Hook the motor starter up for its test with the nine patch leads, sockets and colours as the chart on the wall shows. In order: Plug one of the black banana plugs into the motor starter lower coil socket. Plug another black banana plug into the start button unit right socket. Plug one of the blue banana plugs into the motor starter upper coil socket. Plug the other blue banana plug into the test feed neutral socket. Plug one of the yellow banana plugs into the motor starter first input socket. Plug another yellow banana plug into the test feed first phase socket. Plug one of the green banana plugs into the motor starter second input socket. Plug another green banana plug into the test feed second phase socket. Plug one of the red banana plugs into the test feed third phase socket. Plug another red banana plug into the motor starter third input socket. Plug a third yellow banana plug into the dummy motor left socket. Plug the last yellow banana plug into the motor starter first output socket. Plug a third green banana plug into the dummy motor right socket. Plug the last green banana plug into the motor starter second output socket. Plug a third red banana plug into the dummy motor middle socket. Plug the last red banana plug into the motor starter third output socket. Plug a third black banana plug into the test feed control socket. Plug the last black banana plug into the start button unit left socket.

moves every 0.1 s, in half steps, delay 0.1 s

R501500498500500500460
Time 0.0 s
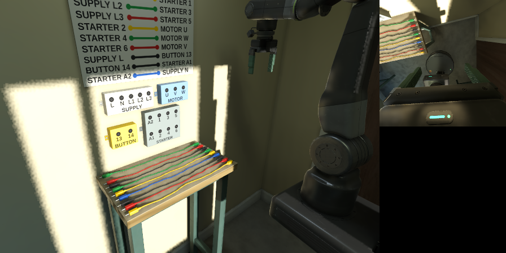C522 R578535487500600500584500554110e607469399

R496506500502504501460
R488516500503508499460
R477532499506516499460
R466550502511524498460
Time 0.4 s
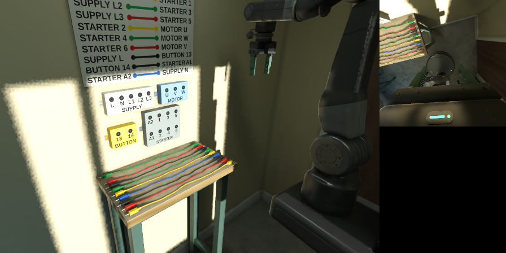C522 R576538487500600501586499550070e607469400

R458564502513530499460
R453570503513532499477
R453570503514532497500
R451570502514532497500
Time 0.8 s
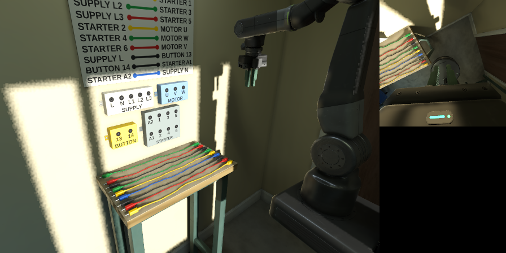C522 R567552488503599510595494530017e604469401

R452570500514534500500
R454572501514534500500
R454570501514534500500
R453570503513534499500
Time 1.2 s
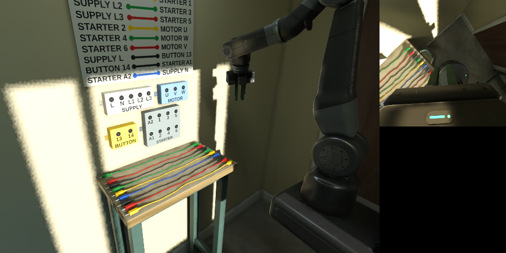C522 R557567488509598519599490504017e597470406

R454570501513534499500
R454572501514534500500
R455570500514532500500
R454570501513532499500
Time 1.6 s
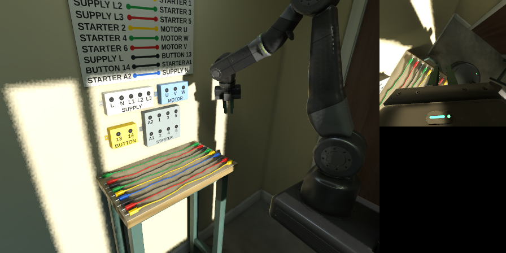C522 R546583489516595526597490478017e585474413

R454570501514534497500
R452572500515534498500
R453570499514534500500
R455570500514534500500
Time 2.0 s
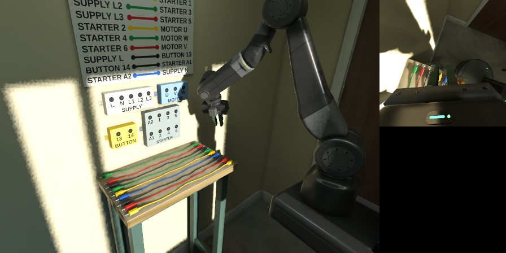C522 R536599489525592530588491454017e569482421

R457570501514534500500
R455570500513532499500
R461564499512530500500
R465556499512526500500
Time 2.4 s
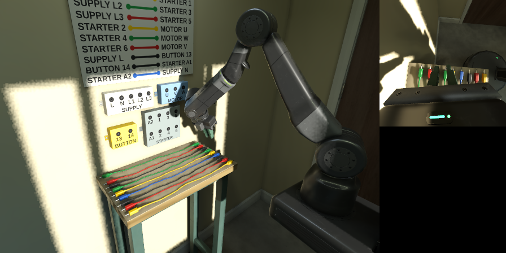C522 R526614490534589532574496433017e553494427

R475542498510520499500
R482528498506514499500
R491512499
hold
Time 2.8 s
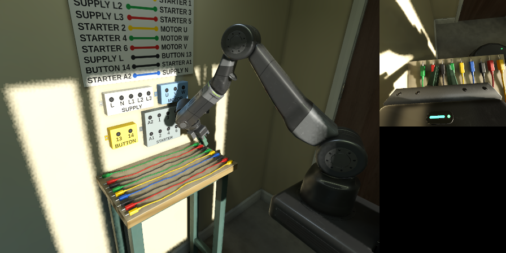C522 R520622489539586532564499423017e543503429

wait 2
R503500499
hold
R506498499
hold
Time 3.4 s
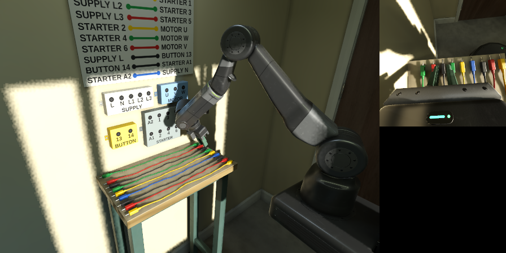C522 R520623489539586532564499423017e542504429

hold
R502500501
R502506501
R503512499
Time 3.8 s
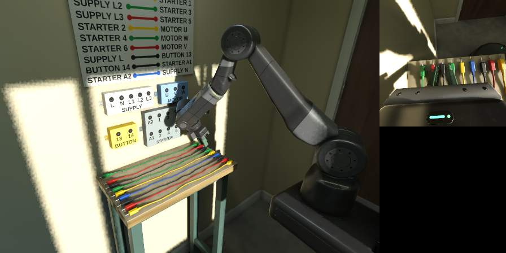C522 R520623489539586532564500423017e543504429

R503518499
R503522499
R503520499
R503514499
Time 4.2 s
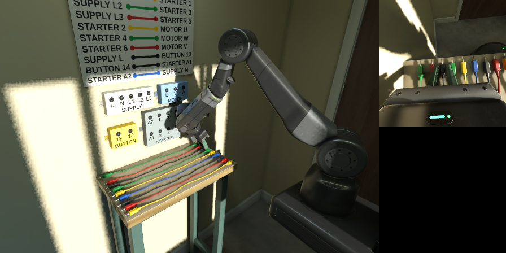C522 R521627489539586532564499423017e541506430

hold
hold
R503500499502500501482
hold
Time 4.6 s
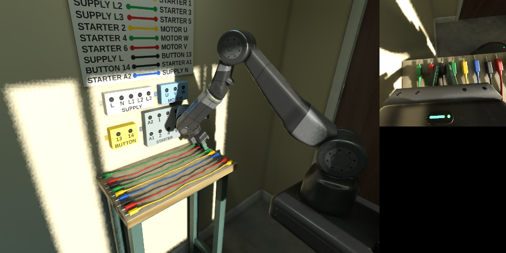C522 R521629489539586532564500423017e540507431

hold
hold
hold
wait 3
R502490501
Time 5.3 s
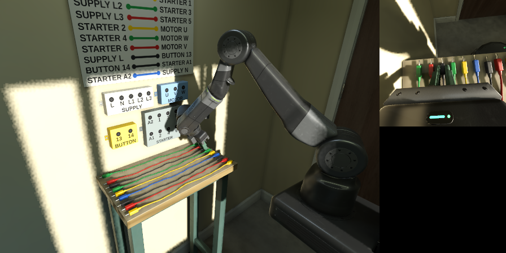C522 R521629489539586532564500423011e540507431

R502478501500498500500
R507464504500492500500
R511456509498486499500
R515454517499478497500
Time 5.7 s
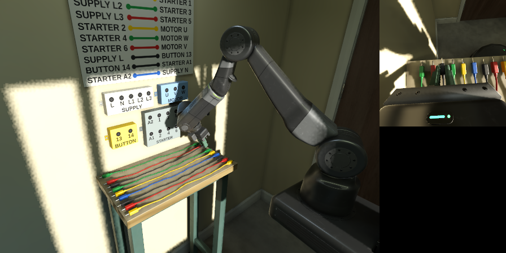C522 R521623490537586534567500426011e542504430

R515456521498472496500
R513460517498466496500
R508460514499464497500
R500462507499464497500
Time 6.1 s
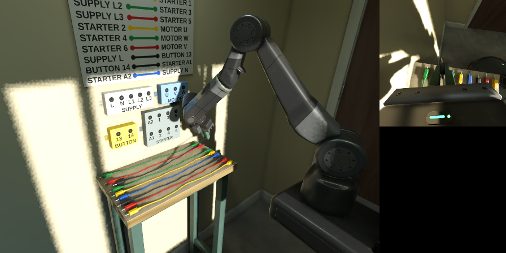C522 R524615494531586540582497443011e549498428

R494464501498464496500
R488468492498464496500
R480468487498464499500
R473470478498466499500
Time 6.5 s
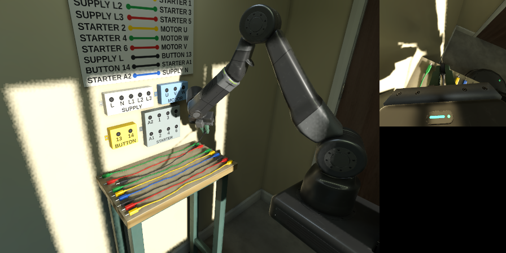C522 R521607494522586546594494467011e555492425

R467472474498466499500
R459476467497464501500
R454478461499464502500
R448480455499464502500
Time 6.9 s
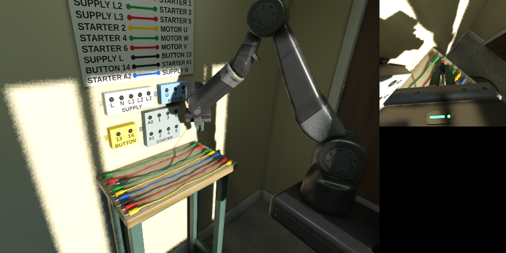C522 R513602488509587549600493493011e558487419

R444482450498464503500
R439486447498464503500
R434488444500464504500
R432490440500464504500
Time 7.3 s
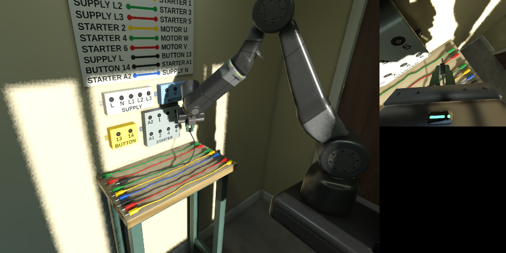C522 R500599477495587549598495520011e559485413

R430494439500464504500
R428496438500464504500
R428498438500464504500
R429498440500466504500
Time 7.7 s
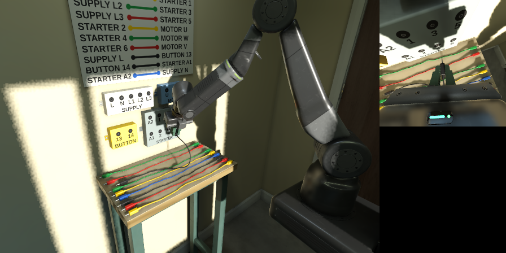C522 R484598464479587546589497545011e557485407

R432500450498470503500
R443500471498476503500
R454498490499484502500
R471498505499492502500
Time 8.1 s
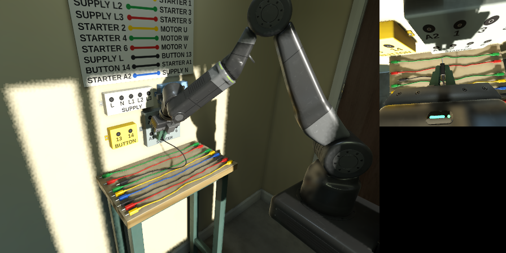C522 R470598455469586540578500562011e552487404

R486498510
R497498508
hold
hold
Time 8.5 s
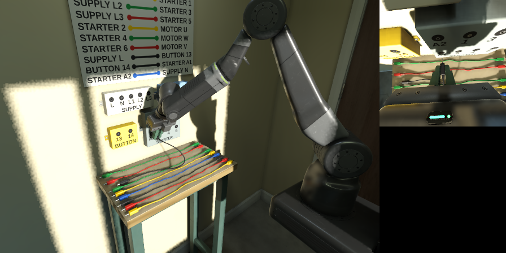C522 R467598456468586538577500564011e550489404

hold
hold
hold
R503496499
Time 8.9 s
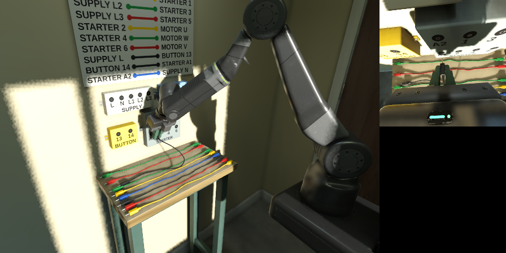C522 R467598456468586539577500564011e550489404

hold
hold
hold
R497498508
R491496513
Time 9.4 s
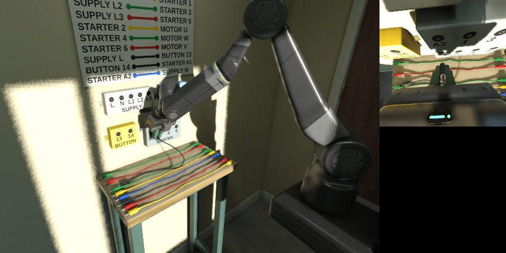C522 R467598456468586539577500564011e550489404

R488498516
R488496516
R489498517
R488496519
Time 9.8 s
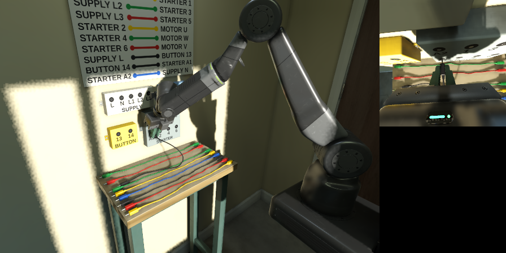C522 R464598460468587538577500564011e548490406

R487496520
R484496521
hold
hold
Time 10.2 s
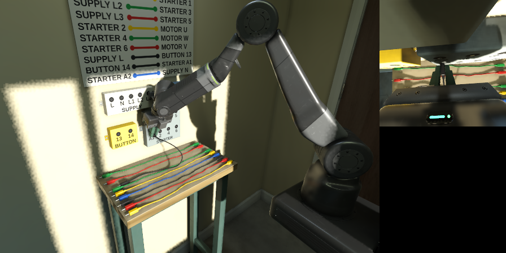C522 R463597462469587538577500564011e547492407

R498496503
R505496496
R506496494
hold
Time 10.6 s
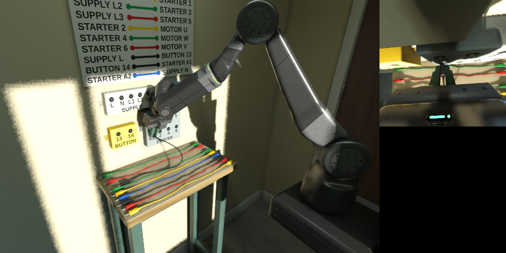C522 R463598462468587538577500564011e547492407

R507496497
hold
R507496497500500500510
R504496498
R503496499
hold
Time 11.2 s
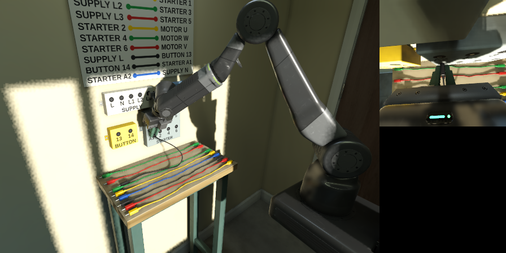C522 R463598462467586539577500564011e547491407

hold
hold
hold
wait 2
R507488497
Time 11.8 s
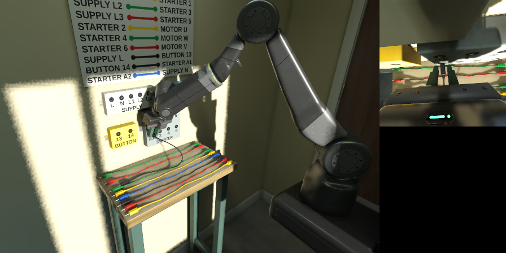C522 R463597461468586539577500564021e547491407

R508480491500500500497
R509470482500494500500
R507466474500488500500
R499468468500478500500
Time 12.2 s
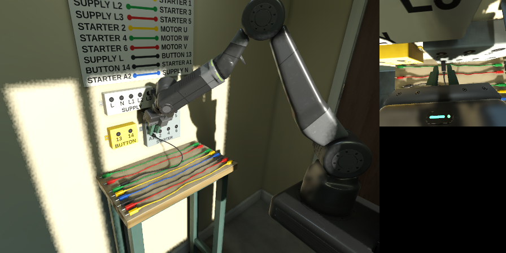C522 R464593459466586538575500566021e550489406

R488480466501470498500
R482490465501464498500
R482496465498462499500
R482500465498462499500
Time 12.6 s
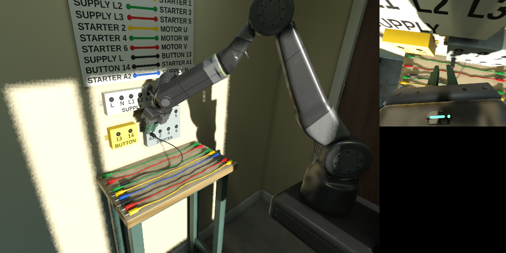C522 R461589452460587529557499582018e553487403

R482504465500462500500
R481510462501462498500
R481512462501460498500
R481516462501460498500
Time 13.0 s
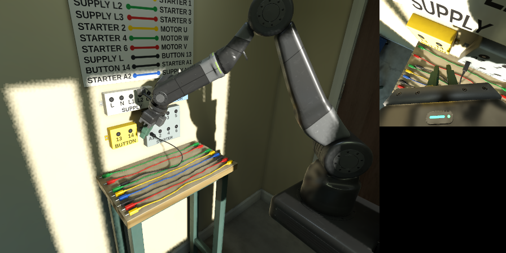C522 R456591444454587517532498595018e553487402

R483518463498462499500
R481520462498462499500
R481524462501460498500
R481526462501460498500
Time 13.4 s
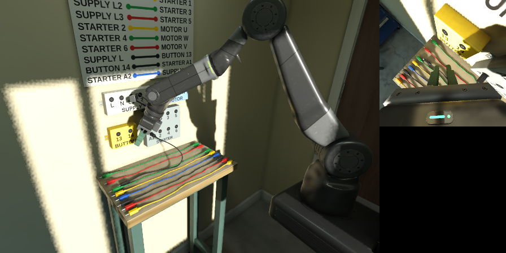C522 R452596436452588503504499600018e549489403

R481528462500462500500
R482530465497462501500
R482532465497462501500
R484534469500460500500
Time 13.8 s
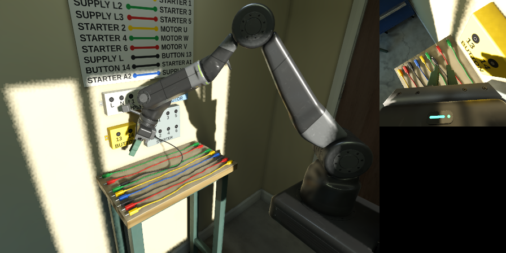C522 R447603428453588489475499597018e544494404

R485538471499460502500
R486544474497462501500
R488548478497462501500
R489548481498462503500
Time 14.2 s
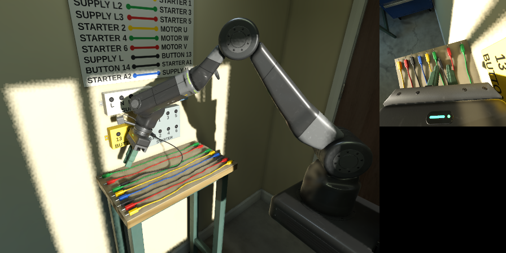C522 R443612422459588475448500586018e536501406

R490546486498466503500
R494536491499476502500
R497524493499484502500
R500510496
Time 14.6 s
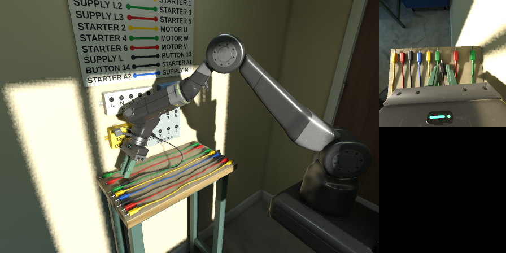C522 R441621419464587465431500572018e529510409

R503502499500498500500
hold
hold
R502502501
R502508501
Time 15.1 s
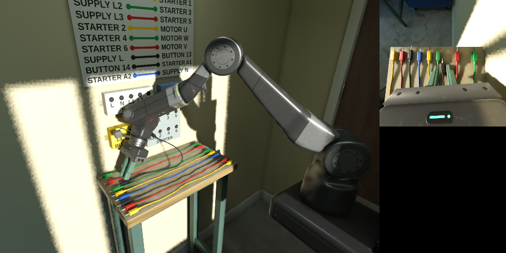C522 R441622419465587464429500570018e528512410

R503516499
R504518500
R503514499
R502508501
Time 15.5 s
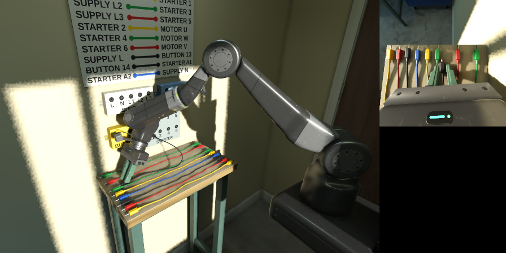C522 R441626419465587464429500570018e527514410

R499504502
R497500505
R497498505
R497498505
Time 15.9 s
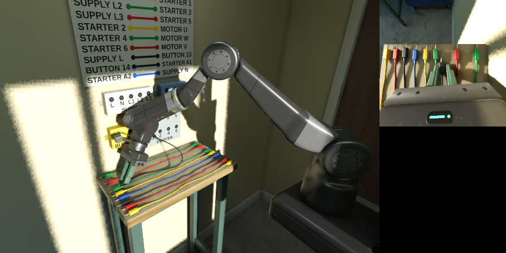C522 R440627420465587464429500571018e526515411

R497498505
hold
R502500501
R503502499
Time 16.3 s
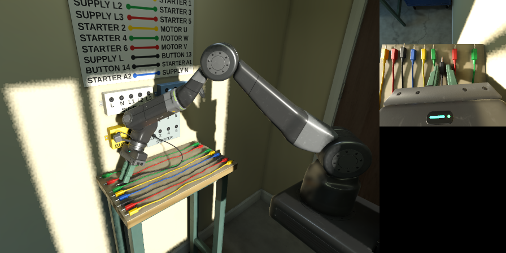C522 R439627421465587464429500571018e525516411

R503504499
R501502498
R500502500
hold
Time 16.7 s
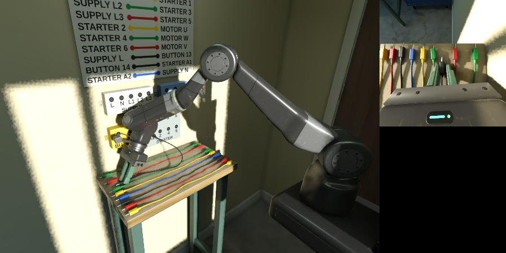C522 R439628421465587464429500571018e525516411

hold
R503498499500500500482
hold
hold
hold
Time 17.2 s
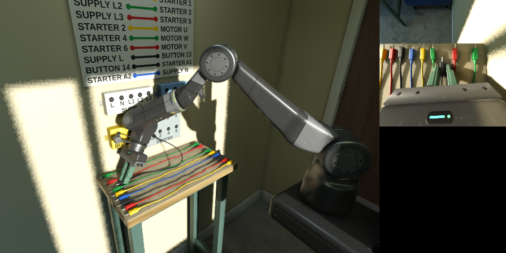C522 R439629421465587464429500571018e525517411

hold
hold
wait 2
R503488499
R503478499
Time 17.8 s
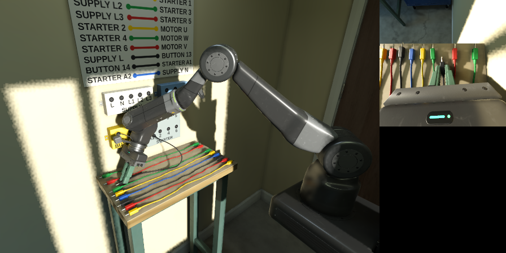C522 R439629421465587464429500571011e525517411

R504464500500506500500
R507458504501514498500
R510456506503524499500
R511460509503532499500
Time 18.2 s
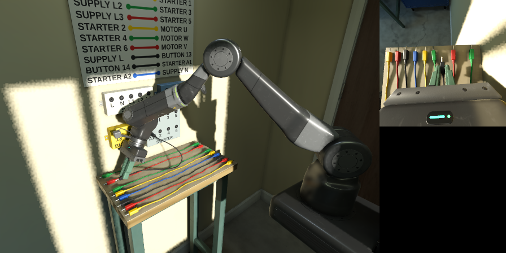C522 R440622421464587466433500574011e528512410

R510464511501536498500
R511466512501538498500
R511466512501538498500
R511464512501538498500
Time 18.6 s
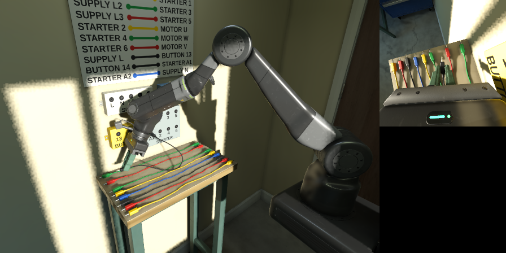C522 R442615424457588478454500589011e533504407

R511466512501538498500
R512468515502538501500
R512468515502538501500
R513468513500538500500
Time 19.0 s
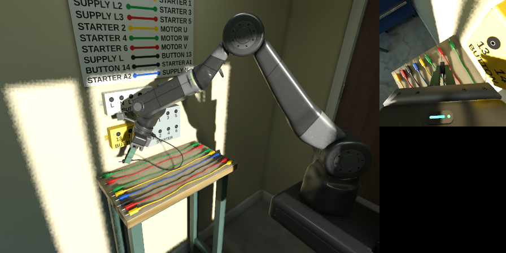C522 R444608427453588491481500598011e539498403

R513468513500538500500
R512470515500538500500
R512472515500538500500
R513472513500538500500
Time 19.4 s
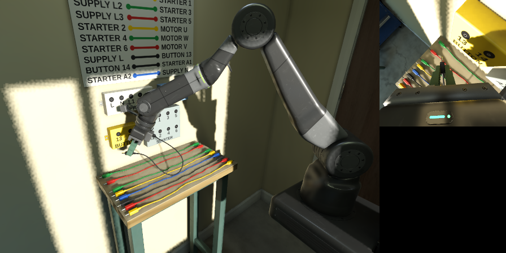C522 R446601430453588504509500600011e543494400

R515472514500538500500
R515472514502540501500
R516474512502540501500
R515474510501538503500
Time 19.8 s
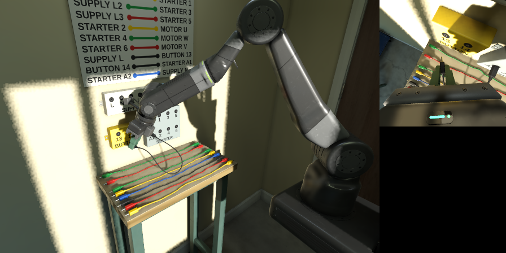C522 R448596433456588518537499593011e546491398

R516476512501538503500
R516478512501538503500
R514478511502536501500
R510480514502534501500
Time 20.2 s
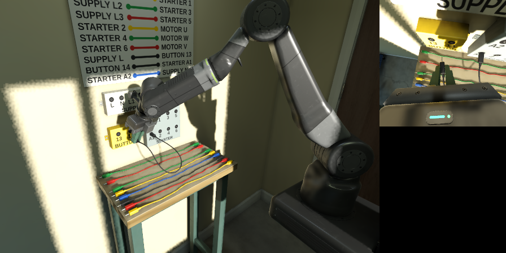C522 R451591435462587530562500579011e548490396

R501484517501526503500
R493490522501518503500
R489494521
R490498515
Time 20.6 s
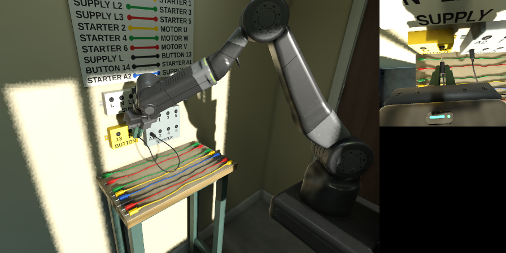C522 R451588439467587538576500565011e547491396

R495498508500500500500
hold
hold
hold
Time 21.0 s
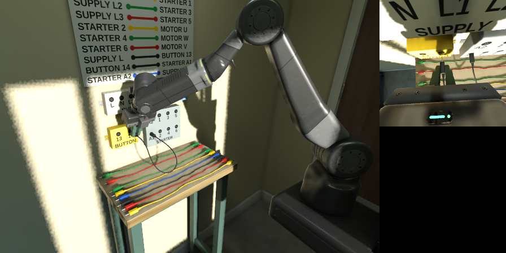C522 R449588441468587538577500564011e545492397

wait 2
R500498504498500499500
R495498511
R490498515498500499500
R489498517
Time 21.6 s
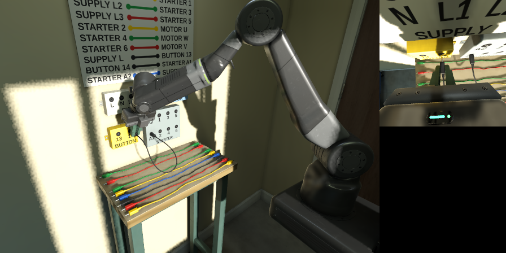C522 R449588442468587538577500564011e544492397

R488498516
R489498517
R487498520
R484498521
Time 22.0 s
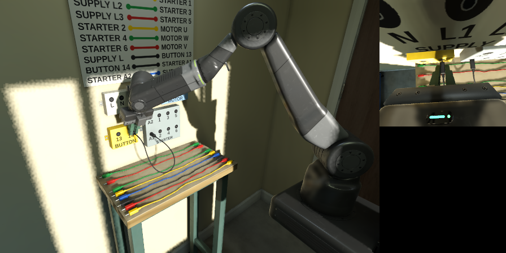C522 R446588445469588537577500564011e542495399

R488498519
R491498513
R498498506
R505498496
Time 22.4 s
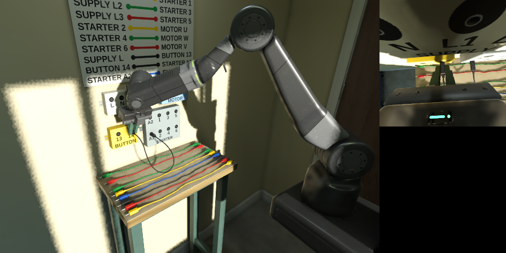C522 R445588446470588536577500564011e541496399

R508498495
hold
hold
R504498500501500498510
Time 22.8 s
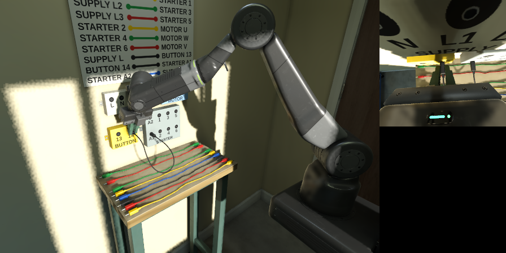C522 R445588446468587537576500564011e542495399

R503498502
hold
hold
hold
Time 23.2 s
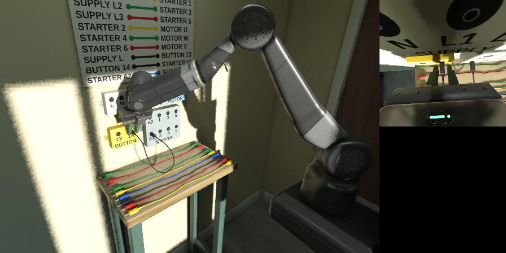C522 R445588446469587537576499565021e542495399

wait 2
R505488496
R510478492499502502497
R523468491499506502500
R532464494500512500500
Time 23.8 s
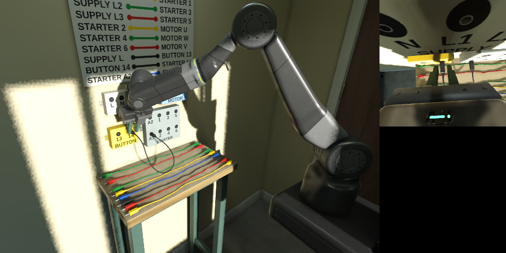C522 R446586445469587537577500564021e543494399

R547468504500520500500
R557478515500528500500
R564490522503534499500
R566500523503538499500
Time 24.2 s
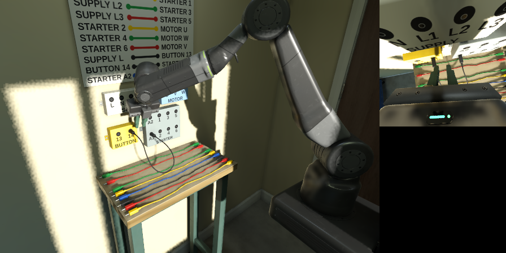C522 R455580446474587541585500552018e549489398

R568508524500538500500
R569514525500538500500
R571522526500538500500
R570528524501538498500
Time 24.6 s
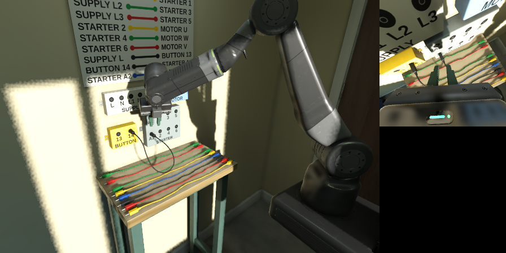C522 R469581452487587548596500527018e553486398

R572532525501538498500
R572536525502538501500
R575538524502536501500
R576542522500536500500
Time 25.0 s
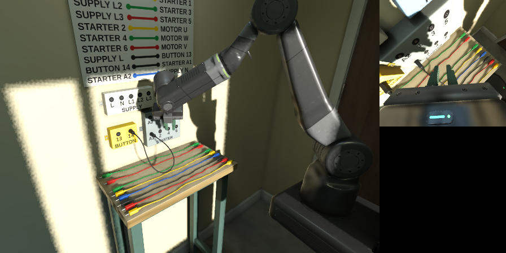C522 R484589457501587550600500498018e554486401

R578544523500538500500
R578548523501538498500
R579550524501538498500
R579550524500538500500
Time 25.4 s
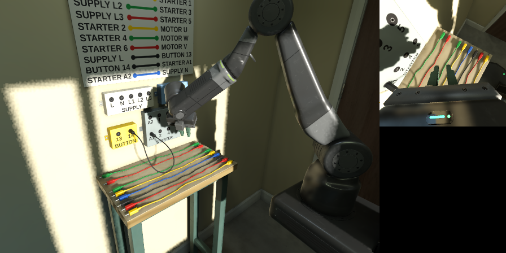C522 R500599462515586548596500471018e553487405

R581550526500538500500
R582550524500536500500
R579550522500536500500
R574548521500534500500
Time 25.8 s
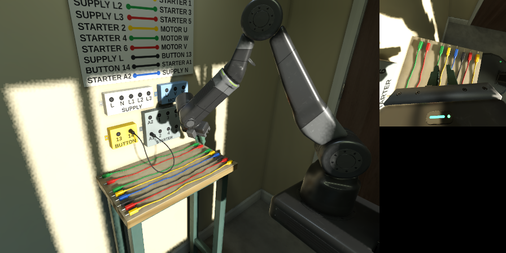C522 R517610468528586542584500445018e551490411

R565546520500530500500
R556538517502526501500
R543526511500520500500
R526514507499512502500
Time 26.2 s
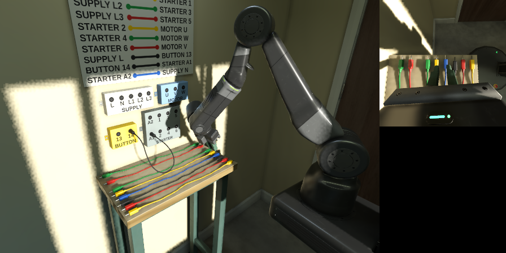C522 R531620472537586535569500427018e549494419

R512506503
hold
hold
hold
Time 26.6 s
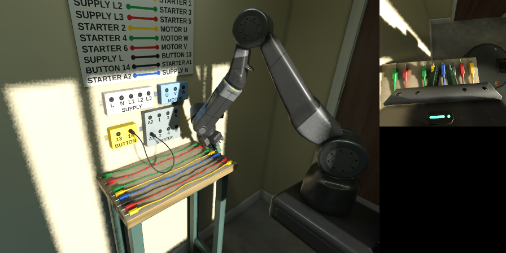C522 R535622473538587532565500424018e549495421

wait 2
R503506499
R501514498
R501520498500502500500
R501522498
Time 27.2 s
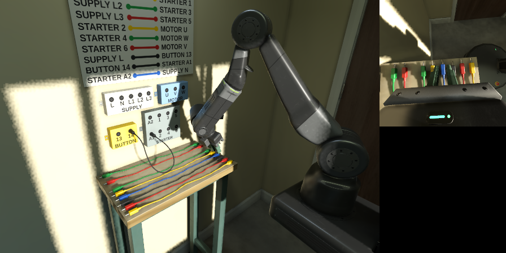C522 R535624473538587532565500424018e548496422

R500520500
R503514499
R503506499
hold
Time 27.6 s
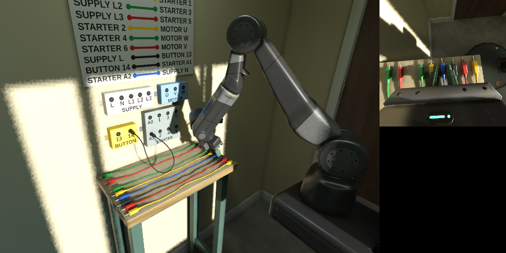C522 R534628473538587532564500423018e545498423

hold
R501498498500500500482
hold
hold
hold
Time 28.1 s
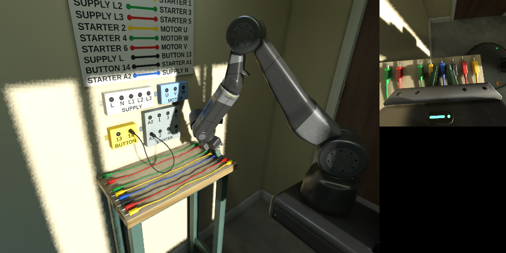C522 R534629473538587532564500423015e545499423

hold
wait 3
R502488501
R503476502500498500500
R503458507500492500500
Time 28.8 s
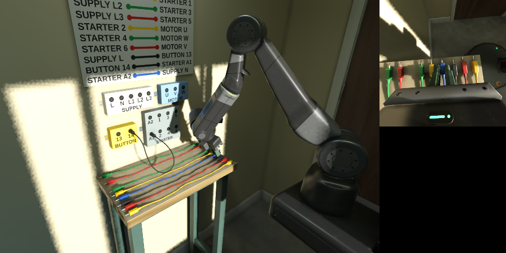C522 R534627473538587532564500424011e545498423

R503442514501484498500
R500434522501476498500
R498432525500468496500
R490434522500462496500
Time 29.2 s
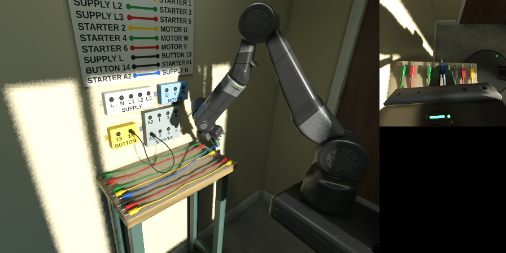C522 R534615477534586537575499433011e553491420

R485436516499462497500
R477440509499462497500
R469444504499462497500
R462448497500460500500
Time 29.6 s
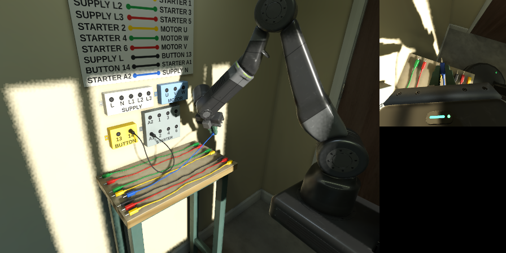C522 R530602480525585546590497458011e562484416

R456448491500460500500
R452452486498462499500
R446456480498462499500
R440458476499462502500
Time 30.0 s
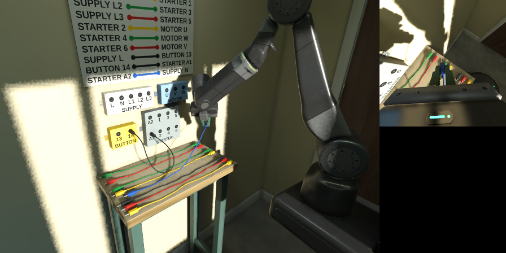C522 R519591478511586550599495486011e568480410

R436462471499462502500
R431466468499462502500
R425470464499460502500
R421476459499460502500
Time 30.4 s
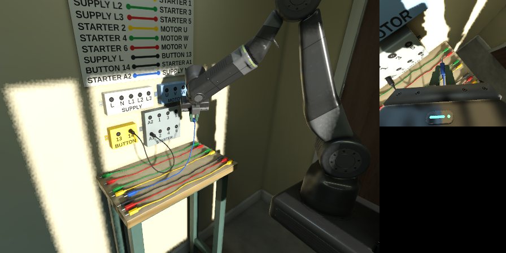C522 R505583472496586551599496514011e570478406

R421480457498462503500
R419484453498462503500
R417488452498460503500
R419492453498462503500
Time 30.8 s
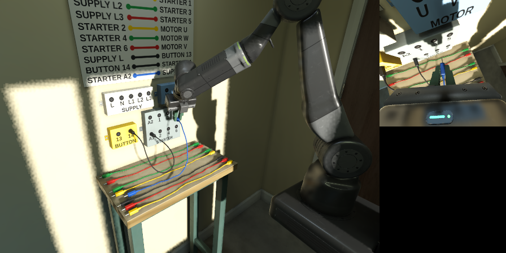C522 R487580462480586546590498543011e568478402

R423492458498466503500
R435494472499474502500
R449496494499482502500
R467498507499490502500
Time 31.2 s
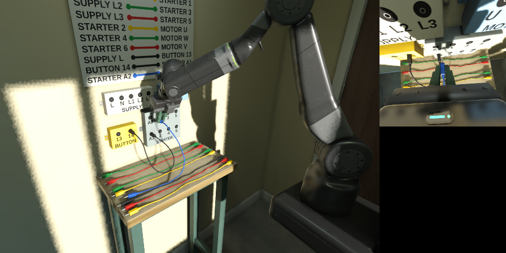C522 R471578455470587540579499562011e562481401

R485498512
R496498507
R501498503
hold
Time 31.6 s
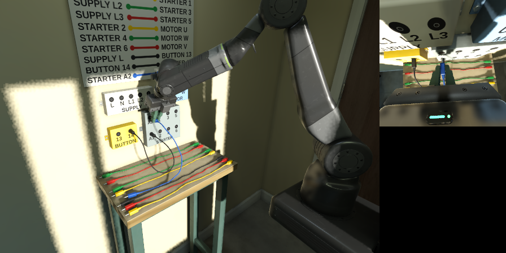C522 R467579456468587538577500564011e559483402

hold
R498498506501500503500
R494498513
R489500517502500501500
R489498517
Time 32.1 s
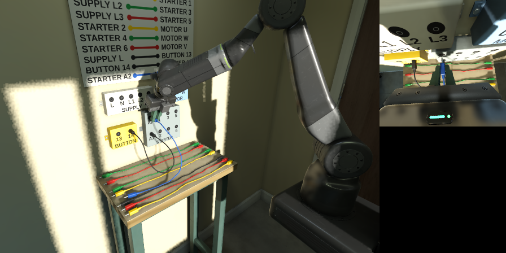C522 R466579458467586539577501564011e558483402

R489498517
R488498519
R487498520
R483498523
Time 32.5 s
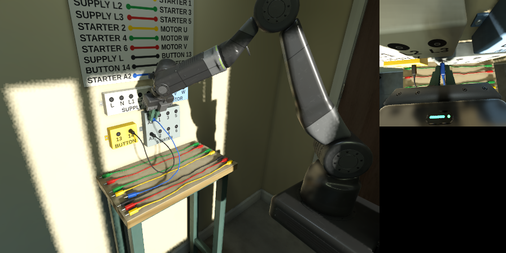C522 R463579460467586539577500564011e556485404

hold
hold
R497498505
R504498498
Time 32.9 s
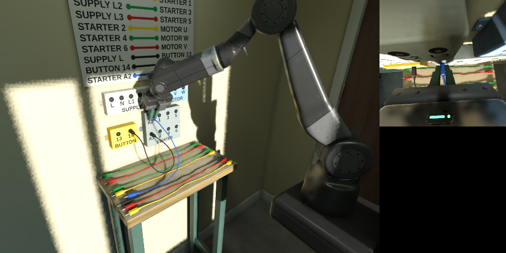C522 R463579461468587538577500564011e555486405

R507498497
R507498497
hold
hold
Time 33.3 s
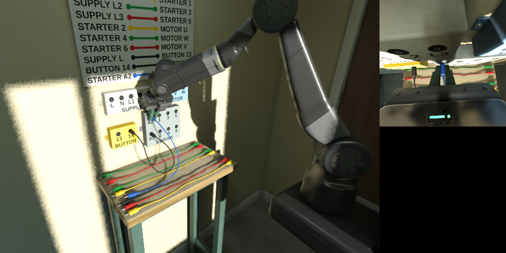C522 R463579461467586539577500564011e556485404

R504498500500500500510
R502498501
hold
hold
hold
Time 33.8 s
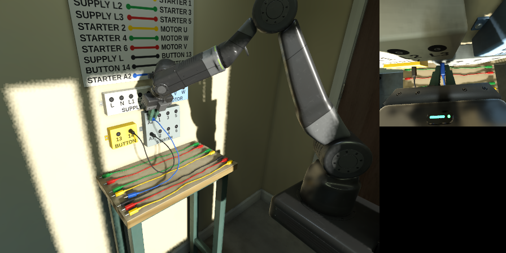C522 R463579461467586539577500564018e556485404

hold
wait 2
R508490495
R509480489500500500497
R508468479500496500500
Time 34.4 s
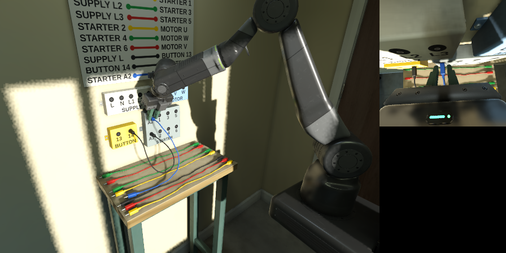C522 R463578461467586539577500564021e556485404

R506464468499490497500
R497468456498480496500
R488478448497472493500
R483490442497466493500
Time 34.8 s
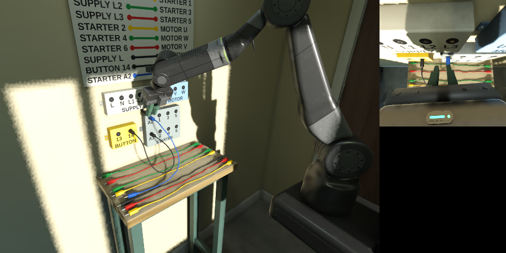C522 R463571453465587535569499572018e560482401

R482500439495464492500
R482510439495464492500
R479516439497464493500
R481524440497464493500
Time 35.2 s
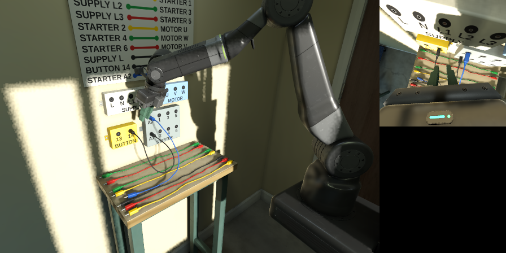C522 R458572440462590523548498588018e560482398

R482532439495464492500
R484538440495464492500
R484544440496464495500
R485550441496462495500
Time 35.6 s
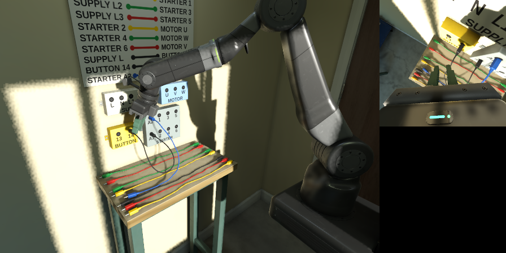C522 R454580427463592510522498597018e556484396

R488556445495462492500
R489560446494464494500
R491564447494464494500
R497568453494464494500
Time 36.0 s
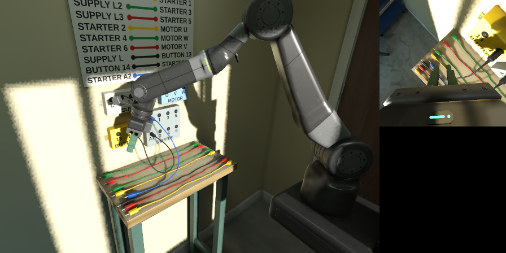C522 R451593415466594497495501600018e548489395

R500574460494464494500
R504578464493464496500
R508578469493466496500
R511570476493470496500
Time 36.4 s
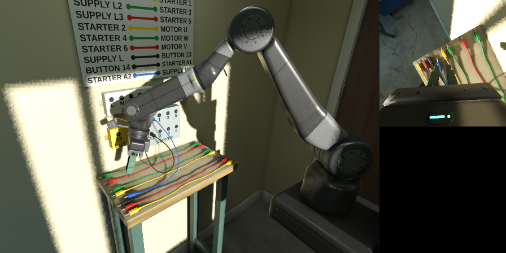C522 R450609406473595485468506595018e539497394

R511562483493476496500
R511544490497482498500
R509528494498488499500
R507510497
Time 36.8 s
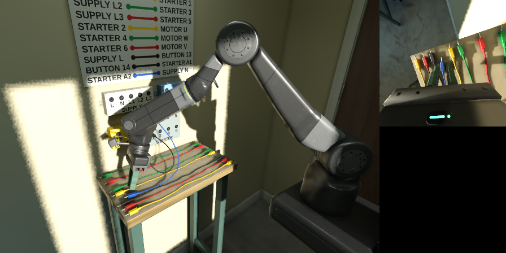C522 R452621403478595478453510588018e532504396

hold
hold
hold
R501504498
R501512498500498500500
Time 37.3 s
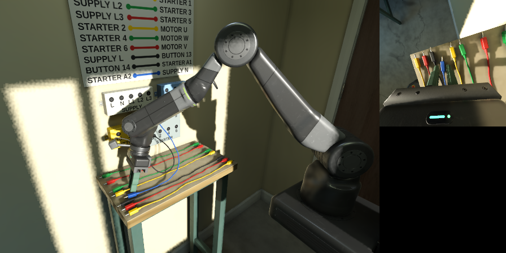C522 R453623403479595477452511587018e532504396

R501518498
R503520499500498500500
R503516499
R503512499
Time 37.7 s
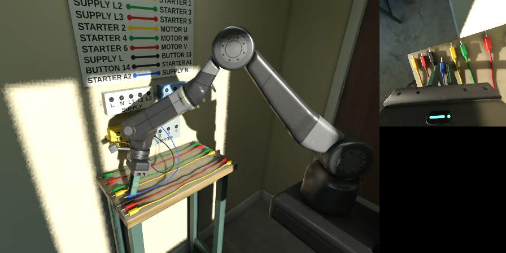C522 R452626403479595477451511587018e530507396

R501504503
R500500504
hold
hold
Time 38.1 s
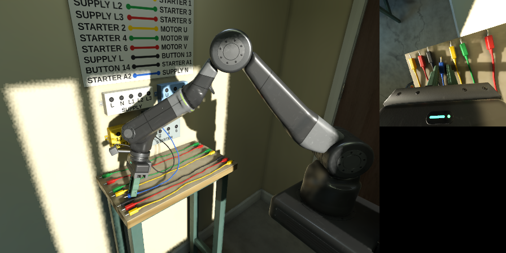C522 R452628403480595477451511586018e529508396

R500500500
R500502500
hold
hold
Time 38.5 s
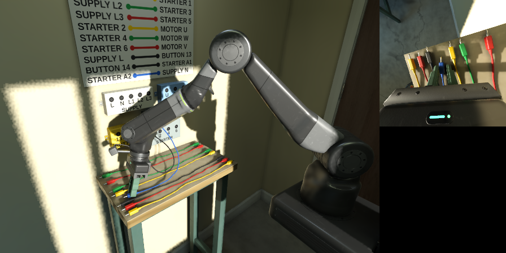C522 R452629403480595477451511586018e528508396

R503498499500500500482
hold
hold
hold
hold
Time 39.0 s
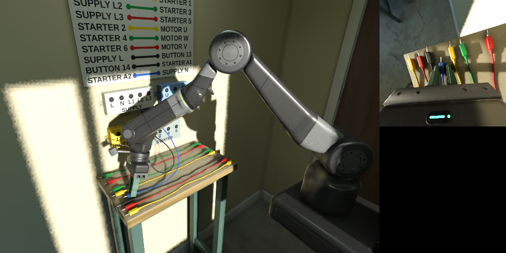C522 R452629403480595477451511586011e528508396

hold
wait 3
R502488501
R500478500500502500500
R495462497500508500500
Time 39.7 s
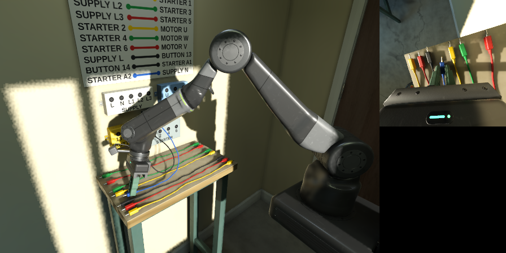C522 R452627403480595477451511587011e529508396

R488452492502514501500
R480448490503524499500
R477448488503532499500
R478448490503536499500
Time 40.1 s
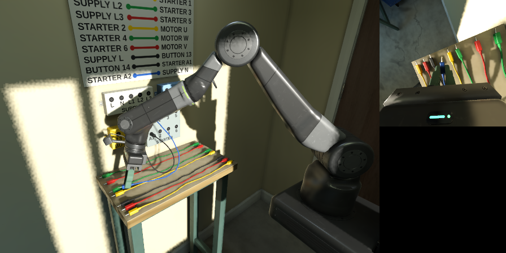C522 R448618402477595481464510593011e532504394

R481446497503538502500
R486444508503538502500
R489440514503538499500
R493436522503538499500
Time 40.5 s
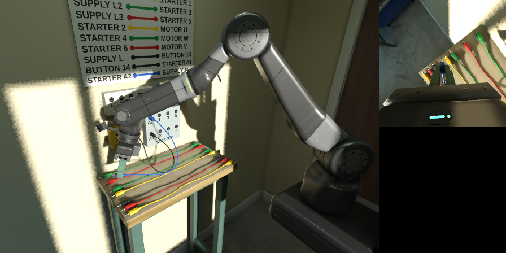C522 R444606402472596490491508599011e536500391

R499436528503538499500
R502432534503538499500
R504430538503538499500
R509428541503538499500
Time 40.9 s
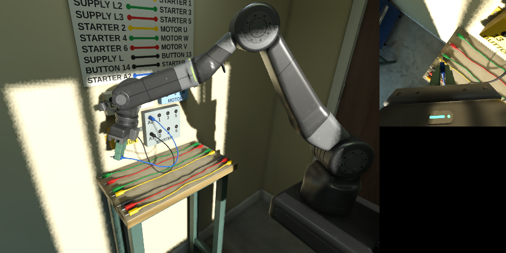C522 R443592409472596500520506598011e541495391

R511426545503538499500
R512424548504538498500
R514422549504538498500
R514420549504538500500
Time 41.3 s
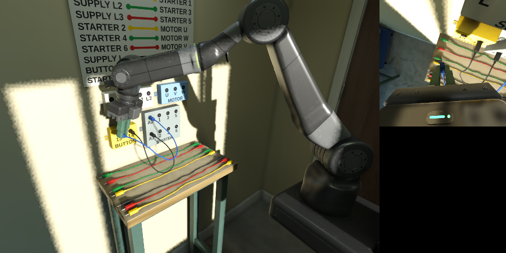C522 R445576419474596510547503588011e545491392

R515420550504538500500
R515424550504536498500
R511428550503534499500
R503444547503526499500
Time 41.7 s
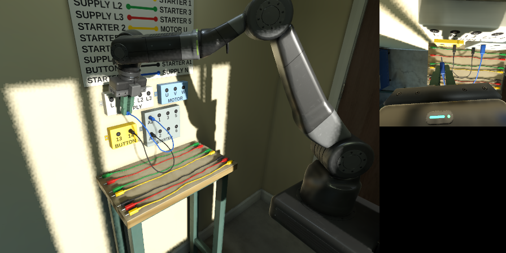C522 R448560429479596519569501572011e548489394

R495462542503516499500
R491482530500508500500
R491494518
R495498508
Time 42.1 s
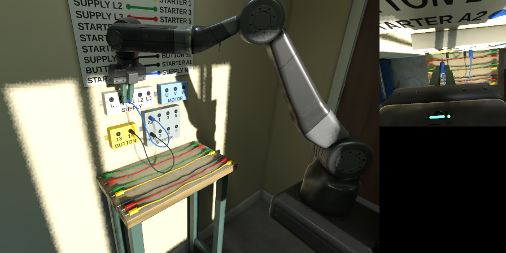C522 R446553437481596522577500564011e546491397

hold
hold
hold
hold
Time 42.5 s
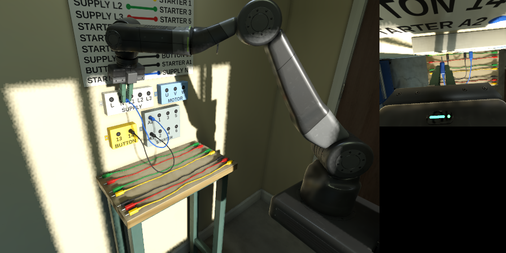C522 R445553438481596522577501564011e545492398

hold
R500498504
R496498510503500499500
R493498515
R489498517
R488498519
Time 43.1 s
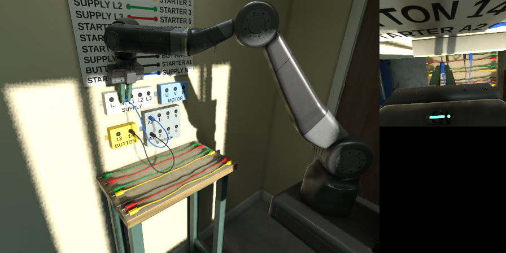C522 R444553440482596523577499564011e543494399

R488500519
R488500519
R484500521
R488500519
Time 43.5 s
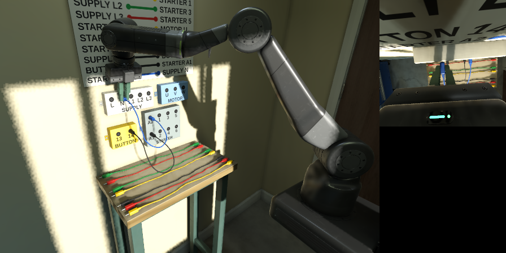C522 R442553443482596522577499564011e539497400

R491500513
R497500505
R505500496
R508500495
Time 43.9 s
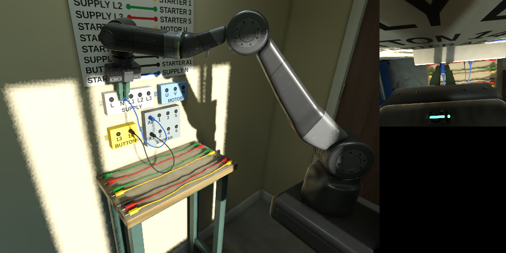C522 R441553443483596522577499564011e539498401

hold
hold
R504498500500500500510
R503498502
hold
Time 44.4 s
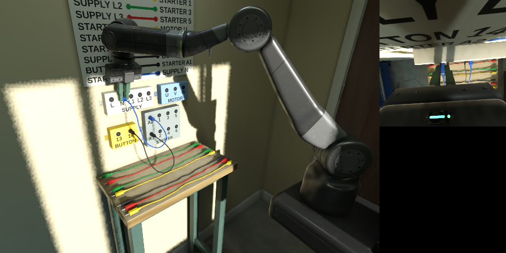C522 R441553443481595523577500564011e541496400

hold
hold
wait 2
R505488496
R509478494500502500497
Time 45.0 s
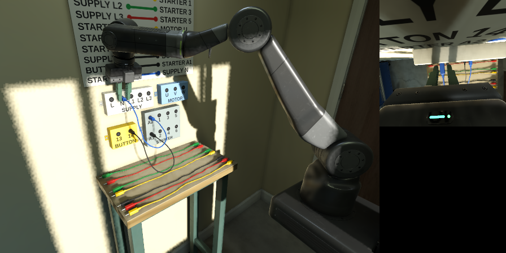C522 R442553443481595523577500564021e540496400

R521468497500506500500
R534464503500512500500
R555474514500522500500
R572490525503530499500
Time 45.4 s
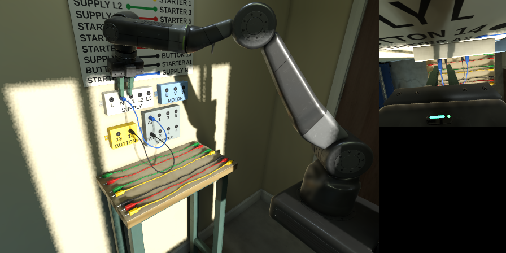C522 R445547443482595524580500561021e543493400

R579508532503534499500
R583522534503538499500
R584536535503538499500
R583546534503538499500
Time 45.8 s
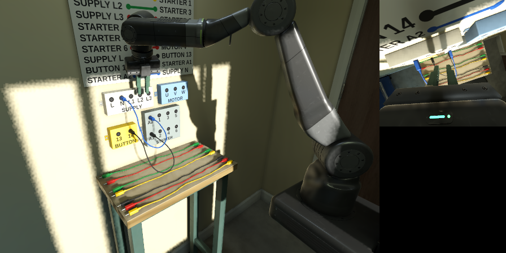C522 R461549449489595529592499539018e554486400

R581556533503538499500
R578562533503538499500
R578570531503538499500
R578572531503538499500
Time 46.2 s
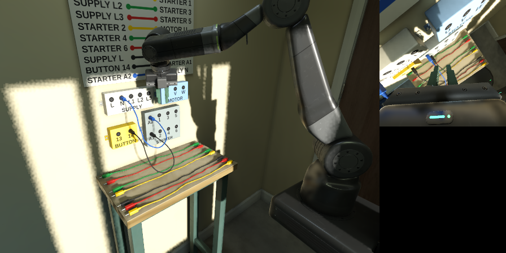C522 R478561456498594533599498512018e561482402

R576576530503538499500
R573578530503538499500
R572582529503538499500
R572582529504538500500
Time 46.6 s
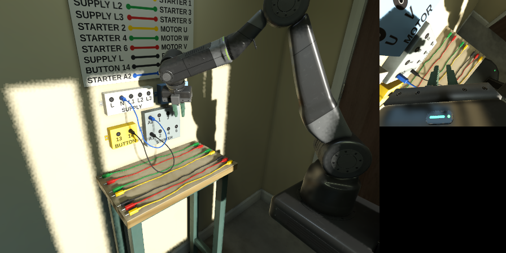C522 R494578463508594534598498483018e562482405

R570580528506536499500
R570580528504536498500
R568582527503538499500
R568582527503538499500
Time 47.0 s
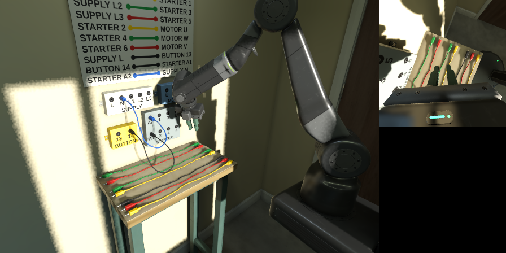C522 R509596470518593533590498456018e558485411

R567578526504536500500
R562574525504534500500
R554564520503530499500
R543552518503524499500
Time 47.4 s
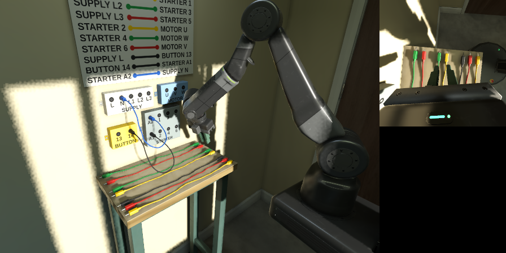C522 R522613476527592529574499433018e553491419

R530536512503516499500
R520522506500510500500
R511510502
hold
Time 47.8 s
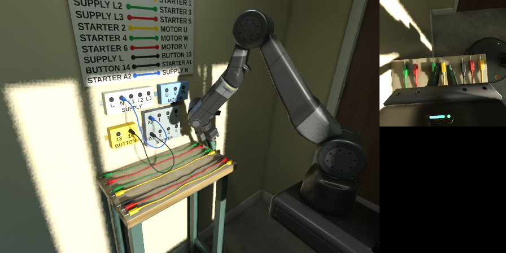C522 R529622478531591526565500424018e550495425

hold
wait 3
R500498500
hold
hold
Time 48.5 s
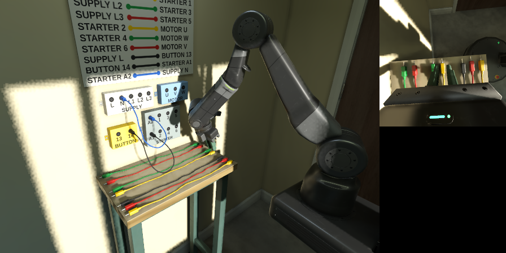C522 R529623479531591526564500424018e550495425

hold
R501506498
R501514498502502501500
R503520499
R503524499
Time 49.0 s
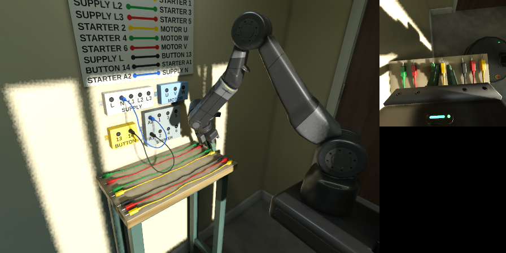C522 R529624479531591526564500423018e549496425

R503520499
R501514498
hold
R503502499
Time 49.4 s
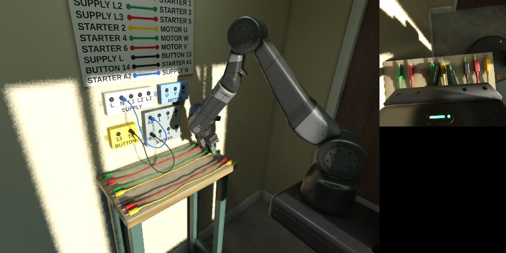C522 R529629479531591526564500423018e547499427

R503500499500500500482
hold
hold
hold
hold
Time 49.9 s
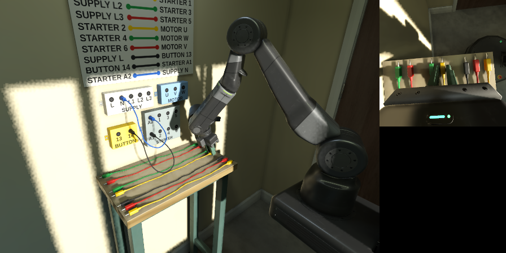C522 R529629478531591526564500423011e546499427

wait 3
R502490501
R502478501
R501460503500494500500
R498444503501486498500
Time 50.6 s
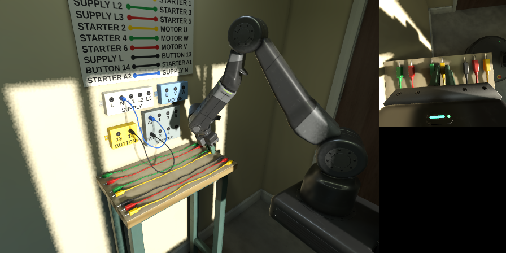C522 R529627479531591526564500423011e547498426

R492436505501478498500
R490434505501470498500
R487434506499466497500
R482436505499464497500
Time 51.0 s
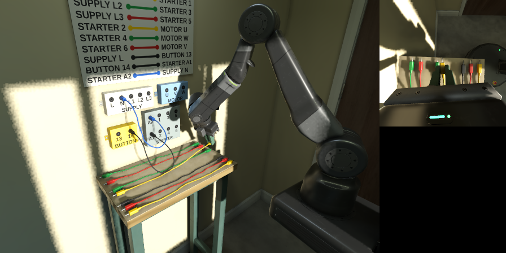C522 R527614480528591531575500434011e554491422

R477438502500464500500
R477442499500464500500
R473446497500464500500
R470448495500464500500
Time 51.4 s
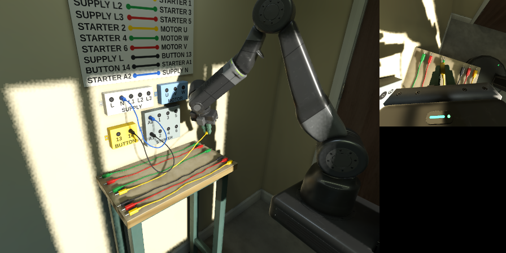C522 R523601480519591537590499457011e562484416

R467452493500464500500
R463456488500464500500
R459462486500464500500
R457468482500464500500
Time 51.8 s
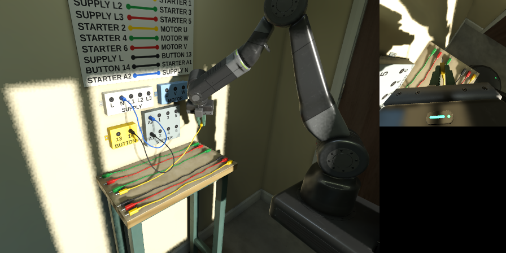C522 R515591479509591541598498483011e567481412

R454472480499464502500
R451476476499464502500
R452480474499464502500
R449484472501464503500
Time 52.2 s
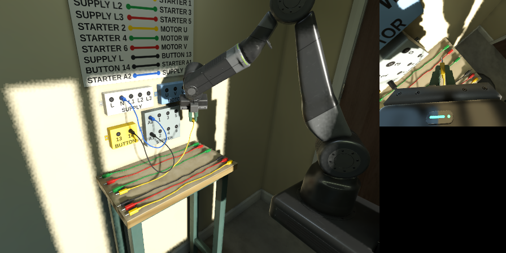C522 R505585475497591542600498510011e568479408

R449486472501464503500
R449488468499464502500
R449488465499464502500
R449488468499466502500
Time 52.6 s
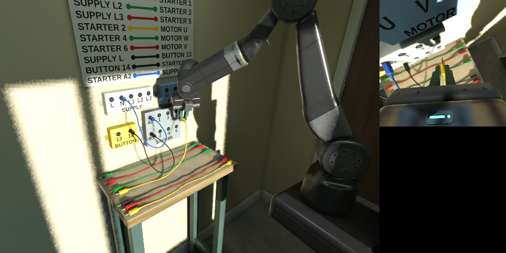C522 R493582468485591539593500536011e568479406

R451488469497466501500
R453488473498468499500
R458490488500476500500
R464492501499486502500
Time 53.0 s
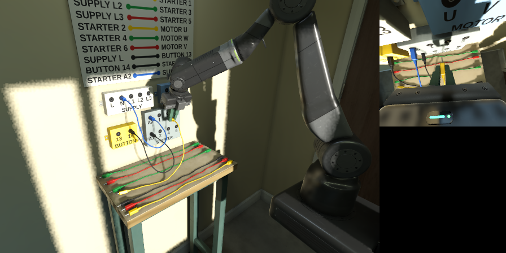C522 R482580462476591533581500558011e566480404

R476494511499494502500
R487498513500498500500
hold
R501498503
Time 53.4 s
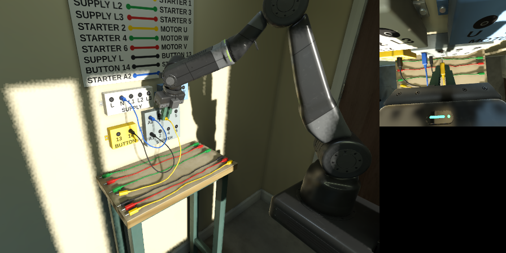C522 R475579463474591531577500564011e562482406

R504496500
hold
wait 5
R500498504
R495498511502498501500
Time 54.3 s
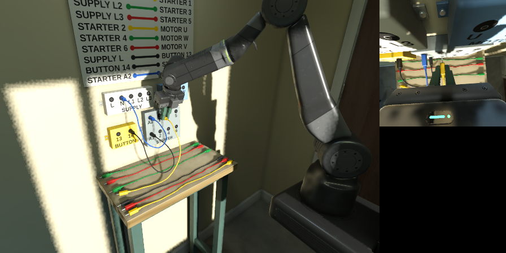C522 R476579464474591531577500564011e562482406

R490498515
R489498517
R488498519
R488498519
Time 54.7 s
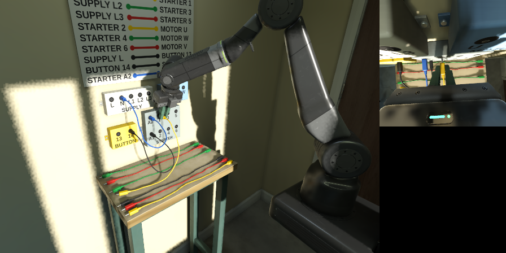C522 R473579466473591532576500564011e560483407

R484498521
R484498521
R484500521
R490500515
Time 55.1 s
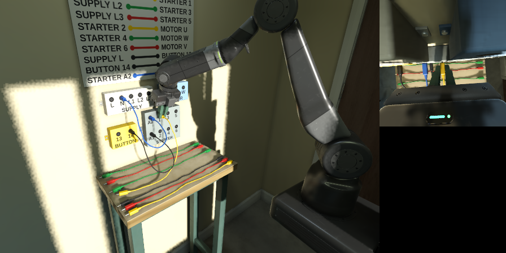C522 R472579468475592531577500564011e558485409

R498500506
R505500496
R506498494
R507498497
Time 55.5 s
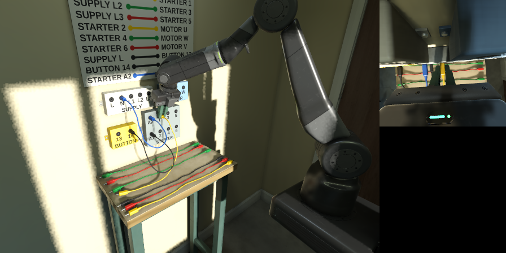C522 R472579468473591532576500564011e558484408

hold
hold
R506498499500500500510
R503498499
hold
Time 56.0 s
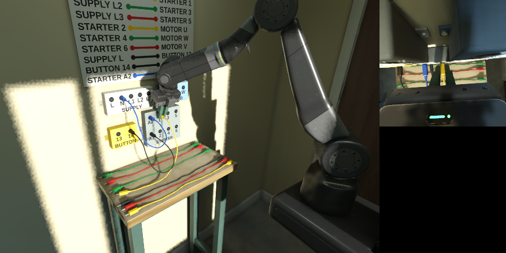C522 R472579468473591532576500564011e559484408

R503498499
hold
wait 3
R507490497
R510480492
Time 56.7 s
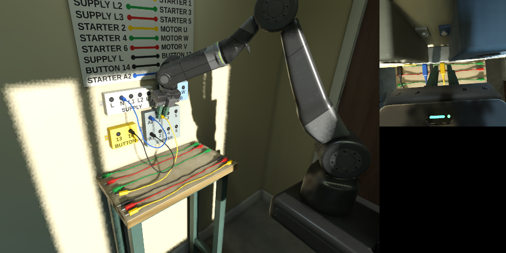C522 R472579468473591532576500564021e558484408

R517472477501496498500
R524470463502492497500
R530480441503484495500
R535494423504476493500
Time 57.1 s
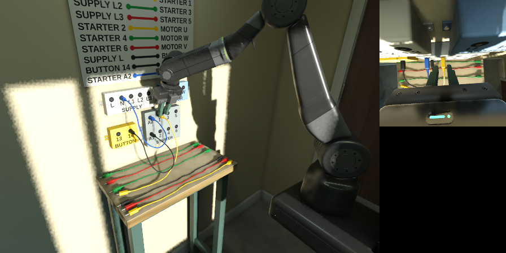C522 R474574464474591532575498567021e563481405

R536508409505472492500
R535518404505470489500
R529526402505468489500
R524530404505468489500
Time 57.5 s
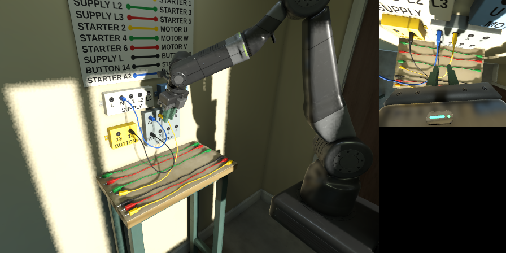C522 R481576445473592530560491580021e571477398

R515536405504470490500
R507542407504470490500
R496550410504470490500
R485554415503468492500
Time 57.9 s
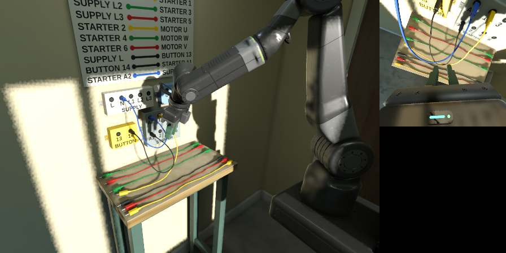C522 R485583425474592527539484591021e572476391

R474558422503468492500
R463562431503468492500
R451564443502468494500
R441564455502468494500
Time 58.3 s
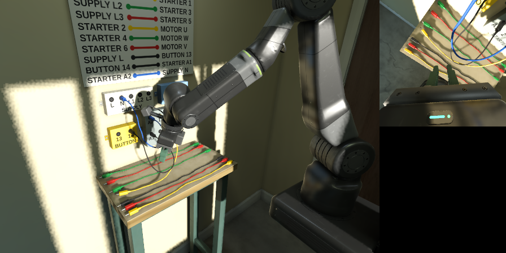C522 R479596407474593524515479597021e562480385

R431564470502466494500
R424562482502466494500
R419558496500466493500
R420552506500468493500
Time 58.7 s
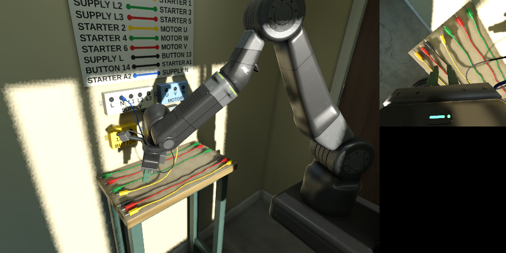C522 R464610400473594519489478597021e546491382

R427544515500472493500
R439536518502474494500
R459522516500482496500
R477512509499490497500
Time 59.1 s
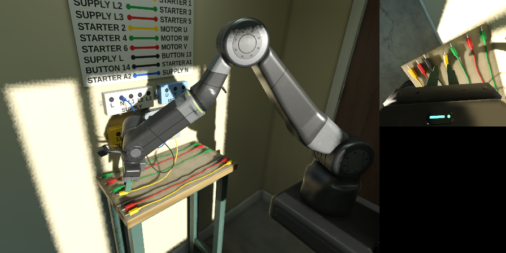C522 R448621402476596513467479592021e532504384

R491502504500494500500
hold
hold
hold
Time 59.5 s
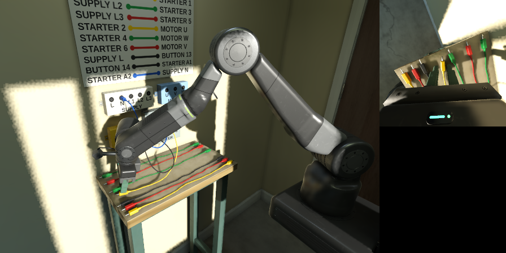C522 R444623404476596512462479590021e529507385

R502506501
R501512503
R498520503
R497522505
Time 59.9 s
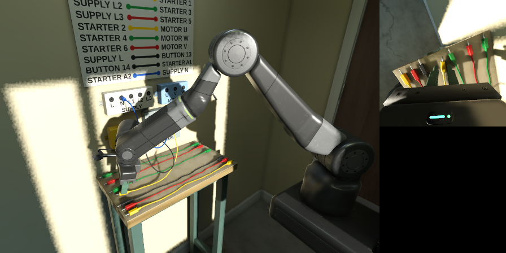C522 R444625404476596512462479590021e528508385

R500520504
R502512504
R502504501
R502500501
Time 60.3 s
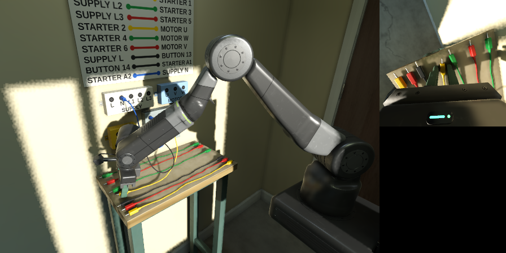C522 R444628405476596512462479590021e526511385

hold
R502500501500502500479
hold
hold
hold
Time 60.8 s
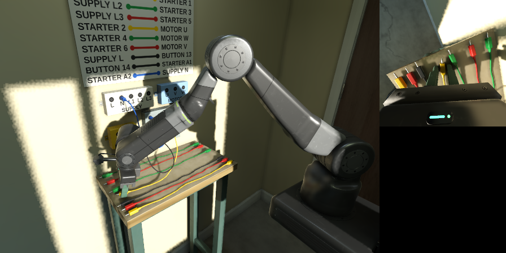C522 R444628405476596512463480591021e526511385

hold
hold
hold
hold
R504490498
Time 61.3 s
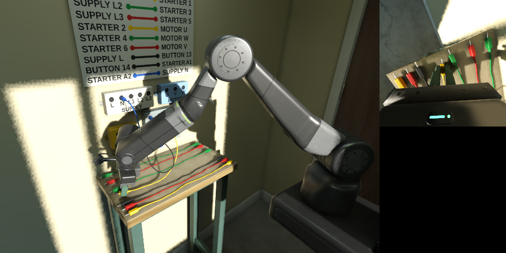C522 R444628405476596512463479591011e526511385

R506478494
R514456483499506502500
R524438473496514502500
R535424463493524503500
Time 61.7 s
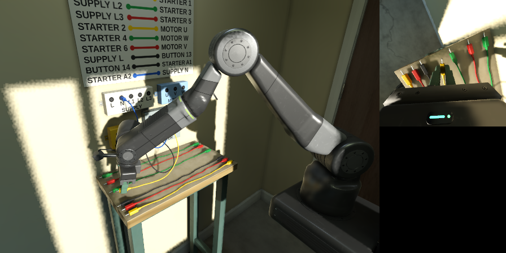C522 R445622403476596512466480592011e529508384

R545418460491532504500
R549412465490534505500
R550408473488534504500
R552404486486536503500
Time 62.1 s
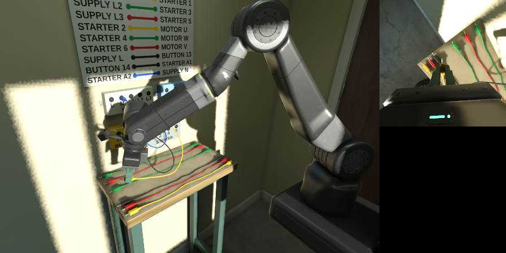C522 R455604395475596511488486598011e541495381

R553404496485534502500
R551406509482534503500
R546408520482534503500
R538414534482534503500
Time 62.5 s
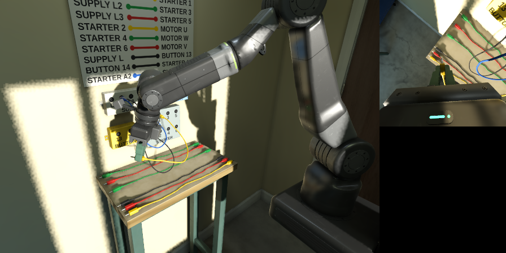C522 R465584395475597506515498599011e558483383

R528422542482532503500
R516430553483532504500
R505438563482534505500
R493446574482534505500
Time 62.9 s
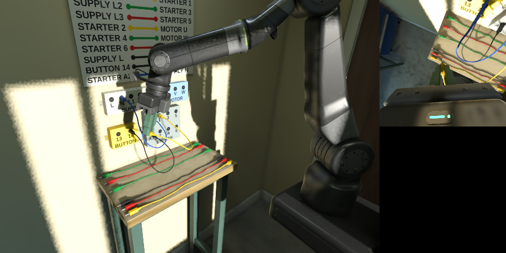C522 R470568405473596499538511592011e570477389

R482450581482534505500
R471458586484534506500
R466464590484532506500
R461468591486530508500
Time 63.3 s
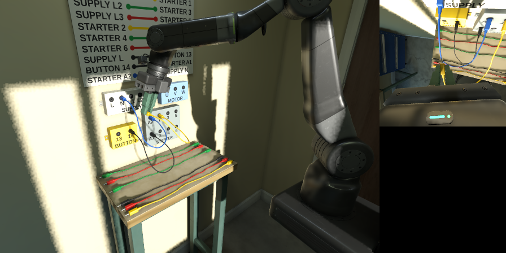C522 R465558422468595494559525577011e569477395

R456472588487528506500
R456482576491522504500
R463490562493516503500
R477492540
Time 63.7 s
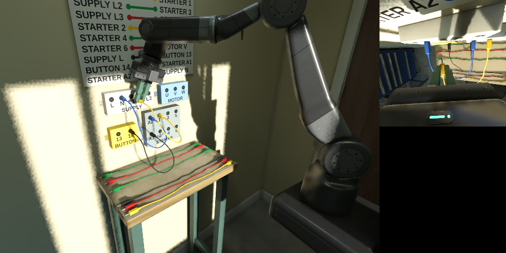C522 R455553440464593492571533562011e560482404

R487494520
R496498507
hold
hold
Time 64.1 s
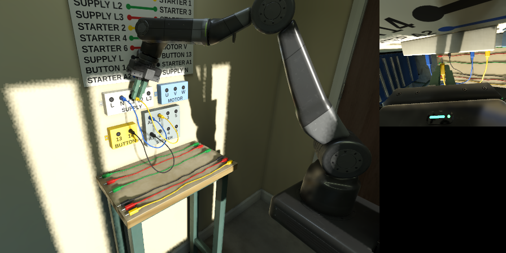C522 R452553444463593492572534560011e556485407

R503496499
R502496501
R498498506
R495498511498498499500
R490498515
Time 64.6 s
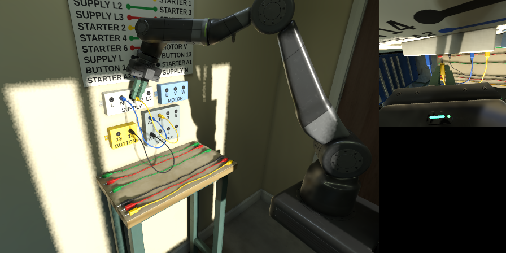C522 R452553445463593492572534560011e556486407

R488498516
R488498516
R489498517
R488498519499500502500
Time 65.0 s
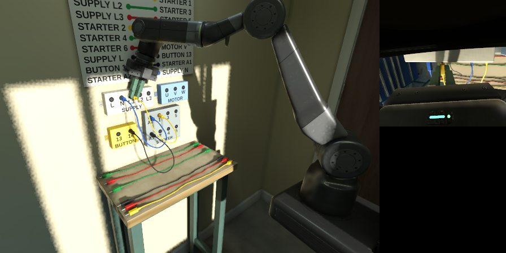C522 R449553448464593491572534560011e552489410

R486498522
R489498517
R491498513
R498498506
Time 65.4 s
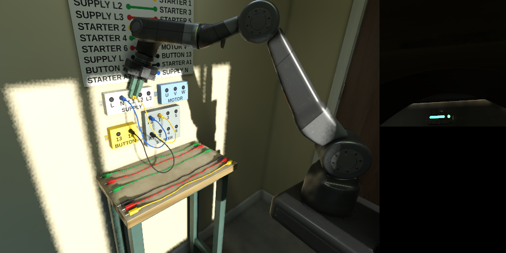C522 R448553449466593489572534560011e549491411

R505498496
R508498495
hold
hold
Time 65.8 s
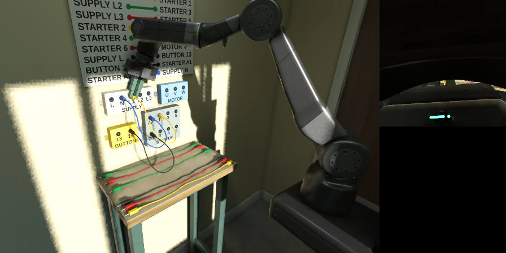C522 R448553449464593490572535560011e551490410

R504496500500500500510
hold
R503496502
hold
R503500499
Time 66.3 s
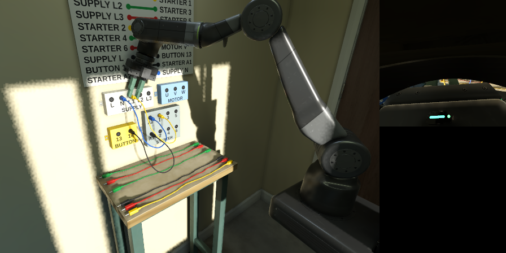C522 R448553450464593490572535560021e551490411

hold
hold
hold
R507488500
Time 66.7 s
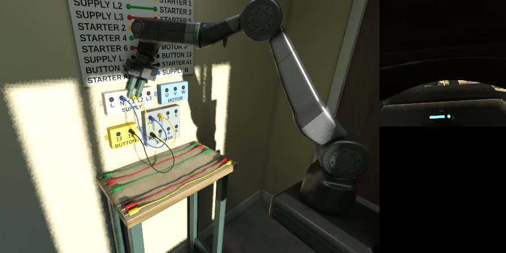C522 R448553449464593490572535560021e551490411

R513478501500502500496
R526474507501506498500
R542478512502510497500
R561494520503518495500
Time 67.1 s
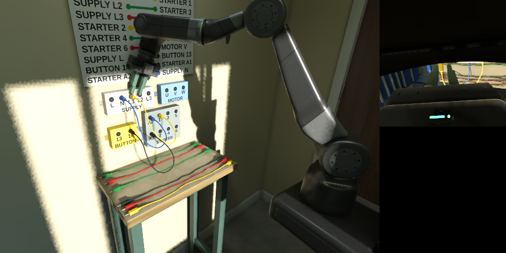C522 R452549451464593492574534558021e553488410

R577510528506526494500
R587528532507532493500
R588536533507534493500
R584544532508534491500
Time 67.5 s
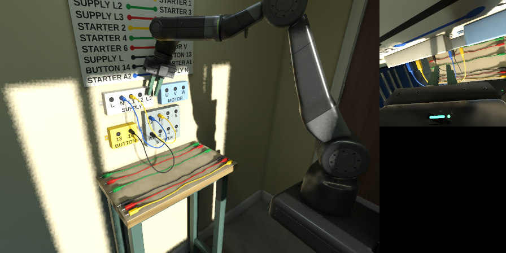C522 R468553457468595502586528543017e564481408

R582546531508534491500
R579550532508534491500
R577552532506534490500
R572556532506534490500
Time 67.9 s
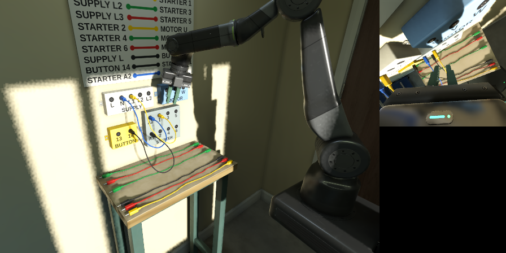C522 R485564464476596515595520521017e571478407

R569558530508534491500
R565560528508534491500
R563562528508534491500
R560564529509534489500
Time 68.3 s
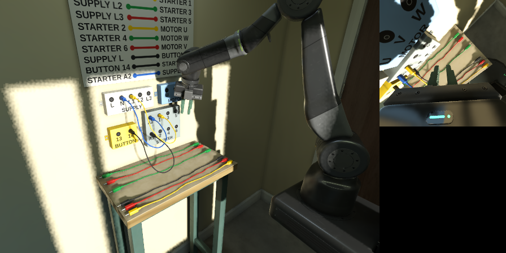C522 R499577471488596524599513497017e572477408

R557564527509534489500
R552564526506534490500
R549562524508534491500
R545562522508534491500
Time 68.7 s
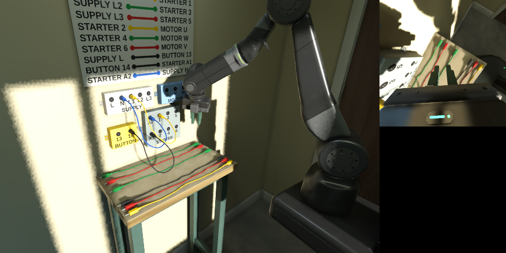C522 R511591477502595531596507472017e568480412

R542562520509534489500
R539562520509534489500
R536562518508534491500
R531560515508534491500
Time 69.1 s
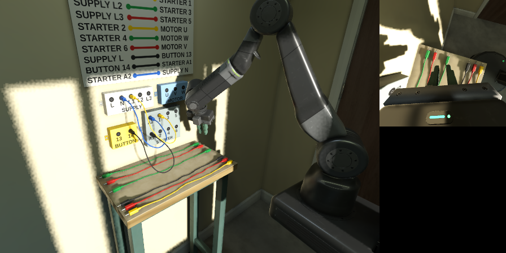C522 R519605481518592535586502449017e560486417

R527558510508532491500
R521554508508532491500
R517550506508530491500
R512538503506522494500
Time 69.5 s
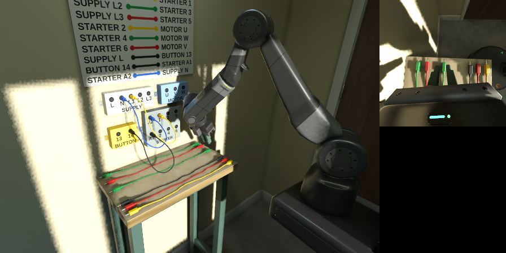C522 R524617484533588533571500430017e550495424

R507524500503514495500
R506510499501508498500
hold
hold
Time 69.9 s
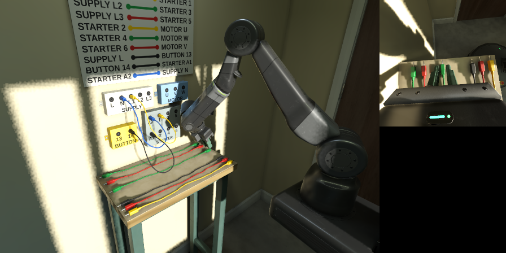C522 R525622484539587532564500423017e545500427

hold
R502504501
R502512501
R500520500
R501524498
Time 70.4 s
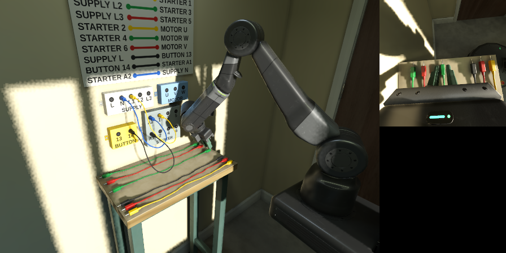C522 R525624484538587532564500423017e544501427

R501522498
R503514499
hold
R503500499
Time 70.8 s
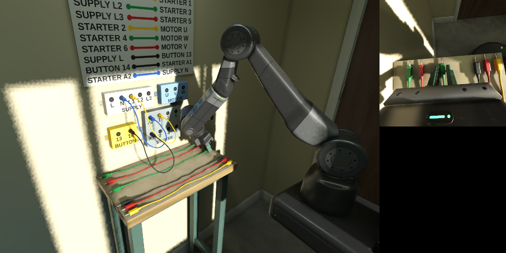C522 R525628484538587532564500423017e542504428

R503500499500500500483
hold
hold
hold
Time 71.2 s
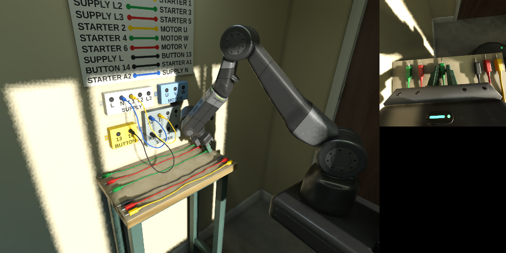C522 R525629484539587532564500423011e542504428

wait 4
R500488500
R500476500500498500500
R500462500500492500500
R497452501498486499500
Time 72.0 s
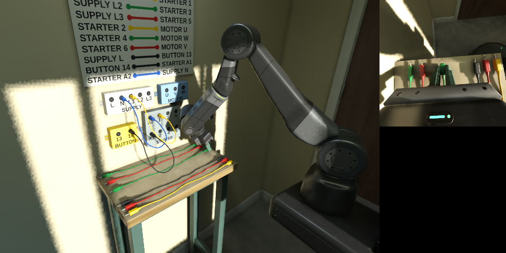C522 R525626484538587532565500424011e543503428

R493448503498478499500
R491448504497472498500
R487448501496466500500
R486448500497464501500
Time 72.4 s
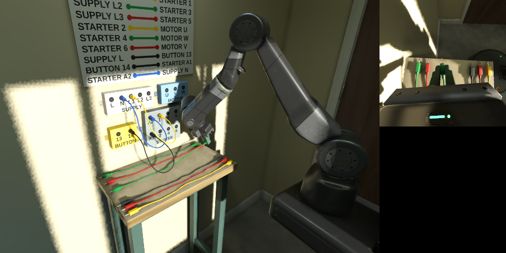C522 R523616485534587536576498435011e548496424

R486448500498464499500
R487450499498464499500
R486452496499464502500
R483454494499466502500
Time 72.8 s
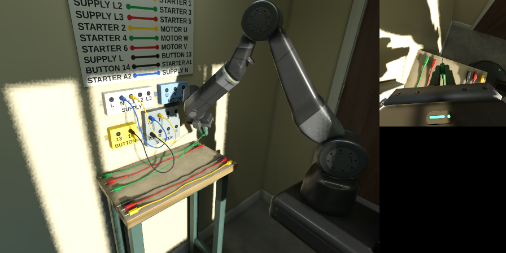C522 R520605485524587542590496457011e556489419

R482456491500466500500
R480458490502464501500
R477460488502464501500
R475462487502464501500
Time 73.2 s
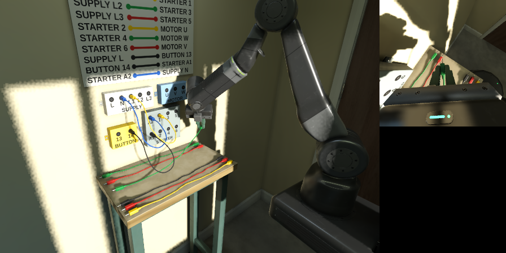C522 R515596483511587547598497483011e563483414

R472468484501464503500
R471470482501464503500
R468472480502464501500
R464474479502464501500
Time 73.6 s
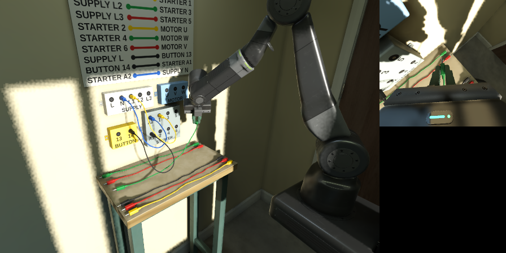C522 R509589480497587549599498510011e568480410

R460476477501464503500
R460476474501464503500
R459478471501464503500
R456480469499464502500
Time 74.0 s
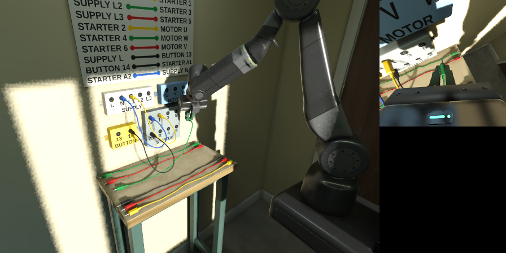C522 R500584475483587547593499536011e571478407

R456480472499466502500
R456480476499470502500
R460484489499476502500
R467492503499484502500
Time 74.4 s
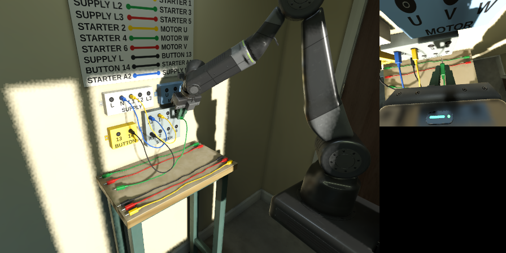C522 R490579469471586541581500558011e572477405

R478496512
R487498513500498500500
R496498507
hold
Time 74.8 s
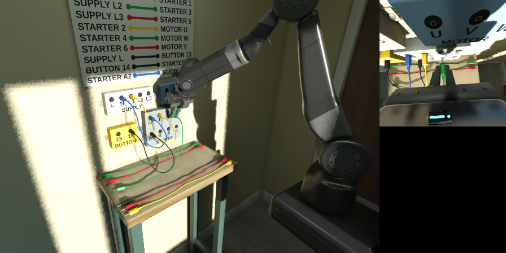C522 R484579471468587538577500564011e569479407

hold
R498498506
R491498513
R488498516502502501500
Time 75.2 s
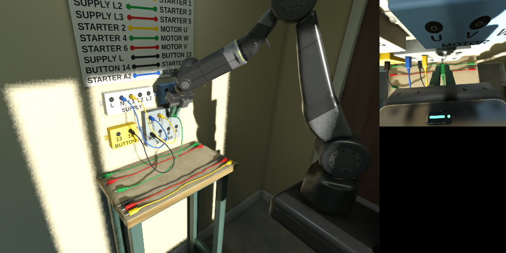C522 R483579472468586538577500564011e568479407

R488498516
R489498517
R488498519
R484498521
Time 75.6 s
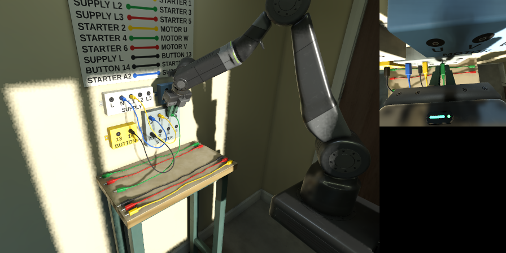C522 R481579475468586539577500564011e566481409

R483498523
R484498521
hold
R497498505
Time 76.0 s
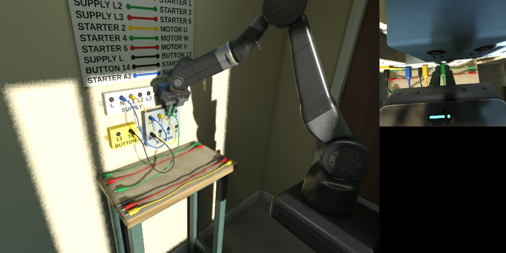C522 R480579476469587538577500564011e564482410

R505498496
R506498494
hold
R507496497500500500500
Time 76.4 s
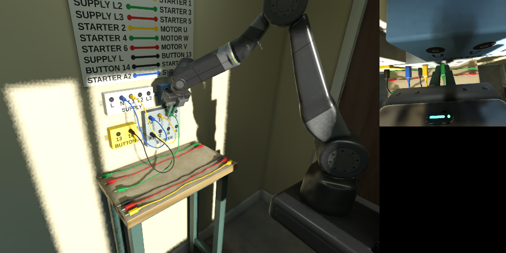C522 R480579476467586539577500564011e565481409

hold
hold
R504496498500500500510
R503496499
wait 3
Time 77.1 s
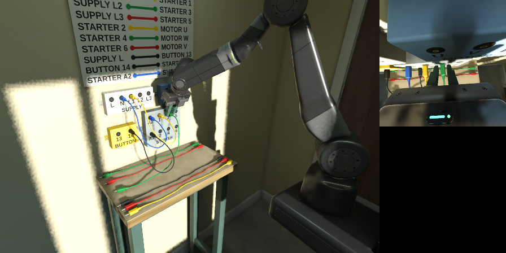C522 R480578476467586539577500564021e565481409

hold
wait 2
R505490496
R509482489
R519474474501496498500
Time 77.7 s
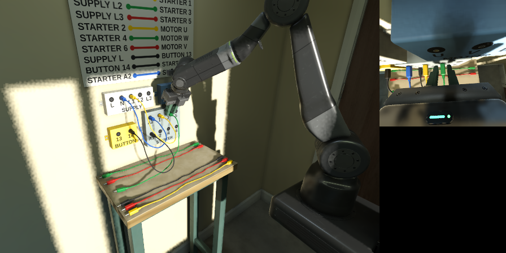C522 R480577476467586539577500564021e565481409

R525472457502490497500
R529482433503484492500
R532496413504478490500
R531510403505472489500
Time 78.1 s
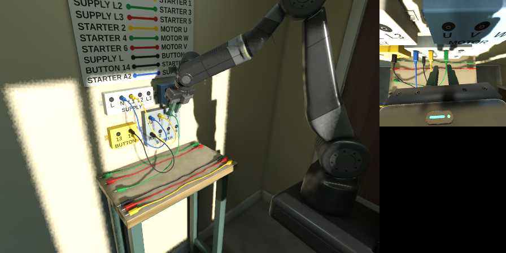C522 R485573464467587538571496571021e572477404

R530516398505470489500
R523522396505470489500
R518528398506468487500
R510534399506468487500
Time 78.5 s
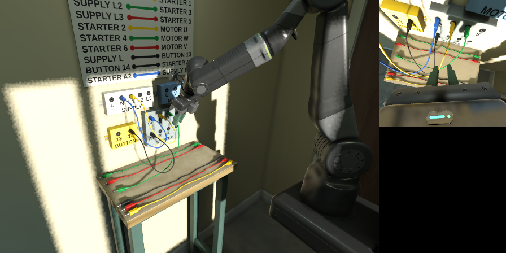C522 R490577442467588534553487584021e579473396

R501538401505468489500
R490544404505468489500
R483550408506468487500
R471556415505470489500
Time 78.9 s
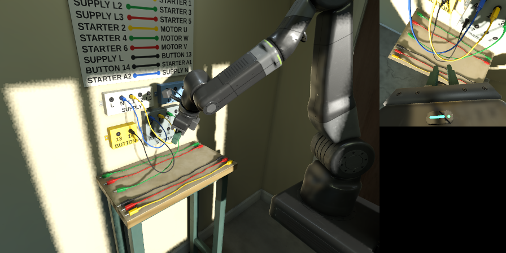C522 R490586421467589531530479593021e578474390

R460560425505470489500
R449562434505470489500
R440564445504470490500
R431564459504470490500
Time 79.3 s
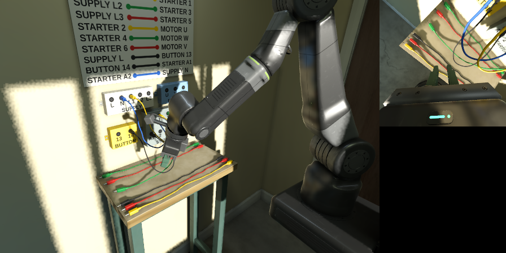C522 R480600405469591528506473596021e564480384

R425562469502470489500
R418558483502470489500
R415552500503470492500
R415546515503472492500
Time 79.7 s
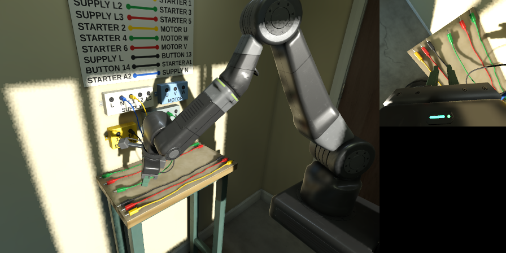C522 R463613399470593523482471594021e546491380

R418538524501472491500
R430528531500476493500
R445518531500480496500
R463510524501486498500
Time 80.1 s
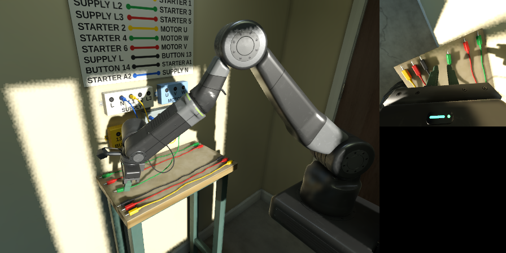C522 R446621405472594518463472589021e532504383

R479504515501492498500
R490500508
hold
hold
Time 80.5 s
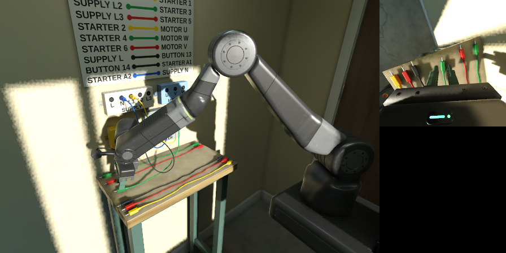C522 R441622408473595517458472586021e528509385

hold
R502506501
R501512503
R500520504
R498522506
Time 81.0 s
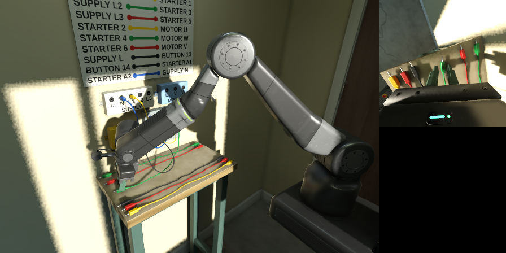C522 R441624408473595517458472586021e527510386

R498518506
R500512504
hold
hold
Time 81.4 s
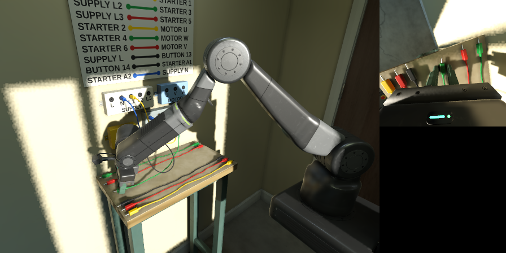C522 R440628409473595517458472586021e525512386

R503502499500500500479
hold
hold
hold
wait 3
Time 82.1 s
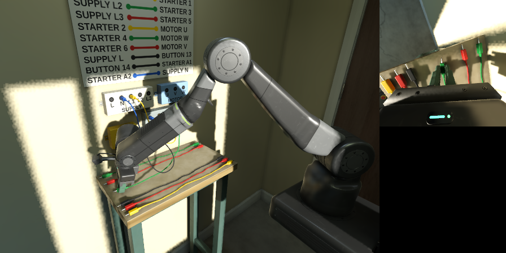C522 R440628409473595517458472586011e525512386

hold
R504492498
R507482493
R520462484499506502500
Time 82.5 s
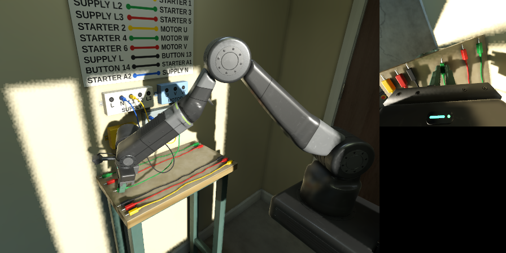C522 R441627409473595517458472586011e525512386

R537450476498514503500
R555440469498522503500
R568438465497530505500
R574432466494534506500
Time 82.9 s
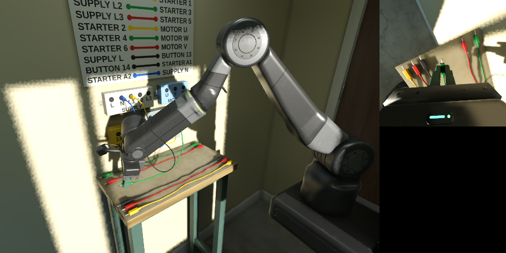C522 R449617403473594519470473591011e533503383

R574430474492536505500
R569424485490536505500
R565420494487534506500
R563416505485534505500
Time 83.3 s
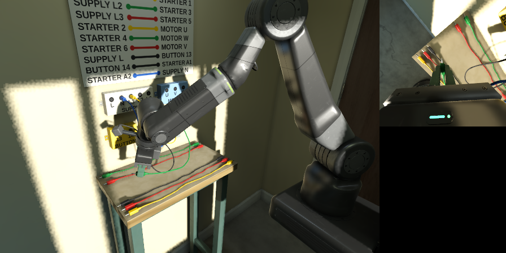C522 R464601399473594520496478598011e549489381

R558414513485532505500
R550414525482532505500
R546418536480530506500
R535422549478530505500
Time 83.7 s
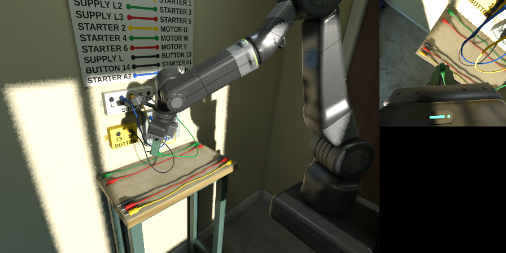C522 R476583402473595515521491597011e567478385

R527426558479530503500
R516434565479528503500
R504442571478528505500
R489448576478528505500
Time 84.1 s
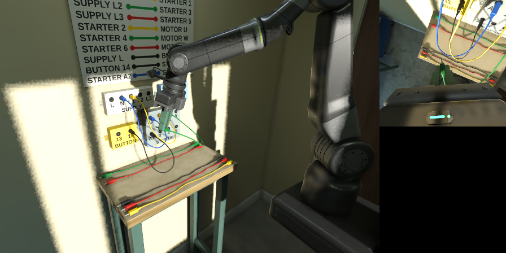C522 R481568415472596504541508591011e578474391

R477454580478530505500
R466460580480530506500
R457464579481530507500
R449466577483530508500
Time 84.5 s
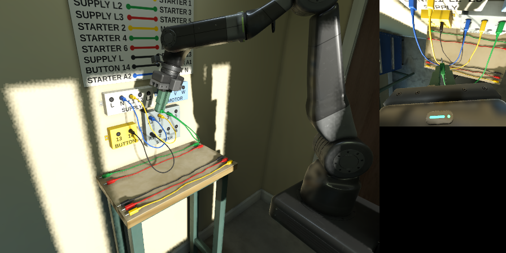C522 R475559432469595495560523577011e575475398

R447470573484528506500
R451476561490522505500
R459484550493514503500
R474490533
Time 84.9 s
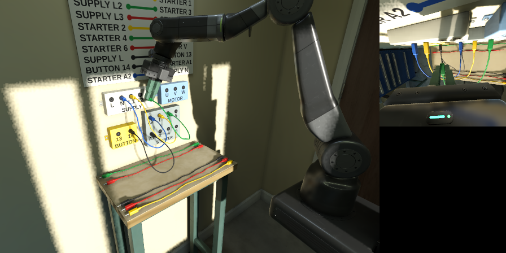C522 R463553447464593492572533562011e565480406

R487496520499502502500
R497498508
hold
R503498499
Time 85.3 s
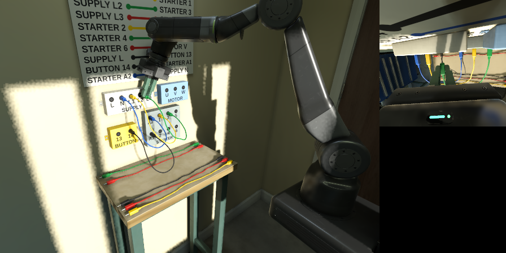C522 R460553451463593492572534560011e561483409

hold
R502498501
R497498505502500501500
R494498510
R491498513502500501500
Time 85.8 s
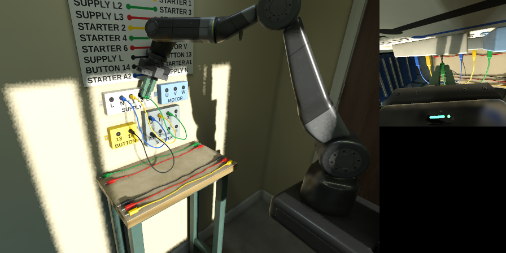C522 R459553451463593492572534560011e560483409

R489496517
R489498517
R488498519
R486498517
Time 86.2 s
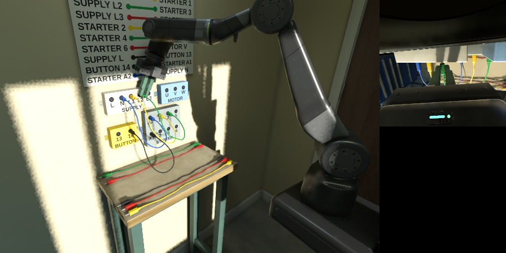C522 R457552454463593492572534560011e557486411

R484498521
R486500517
hold
R497500505
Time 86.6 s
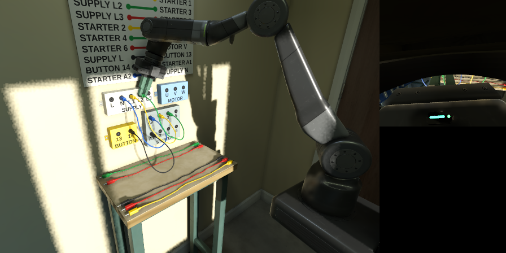C522 R456552455464593491572533560011e555488412

R505500496
R506498494
hold
R507498497
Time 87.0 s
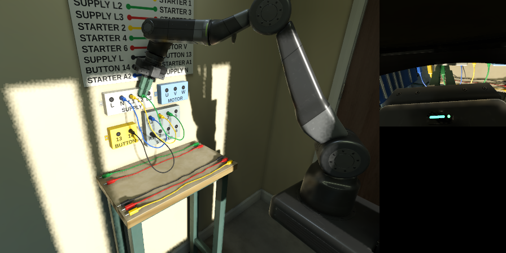C522 R456552455463592493572534560011e557486411

hold
R507498497500500500510
R506498499
R503498499
R502498501
hold
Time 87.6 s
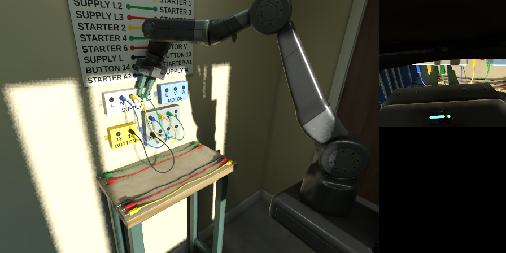C522 R456552455462592493572534560021e557486411

hold
hold
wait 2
R507488500500500500512
R511478498
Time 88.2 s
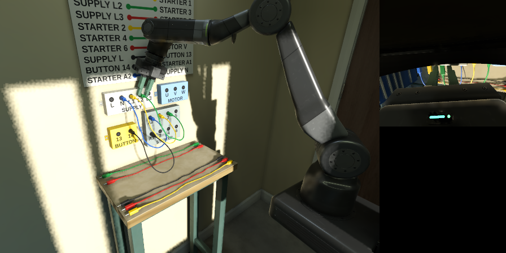C522 R456552455463593493572534560021e557486411

R509464487501496498500
R501458472505490496500
R487464446508484491500
R473476423511478486500
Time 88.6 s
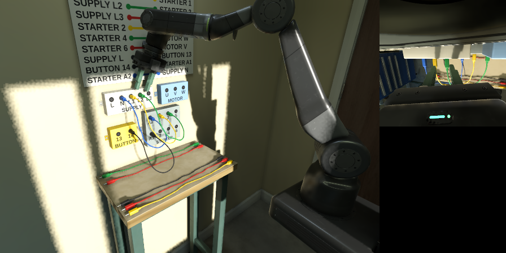C522 R456545451465594493570531565033e558485410

R460494410512474484500
R454510409514474485500
R452528415514474485500
R452542419514474485500
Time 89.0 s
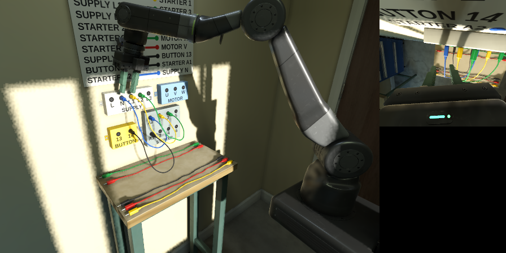C522 R447545433477597497559516579033e549490403

R453560432516474486500
R455572440515472488500
R457582451513472491500
R459588460513474491500
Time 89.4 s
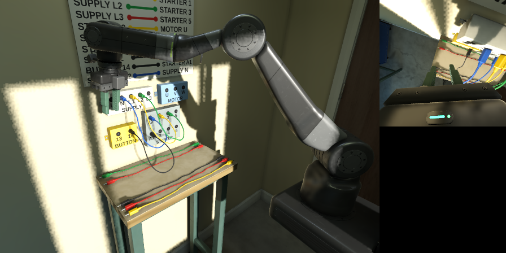C522 R436559418487599505543501591033e535500395

R463594469512472493500
R465600477512470493500
R473602487509470494500
R478604493508468495500
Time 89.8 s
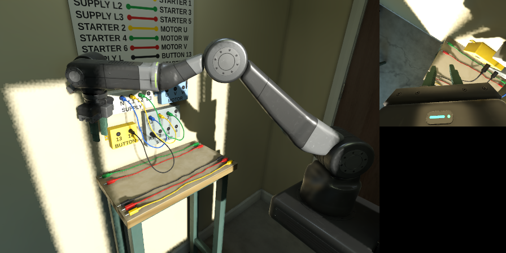C522 R428581412492599511522491597033e525513390

R486604503507466497500
R492606509505466496500
R500602519504466498500
R507594523503466499500
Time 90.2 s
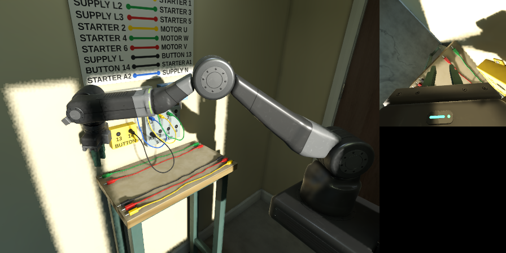C522 R424604413492599513497486599033e518523389

R514578526500470500500
R517562522500476500500
R514542519500484500500
R510524511500490500500
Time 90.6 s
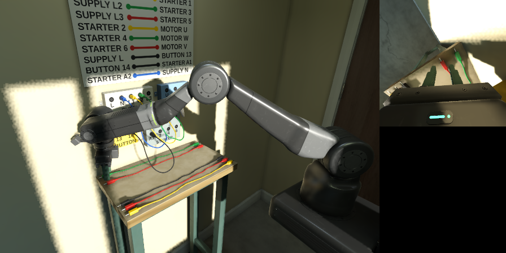C522 R426621419490599512476486596033e516527392

R507510504
R504500500
hold
hold
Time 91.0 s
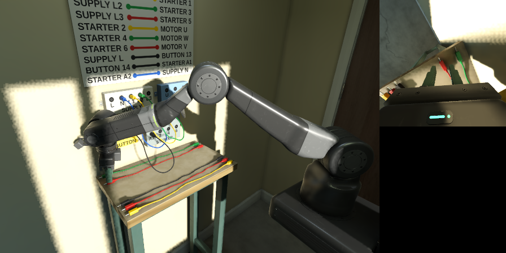C522 R427623420490599512473486595033e516527393

R502504501
R501512503
R501520503
R501522503499500502500
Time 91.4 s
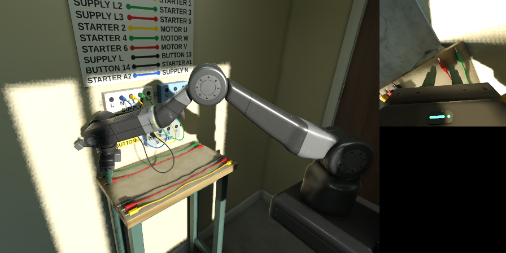C522 R427625420490599512473486595033e515528394

R501520503
R501514503
hold
hold
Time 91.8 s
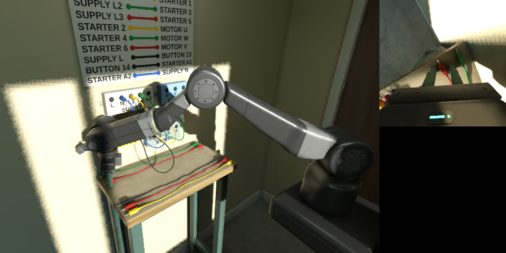C522 R427629421489599511473486595033e514531394

R503500499500500500467
hold
hold
hold
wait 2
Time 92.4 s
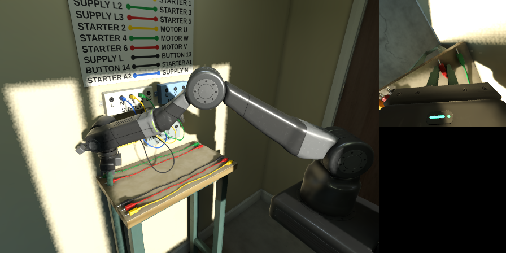C522 R427629421490599511473487595011e514531394

hold
hold
R504488498
R506478494
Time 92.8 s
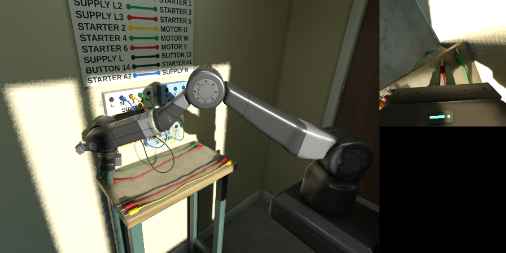C522 R427629421489599511473487595011e514531394

R517466480504506500500
R533462467508514503500
R554462449511520505500
R571466441514526504500
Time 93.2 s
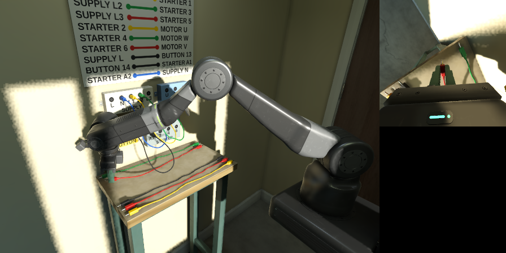C522 R431622415489598516480482596011e518524391

R584466442516530505500
R592464452513530506500
R599460464507528507500
R600454476503528507500
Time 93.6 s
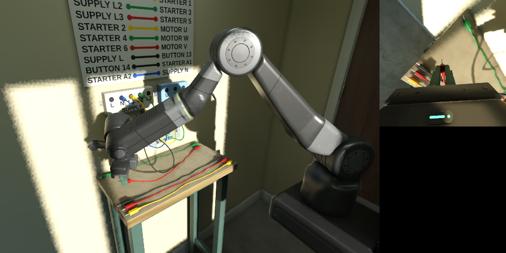C522 R450615404489595528502472596011e529508381

R599448490500526507500
R596442502497524505500
R591436513493524507500
R586432524490522508500
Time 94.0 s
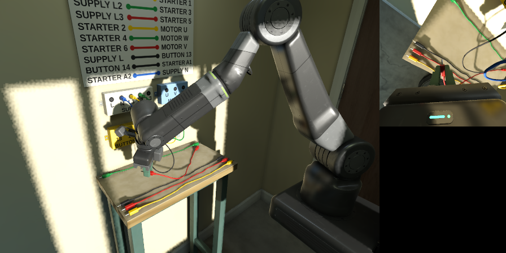C522 R471604403489595529521474594011e546491380

R577428535487522509500
R565424544483522508500
R551422554480522509500
R538420560480520509500
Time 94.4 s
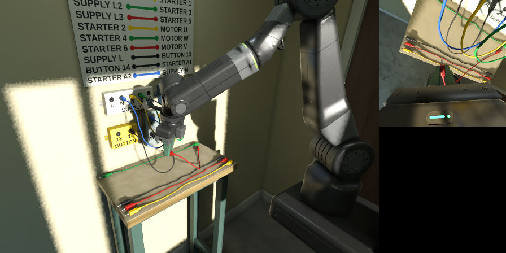C522 R486588411486597520538486591011e566479386

R522420566477522509500
R506422573476522511500
R489428576475524510500
R474432578475524510500
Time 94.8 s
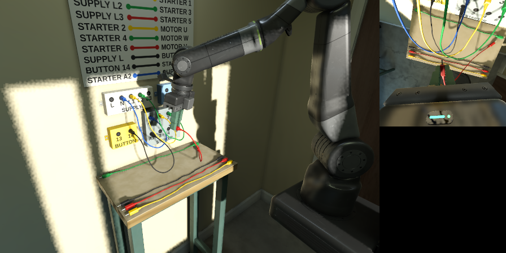C522 R489571425481598506553505585011e579474393

R461438580475524510500
R451444580475524510500
R442454577476522508500
R439460573479520508500
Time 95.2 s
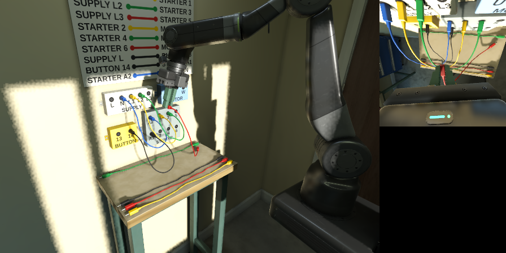C522 R480558442474596491566524571011e574476402

R444472562484516506500
R455482552490510505500
R471490534
R485494519499502502500
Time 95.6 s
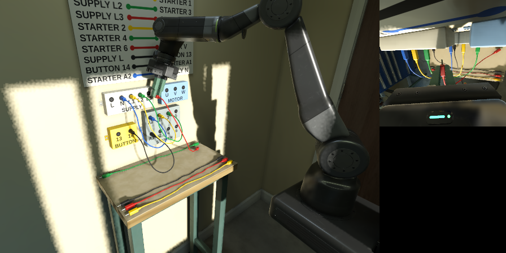C522 R468553455469594484572534561011e563483412

R496496507
hold
hold
hold
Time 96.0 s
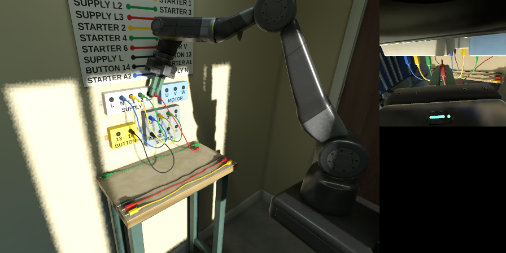C522 R467553457469594484572534561011e561484414

R497500505
R490498512502502501500
R489500517
R489498517
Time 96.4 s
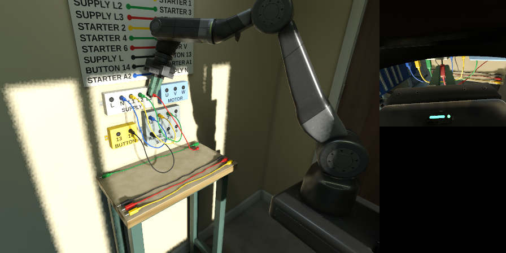C522 R465553459469594484572534560011e559485414

R489496517
R488498519
R488498519
R487498520
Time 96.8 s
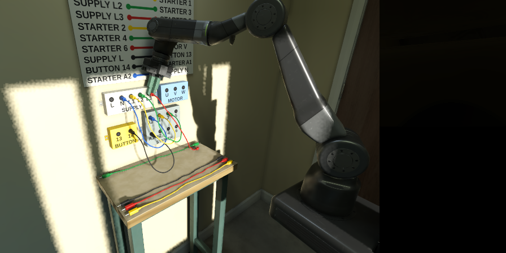C522 R462553462469594484572534560011e556488417

R489498517
R490498515
R497498505
R504498498
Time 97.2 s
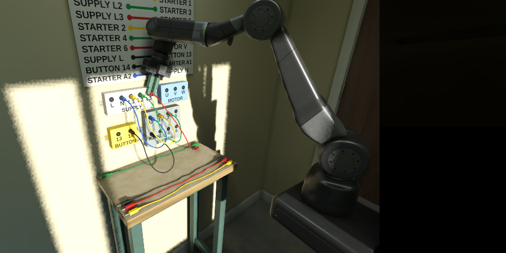C522 R462553462470594483572534560011e554490418

R505498496
R507498497
hold
hold
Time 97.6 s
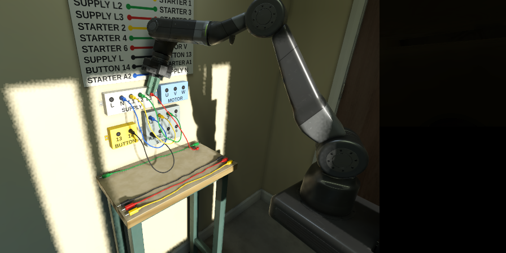C522 R462553462468594485572534560011e556488417

R504498500500500500510
R502498501
hold
hold
hold
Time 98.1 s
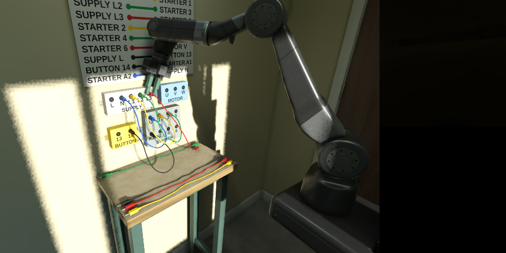C522 R462553462468594484572534560021e556488417

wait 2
R506488502
R512478503500500500497
R528474508501504498500
R545480512500510496500
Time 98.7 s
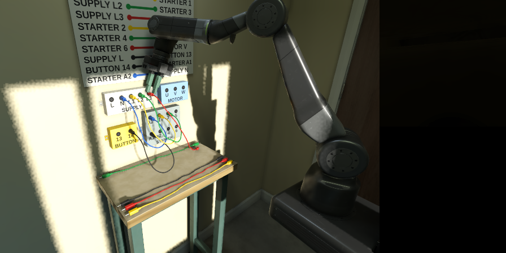C522 R464551463469594485572534560020e557488417

R566502519502518494500
R581528526503524492500
R587550527503528492500
R583564527504530490500
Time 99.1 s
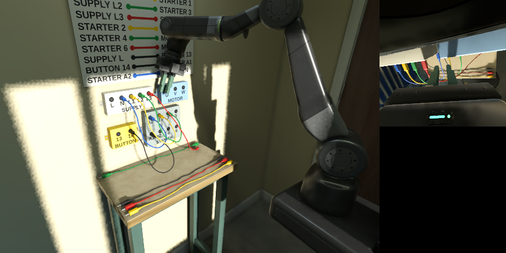C522 R478553467471595490582530549018e565483415

R577576528505530489500
R570584528503530488500
R563588528503530488500
R557592529503530488500
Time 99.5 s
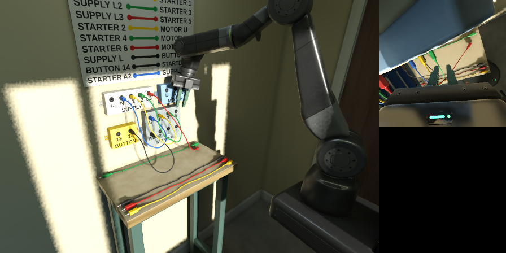C522 R493571474478597498593522530018e570480415

R551594528505530489500
R547594530505530489500
R544596531503530488500
R540598530501530487500
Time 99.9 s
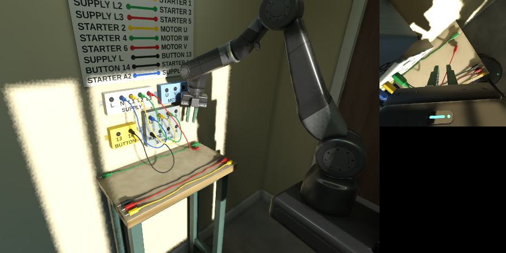C522 R504592480487599505599513508018e567483420

R534598531503530488500
R529594528503528488500
R523582524502526489500
R519568519503522492500
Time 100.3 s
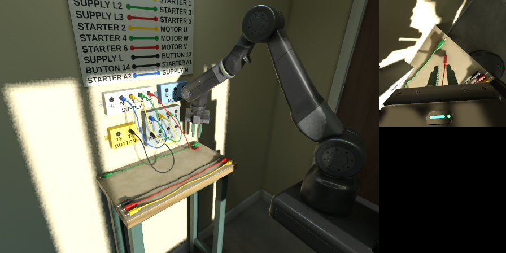C522 R511613487498600508599503487018e558491429

R513546513502514494500
R507528507502508497500
hold
R503502499500502500500
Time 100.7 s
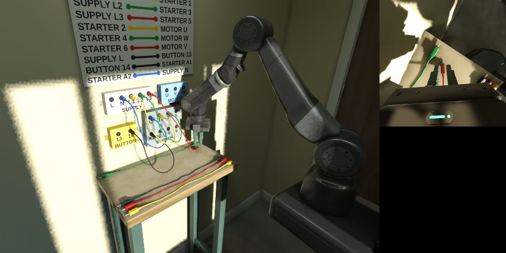C522 R512622490502600509597500477018e552498434

hold
hold
R499504497503500499500
R499510494504502500500
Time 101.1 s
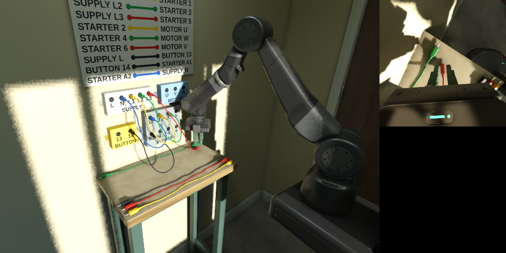C522 R513622490502600509597500476018e552498434

R499518490506502499500
R499522487
R499520490503500499500
R502514494
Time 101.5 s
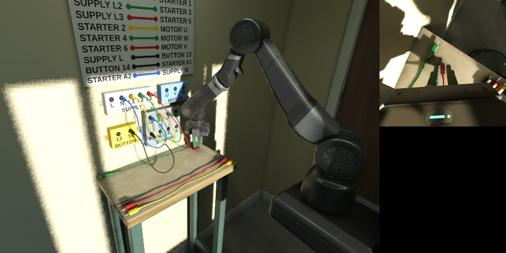C522 R512627488503599512597500475018e550499433

hold
hold
R501498498500500500482
hold
hold
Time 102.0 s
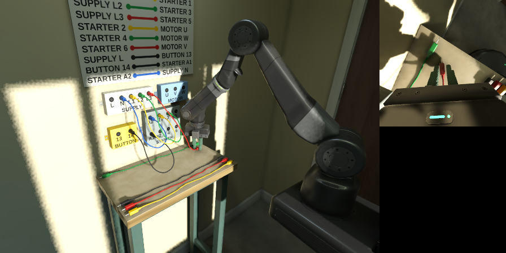C522 R512628487503599512597500475018e549500433

R502498501
hold
hold
hold
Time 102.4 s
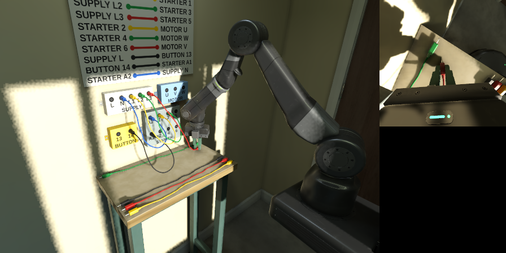C522 R512628487503599512597500475011e549500433

hold
R503488502
R504478505
R505462508503494502500
R505450508505488503500
R503440502508480503500
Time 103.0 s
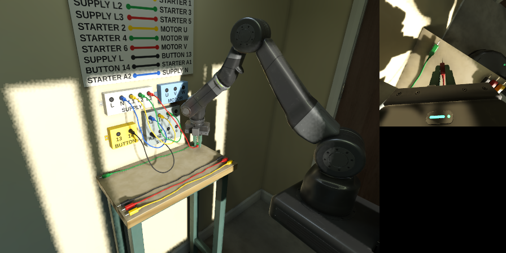C522 R512624488503599513597500477011e551498432

R500436496511472502500
R498436489512468503500
R496438488513468506500
R491440485513468506500
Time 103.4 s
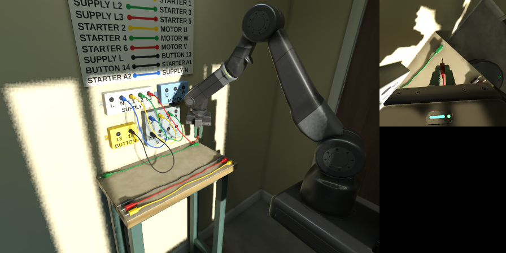C522 R512611488497598520600504496011e559490426

R487442483514466504500
R481446481514466504500
R480448480514468504500
R476450478515468502500
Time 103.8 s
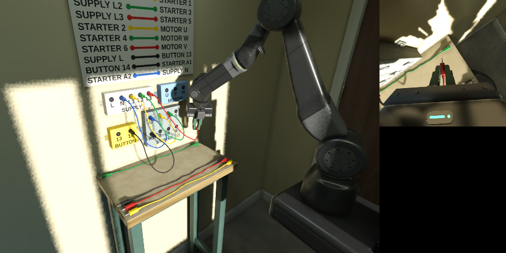C522 R509598484488595528597506521011e566483418

R476452475515468502500
R472454473515468502500
R471454475515468502500
R470456476514470504500
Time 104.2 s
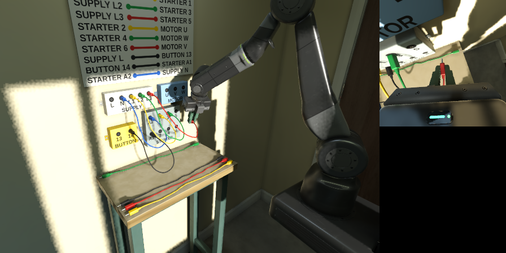C522 R503588479478591535589504545011e571479412

R471460482512472503500
R471470493511478502500
R472482506506486502500
R479492515
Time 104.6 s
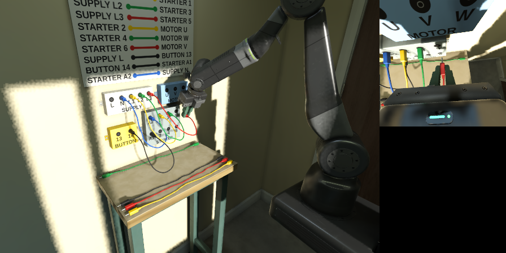C522 R496580476469587538578500562011e574477408

R489496514
R495498508502500501500
hold
R503498499
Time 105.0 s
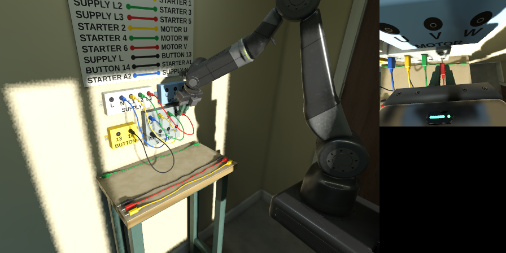C522 R493579478468587538577500564011e572478409

hold
R503498499498500499500
R504498498495500497500
R504500498493500493500
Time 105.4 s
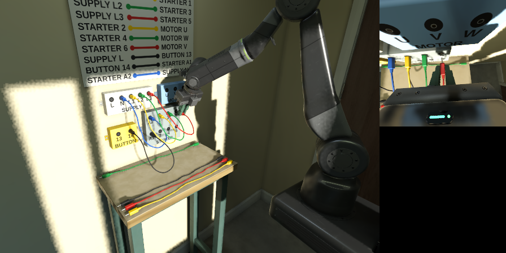C522 R493579478468587538577500564011e572478409

R498500503
R492498509497500498500
R489498514
R489498517
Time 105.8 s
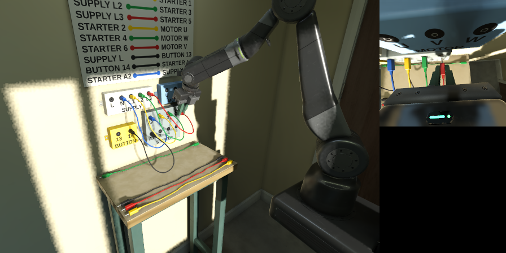C522 R491579480471589534576500564011e571479410

R489498517
R488498516
R485498519
R484498521
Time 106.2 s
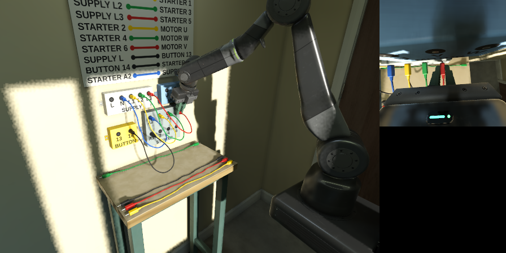C522 R489579482472590534577500564011e568480413

R485498519
R490498512
R497498505
R505498496
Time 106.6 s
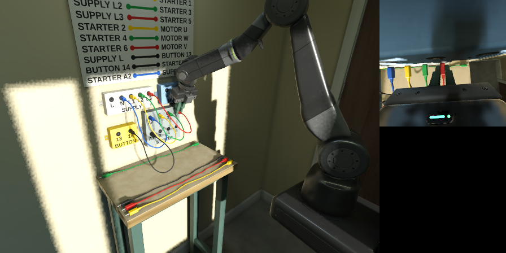C522 R489579483472590533577500564011e567481413

R506498494
hold
hold
R504498498500500500510
R503498499
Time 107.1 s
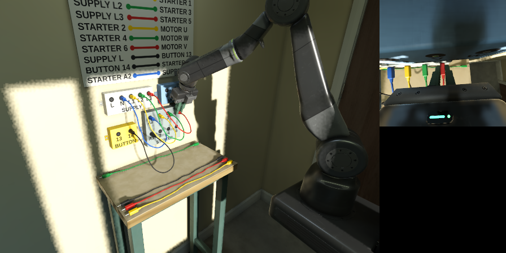C522 R489579483471589534577500564011e568480413

hold
hold
hold
hold
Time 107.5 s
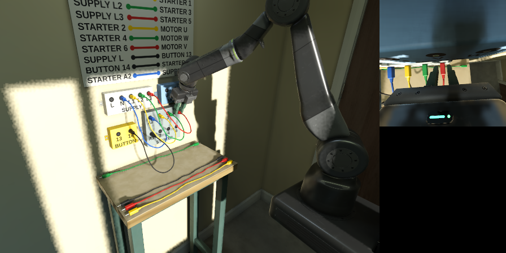C522 R489579483471589534577500564021e568480413

R505488496
R509478489500500500497
R517470473500496500500
R525468454500488500500
R531472432501478498500
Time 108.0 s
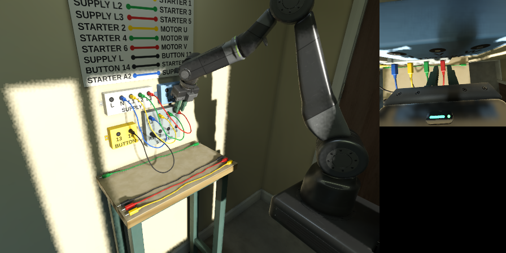C522 R490576480471589534576500565018e571479410

R534484413501470498500
R533494400499466497500
R530502393499462497500
R524510392499462497500
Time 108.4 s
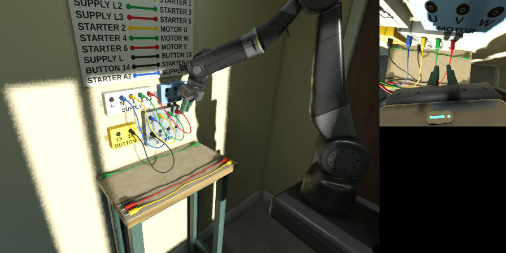C522 R497572463466590528561499579018e583473402

R518518390499462497500
R507524393499462497500
R498530395499462497500
R488538400498462499500
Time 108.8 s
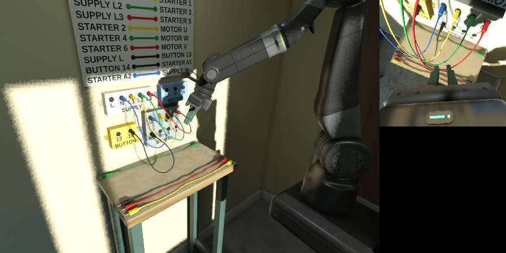C522 R500575439461590518536497593018e591470395

R480544402498462499500
R469550407498462499500
R460554413498460499500
R453558421498460499500
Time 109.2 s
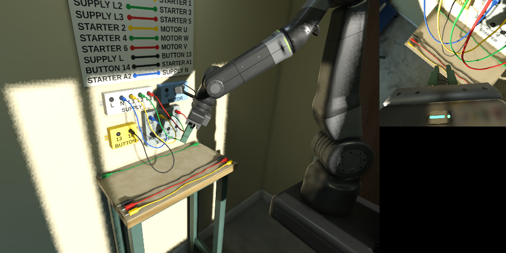C522 R496585418458591507509497600018e587471392

R449560424498462499500
R444564428498462499500
R439564435497462501500
R435564442497462501500
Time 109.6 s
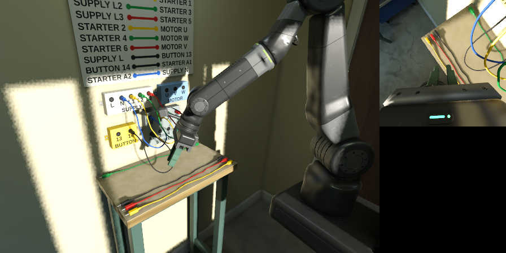C522 R485598401459591494480497598018e570477389

R432564447498462499500
R431562451498464499500
R434558458498466499500
R443550466497470501500
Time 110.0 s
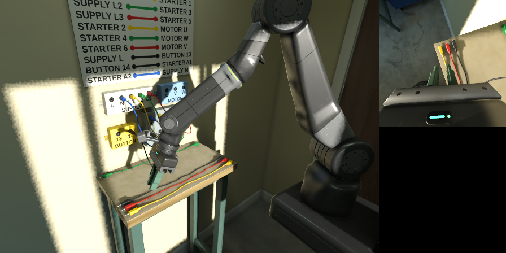C522 R471612389464591482453499588018e551487387

R454540475497474501500
R467528484498482499500
R479516492500490500500
R492506495
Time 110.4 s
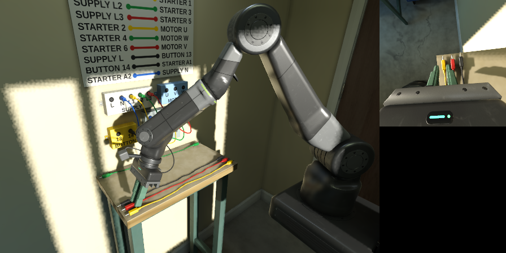C522 R460622384469591474437500578018e539497386

hold
hold
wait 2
R502498501
R501498503
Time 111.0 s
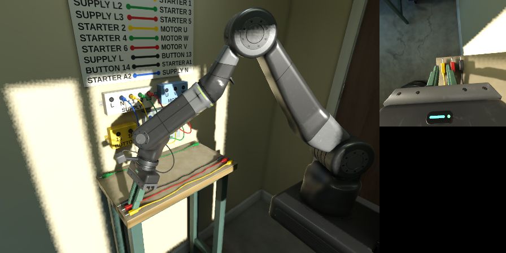C522 R459623383469591474436500577018e537498386

hold
hold
hold
R503506499
R501514498500498500500
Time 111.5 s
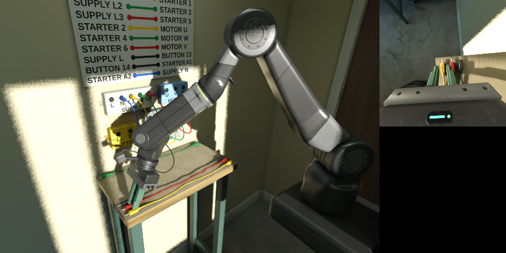C522 R458623383469591474436500577018e537498386

R501520498
R502524501
R502520501
R502512501
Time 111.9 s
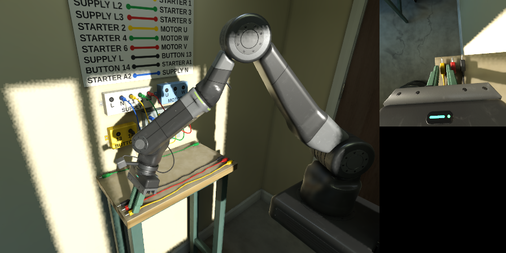C522 R458628383469591474435500576018e535501386

R503506499
hold
hold
R503498499500500500482
hold
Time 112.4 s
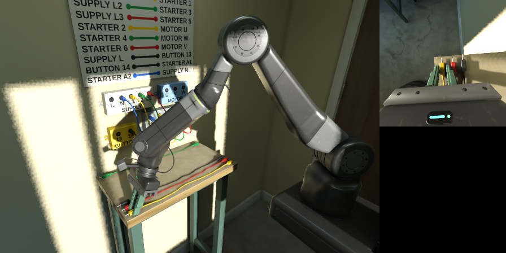C522 R458629383469591474435500576018e534502386

hold
hold
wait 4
R502488501
R502476501500502500500
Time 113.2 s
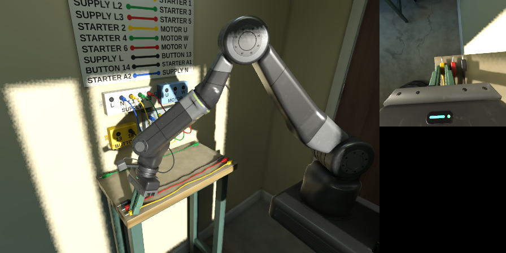C522 R458629383469591474435500576011e534502386

R504452500498508499500
R510430499498514499500
R514412504497522498500
R516404508495530497500
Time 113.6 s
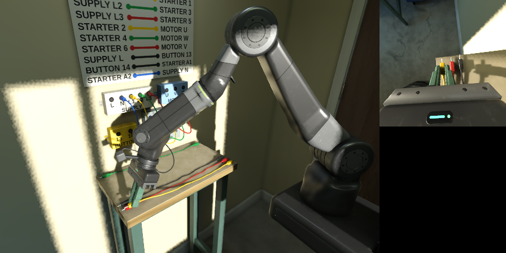C522 R459619383468591475440501580011e540496386

R516400515495534497500
R519400522495534497500
R520404532494536498500
R519406538496536500500
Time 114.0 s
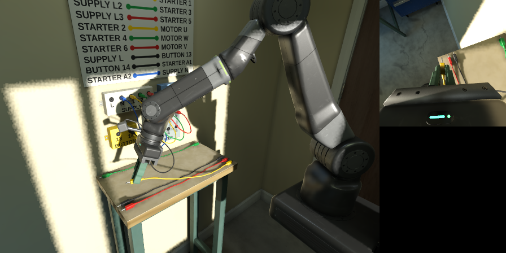C522 R462598386465591479461505592011e554485386

R519408545496536500500
R518410550494536498500
R520414558493536500500
R521418563493536500500
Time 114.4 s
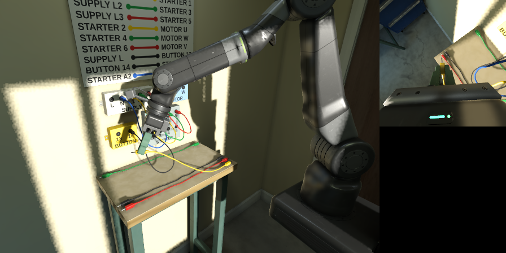C522 R466579396460591486487510599011e568478389

R521422568492536502500
R523426572493536503500
R524432577493536503500
R526440583492536502500
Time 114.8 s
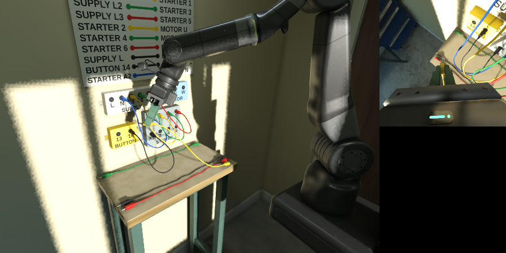C522 R470562410456590492514516598011e579473392

R530452588491536504500
R533462590491536504500
R534476593490534505500
R534488595491534506500
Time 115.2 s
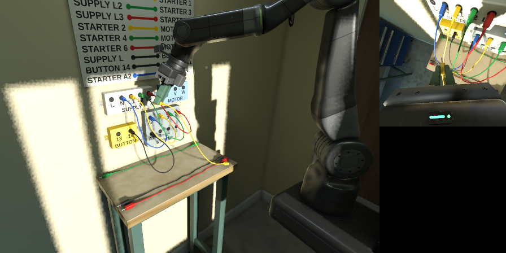C522 R476551429453588498539523589011e586472395

R535502601492536505500
R534508602492536505500
R529512599493534503500
R522510595493532503500
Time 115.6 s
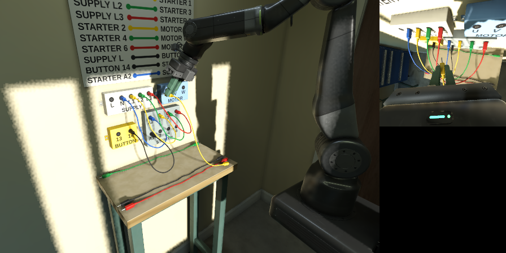C522 R483551450450586505559531574011e587472400

R509508582496524502500
R498506563499516502500
R491502540
R492498521500502500500
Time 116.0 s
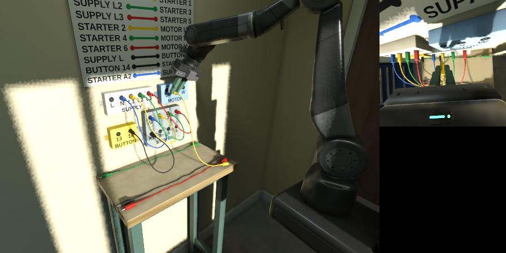C522 R485553468450586511571534561011e583473406

R496496507
R500498500
hold
hold
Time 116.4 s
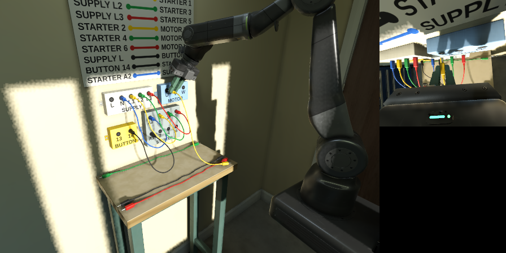C522 R484553471450586511572534560011e581474407

hold
hold
R504498498
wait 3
R498500503502500501500
R492500509502502504500
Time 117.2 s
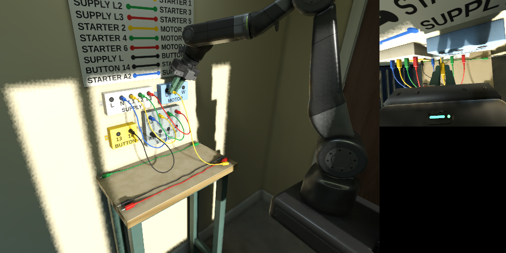C522 R484553471450586511572534561011e581474407

R489500514
R489500517
R489498517
R486500517
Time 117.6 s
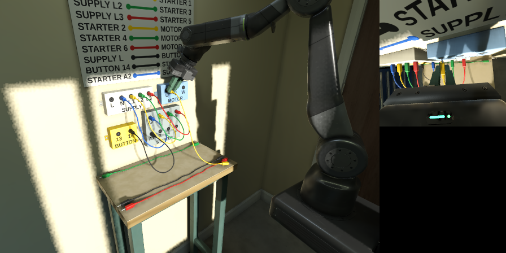C522 R481553474449585512572535560011e579475409

R486500517
R485500519
R488500516
R490500512
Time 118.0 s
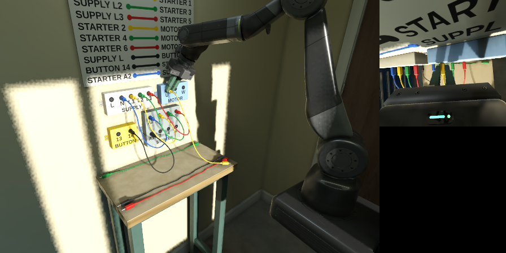C522 R480553475450586511572535560011e576477411

R497500505
R503500495
R506500494
hold
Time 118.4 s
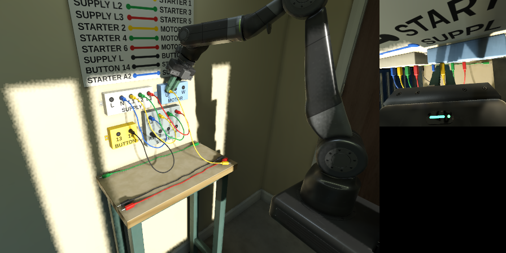C522 R480553475449585513572535560011e577476410

hold
R504500498499500497510
R503500499
R503500499500500500500
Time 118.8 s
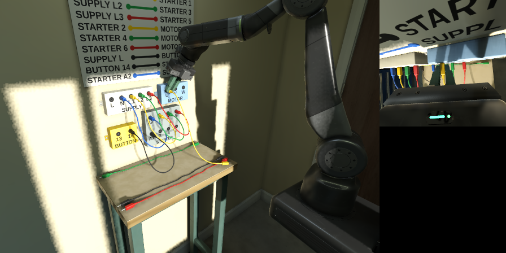C522 R480553475449585513572534560011e577476410

hold
hold
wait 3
R507488497
R515480495500500500497
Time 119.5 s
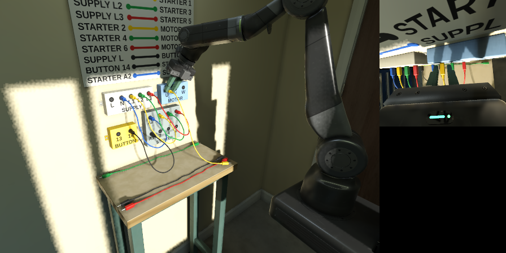C522 R480553475449585513572534560021e577476410

R527472491500504500500
R540472485499512497500
R553478477499522497500
R562494470499530497500
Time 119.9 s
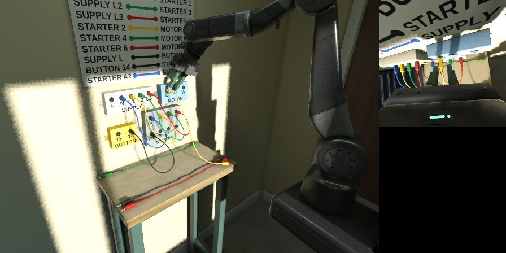C522 R486548473451586515576534555018e582474407

R567508469499534494500
R569518470499536494500
R568526472499538494500
R569534470499538494500
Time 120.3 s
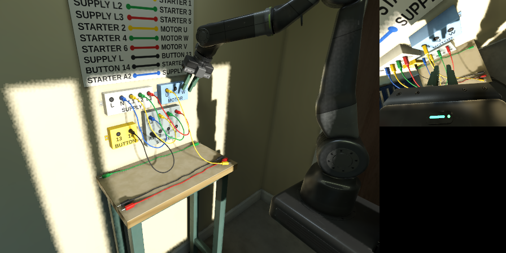C522 R500550467459587527589532534018e593470399

R568542472499538494500
R568548475499538494500
R567554476497538493500
R566558478498538492500
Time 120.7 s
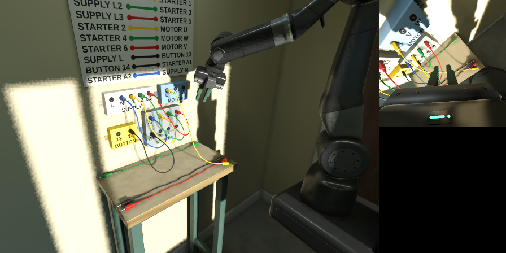C522 R515560461471589536596528507018e600469395

R563562479500538493500
R561566479499536494500
R560570481499536494500
R558572483498538492500
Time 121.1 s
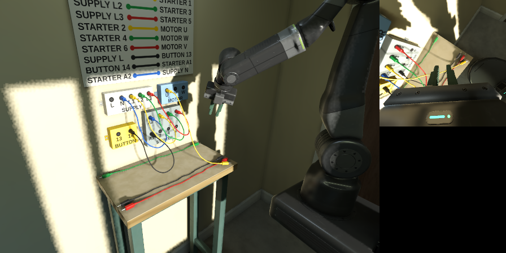C522 R528574457486590541595523481018e601469394

R553572484498538492500
R549570486499538494500
R547570490499538494500
R544568490499538494500
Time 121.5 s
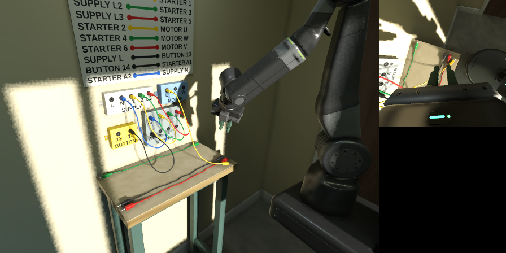C522 R539589453503591542587518454018e593470396

R537566490499538494500
R530564493499538494500
R525560494499538494500
R521556497499538494500
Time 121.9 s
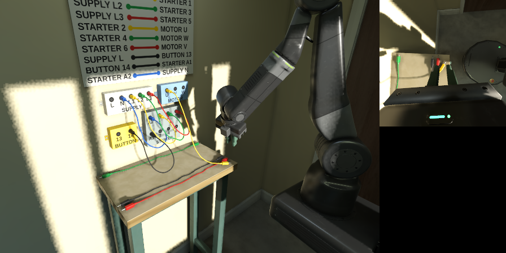C522 R547604452518591538571514431018e580474401

R513552499497536493500
R506548502497536493500
R495542504498538496500
R487538506498538496500
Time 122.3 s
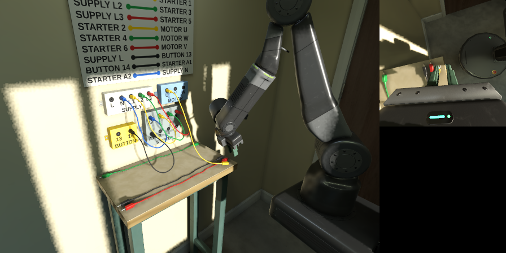C522 R549615452532590530550510414018e565481407

R479532508498536496500
R473524509498532496500
R476514508497524498500
R484508506498516499500
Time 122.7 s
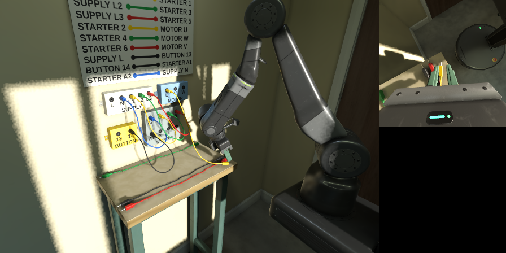C522 R543621453541589518527507404018e554488413

R493504503500508500500
hold
hold
R502502501
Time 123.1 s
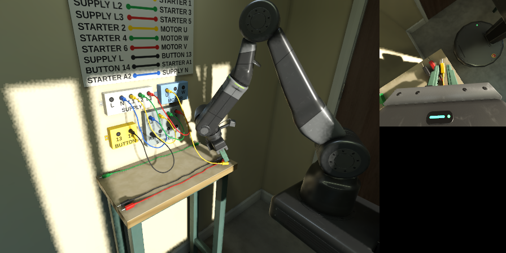C522 R542622454542589516521507403018e551490414

R500506500501500503500
R499512502500502504500
R500516500498502506500
R500514500
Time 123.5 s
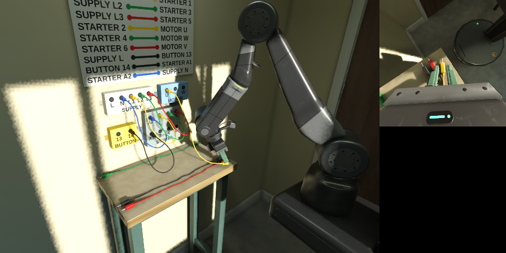C522 R541624454541590515521507402018e551491415

R501508498
R502504494
R504502490
R504500490
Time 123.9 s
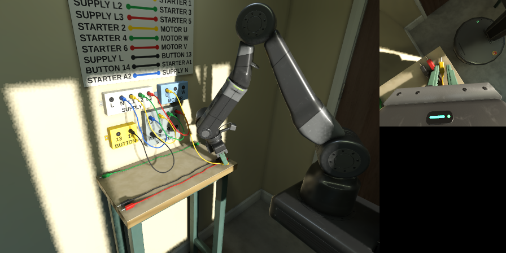C522 R541626454539591515520507402018e550492416

R503500495
R502502497
R503506499
R503506499
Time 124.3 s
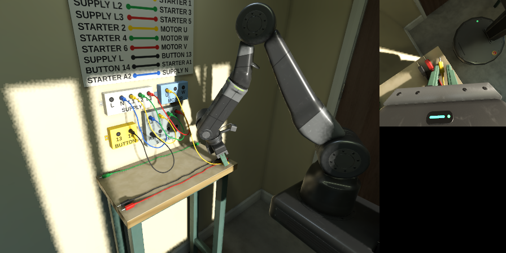C522 R541627453539591515520507402018e549492415

R503506499
R503504499
R503502499
hold
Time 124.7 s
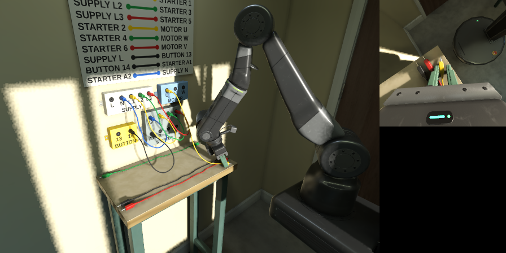C522 R541628453539591515520507402018e548493416

R503500499500500500482
hold
hold
R500498500
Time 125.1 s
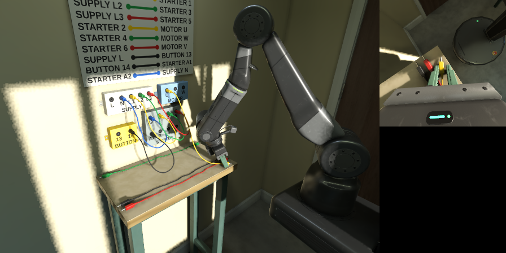C522 R542629453540591515520507402018e548493416

hold
hold
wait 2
R504490500
R507476500499498502500
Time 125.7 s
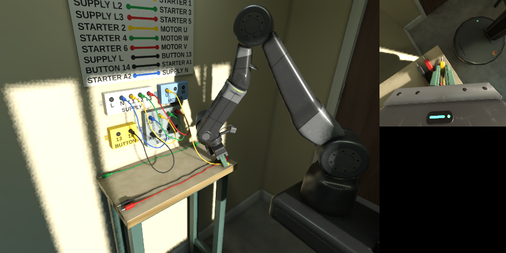C522 R541628453540591515520507402011e548493416

R513456506498494506500
R520442513496490510500
R527432524495484516500
R531428534494478520500
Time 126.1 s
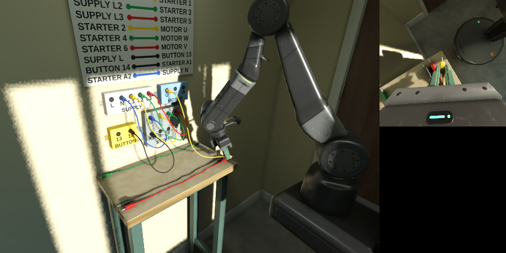C522 R544618455534593515526506404011e557487414

R530430538494476525500
R522434536496474526500
R512440536496474526500
R506446535496476528500
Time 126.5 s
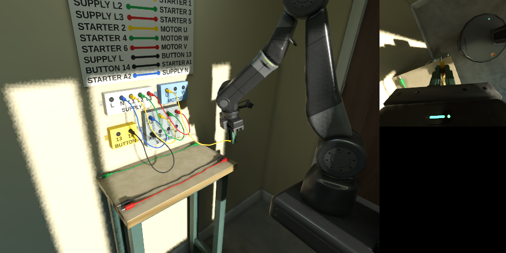C522 R549604463513598515542508410011e578476411

R499452535498478529500
R495456530498478529500
R487462527498478529500
R481466526500478531500
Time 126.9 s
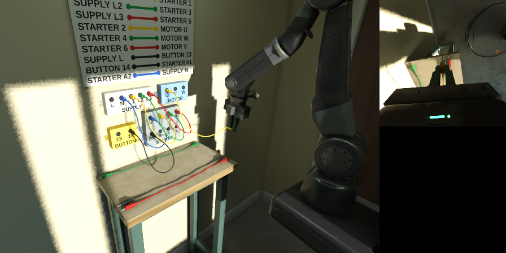C522 R549594470489599513554517417011e591472408

R477472525501480532500
R473476523501480532500
R469480518501480532500
R466484516502482534500
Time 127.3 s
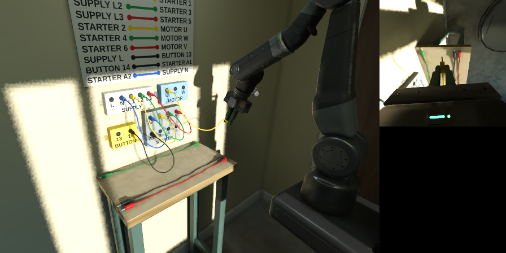C522 R543588475465593510560531426011e596471408

R463488514502484534500
R462494511503484533500
R459498509505482534500
R456498505506484535500
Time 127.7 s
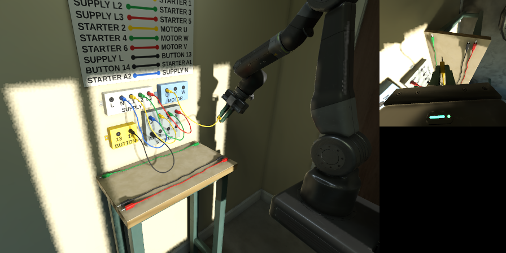C522 R535586478442581506559547434011e596472413

R454502501506484535500
R453506499509484534500
R452508498509486534500
R452510493509486534500
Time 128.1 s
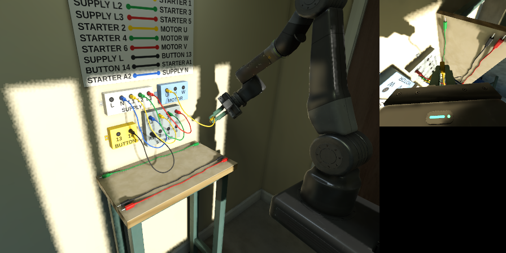C522 R525587479423564502552565444011e593475422

R451512488511486535500
R449514487512486534500
R450516482512488534500
R449516479513488535500
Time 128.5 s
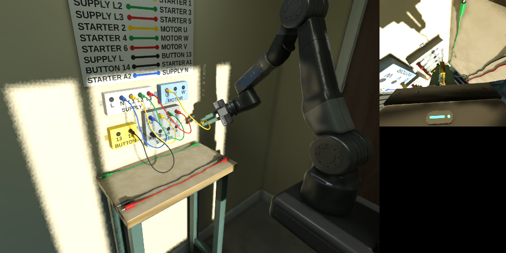C522 R514590477410543498539580454011e588481435

R448518474516488534500
R447518471517488532500
R445516467516488531500
R444514465517488532500
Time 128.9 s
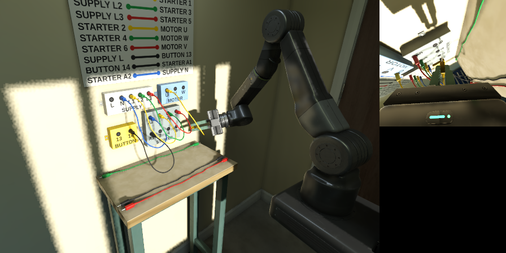C522 R502594472402520494521592467011e580492449

R442512461517490532500
R438510460518492531500
R435506461518492531500
R436504466518492528500
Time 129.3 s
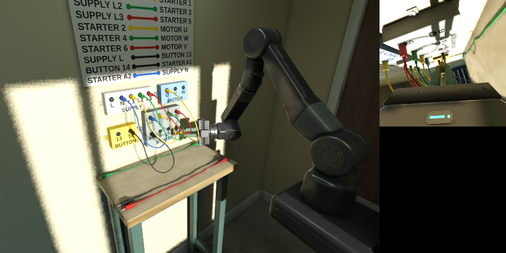C522 R489597464401498488500598481011e567505457

R444502483513496520500
R454498497508498514500
R471498508505498508500
R485498512
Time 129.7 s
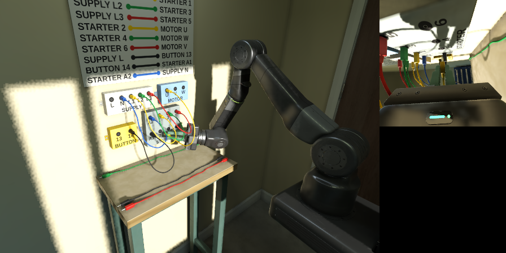C522 R477597461402485484487598489011e556514458

R495498508
hold
hold
hold
R498500503500502500500
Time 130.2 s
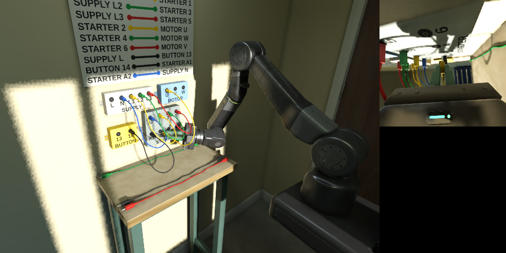C522 R476597463402485484487599489011e555515458

R493500507498504499500
R489498510
R487498513
R488498516
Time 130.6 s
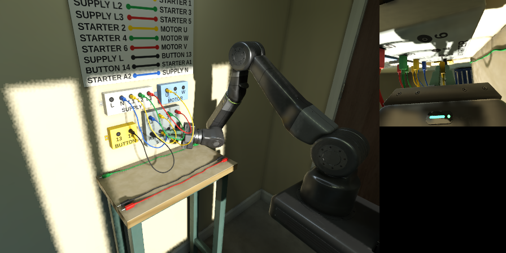C522 R474597465402485486487598489011e555516458

R488500516
R485500519
R484500521500502500500
R486498517
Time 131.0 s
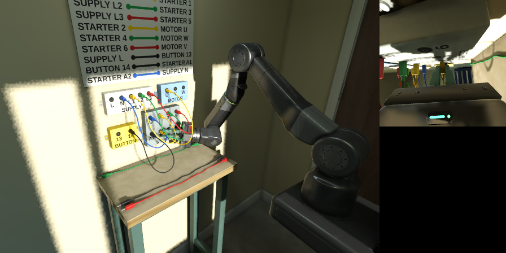C522 R471597468402485484487598489011e554517459

R491498511
R498498503
R506498494
R507498493
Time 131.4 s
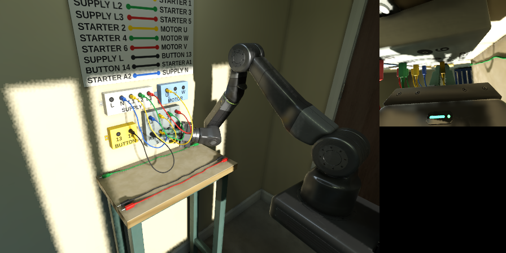C522 R471597468402485485487598489011e554517459

hold
hold
R506500499500500500510
hold
hold
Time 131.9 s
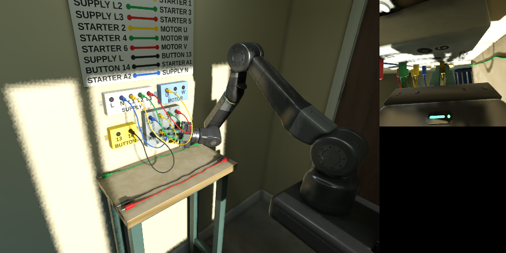C522 R471597468402485486487598489011e554517459

R503498499
hold
hold
hold
hold
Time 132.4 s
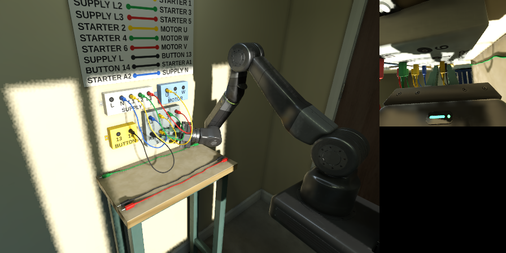C522 R472597467402485486487598489021e554517459

R512500500500500500507
R523502501
R544508495504498498500
R559516485507494493500
R569526470511490486500
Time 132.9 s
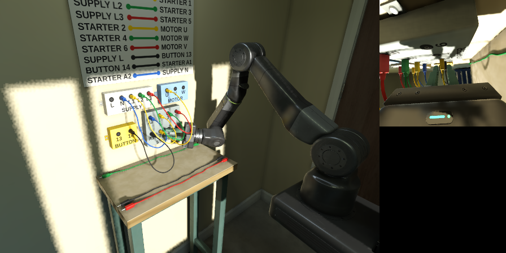C522 R476598467402486485488599490024e557516460

R572532454516486482500
R571534441521484478500
R564530437522482476500
R556526434522480476500
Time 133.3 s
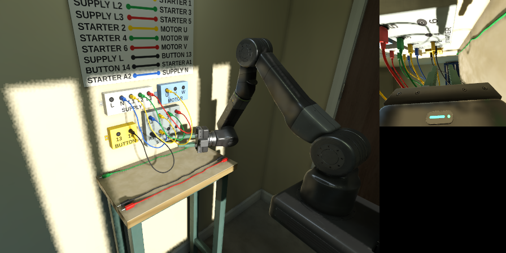C522 R491605459403501476501600500028e563512461

R550522432524480477500
R540516430524480477500
R531512429524480477500
R522508429524480477500
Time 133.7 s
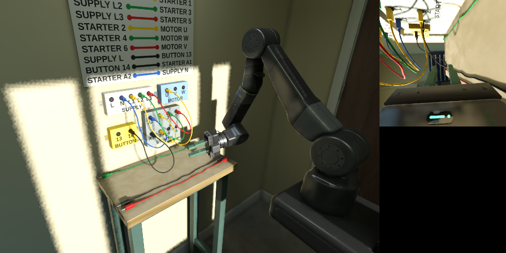C522 R502610444409522464516597519028e566504455

R511504427525478480500
R501502425525478480500
R491500421525480480500
R480496421525480483500
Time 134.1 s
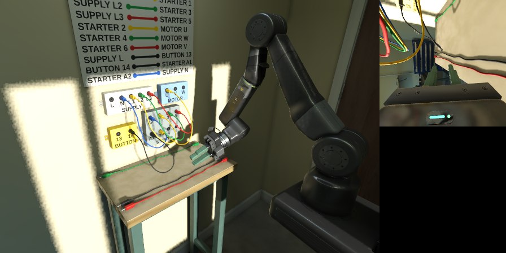C522 R505611429420543457526588539028e564494440

R471496420527478484500
R460496422527478484500
R451496424527480484500
R443496426527480484500
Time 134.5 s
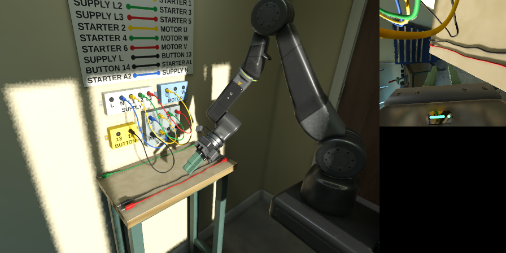C522 R498611412434561456529575560028e562486420

R435498430527480487500
R428500438529480488500
R424500444529480488500
R420500451528480489500
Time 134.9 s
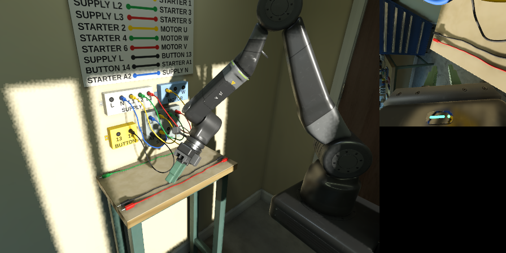C522 R484611397448576461525557578028e557484402

R417504459528480489500
R416508472528480489500
R418510483530480491500
R419512496530480491500
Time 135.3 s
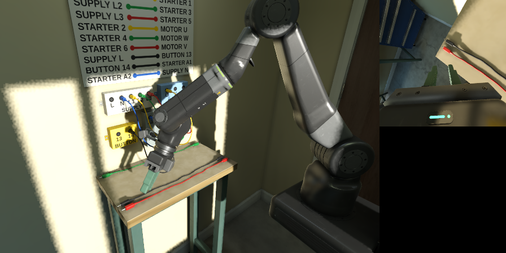C522 R466612388460587471516538591028e548489390

R422512507530480491500
R425514521529480492500
R427514532529480492500
R432514544530478493500
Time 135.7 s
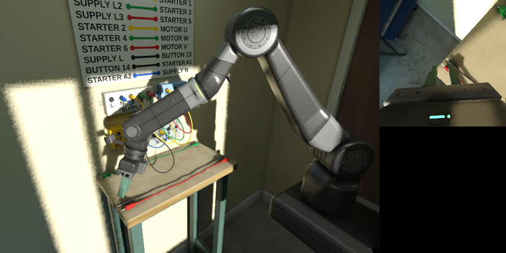C522 R448615388470594486503516599028e536499385

R435514553530478493500
R441514562530480493500
R446514570529482492500
R454512573528482494500
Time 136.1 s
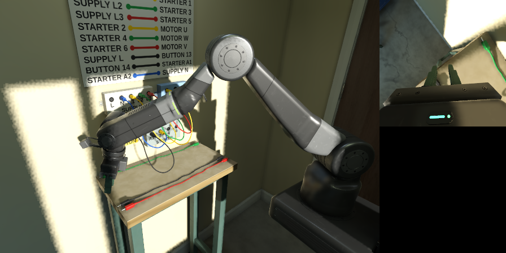C522 R434618399477597503487494599028e525512385

R461510572525484494500
R470508569522486495500
R475508565519488496500
R478506560518490497500
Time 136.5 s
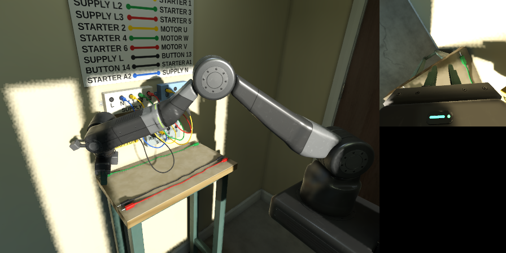C522 R424621415481596518475477594028e518524389

R483504556517490496500
R489502543511492498500
R493500529508496498500
R497498512504498500500
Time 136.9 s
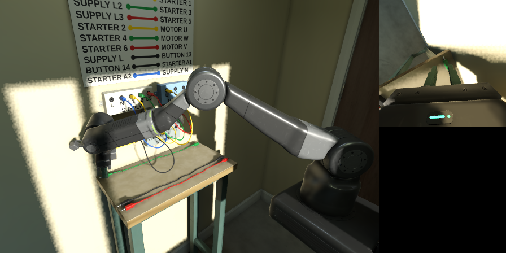C522 R420623427482594527467468589028e514531393

hold
hold
R501504503
R500512504
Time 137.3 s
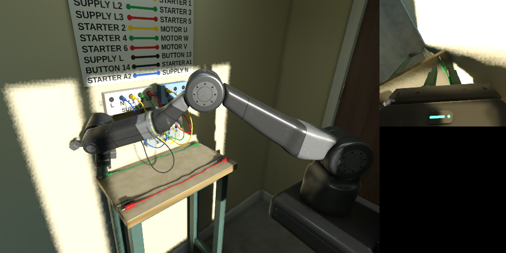C522 R419623428482594529466466588028e513532393

R498518506502498501500
R499520509
R500518507
R500512504
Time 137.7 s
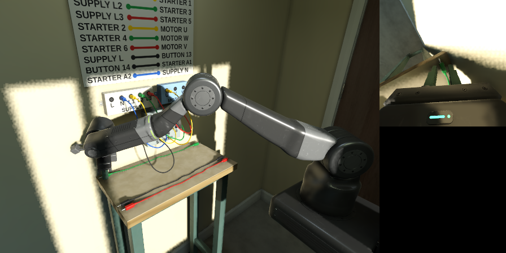C522 R419627430481594530466466587028e512535394

hold
R502504501500500500472
hold
hold
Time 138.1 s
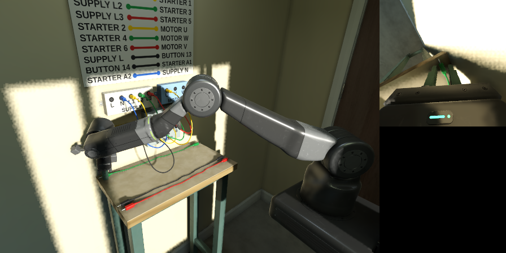C522 R418628430481594529466466587020e512536394

hold
hold
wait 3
R503496499
R504490498
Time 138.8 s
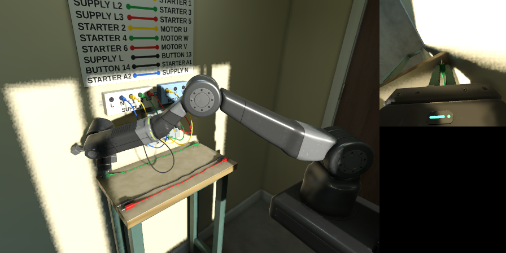C522 R418628430481594529466466587012e512536394

R504480493
R506474490
R506474490
R504480493
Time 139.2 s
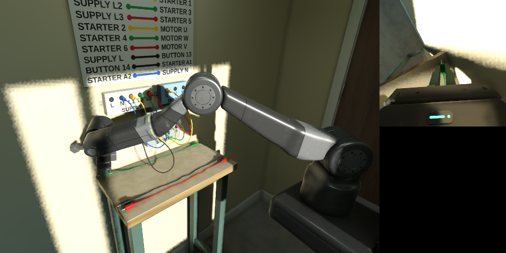C522 R419625429481594529466466587011e513534393

hold
R503496499
hold
R503496499
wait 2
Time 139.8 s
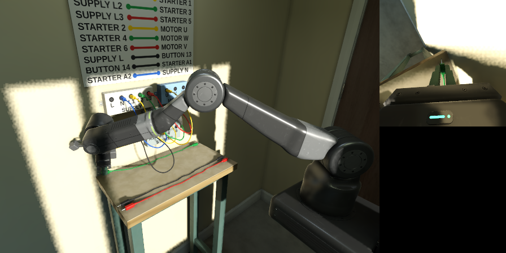C522 R419623429481594529466466587011e513532393

R509500494496502500500
R516502486492504497500
R523506479489504495500
R526510474486506496500
R524512477484506495500
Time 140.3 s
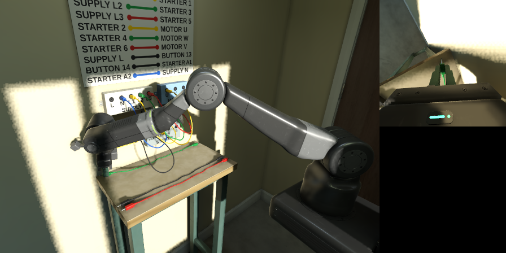C522 R422624426484595525467471590011e514531393

R518514483486506496500
R513514487489504495500
R511510490492502497510
R507502497496502500506
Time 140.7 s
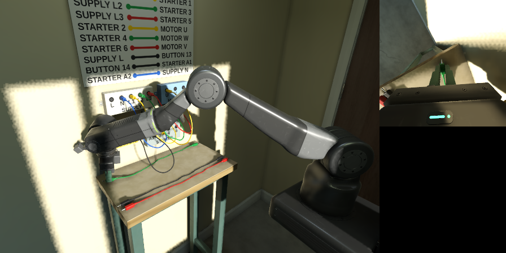C522 R425627422488598516470481593011e514531393

R503498499
hold
hold
hold
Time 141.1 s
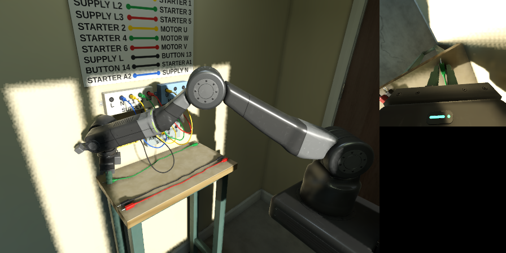C522 R426628422488598514471483594017e514531394

hold
hold
R503500499
R503504499
R503506499
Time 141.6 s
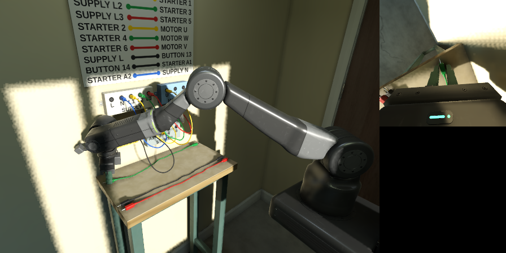C522 R426628422488598514471483594017e514531394

R501502498
hold
R501500498502500501482
hold
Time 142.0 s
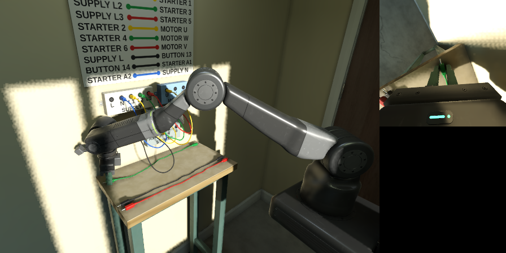C522 R426629421488598514471483594018e514531394

hold
hold
hold
hold
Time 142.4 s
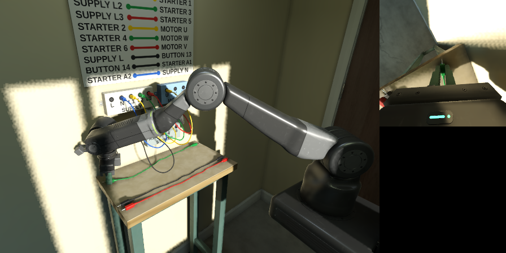C522 R426629421488598515471482594011e514531393

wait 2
R504490498
R507478493
R516466479502504501500
R527462465506512506500
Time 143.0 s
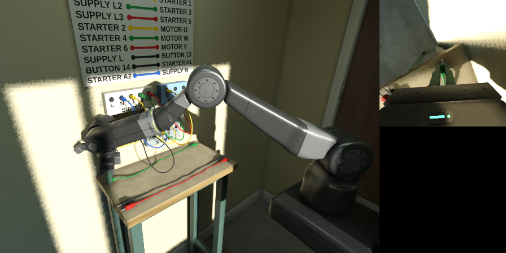C522 R426626420488598515471482594011e515530393

R545462448509518508500
R562464440511524509500
R575460441510526511500
R583458451510526511500
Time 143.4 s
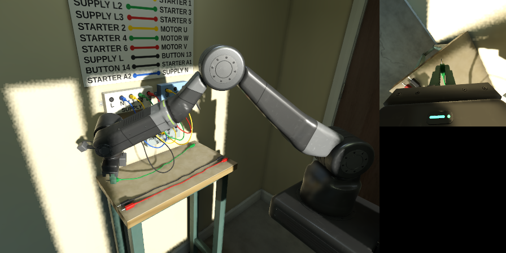C522 R437619409485596524487474596011e522516386

R589452464505524510500
R593450476501524510500
R594446491496522510500
R593444500495520508500
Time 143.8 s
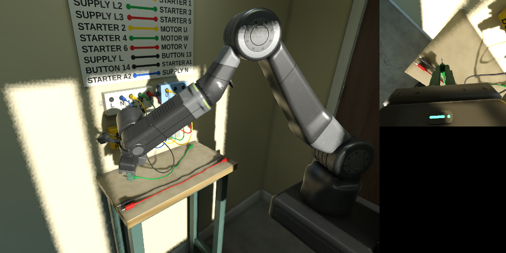C522 R456609402481594529506471596011e537499380

R592442509493518507500
R589442516490518508500
R585442526487518509500
R583442534485516509500
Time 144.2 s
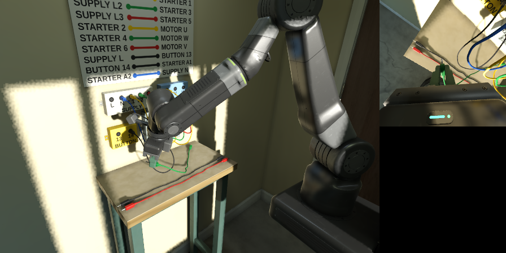C522 R475596405479594526521478595011e556484382

R581442540483514508500
R576442544483514508500
R571442552480516509500
R568442557477516509500
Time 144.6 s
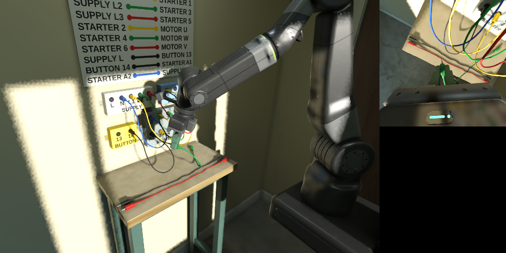C522 R492584414474595516533493594011e577474388

R562444563476514508500
R556446569475514510500
R547448575473516509500
R541450581470518509500
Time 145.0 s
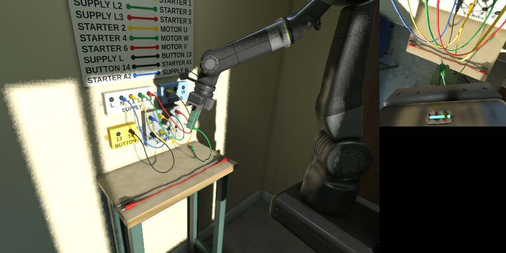C522 R504572428468595501543513589011e594470393

R531454586470516509500
R521456589470516509500
R512460593469518508500
R504464595469518508500
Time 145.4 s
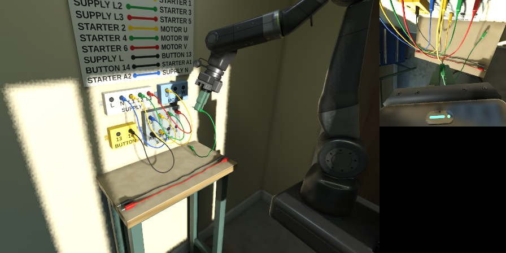C522 R510562447460590485552536578011e597469398

R494468598470516509500
R487472598472516511500
R481476597473516509500
R475480591476514508500
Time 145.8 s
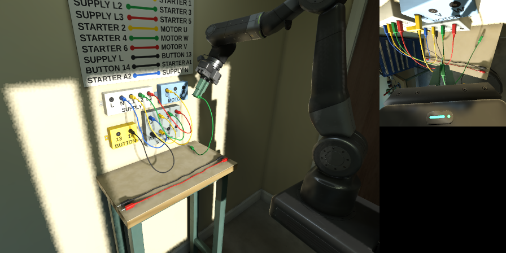C522 R508555468452582470557555560011e589473412

R472486577482510505500
R472492558491508504500
R479494536496504502500
R486496517
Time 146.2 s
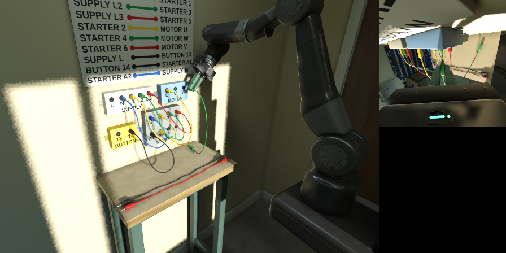C522 R502553484447577465559564550011e581480427

R494498506
hold
hold
R495500504
R489500510
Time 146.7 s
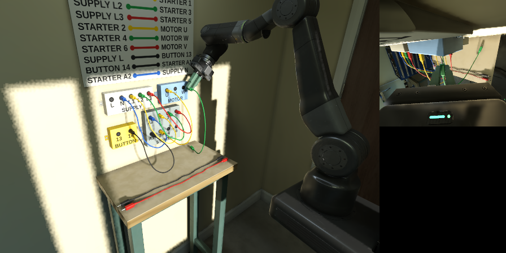C522 R501553485446577465559564549011e580481429

R486500515499500502500
R488500516
R489498517
R486498517
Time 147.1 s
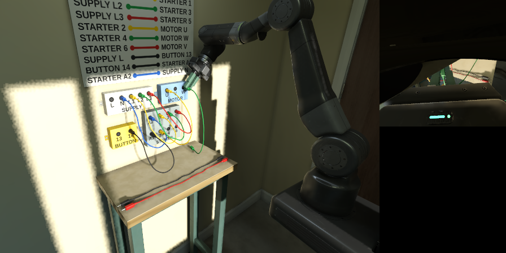C522 R498553488446576464558565549011e577483432

R485500519
R483500520
R485500516
R489500514
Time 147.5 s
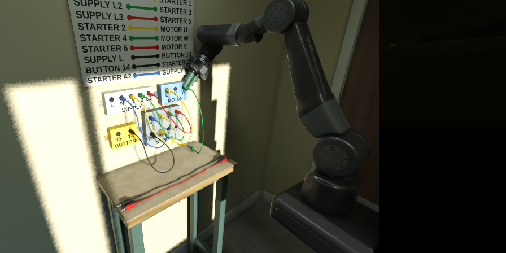C522 R497553490447576463558565549011e575486435

R496500507
R502500497
R503500495
hold
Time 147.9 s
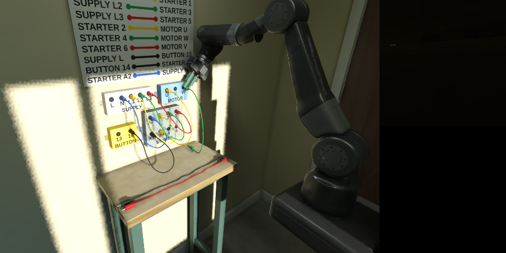C522 R497553490446576464558565549011e576485434

hold
R503498499501500498510
R502498501
R500498500500500500500
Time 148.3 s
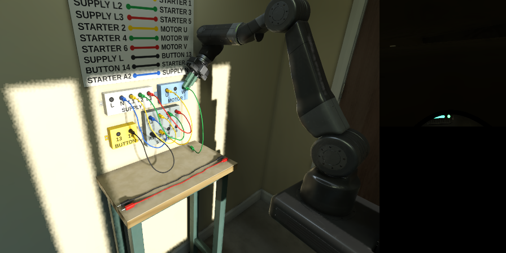C522 R497553490446577465559564549011e576484433

hold
hold
hold
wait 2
R508492503
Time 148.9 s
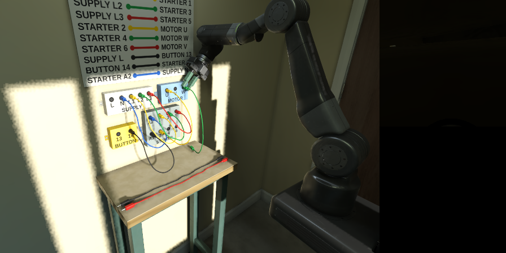C522 R496553490446576464559564549021e576484433

R515486507
R530482509503502499500
R543486511505504496500
R557510510512508493500
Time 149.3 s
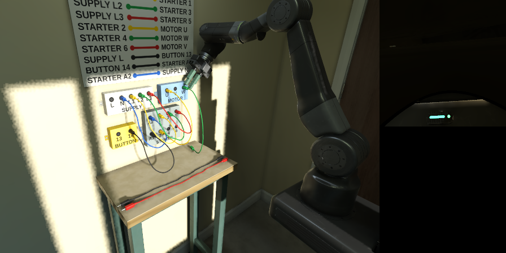C522 R501551492446577466560563549021e578484433

R566540509515510491500
R564562503518512490500
R555580499521512490500
R539590494522512488500
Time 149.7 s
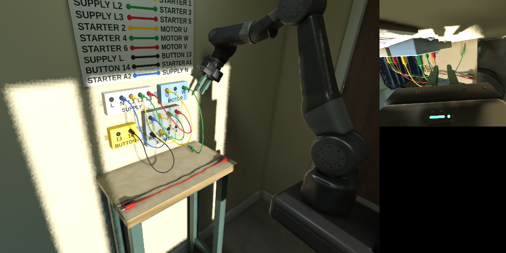C522 R514560494449584479567554551021e584479428

R527596491520512487500
R518598490519514489500
R509600489519514489500
R498598489517514487500
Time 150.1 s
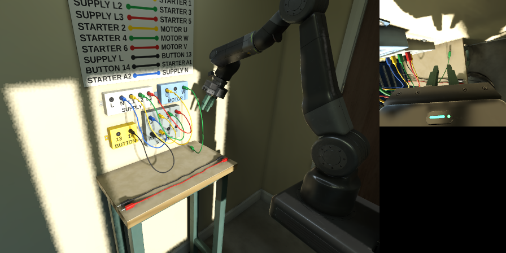C522 R519582492455589497576540551021e583478425

R488596490516514486500
R478594493514514485500
R472590496514514485500
R468582498512512489500
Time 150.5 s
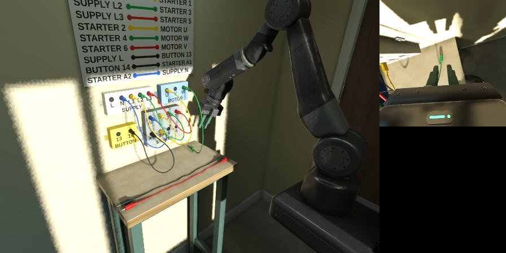C522 R515603491466593511585526547021e574483427

R469574497509510489500
R471562498508510491500
R474550500506508494500
R481534500505504496500
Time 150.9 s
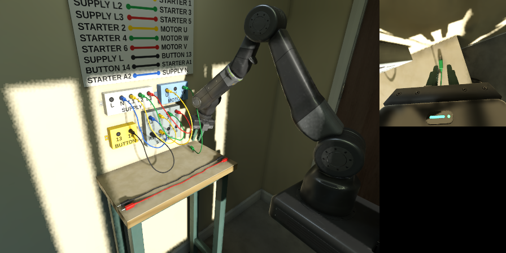C522 R508618491474595519590516541021e560491431

R488520500504502498500
R496508500
hold
hold
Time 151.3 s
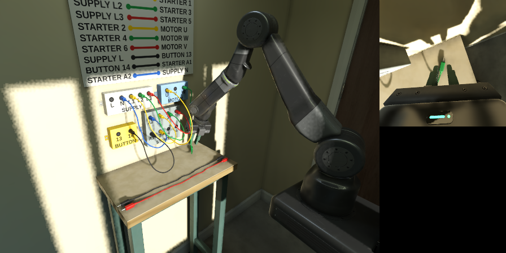C522 R506623491476595522591514540021e555495432

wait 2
R503498499503504499500
R503498499506508499500
R500498500510514499500
R500498500514520500500
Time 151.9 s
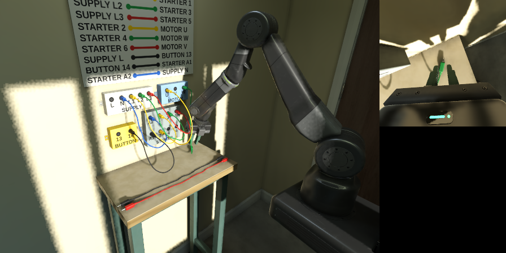C522 R506622491477594524592513538021e555495431

R498498499517524499500
R499498497517524499500
R498498496518524502500
R498498499518522502500
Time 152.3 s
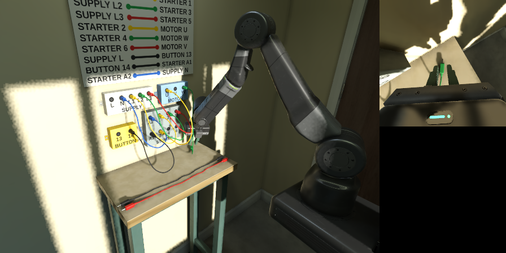C522 R506622491483591538597508524021e552495429

R500496500513516501500
R500496500509512501500
hold
hold
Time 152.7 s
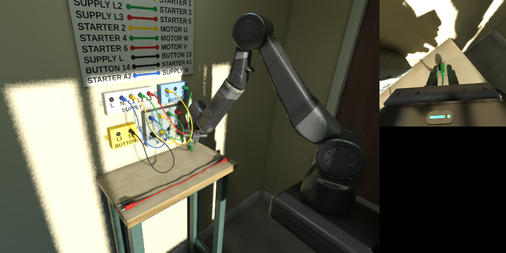C522 R505622491488587549599507512021e551496429

hold
hold
R503498499499500502500
R502500501494500501500
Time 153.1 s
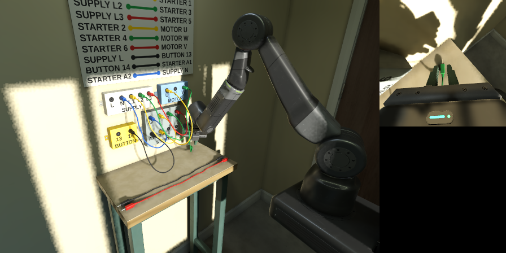C522 R505622491489586549599507511021e551497429

R503502502487500501500
R503504502479500503500
R503504502475500506500
R500508500477500507500
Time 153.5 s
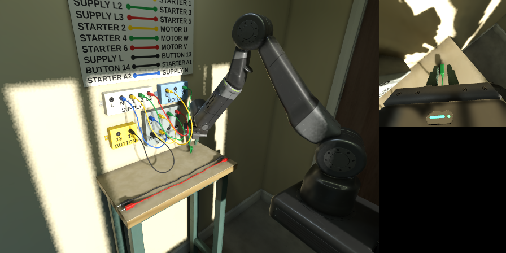C522 R505623491487590541599509510021e551496429

R499514497481500504500
R498518496489500502500
R499520494
R500516496
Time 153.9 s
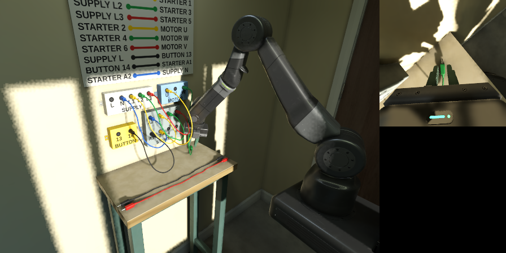C522 R505626491484594528599514509021e551498431

R501510498
R501504498
hold
hold
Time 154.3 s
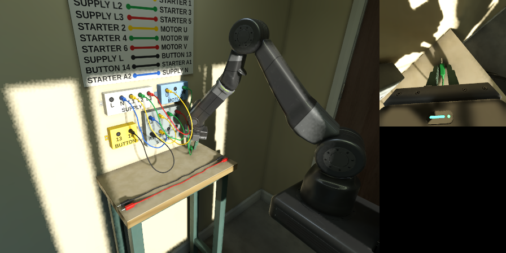C522 R504628491484595528599514509021e549499432

R503500499500500500479
hold
hold
hold
hold
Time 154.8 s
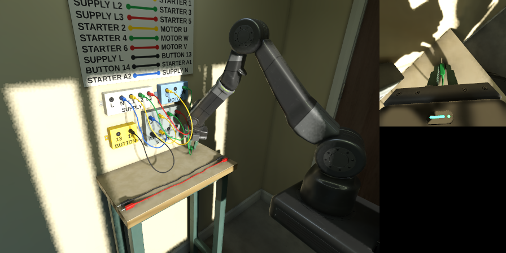C522 R504629491484595528599514509011e549499432

hold
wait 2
R502490501
R505478503499500502500
R513466506496500507500
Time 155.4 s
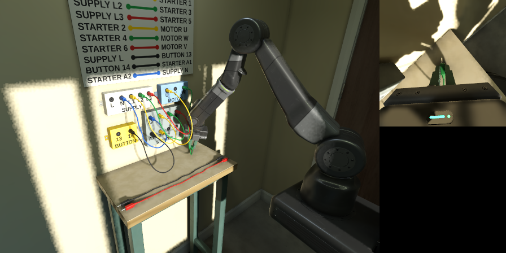C522 R504627491484595528599514509011e549499432

R521460508494500513500
R525460509489498521500
R520462506484496528500
R509464496485494531500
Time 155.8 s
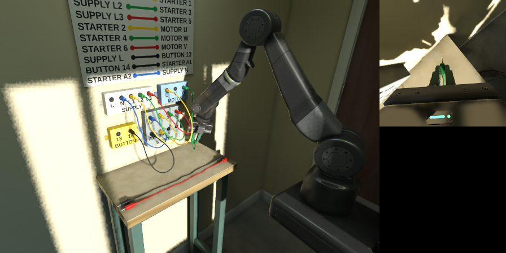C522 R508620493472593522596527508011e557494432

R499466487484492533500
R489468481486490534500
R482470477485490535500
R478472472486490536500
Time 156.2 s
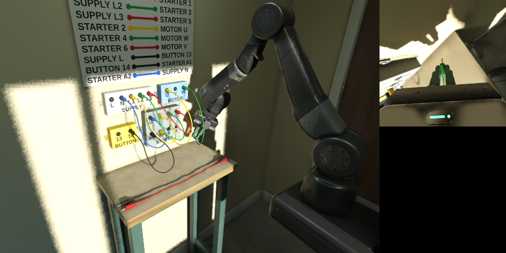C522 R507613490450586510586550510011e567489434

R476474471487488535500
R475478472487488535500
R475482472487488535500
R478484472489490536500
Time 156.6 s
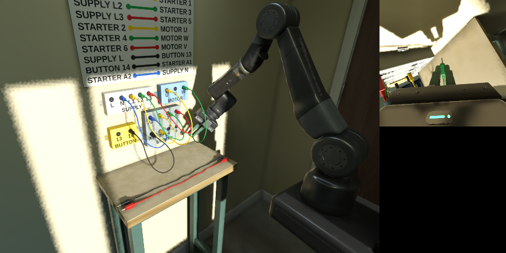C522 R502608484429570498570571510011e572489438

R478482472489490536500
R479484470489488536500
R479486470489488536500
R479484470489490536500
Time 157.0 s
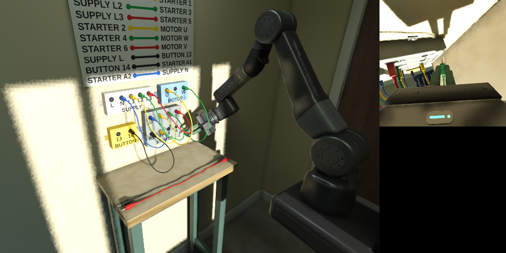C522 R497604479414549487549587509011e573492445

R479482470491490537500
R479482470491490537500
R478482467491492537500
R477482469492492535500
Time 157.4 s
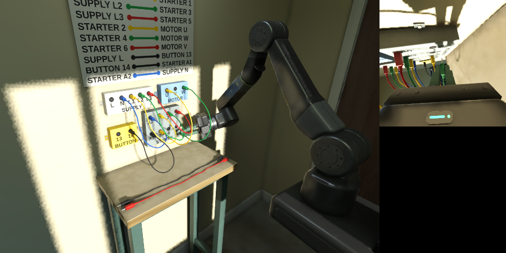C522 R492601473405524478523597504011e571499453

R477482473493492533500
R475486487494492525500
R476490501496496517500
R480494509
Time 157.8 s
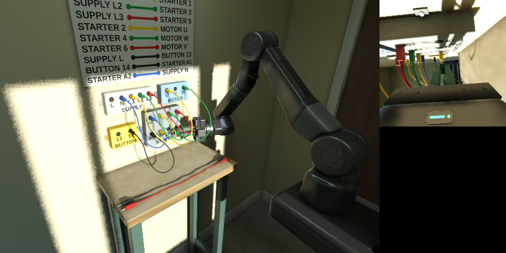C522 R486598469404502473502600500011e566507458

R488498511
R496500507
R499500502
hold
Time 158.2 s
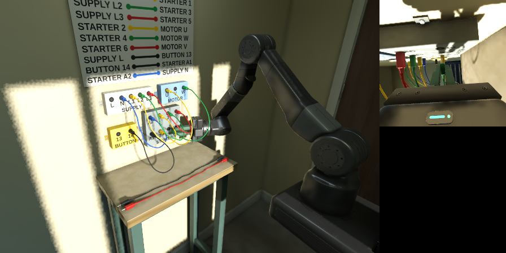C522 R484597471404500473500600500011e564510460

R501498498
R501498498500496500500
R505498496500486500500
R505500496500478500500
R497500505500484500500
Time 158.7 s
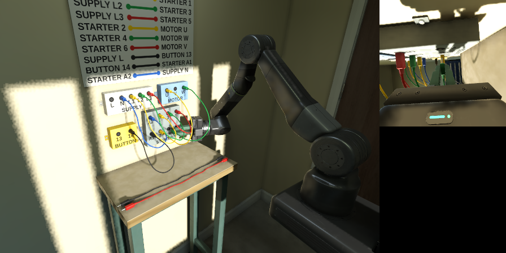C522 R484597470405500469500600500011e564510460

R489498514
R486498515
R486498515
R486498517
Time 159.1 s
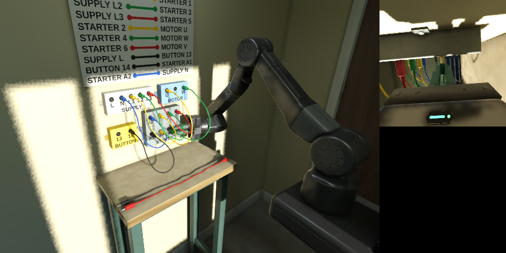C522 R482597473408500462500600500011e563513461

R486498517500500500500
R485498519
R482498521
hold
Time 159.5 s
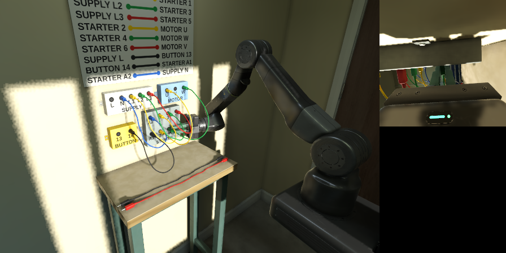C522 R480597475408500460500600500011e562515462

hold
R495498504
R503498495
R504498493
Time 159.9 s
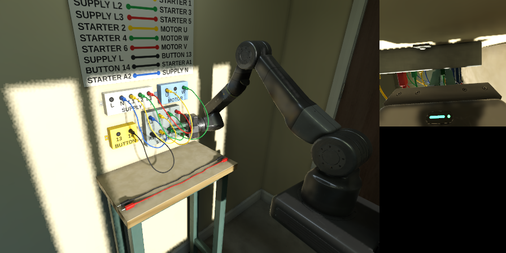C522 R480597476408500460500600500011e561515463

hold
hold
R503498499500500500510
hold
R502500501
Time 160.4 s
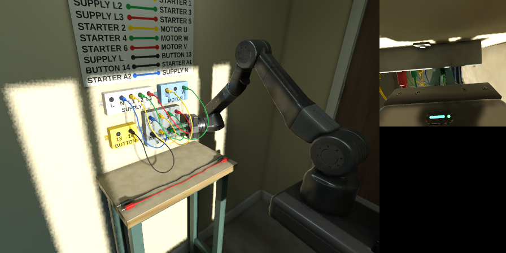C522 R480597476408500462500600500011e562514462

hold
R501498498
hold
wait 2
R511498502
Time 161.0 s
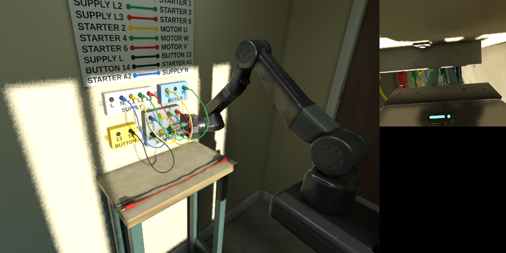C522 R480597476408500462500600500021e562514462

R525500506502500501497
R544506505504498500500
R562516499510494499500
R576526485520488498500
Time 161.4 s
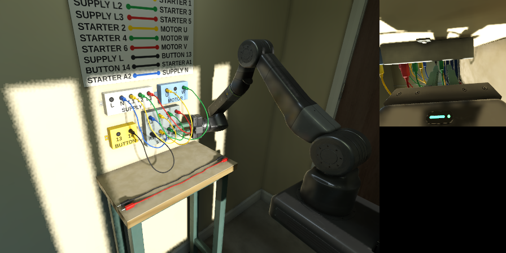C522 R486599477408501461500600502021e564514464

R583536470527484496500
R583538456532482494500
R578536448534482495500
R569532440535482494500
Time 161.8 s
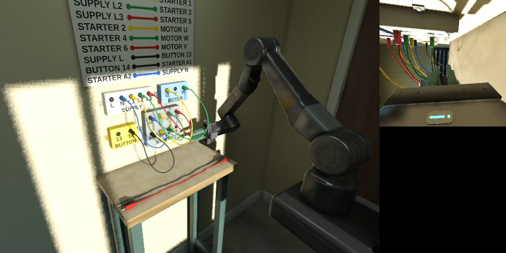C522 R504606470413512452501597523018e570512466

R561526434533480493500
R552520429533480493500
R542514427533480493500
R532508423533480493500
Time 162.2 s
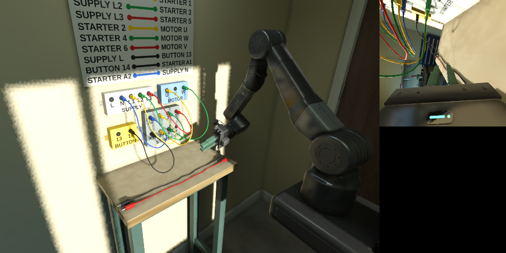C522 R516612456421529446501589546018e573506462

R524504418533478493500
R512502415533478493500
R503498414533480493500
R494496413533480493500
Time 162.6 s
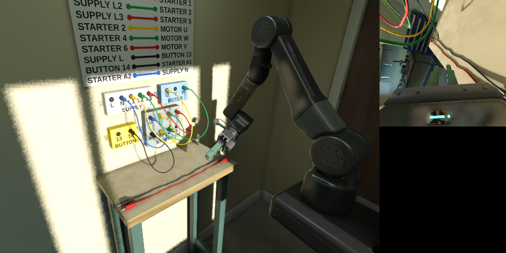C522 R520613439431546444496575566018e571496449

R484494414531478492500
R474492415531478492500
R467492417531478492500
R459494419530478493500
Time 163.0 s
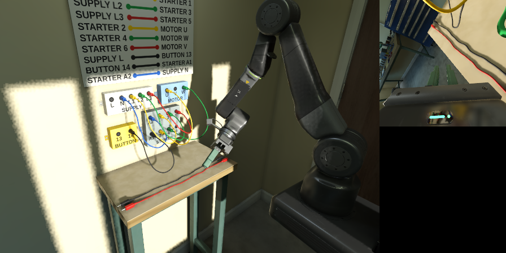C522 R516612420443563447488557581018e568486430

R451496424529478492500
R444498428529478492500
R438500434530476493500
R431506442530476493500
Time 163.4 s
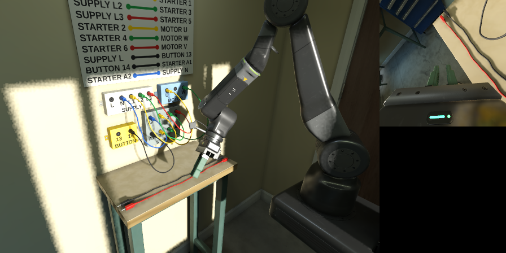C522 R505611404456577454477539589018e565481410

R426510448529476492500
R422514455527476491500
R420516461529476492500
R417522471529476492500
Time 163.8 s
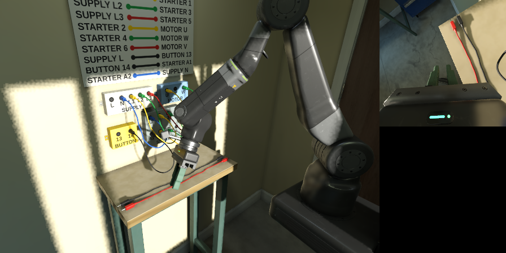C522 R488614393469589465462522590018e557483397

R412524477527474491500
R412526486524474492500
R413524492524476492500
R424520497521478492500
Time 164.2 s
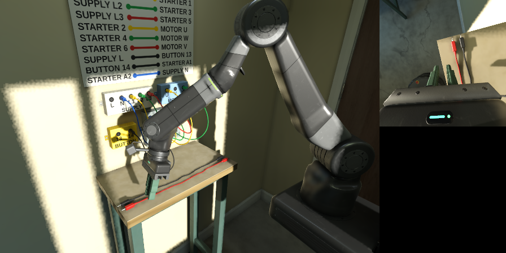C522 R468619388481596479446508584018e543493388

R435516499518482495500
R454510501511488498500
R473506502507492500500
R489500502504496500500
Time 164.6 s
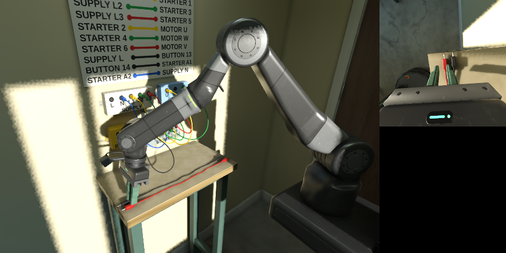C522 R456623388487598488436501577018e533503384

hold
hold
hold
R501506498
R501514498
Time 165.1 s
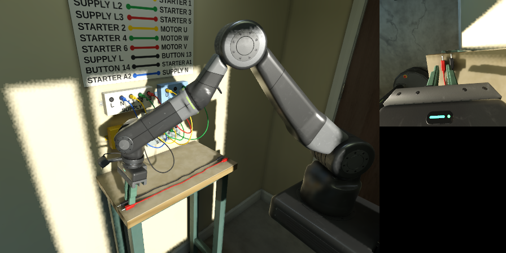C522 R455623388487599489435500576018e532504384

R501520498
R502522501
R502520501
R503514499
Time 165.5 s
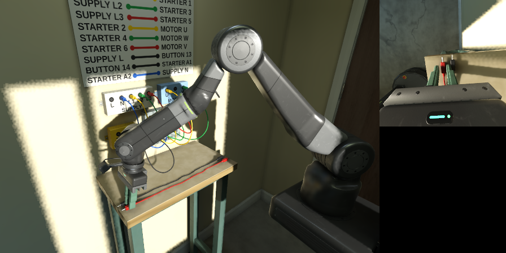C522 R454628388487599489435500576018e530506383

R505506496
R506500494
hold
hold
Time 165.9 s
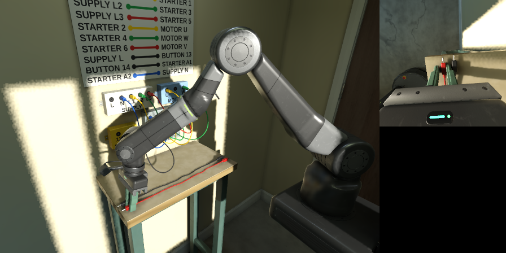C522 R455629387487599489435500576018e529507383

R503498499498500499482
hold
hold
hold
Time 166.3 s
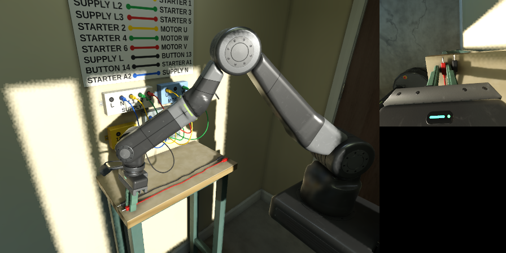C522 R455629387487599488435501576012e529507383

hold
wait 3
R502488501
R503476499
R507452500499506502500
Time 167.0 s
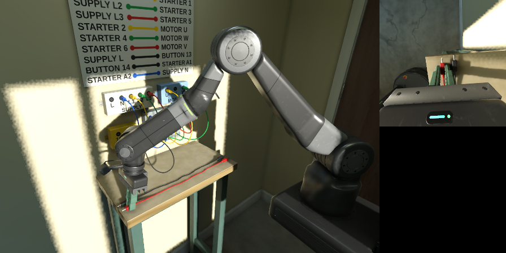C522 R455628387487599488435501576011e529507383

R511432498499512502500
R517412499498520499500
R522402500497528498500
R524396503496532500500
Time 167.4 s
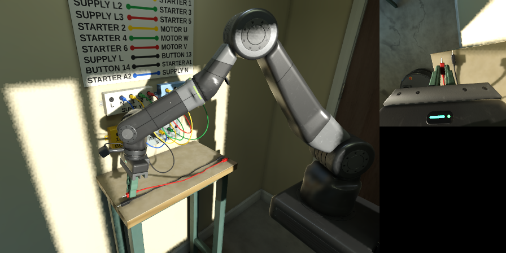C522 R457612387486598489445501583011e537499383

R525396509496534500500
R526398519496534500500
R524400525496534500500
R525402535496534500500
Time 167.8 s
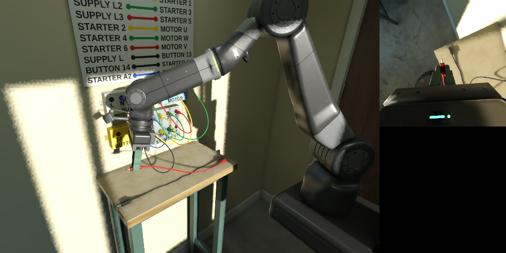C522 R462590390483598489467504594011e551487385

R526406541494536501500
R530410550494536501500
R532416558493534500500
R535422565493532500500
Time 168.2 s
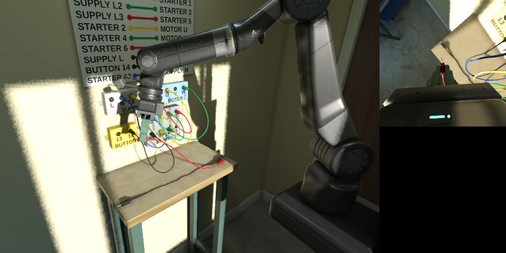C522 R468570400479597490493508599011e564480389

R537430569494532501500
R541438574494532501500
R545446578492532502500
R550454582492530502500
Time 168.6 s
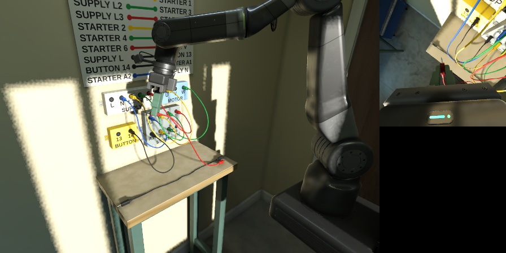C522 R476556415476597490517514598011e574475393

R553462584492530502500
R555472585492530502500
R555482589491532504500
R550490593491532504500
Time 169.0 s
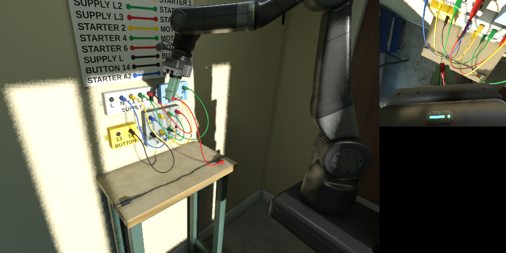C522 R487549433472595490539521590011e583472398

R544498595491532504500
R535506598491532504500
R526512600491534504500
R515518600491532504500
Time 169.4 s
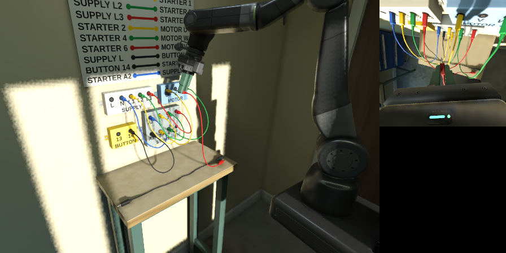C522 R495549454467594490558529576011e586472403

R504518595492528502500
R492516580494522501500
R485510561496514502500
R486504536499508502500
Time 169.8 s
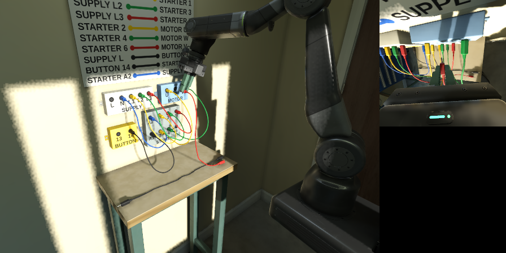C522 R495553474464593491571534562011e580476413

R490500520
R496496507502500501500
R500498500
hold
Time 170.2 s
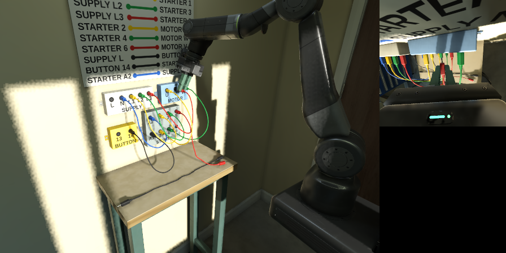C522 R493553478463592491572534560011e577478416

hold
R497498505
R494498510502500501500
R489500514
R489498514
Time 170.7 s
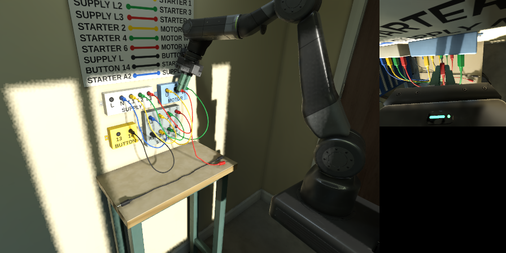C522 R492553479463592492572534560011e576478417

R488498516
R486498517
R485500519
R484500521
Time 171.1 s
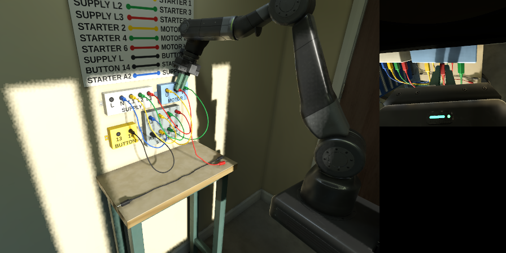C522 R489553482463593491572534560011e573480420

R484500518
R490500512
R497500505
R505500496
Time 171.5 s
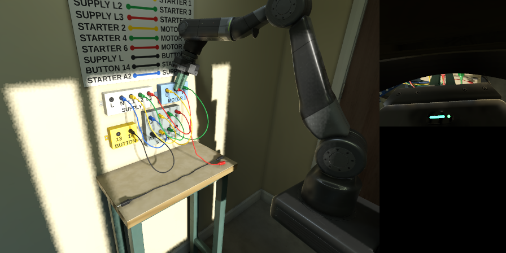C522 R488553483464593490572534560011e571482421

R506500494
hold
hold
R504498498500500500510
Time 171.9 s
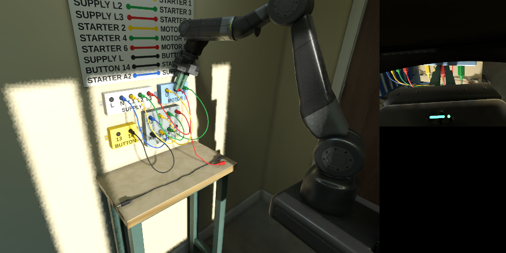C522 R488553482462592492572534560011e573480420

R503498499
hold
hold
hold
hold
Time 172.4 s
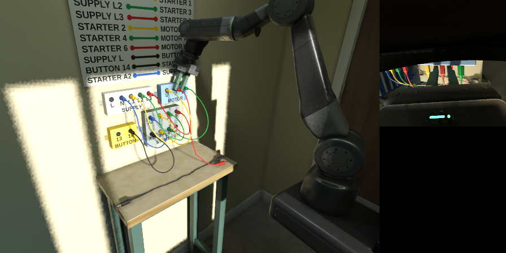C522 R489553482462592492572534560021e573480420

hold
R506490499500500500504
R510480499
R521472490500506500500
R529470476501512498500
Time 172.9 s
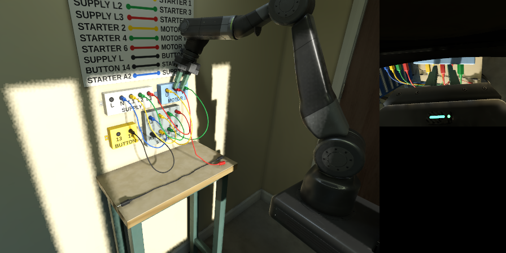C522 R489551483462592492572534560025e573480419

R540482456502520497500
R545498441500528496500
R549512434500534496500
R552522433502536494500
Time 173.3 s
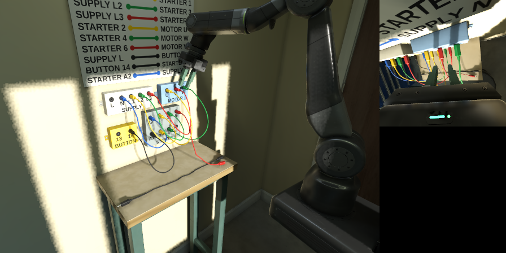C522 R497548474464593498581533549025e582474411

R555530436502536494500
R556536441503536495500
R557544448503538495500
R556550453502538494500
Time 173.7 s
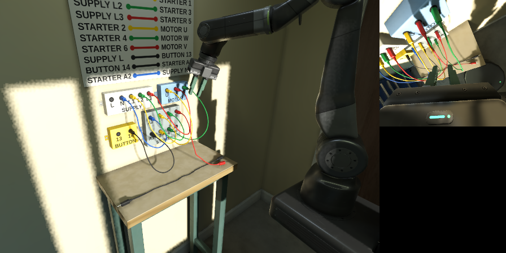C522 R508554461468594509592529526025e595470399

R556556460502536494500
R556562464500536496500
R553566470500538496500
R551568476503538495500
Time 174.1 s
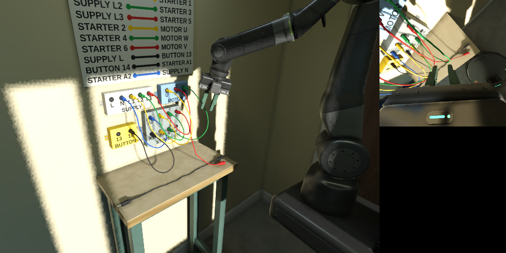C522 R520567452476595518597525500025e602469394

R551572480503536495500
R548574483502536494500
R545576489502538494500
R540576493503538495500
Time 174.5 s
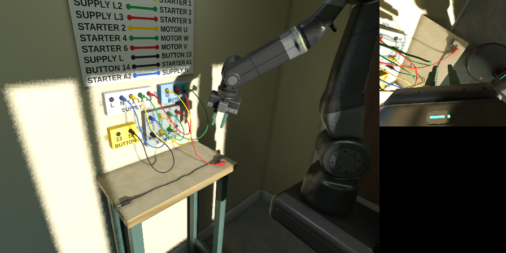C522 R531582447486596526594521474025e600469394

R535574497502538497500
R532574502500538496500
R527574506502536494500
R520570510502536494500
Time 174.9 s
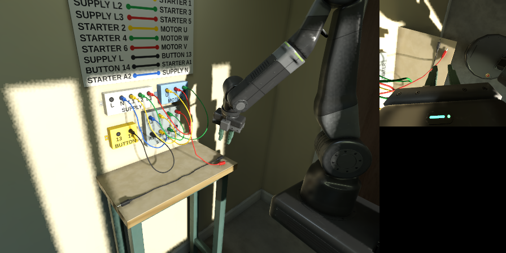C522 R539599446497596529584518449025e588471398

R512568515500538496500
R505564522500536496500
R497558527502534494500
R492550528500530496500
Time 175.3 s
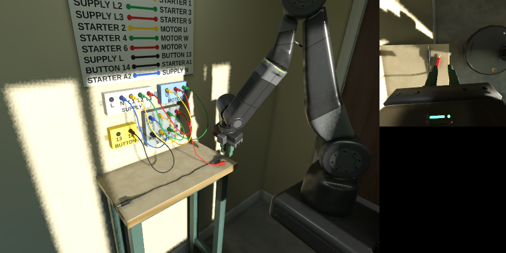C522 R541614449509595529568515428025e570478405

R490536522499522497500
R492520516501512498500
R497508508
R501500503500502500500
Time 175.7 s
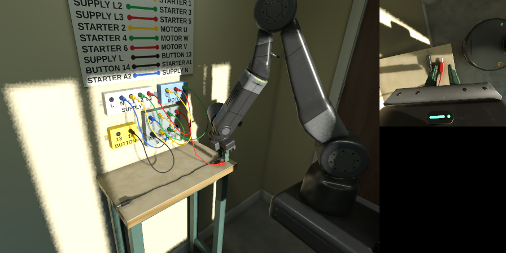C522 R539622454517595527555514418025e559485411

R503498499
hold
hold
R500506500
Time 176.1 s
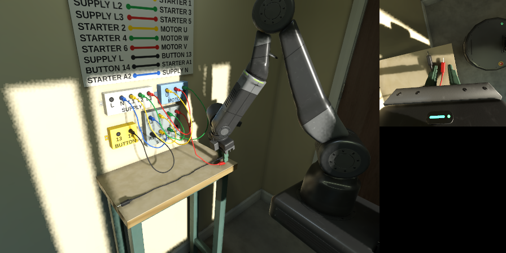C522 R539622455517595527554514417025e559485412

R500512500
R501520503
R501524503
R501522503500502500500
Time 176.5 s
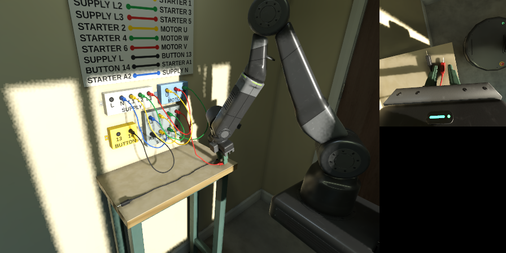C522 R539626455518595527554514417025e556487413

R499514502
hold
hold
R503500499502500501475
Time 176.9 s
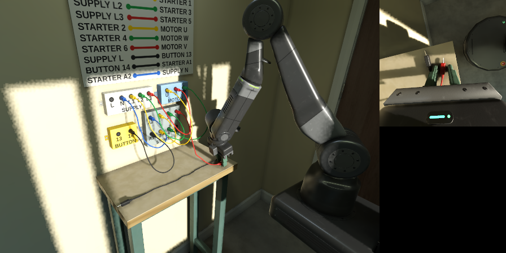C522 R538628456518595527554514417025e553489415

hold
hold
hold
hold
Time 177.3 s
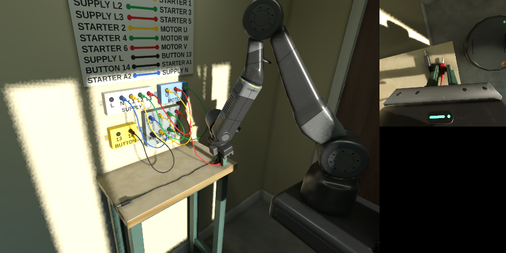C522 R538628455517595527554514417012e553489415

hold
hold
hold
hold
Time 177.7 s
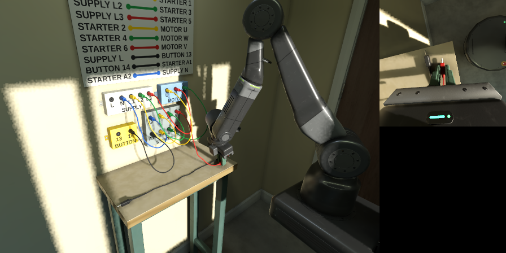C522 R538628456517595528554514417011e554489415

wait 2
R503492499
R504478498499498502500
R511458498498494503500
R518442497496488507500
R523430501494482513500
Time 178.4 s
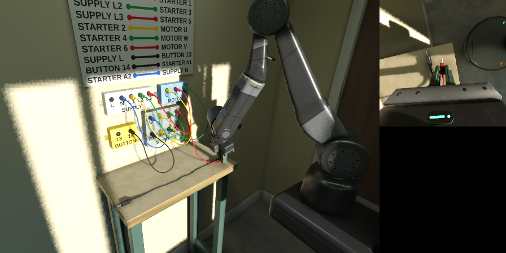C522 R539624455516595527555514418011e558486413

R524426503492476516500
R517430506493472519500
R507436507493470519500
R496442510494470520500
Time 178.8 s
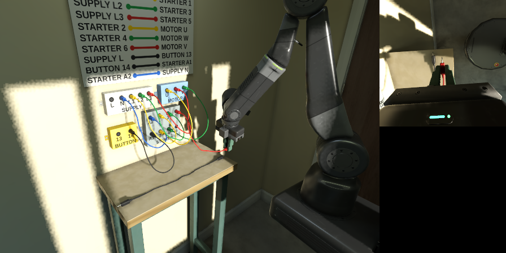C522 R543609456500597523566517427011e579475407

R491446511494472520500
R484452514495472523500
R480460513495470523500
R476466515498470522500
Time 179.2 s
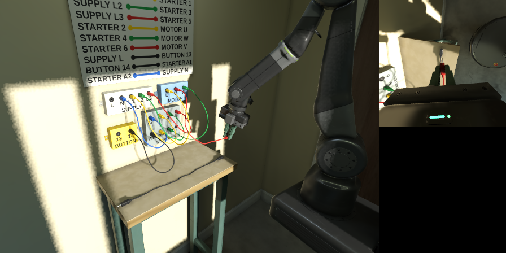C522 R542597458480597517577526442011e592471403

R473470516498472522500
R470476517498472525500
R472482518498472525500
R472486518500472526500
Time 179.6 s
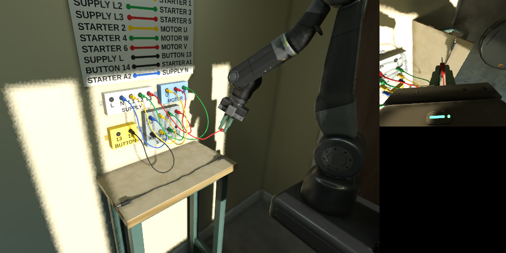C522 R536591462461592509582539458011e596470403

R472492518500472526500
R474498519500472526500
R474502522500474526500
R474506522502474527500
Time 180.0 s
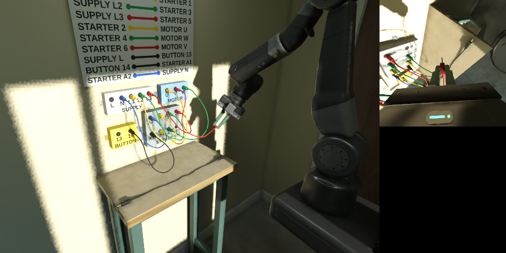C522 R530589466443582499580555475011e594472411

R475508520503474528500
R475512517503476528500
R473514516505476529500
R471514515505478529500
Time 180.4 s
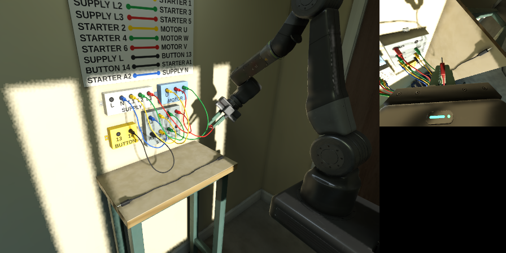C522 R524591470429569488570570490011e590476424

R468514513505478529500
R463514510506480532500
R457514508506480532500
R450512504506480532500
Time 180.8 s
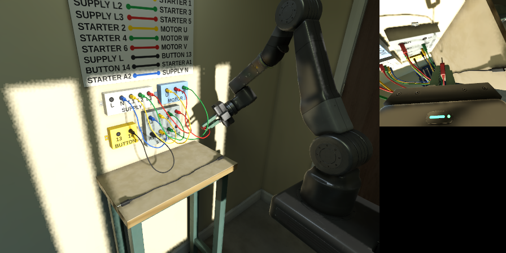C522 R516594473418553478553584503011e585484439

R443510499507482530500
R437508498507484530500
R435504501506486528500
R442502508503490521500
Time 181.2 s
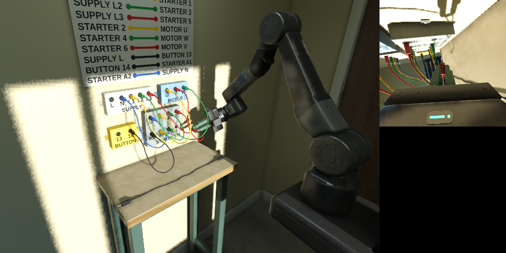C522 R504597474412534468532594513011e577495451

R454500513503492514500
R470498514502496508500
R483498513
R493498507
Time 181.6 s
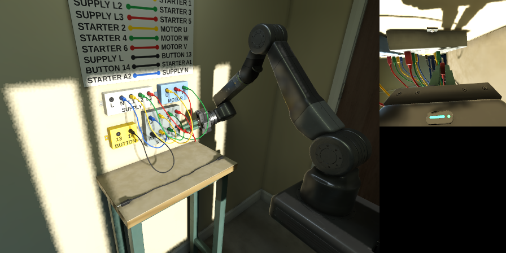C522 R494598477410525463520597517011e571502456

hold
hold
hold
R497498505
R492500509500498500500
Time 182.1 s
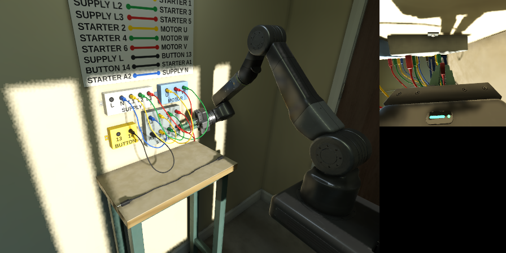C522 R493597478410524463520597517011e570502457

R489500514
R488498516
R486498515
R485500516
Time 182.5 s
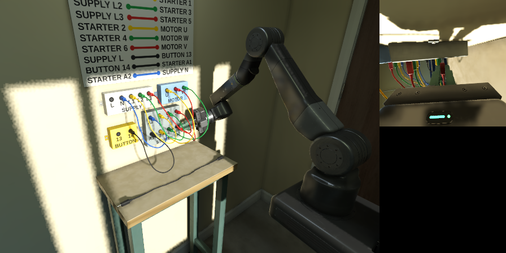C522 R490597481411524462519597517011e569504458

R483500520
R482500521
R483500520
R487500513
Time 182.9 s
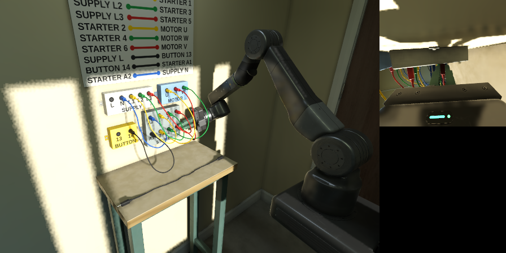C522 R489597483412524460519597517011e568506459

R494500506
R500500496
R503500495
hold
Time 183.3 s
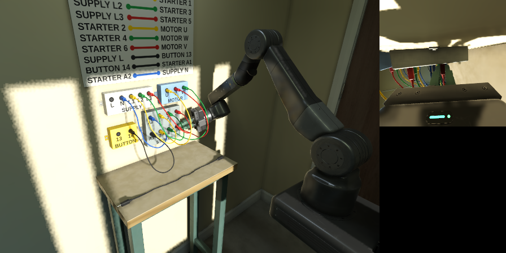C522 R489597483411524462519597517011e568506459

hold
hold
R501498498499500497510
R500498500
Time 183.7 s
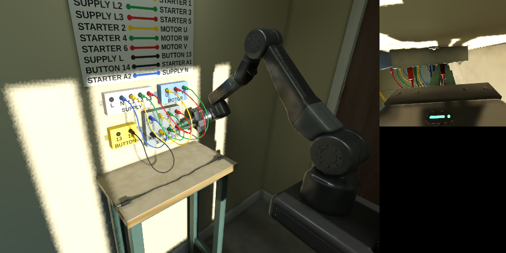C522 R489598483410524463519597517011e569505458

hold
R500500500
hold
hold
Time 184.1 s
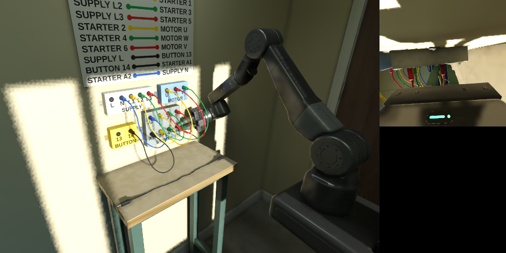C522 R488598483411525462520597516021e569505458

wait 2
R511496502502500501504
R520492506500502500500
R534490510499504497500
R545488512498506492500
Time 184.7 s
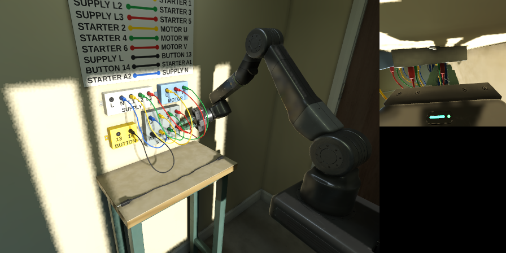C522 R490597484411525463520597517025e570504458

R550488511498510485500
R548488507498516477500
R544488502498520473500
R542488498498522470500
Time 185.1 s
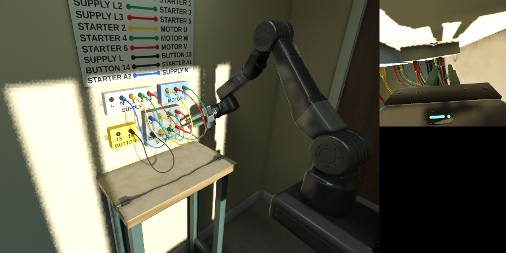C522 R500595486411534470532594513025e576498454

R539490494498522470500
R539490491498520470500
R538490489498520470500
R537492486499522468500
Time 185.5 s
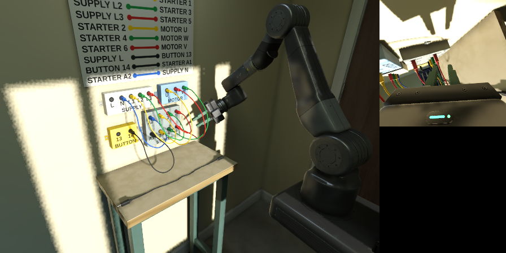C522 R509593485417553483553585504025e582487443

R537492483500522469500
R536492480499522471500
R537496476499522471500
R538498474500522469500
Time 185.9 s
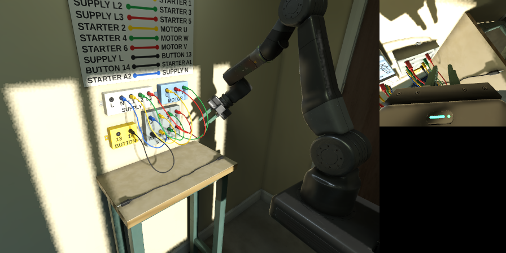C522 R517591482429570495570571494025e586479429

R539500473500524469500
R540504471501524472500
R541508469501524472500
R544512469501526472500
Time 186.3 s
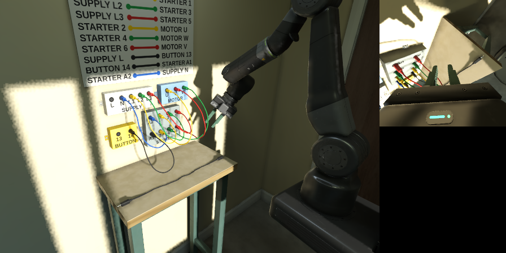C522 R525592477446584506582554481025e589474417

R545518467503526473500
R545524467504526474500
R544530469504526474500
R542538472504528474500
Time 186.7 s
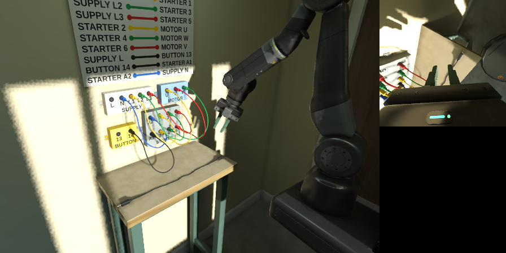C522 R536596469468593517586536464025e589472408

R537548476506530475500
R529554481508530479500
R516560489510528480500
R505566496511528483500
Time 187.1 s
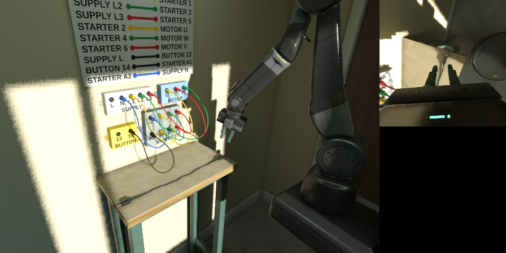C522 R542605464487596525582525449025e583474409

R491564504510526488500
R483556508509520489500
R484538511507514493500
R488522507504510498500
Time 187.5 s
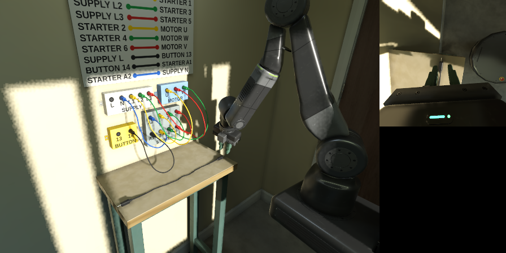C522 R541619465503594533575520437025e567482416

R495508504
R499502502502500501500
hold
hold
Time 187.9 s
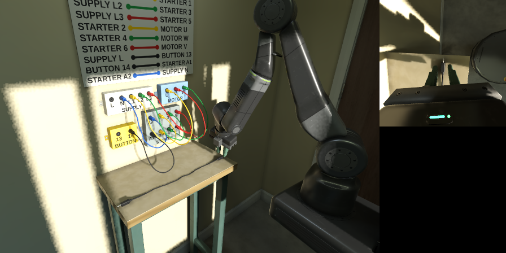C522 R539622466505593535572521434025e562485418

R502506501
R500512500
R497520501500498500500
R496522502
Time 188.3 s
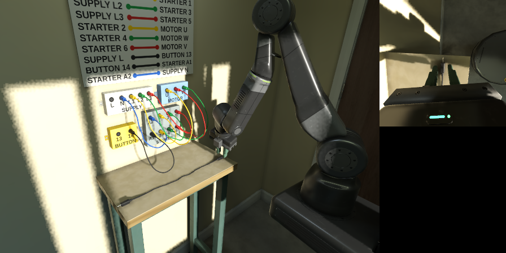C522 R539624466505593535572521434025e561486420

R498520503
R499514502
hold
hold
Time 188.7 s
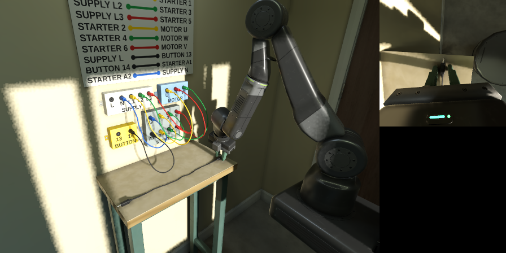C522 R538628467505593535573521435025e558489423

R503502499500500500475
hold
hold
hold
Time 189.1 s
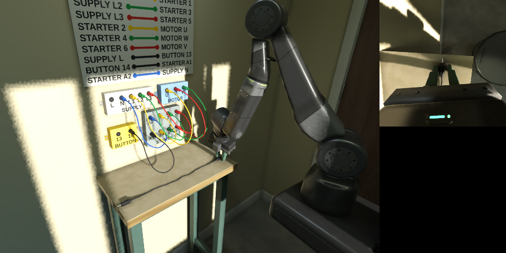C522 R538628466505593535573521435013e558489423

R502502501
hold
hold
hold
R503490499
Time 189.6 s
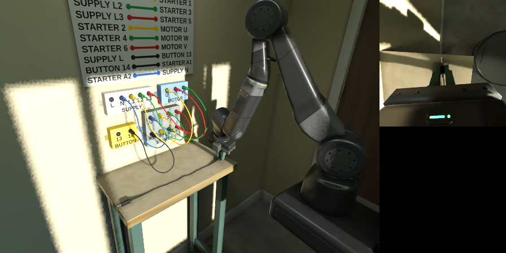C522 R538628466505593535573521435011e558489423

R505478496500498500500
R510456488500494500500
R515434476501488498500
R517416466502478494500
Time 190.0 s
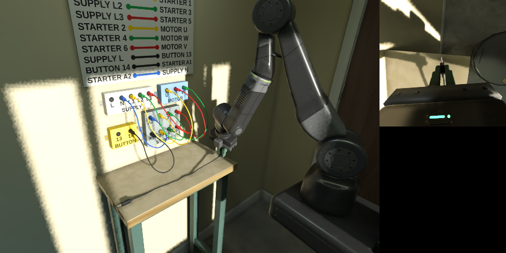C522 R539622465504593535575521437011e562485419

R515408458503472492500
R504406453504468490500
R493406451502466489500
R477408450501468491500
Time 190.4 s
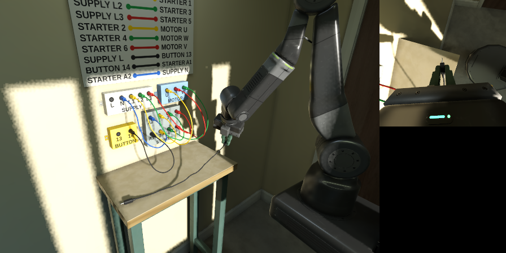C522 R541602456501592538588517456011e580474404

R466412450498470492500
R453418451498470492500
R442422453498470492500
R434428455498472492500
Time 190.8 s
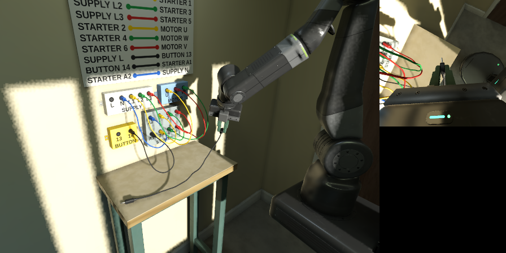C522 R533583445498593538597511477011e595469394

R425434457497472493500
R419440460499472494500
R416444461498474496500
R412450463496474495500
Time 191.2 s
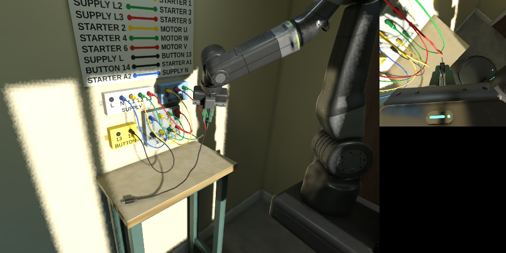C522 R516569435495593536600506498011e596469391

R410452466496474495500
R405456470498474496500
R402460471497472498500
R401466477497472498500
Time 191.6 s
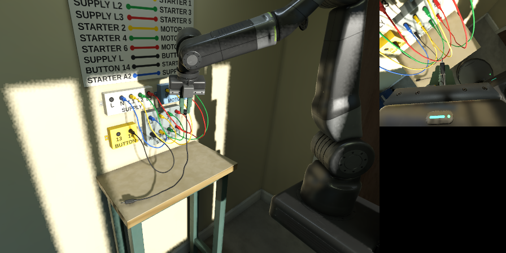C522 R496559428492594533598502517011e586471391

R400470482497472498500
R397474487498472499500
R394478492498470499500
R393486501498470499500
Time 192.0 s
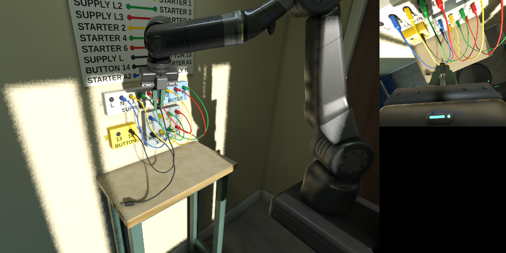C522 R473553424487595528593501538011e571476390

R395492509498470499500
R399496516500470500500
R405500522500472500500
R422502526500480500500
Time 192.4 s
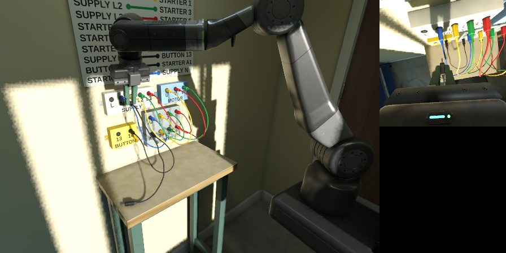C522 R450552426483596524582500558011e552486392

R440502531500488500500
R465500525
R485500516501498503500
R497496508
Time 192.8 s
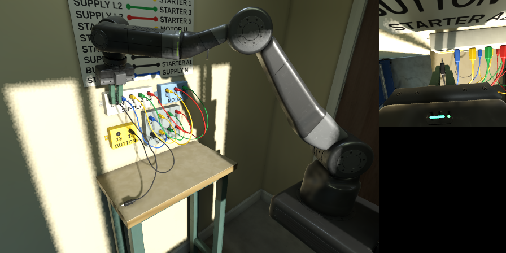C522 R438553432482596523577500564011e539497395

hold
hold
hold
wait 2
R500498504
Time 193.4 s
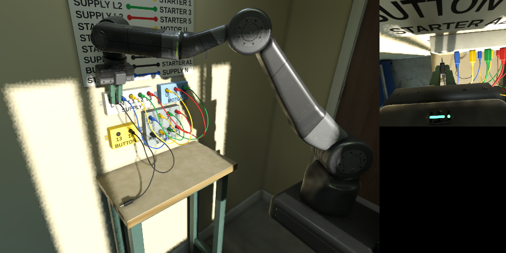C522 R438552432481595523577500564011e539497396

R495500511502500501500
R490500515
R489498517
R489498517
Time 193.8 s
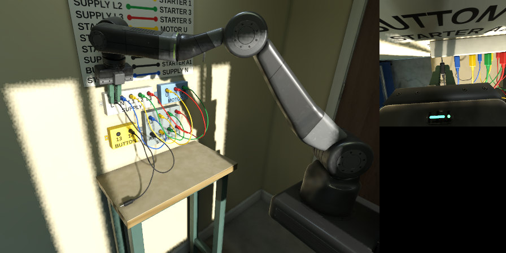C522 R436553435481595523577500564011e537499396

R488500519
R488500519
R486500522
R488500519
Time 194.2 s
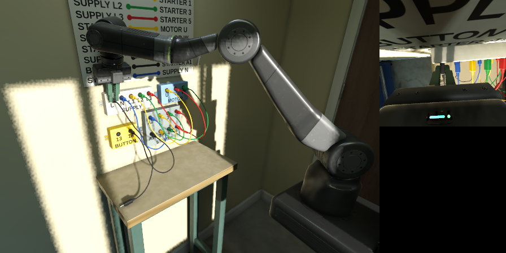C522 R434552437482596523577499564011e533503398

R490500515
R497500505
R504500498
R507500497
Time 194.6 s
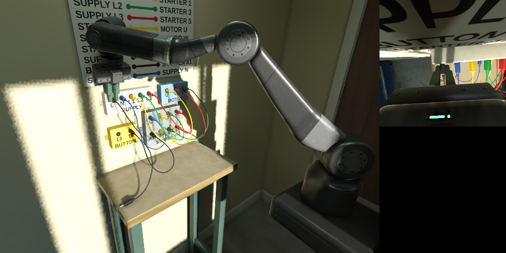C522 R434552437481595523577499564011e533504398

R507500497
hold
hold
R504500500500500500510
R503500502
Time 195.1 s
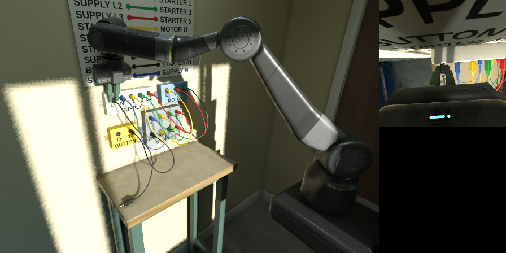C522 R434552437480595524577500564011e534501398

hold
hold
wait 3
R504488498
R507478493
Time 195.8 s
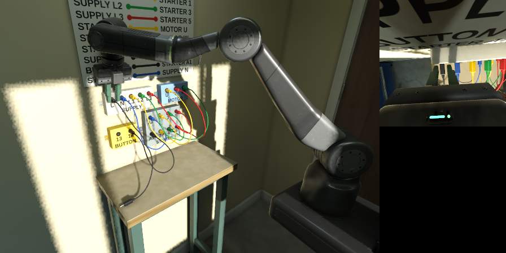C522 R434553437480595524577500564021e534502398

R514468483500494500500
R520468472502488501500
R527480458503480502500
R530496446505470503500
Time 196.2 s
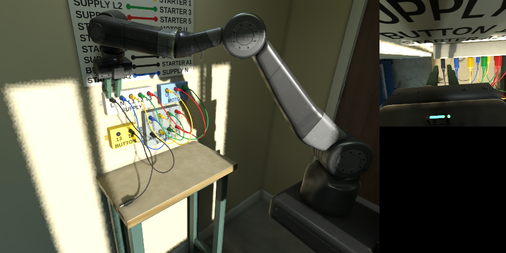C522 R436547434479595523574500567021e537498396

R527512439505466503500
R525524438505464503500
R522536436505462503500
R519542436503462502500
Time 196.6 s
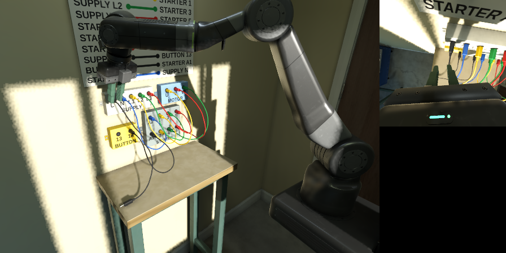C522 R441550422472594521556498583021e548489391

R517550440503462502500
R516556441502462504500
R515562443502464504500
R513566446504464505500
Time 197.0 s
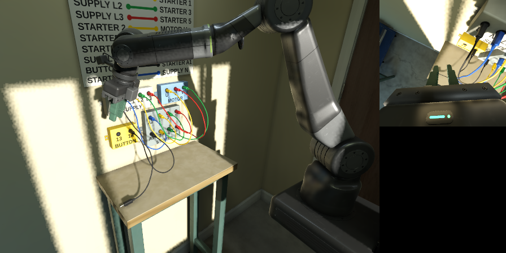C522 R445561408464592514530496595021e555485387

R512572451505462503500
R513574454503462502500
R513576461502464504500
R513578465504464505500
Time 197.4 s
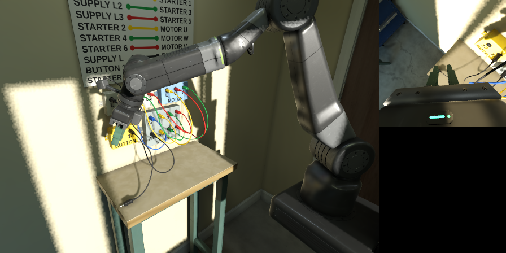C522 R447576397459591507502494600021e555485384

R514578471505462503500
R512580477505462503500
R512580484507464504500
R512578489507464504500
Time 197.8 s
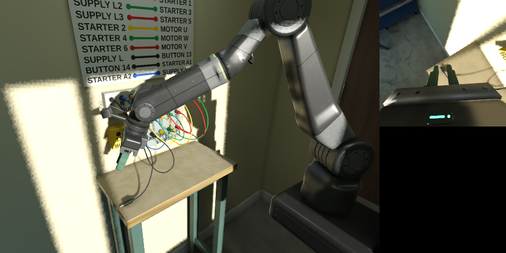C522 R449594391456590498475490596021e550488383

R512576496508462503500
R511574502509464501500
R510570506509466501500
R510562511508470503500
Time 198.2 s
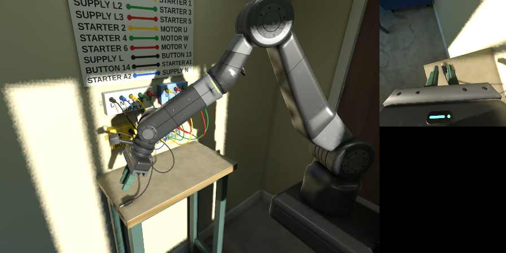C522 R451611389456589491450484585021e543494384

R507544512506476502500
R505526508504484500500
R502510504
hold
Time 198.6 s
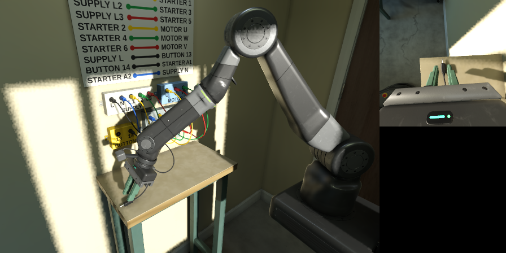C522 R452622391457589488436479574021e537498386

R503498499
hold
hold
R500504500
R499512502499500502500
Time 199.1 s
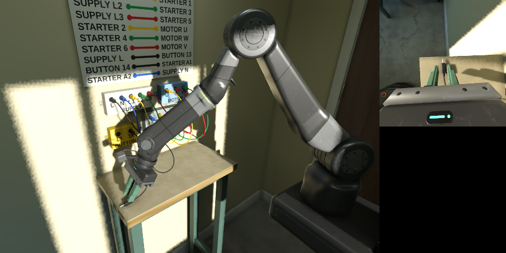C522 R452622391457589488436479574021e537499386

R498520503496500502500
R497524505
R500520504
R502512501
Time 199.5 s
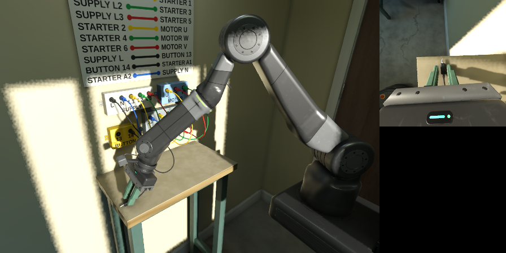C522 R451627392456589486436480574021e534501387

R502504501
R502500501
hold
R502500501500500500479
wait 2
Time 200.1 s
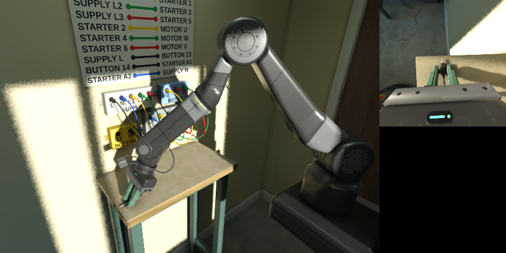C522 R451628392456589486436480574021e533502387

hold
hold
hold
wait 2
R502490497
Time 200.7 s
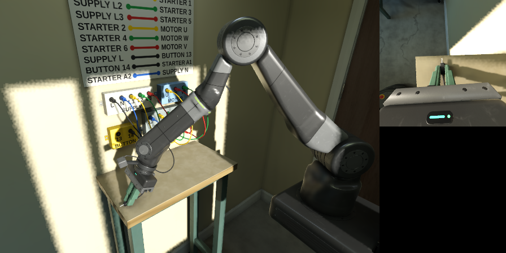C522 R451628392456589486436480574011e533502387

R503480495
R503466495500506500500
R502460497499514497500
R497460501500524496500
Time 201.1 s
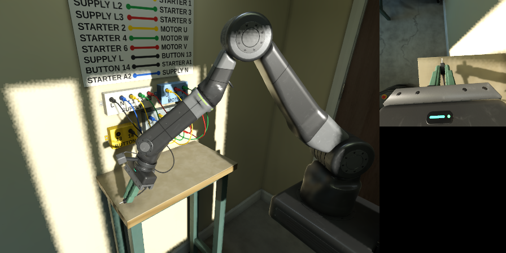C522 R452623392456589487438480576011e535500386

R493468507502532494500
R491472513502534494500
R491474518504536493500
R490476522506538494500
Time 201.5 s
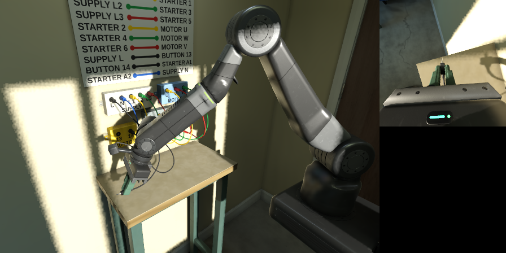C522 R450617394459591498456482588011e538497384

R489478524508538495500
R487478527511536498500
R488476530514534497500
R488476530515534498500
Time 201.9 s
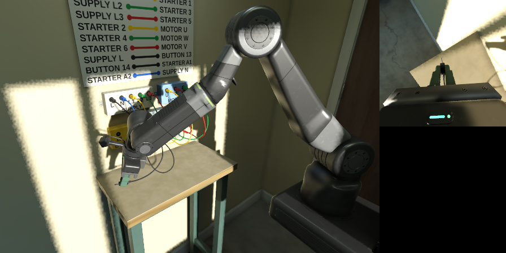C522 R447612399464592515480477595011e538498382

R491476530515536498500
R491476530517534499500
R492474531519534500500
R494472532519534500500
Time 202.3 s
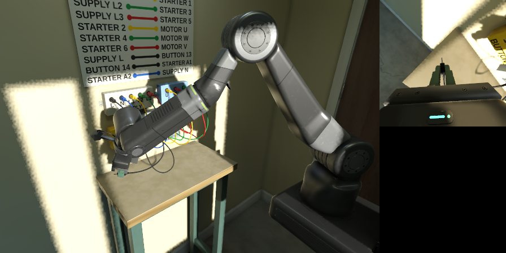C522 R444607406472589534504465594011e536500380

R494472532519532500500
R496472533519532500500
R497470531518532502500
R498468532518532502500
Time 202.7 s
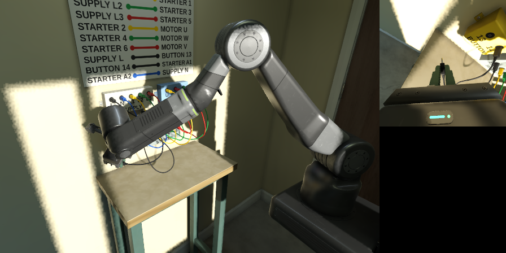C522 R443601413482583552527453584011e532504379

R501466536519534500500
R503466540519534500500
R503466540519532500500
R504466543519530500500
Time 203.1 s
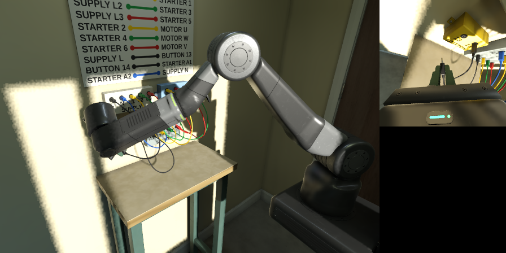C522 R443594420497575566546443568011e528510379

R501468546516530501500
R497474546513522501500
R491482540509514501500
R489490529
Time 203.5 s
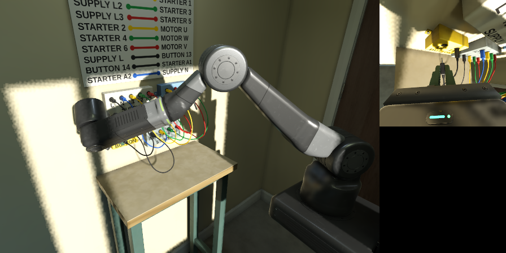C522 R442588430509568573558437551011e523516382

R490496520503502499500
R495496508
R501498503500500500500
R503498499
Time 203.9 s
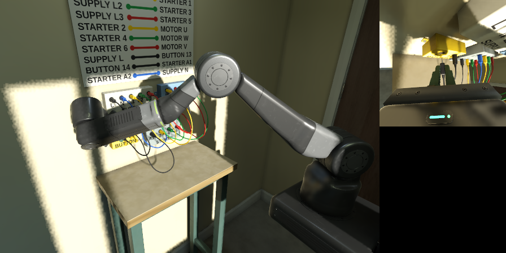C522 R439587434511566574559436549011e520520384

hold
hold
R504498498495506497500
R504498498490510494500
R497498505493508493500
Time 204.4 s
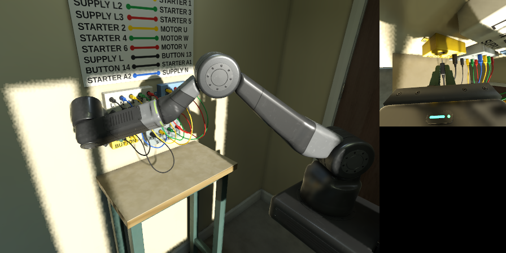C522 R440587433513568573559436549011e519521384

R491496513
R489498517
R489496517
R490498515
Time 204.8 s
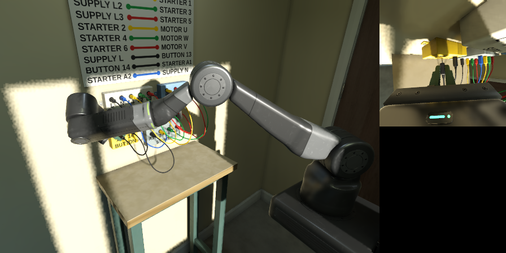C522 R438587436518570570559436549011e516527386

R488500519
R487500520
R486500522
R487500520
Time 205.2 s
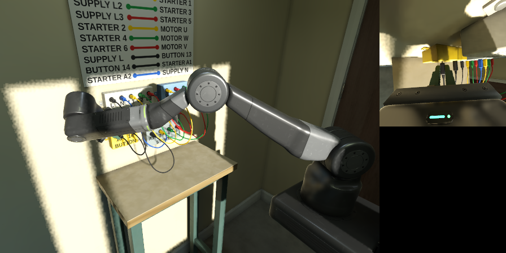C522 R436587438519570569558435549011e514531387

R491500513
R500500504
R507500497
R508500495
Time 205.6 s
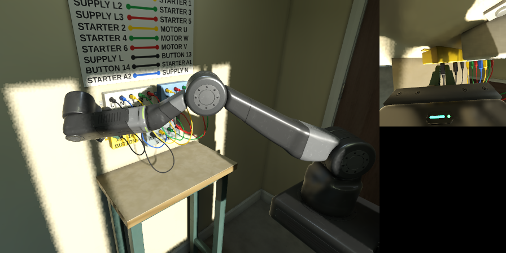C522 R435587438519570569558435549011e514532388

hold
hold
R504498500500500500510
hold
R503498502
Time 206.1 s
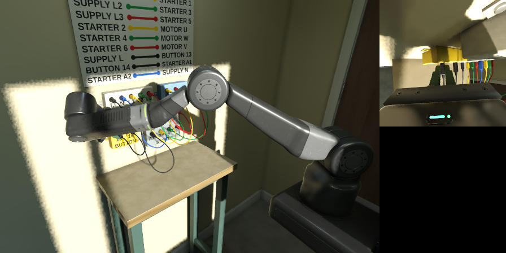C522 R435587438517569570559436549011e515530388

hold
R503498499
hold
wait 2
R503492492
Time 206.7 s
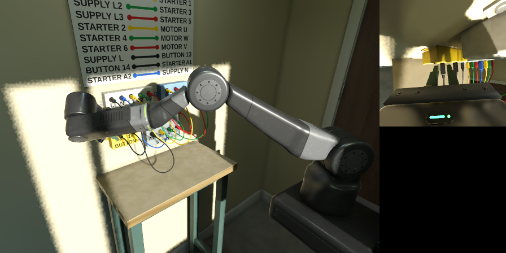C522 R435587438517569570558436549021e515530388

R499484483
R495478463498500503500
R493478444495502504500
R494486420494502506500
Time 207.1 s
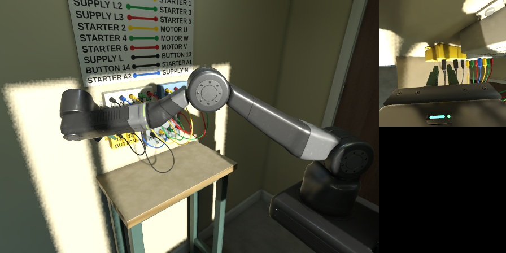C522 R434584433517570569559437550021e515530386

R496498405493500507500
R498504395491500511500
R501508391488500511500
R502510390488500511500
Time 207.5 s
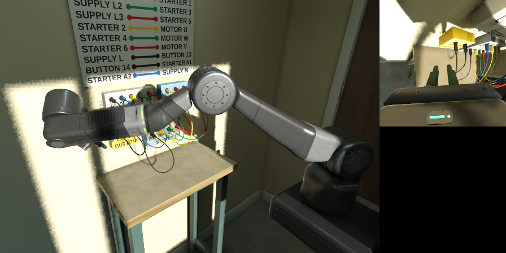C522 R433584412512575565563444553021e516528376

R503508391489502510539
R505508399489502510500
R504508412490500508500
R504504438491500506500
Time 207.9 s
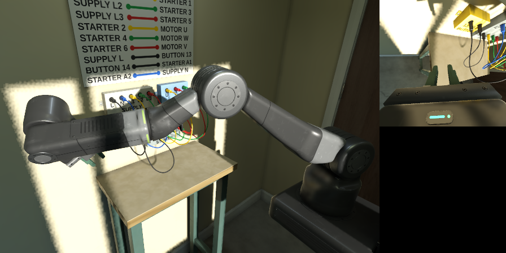C522 R433587390507581558568453557035e519527366

R502502463
R502500485
R502500497499500502500
hold
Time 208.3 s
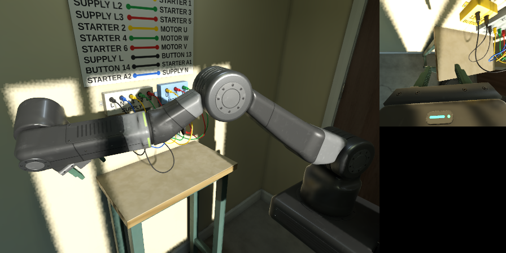C522 R433587382506583556568456558060e520527362

hold
hold
hold
hold
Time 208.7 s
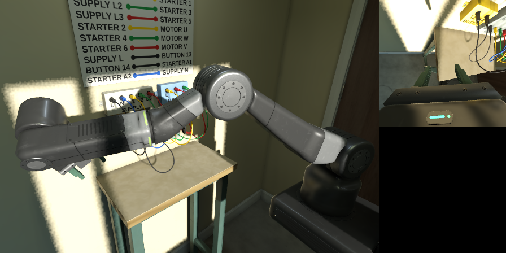C522 R433587383505583556569457558060e520526362

hold
hold
hold
hold
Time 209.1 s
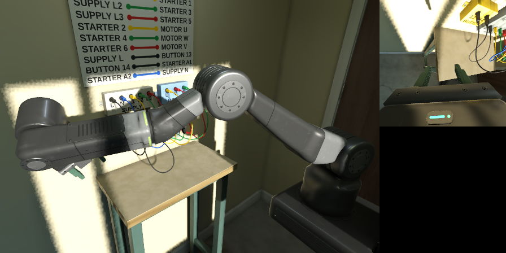C522 R433587383505583556569457558060e520526362

done
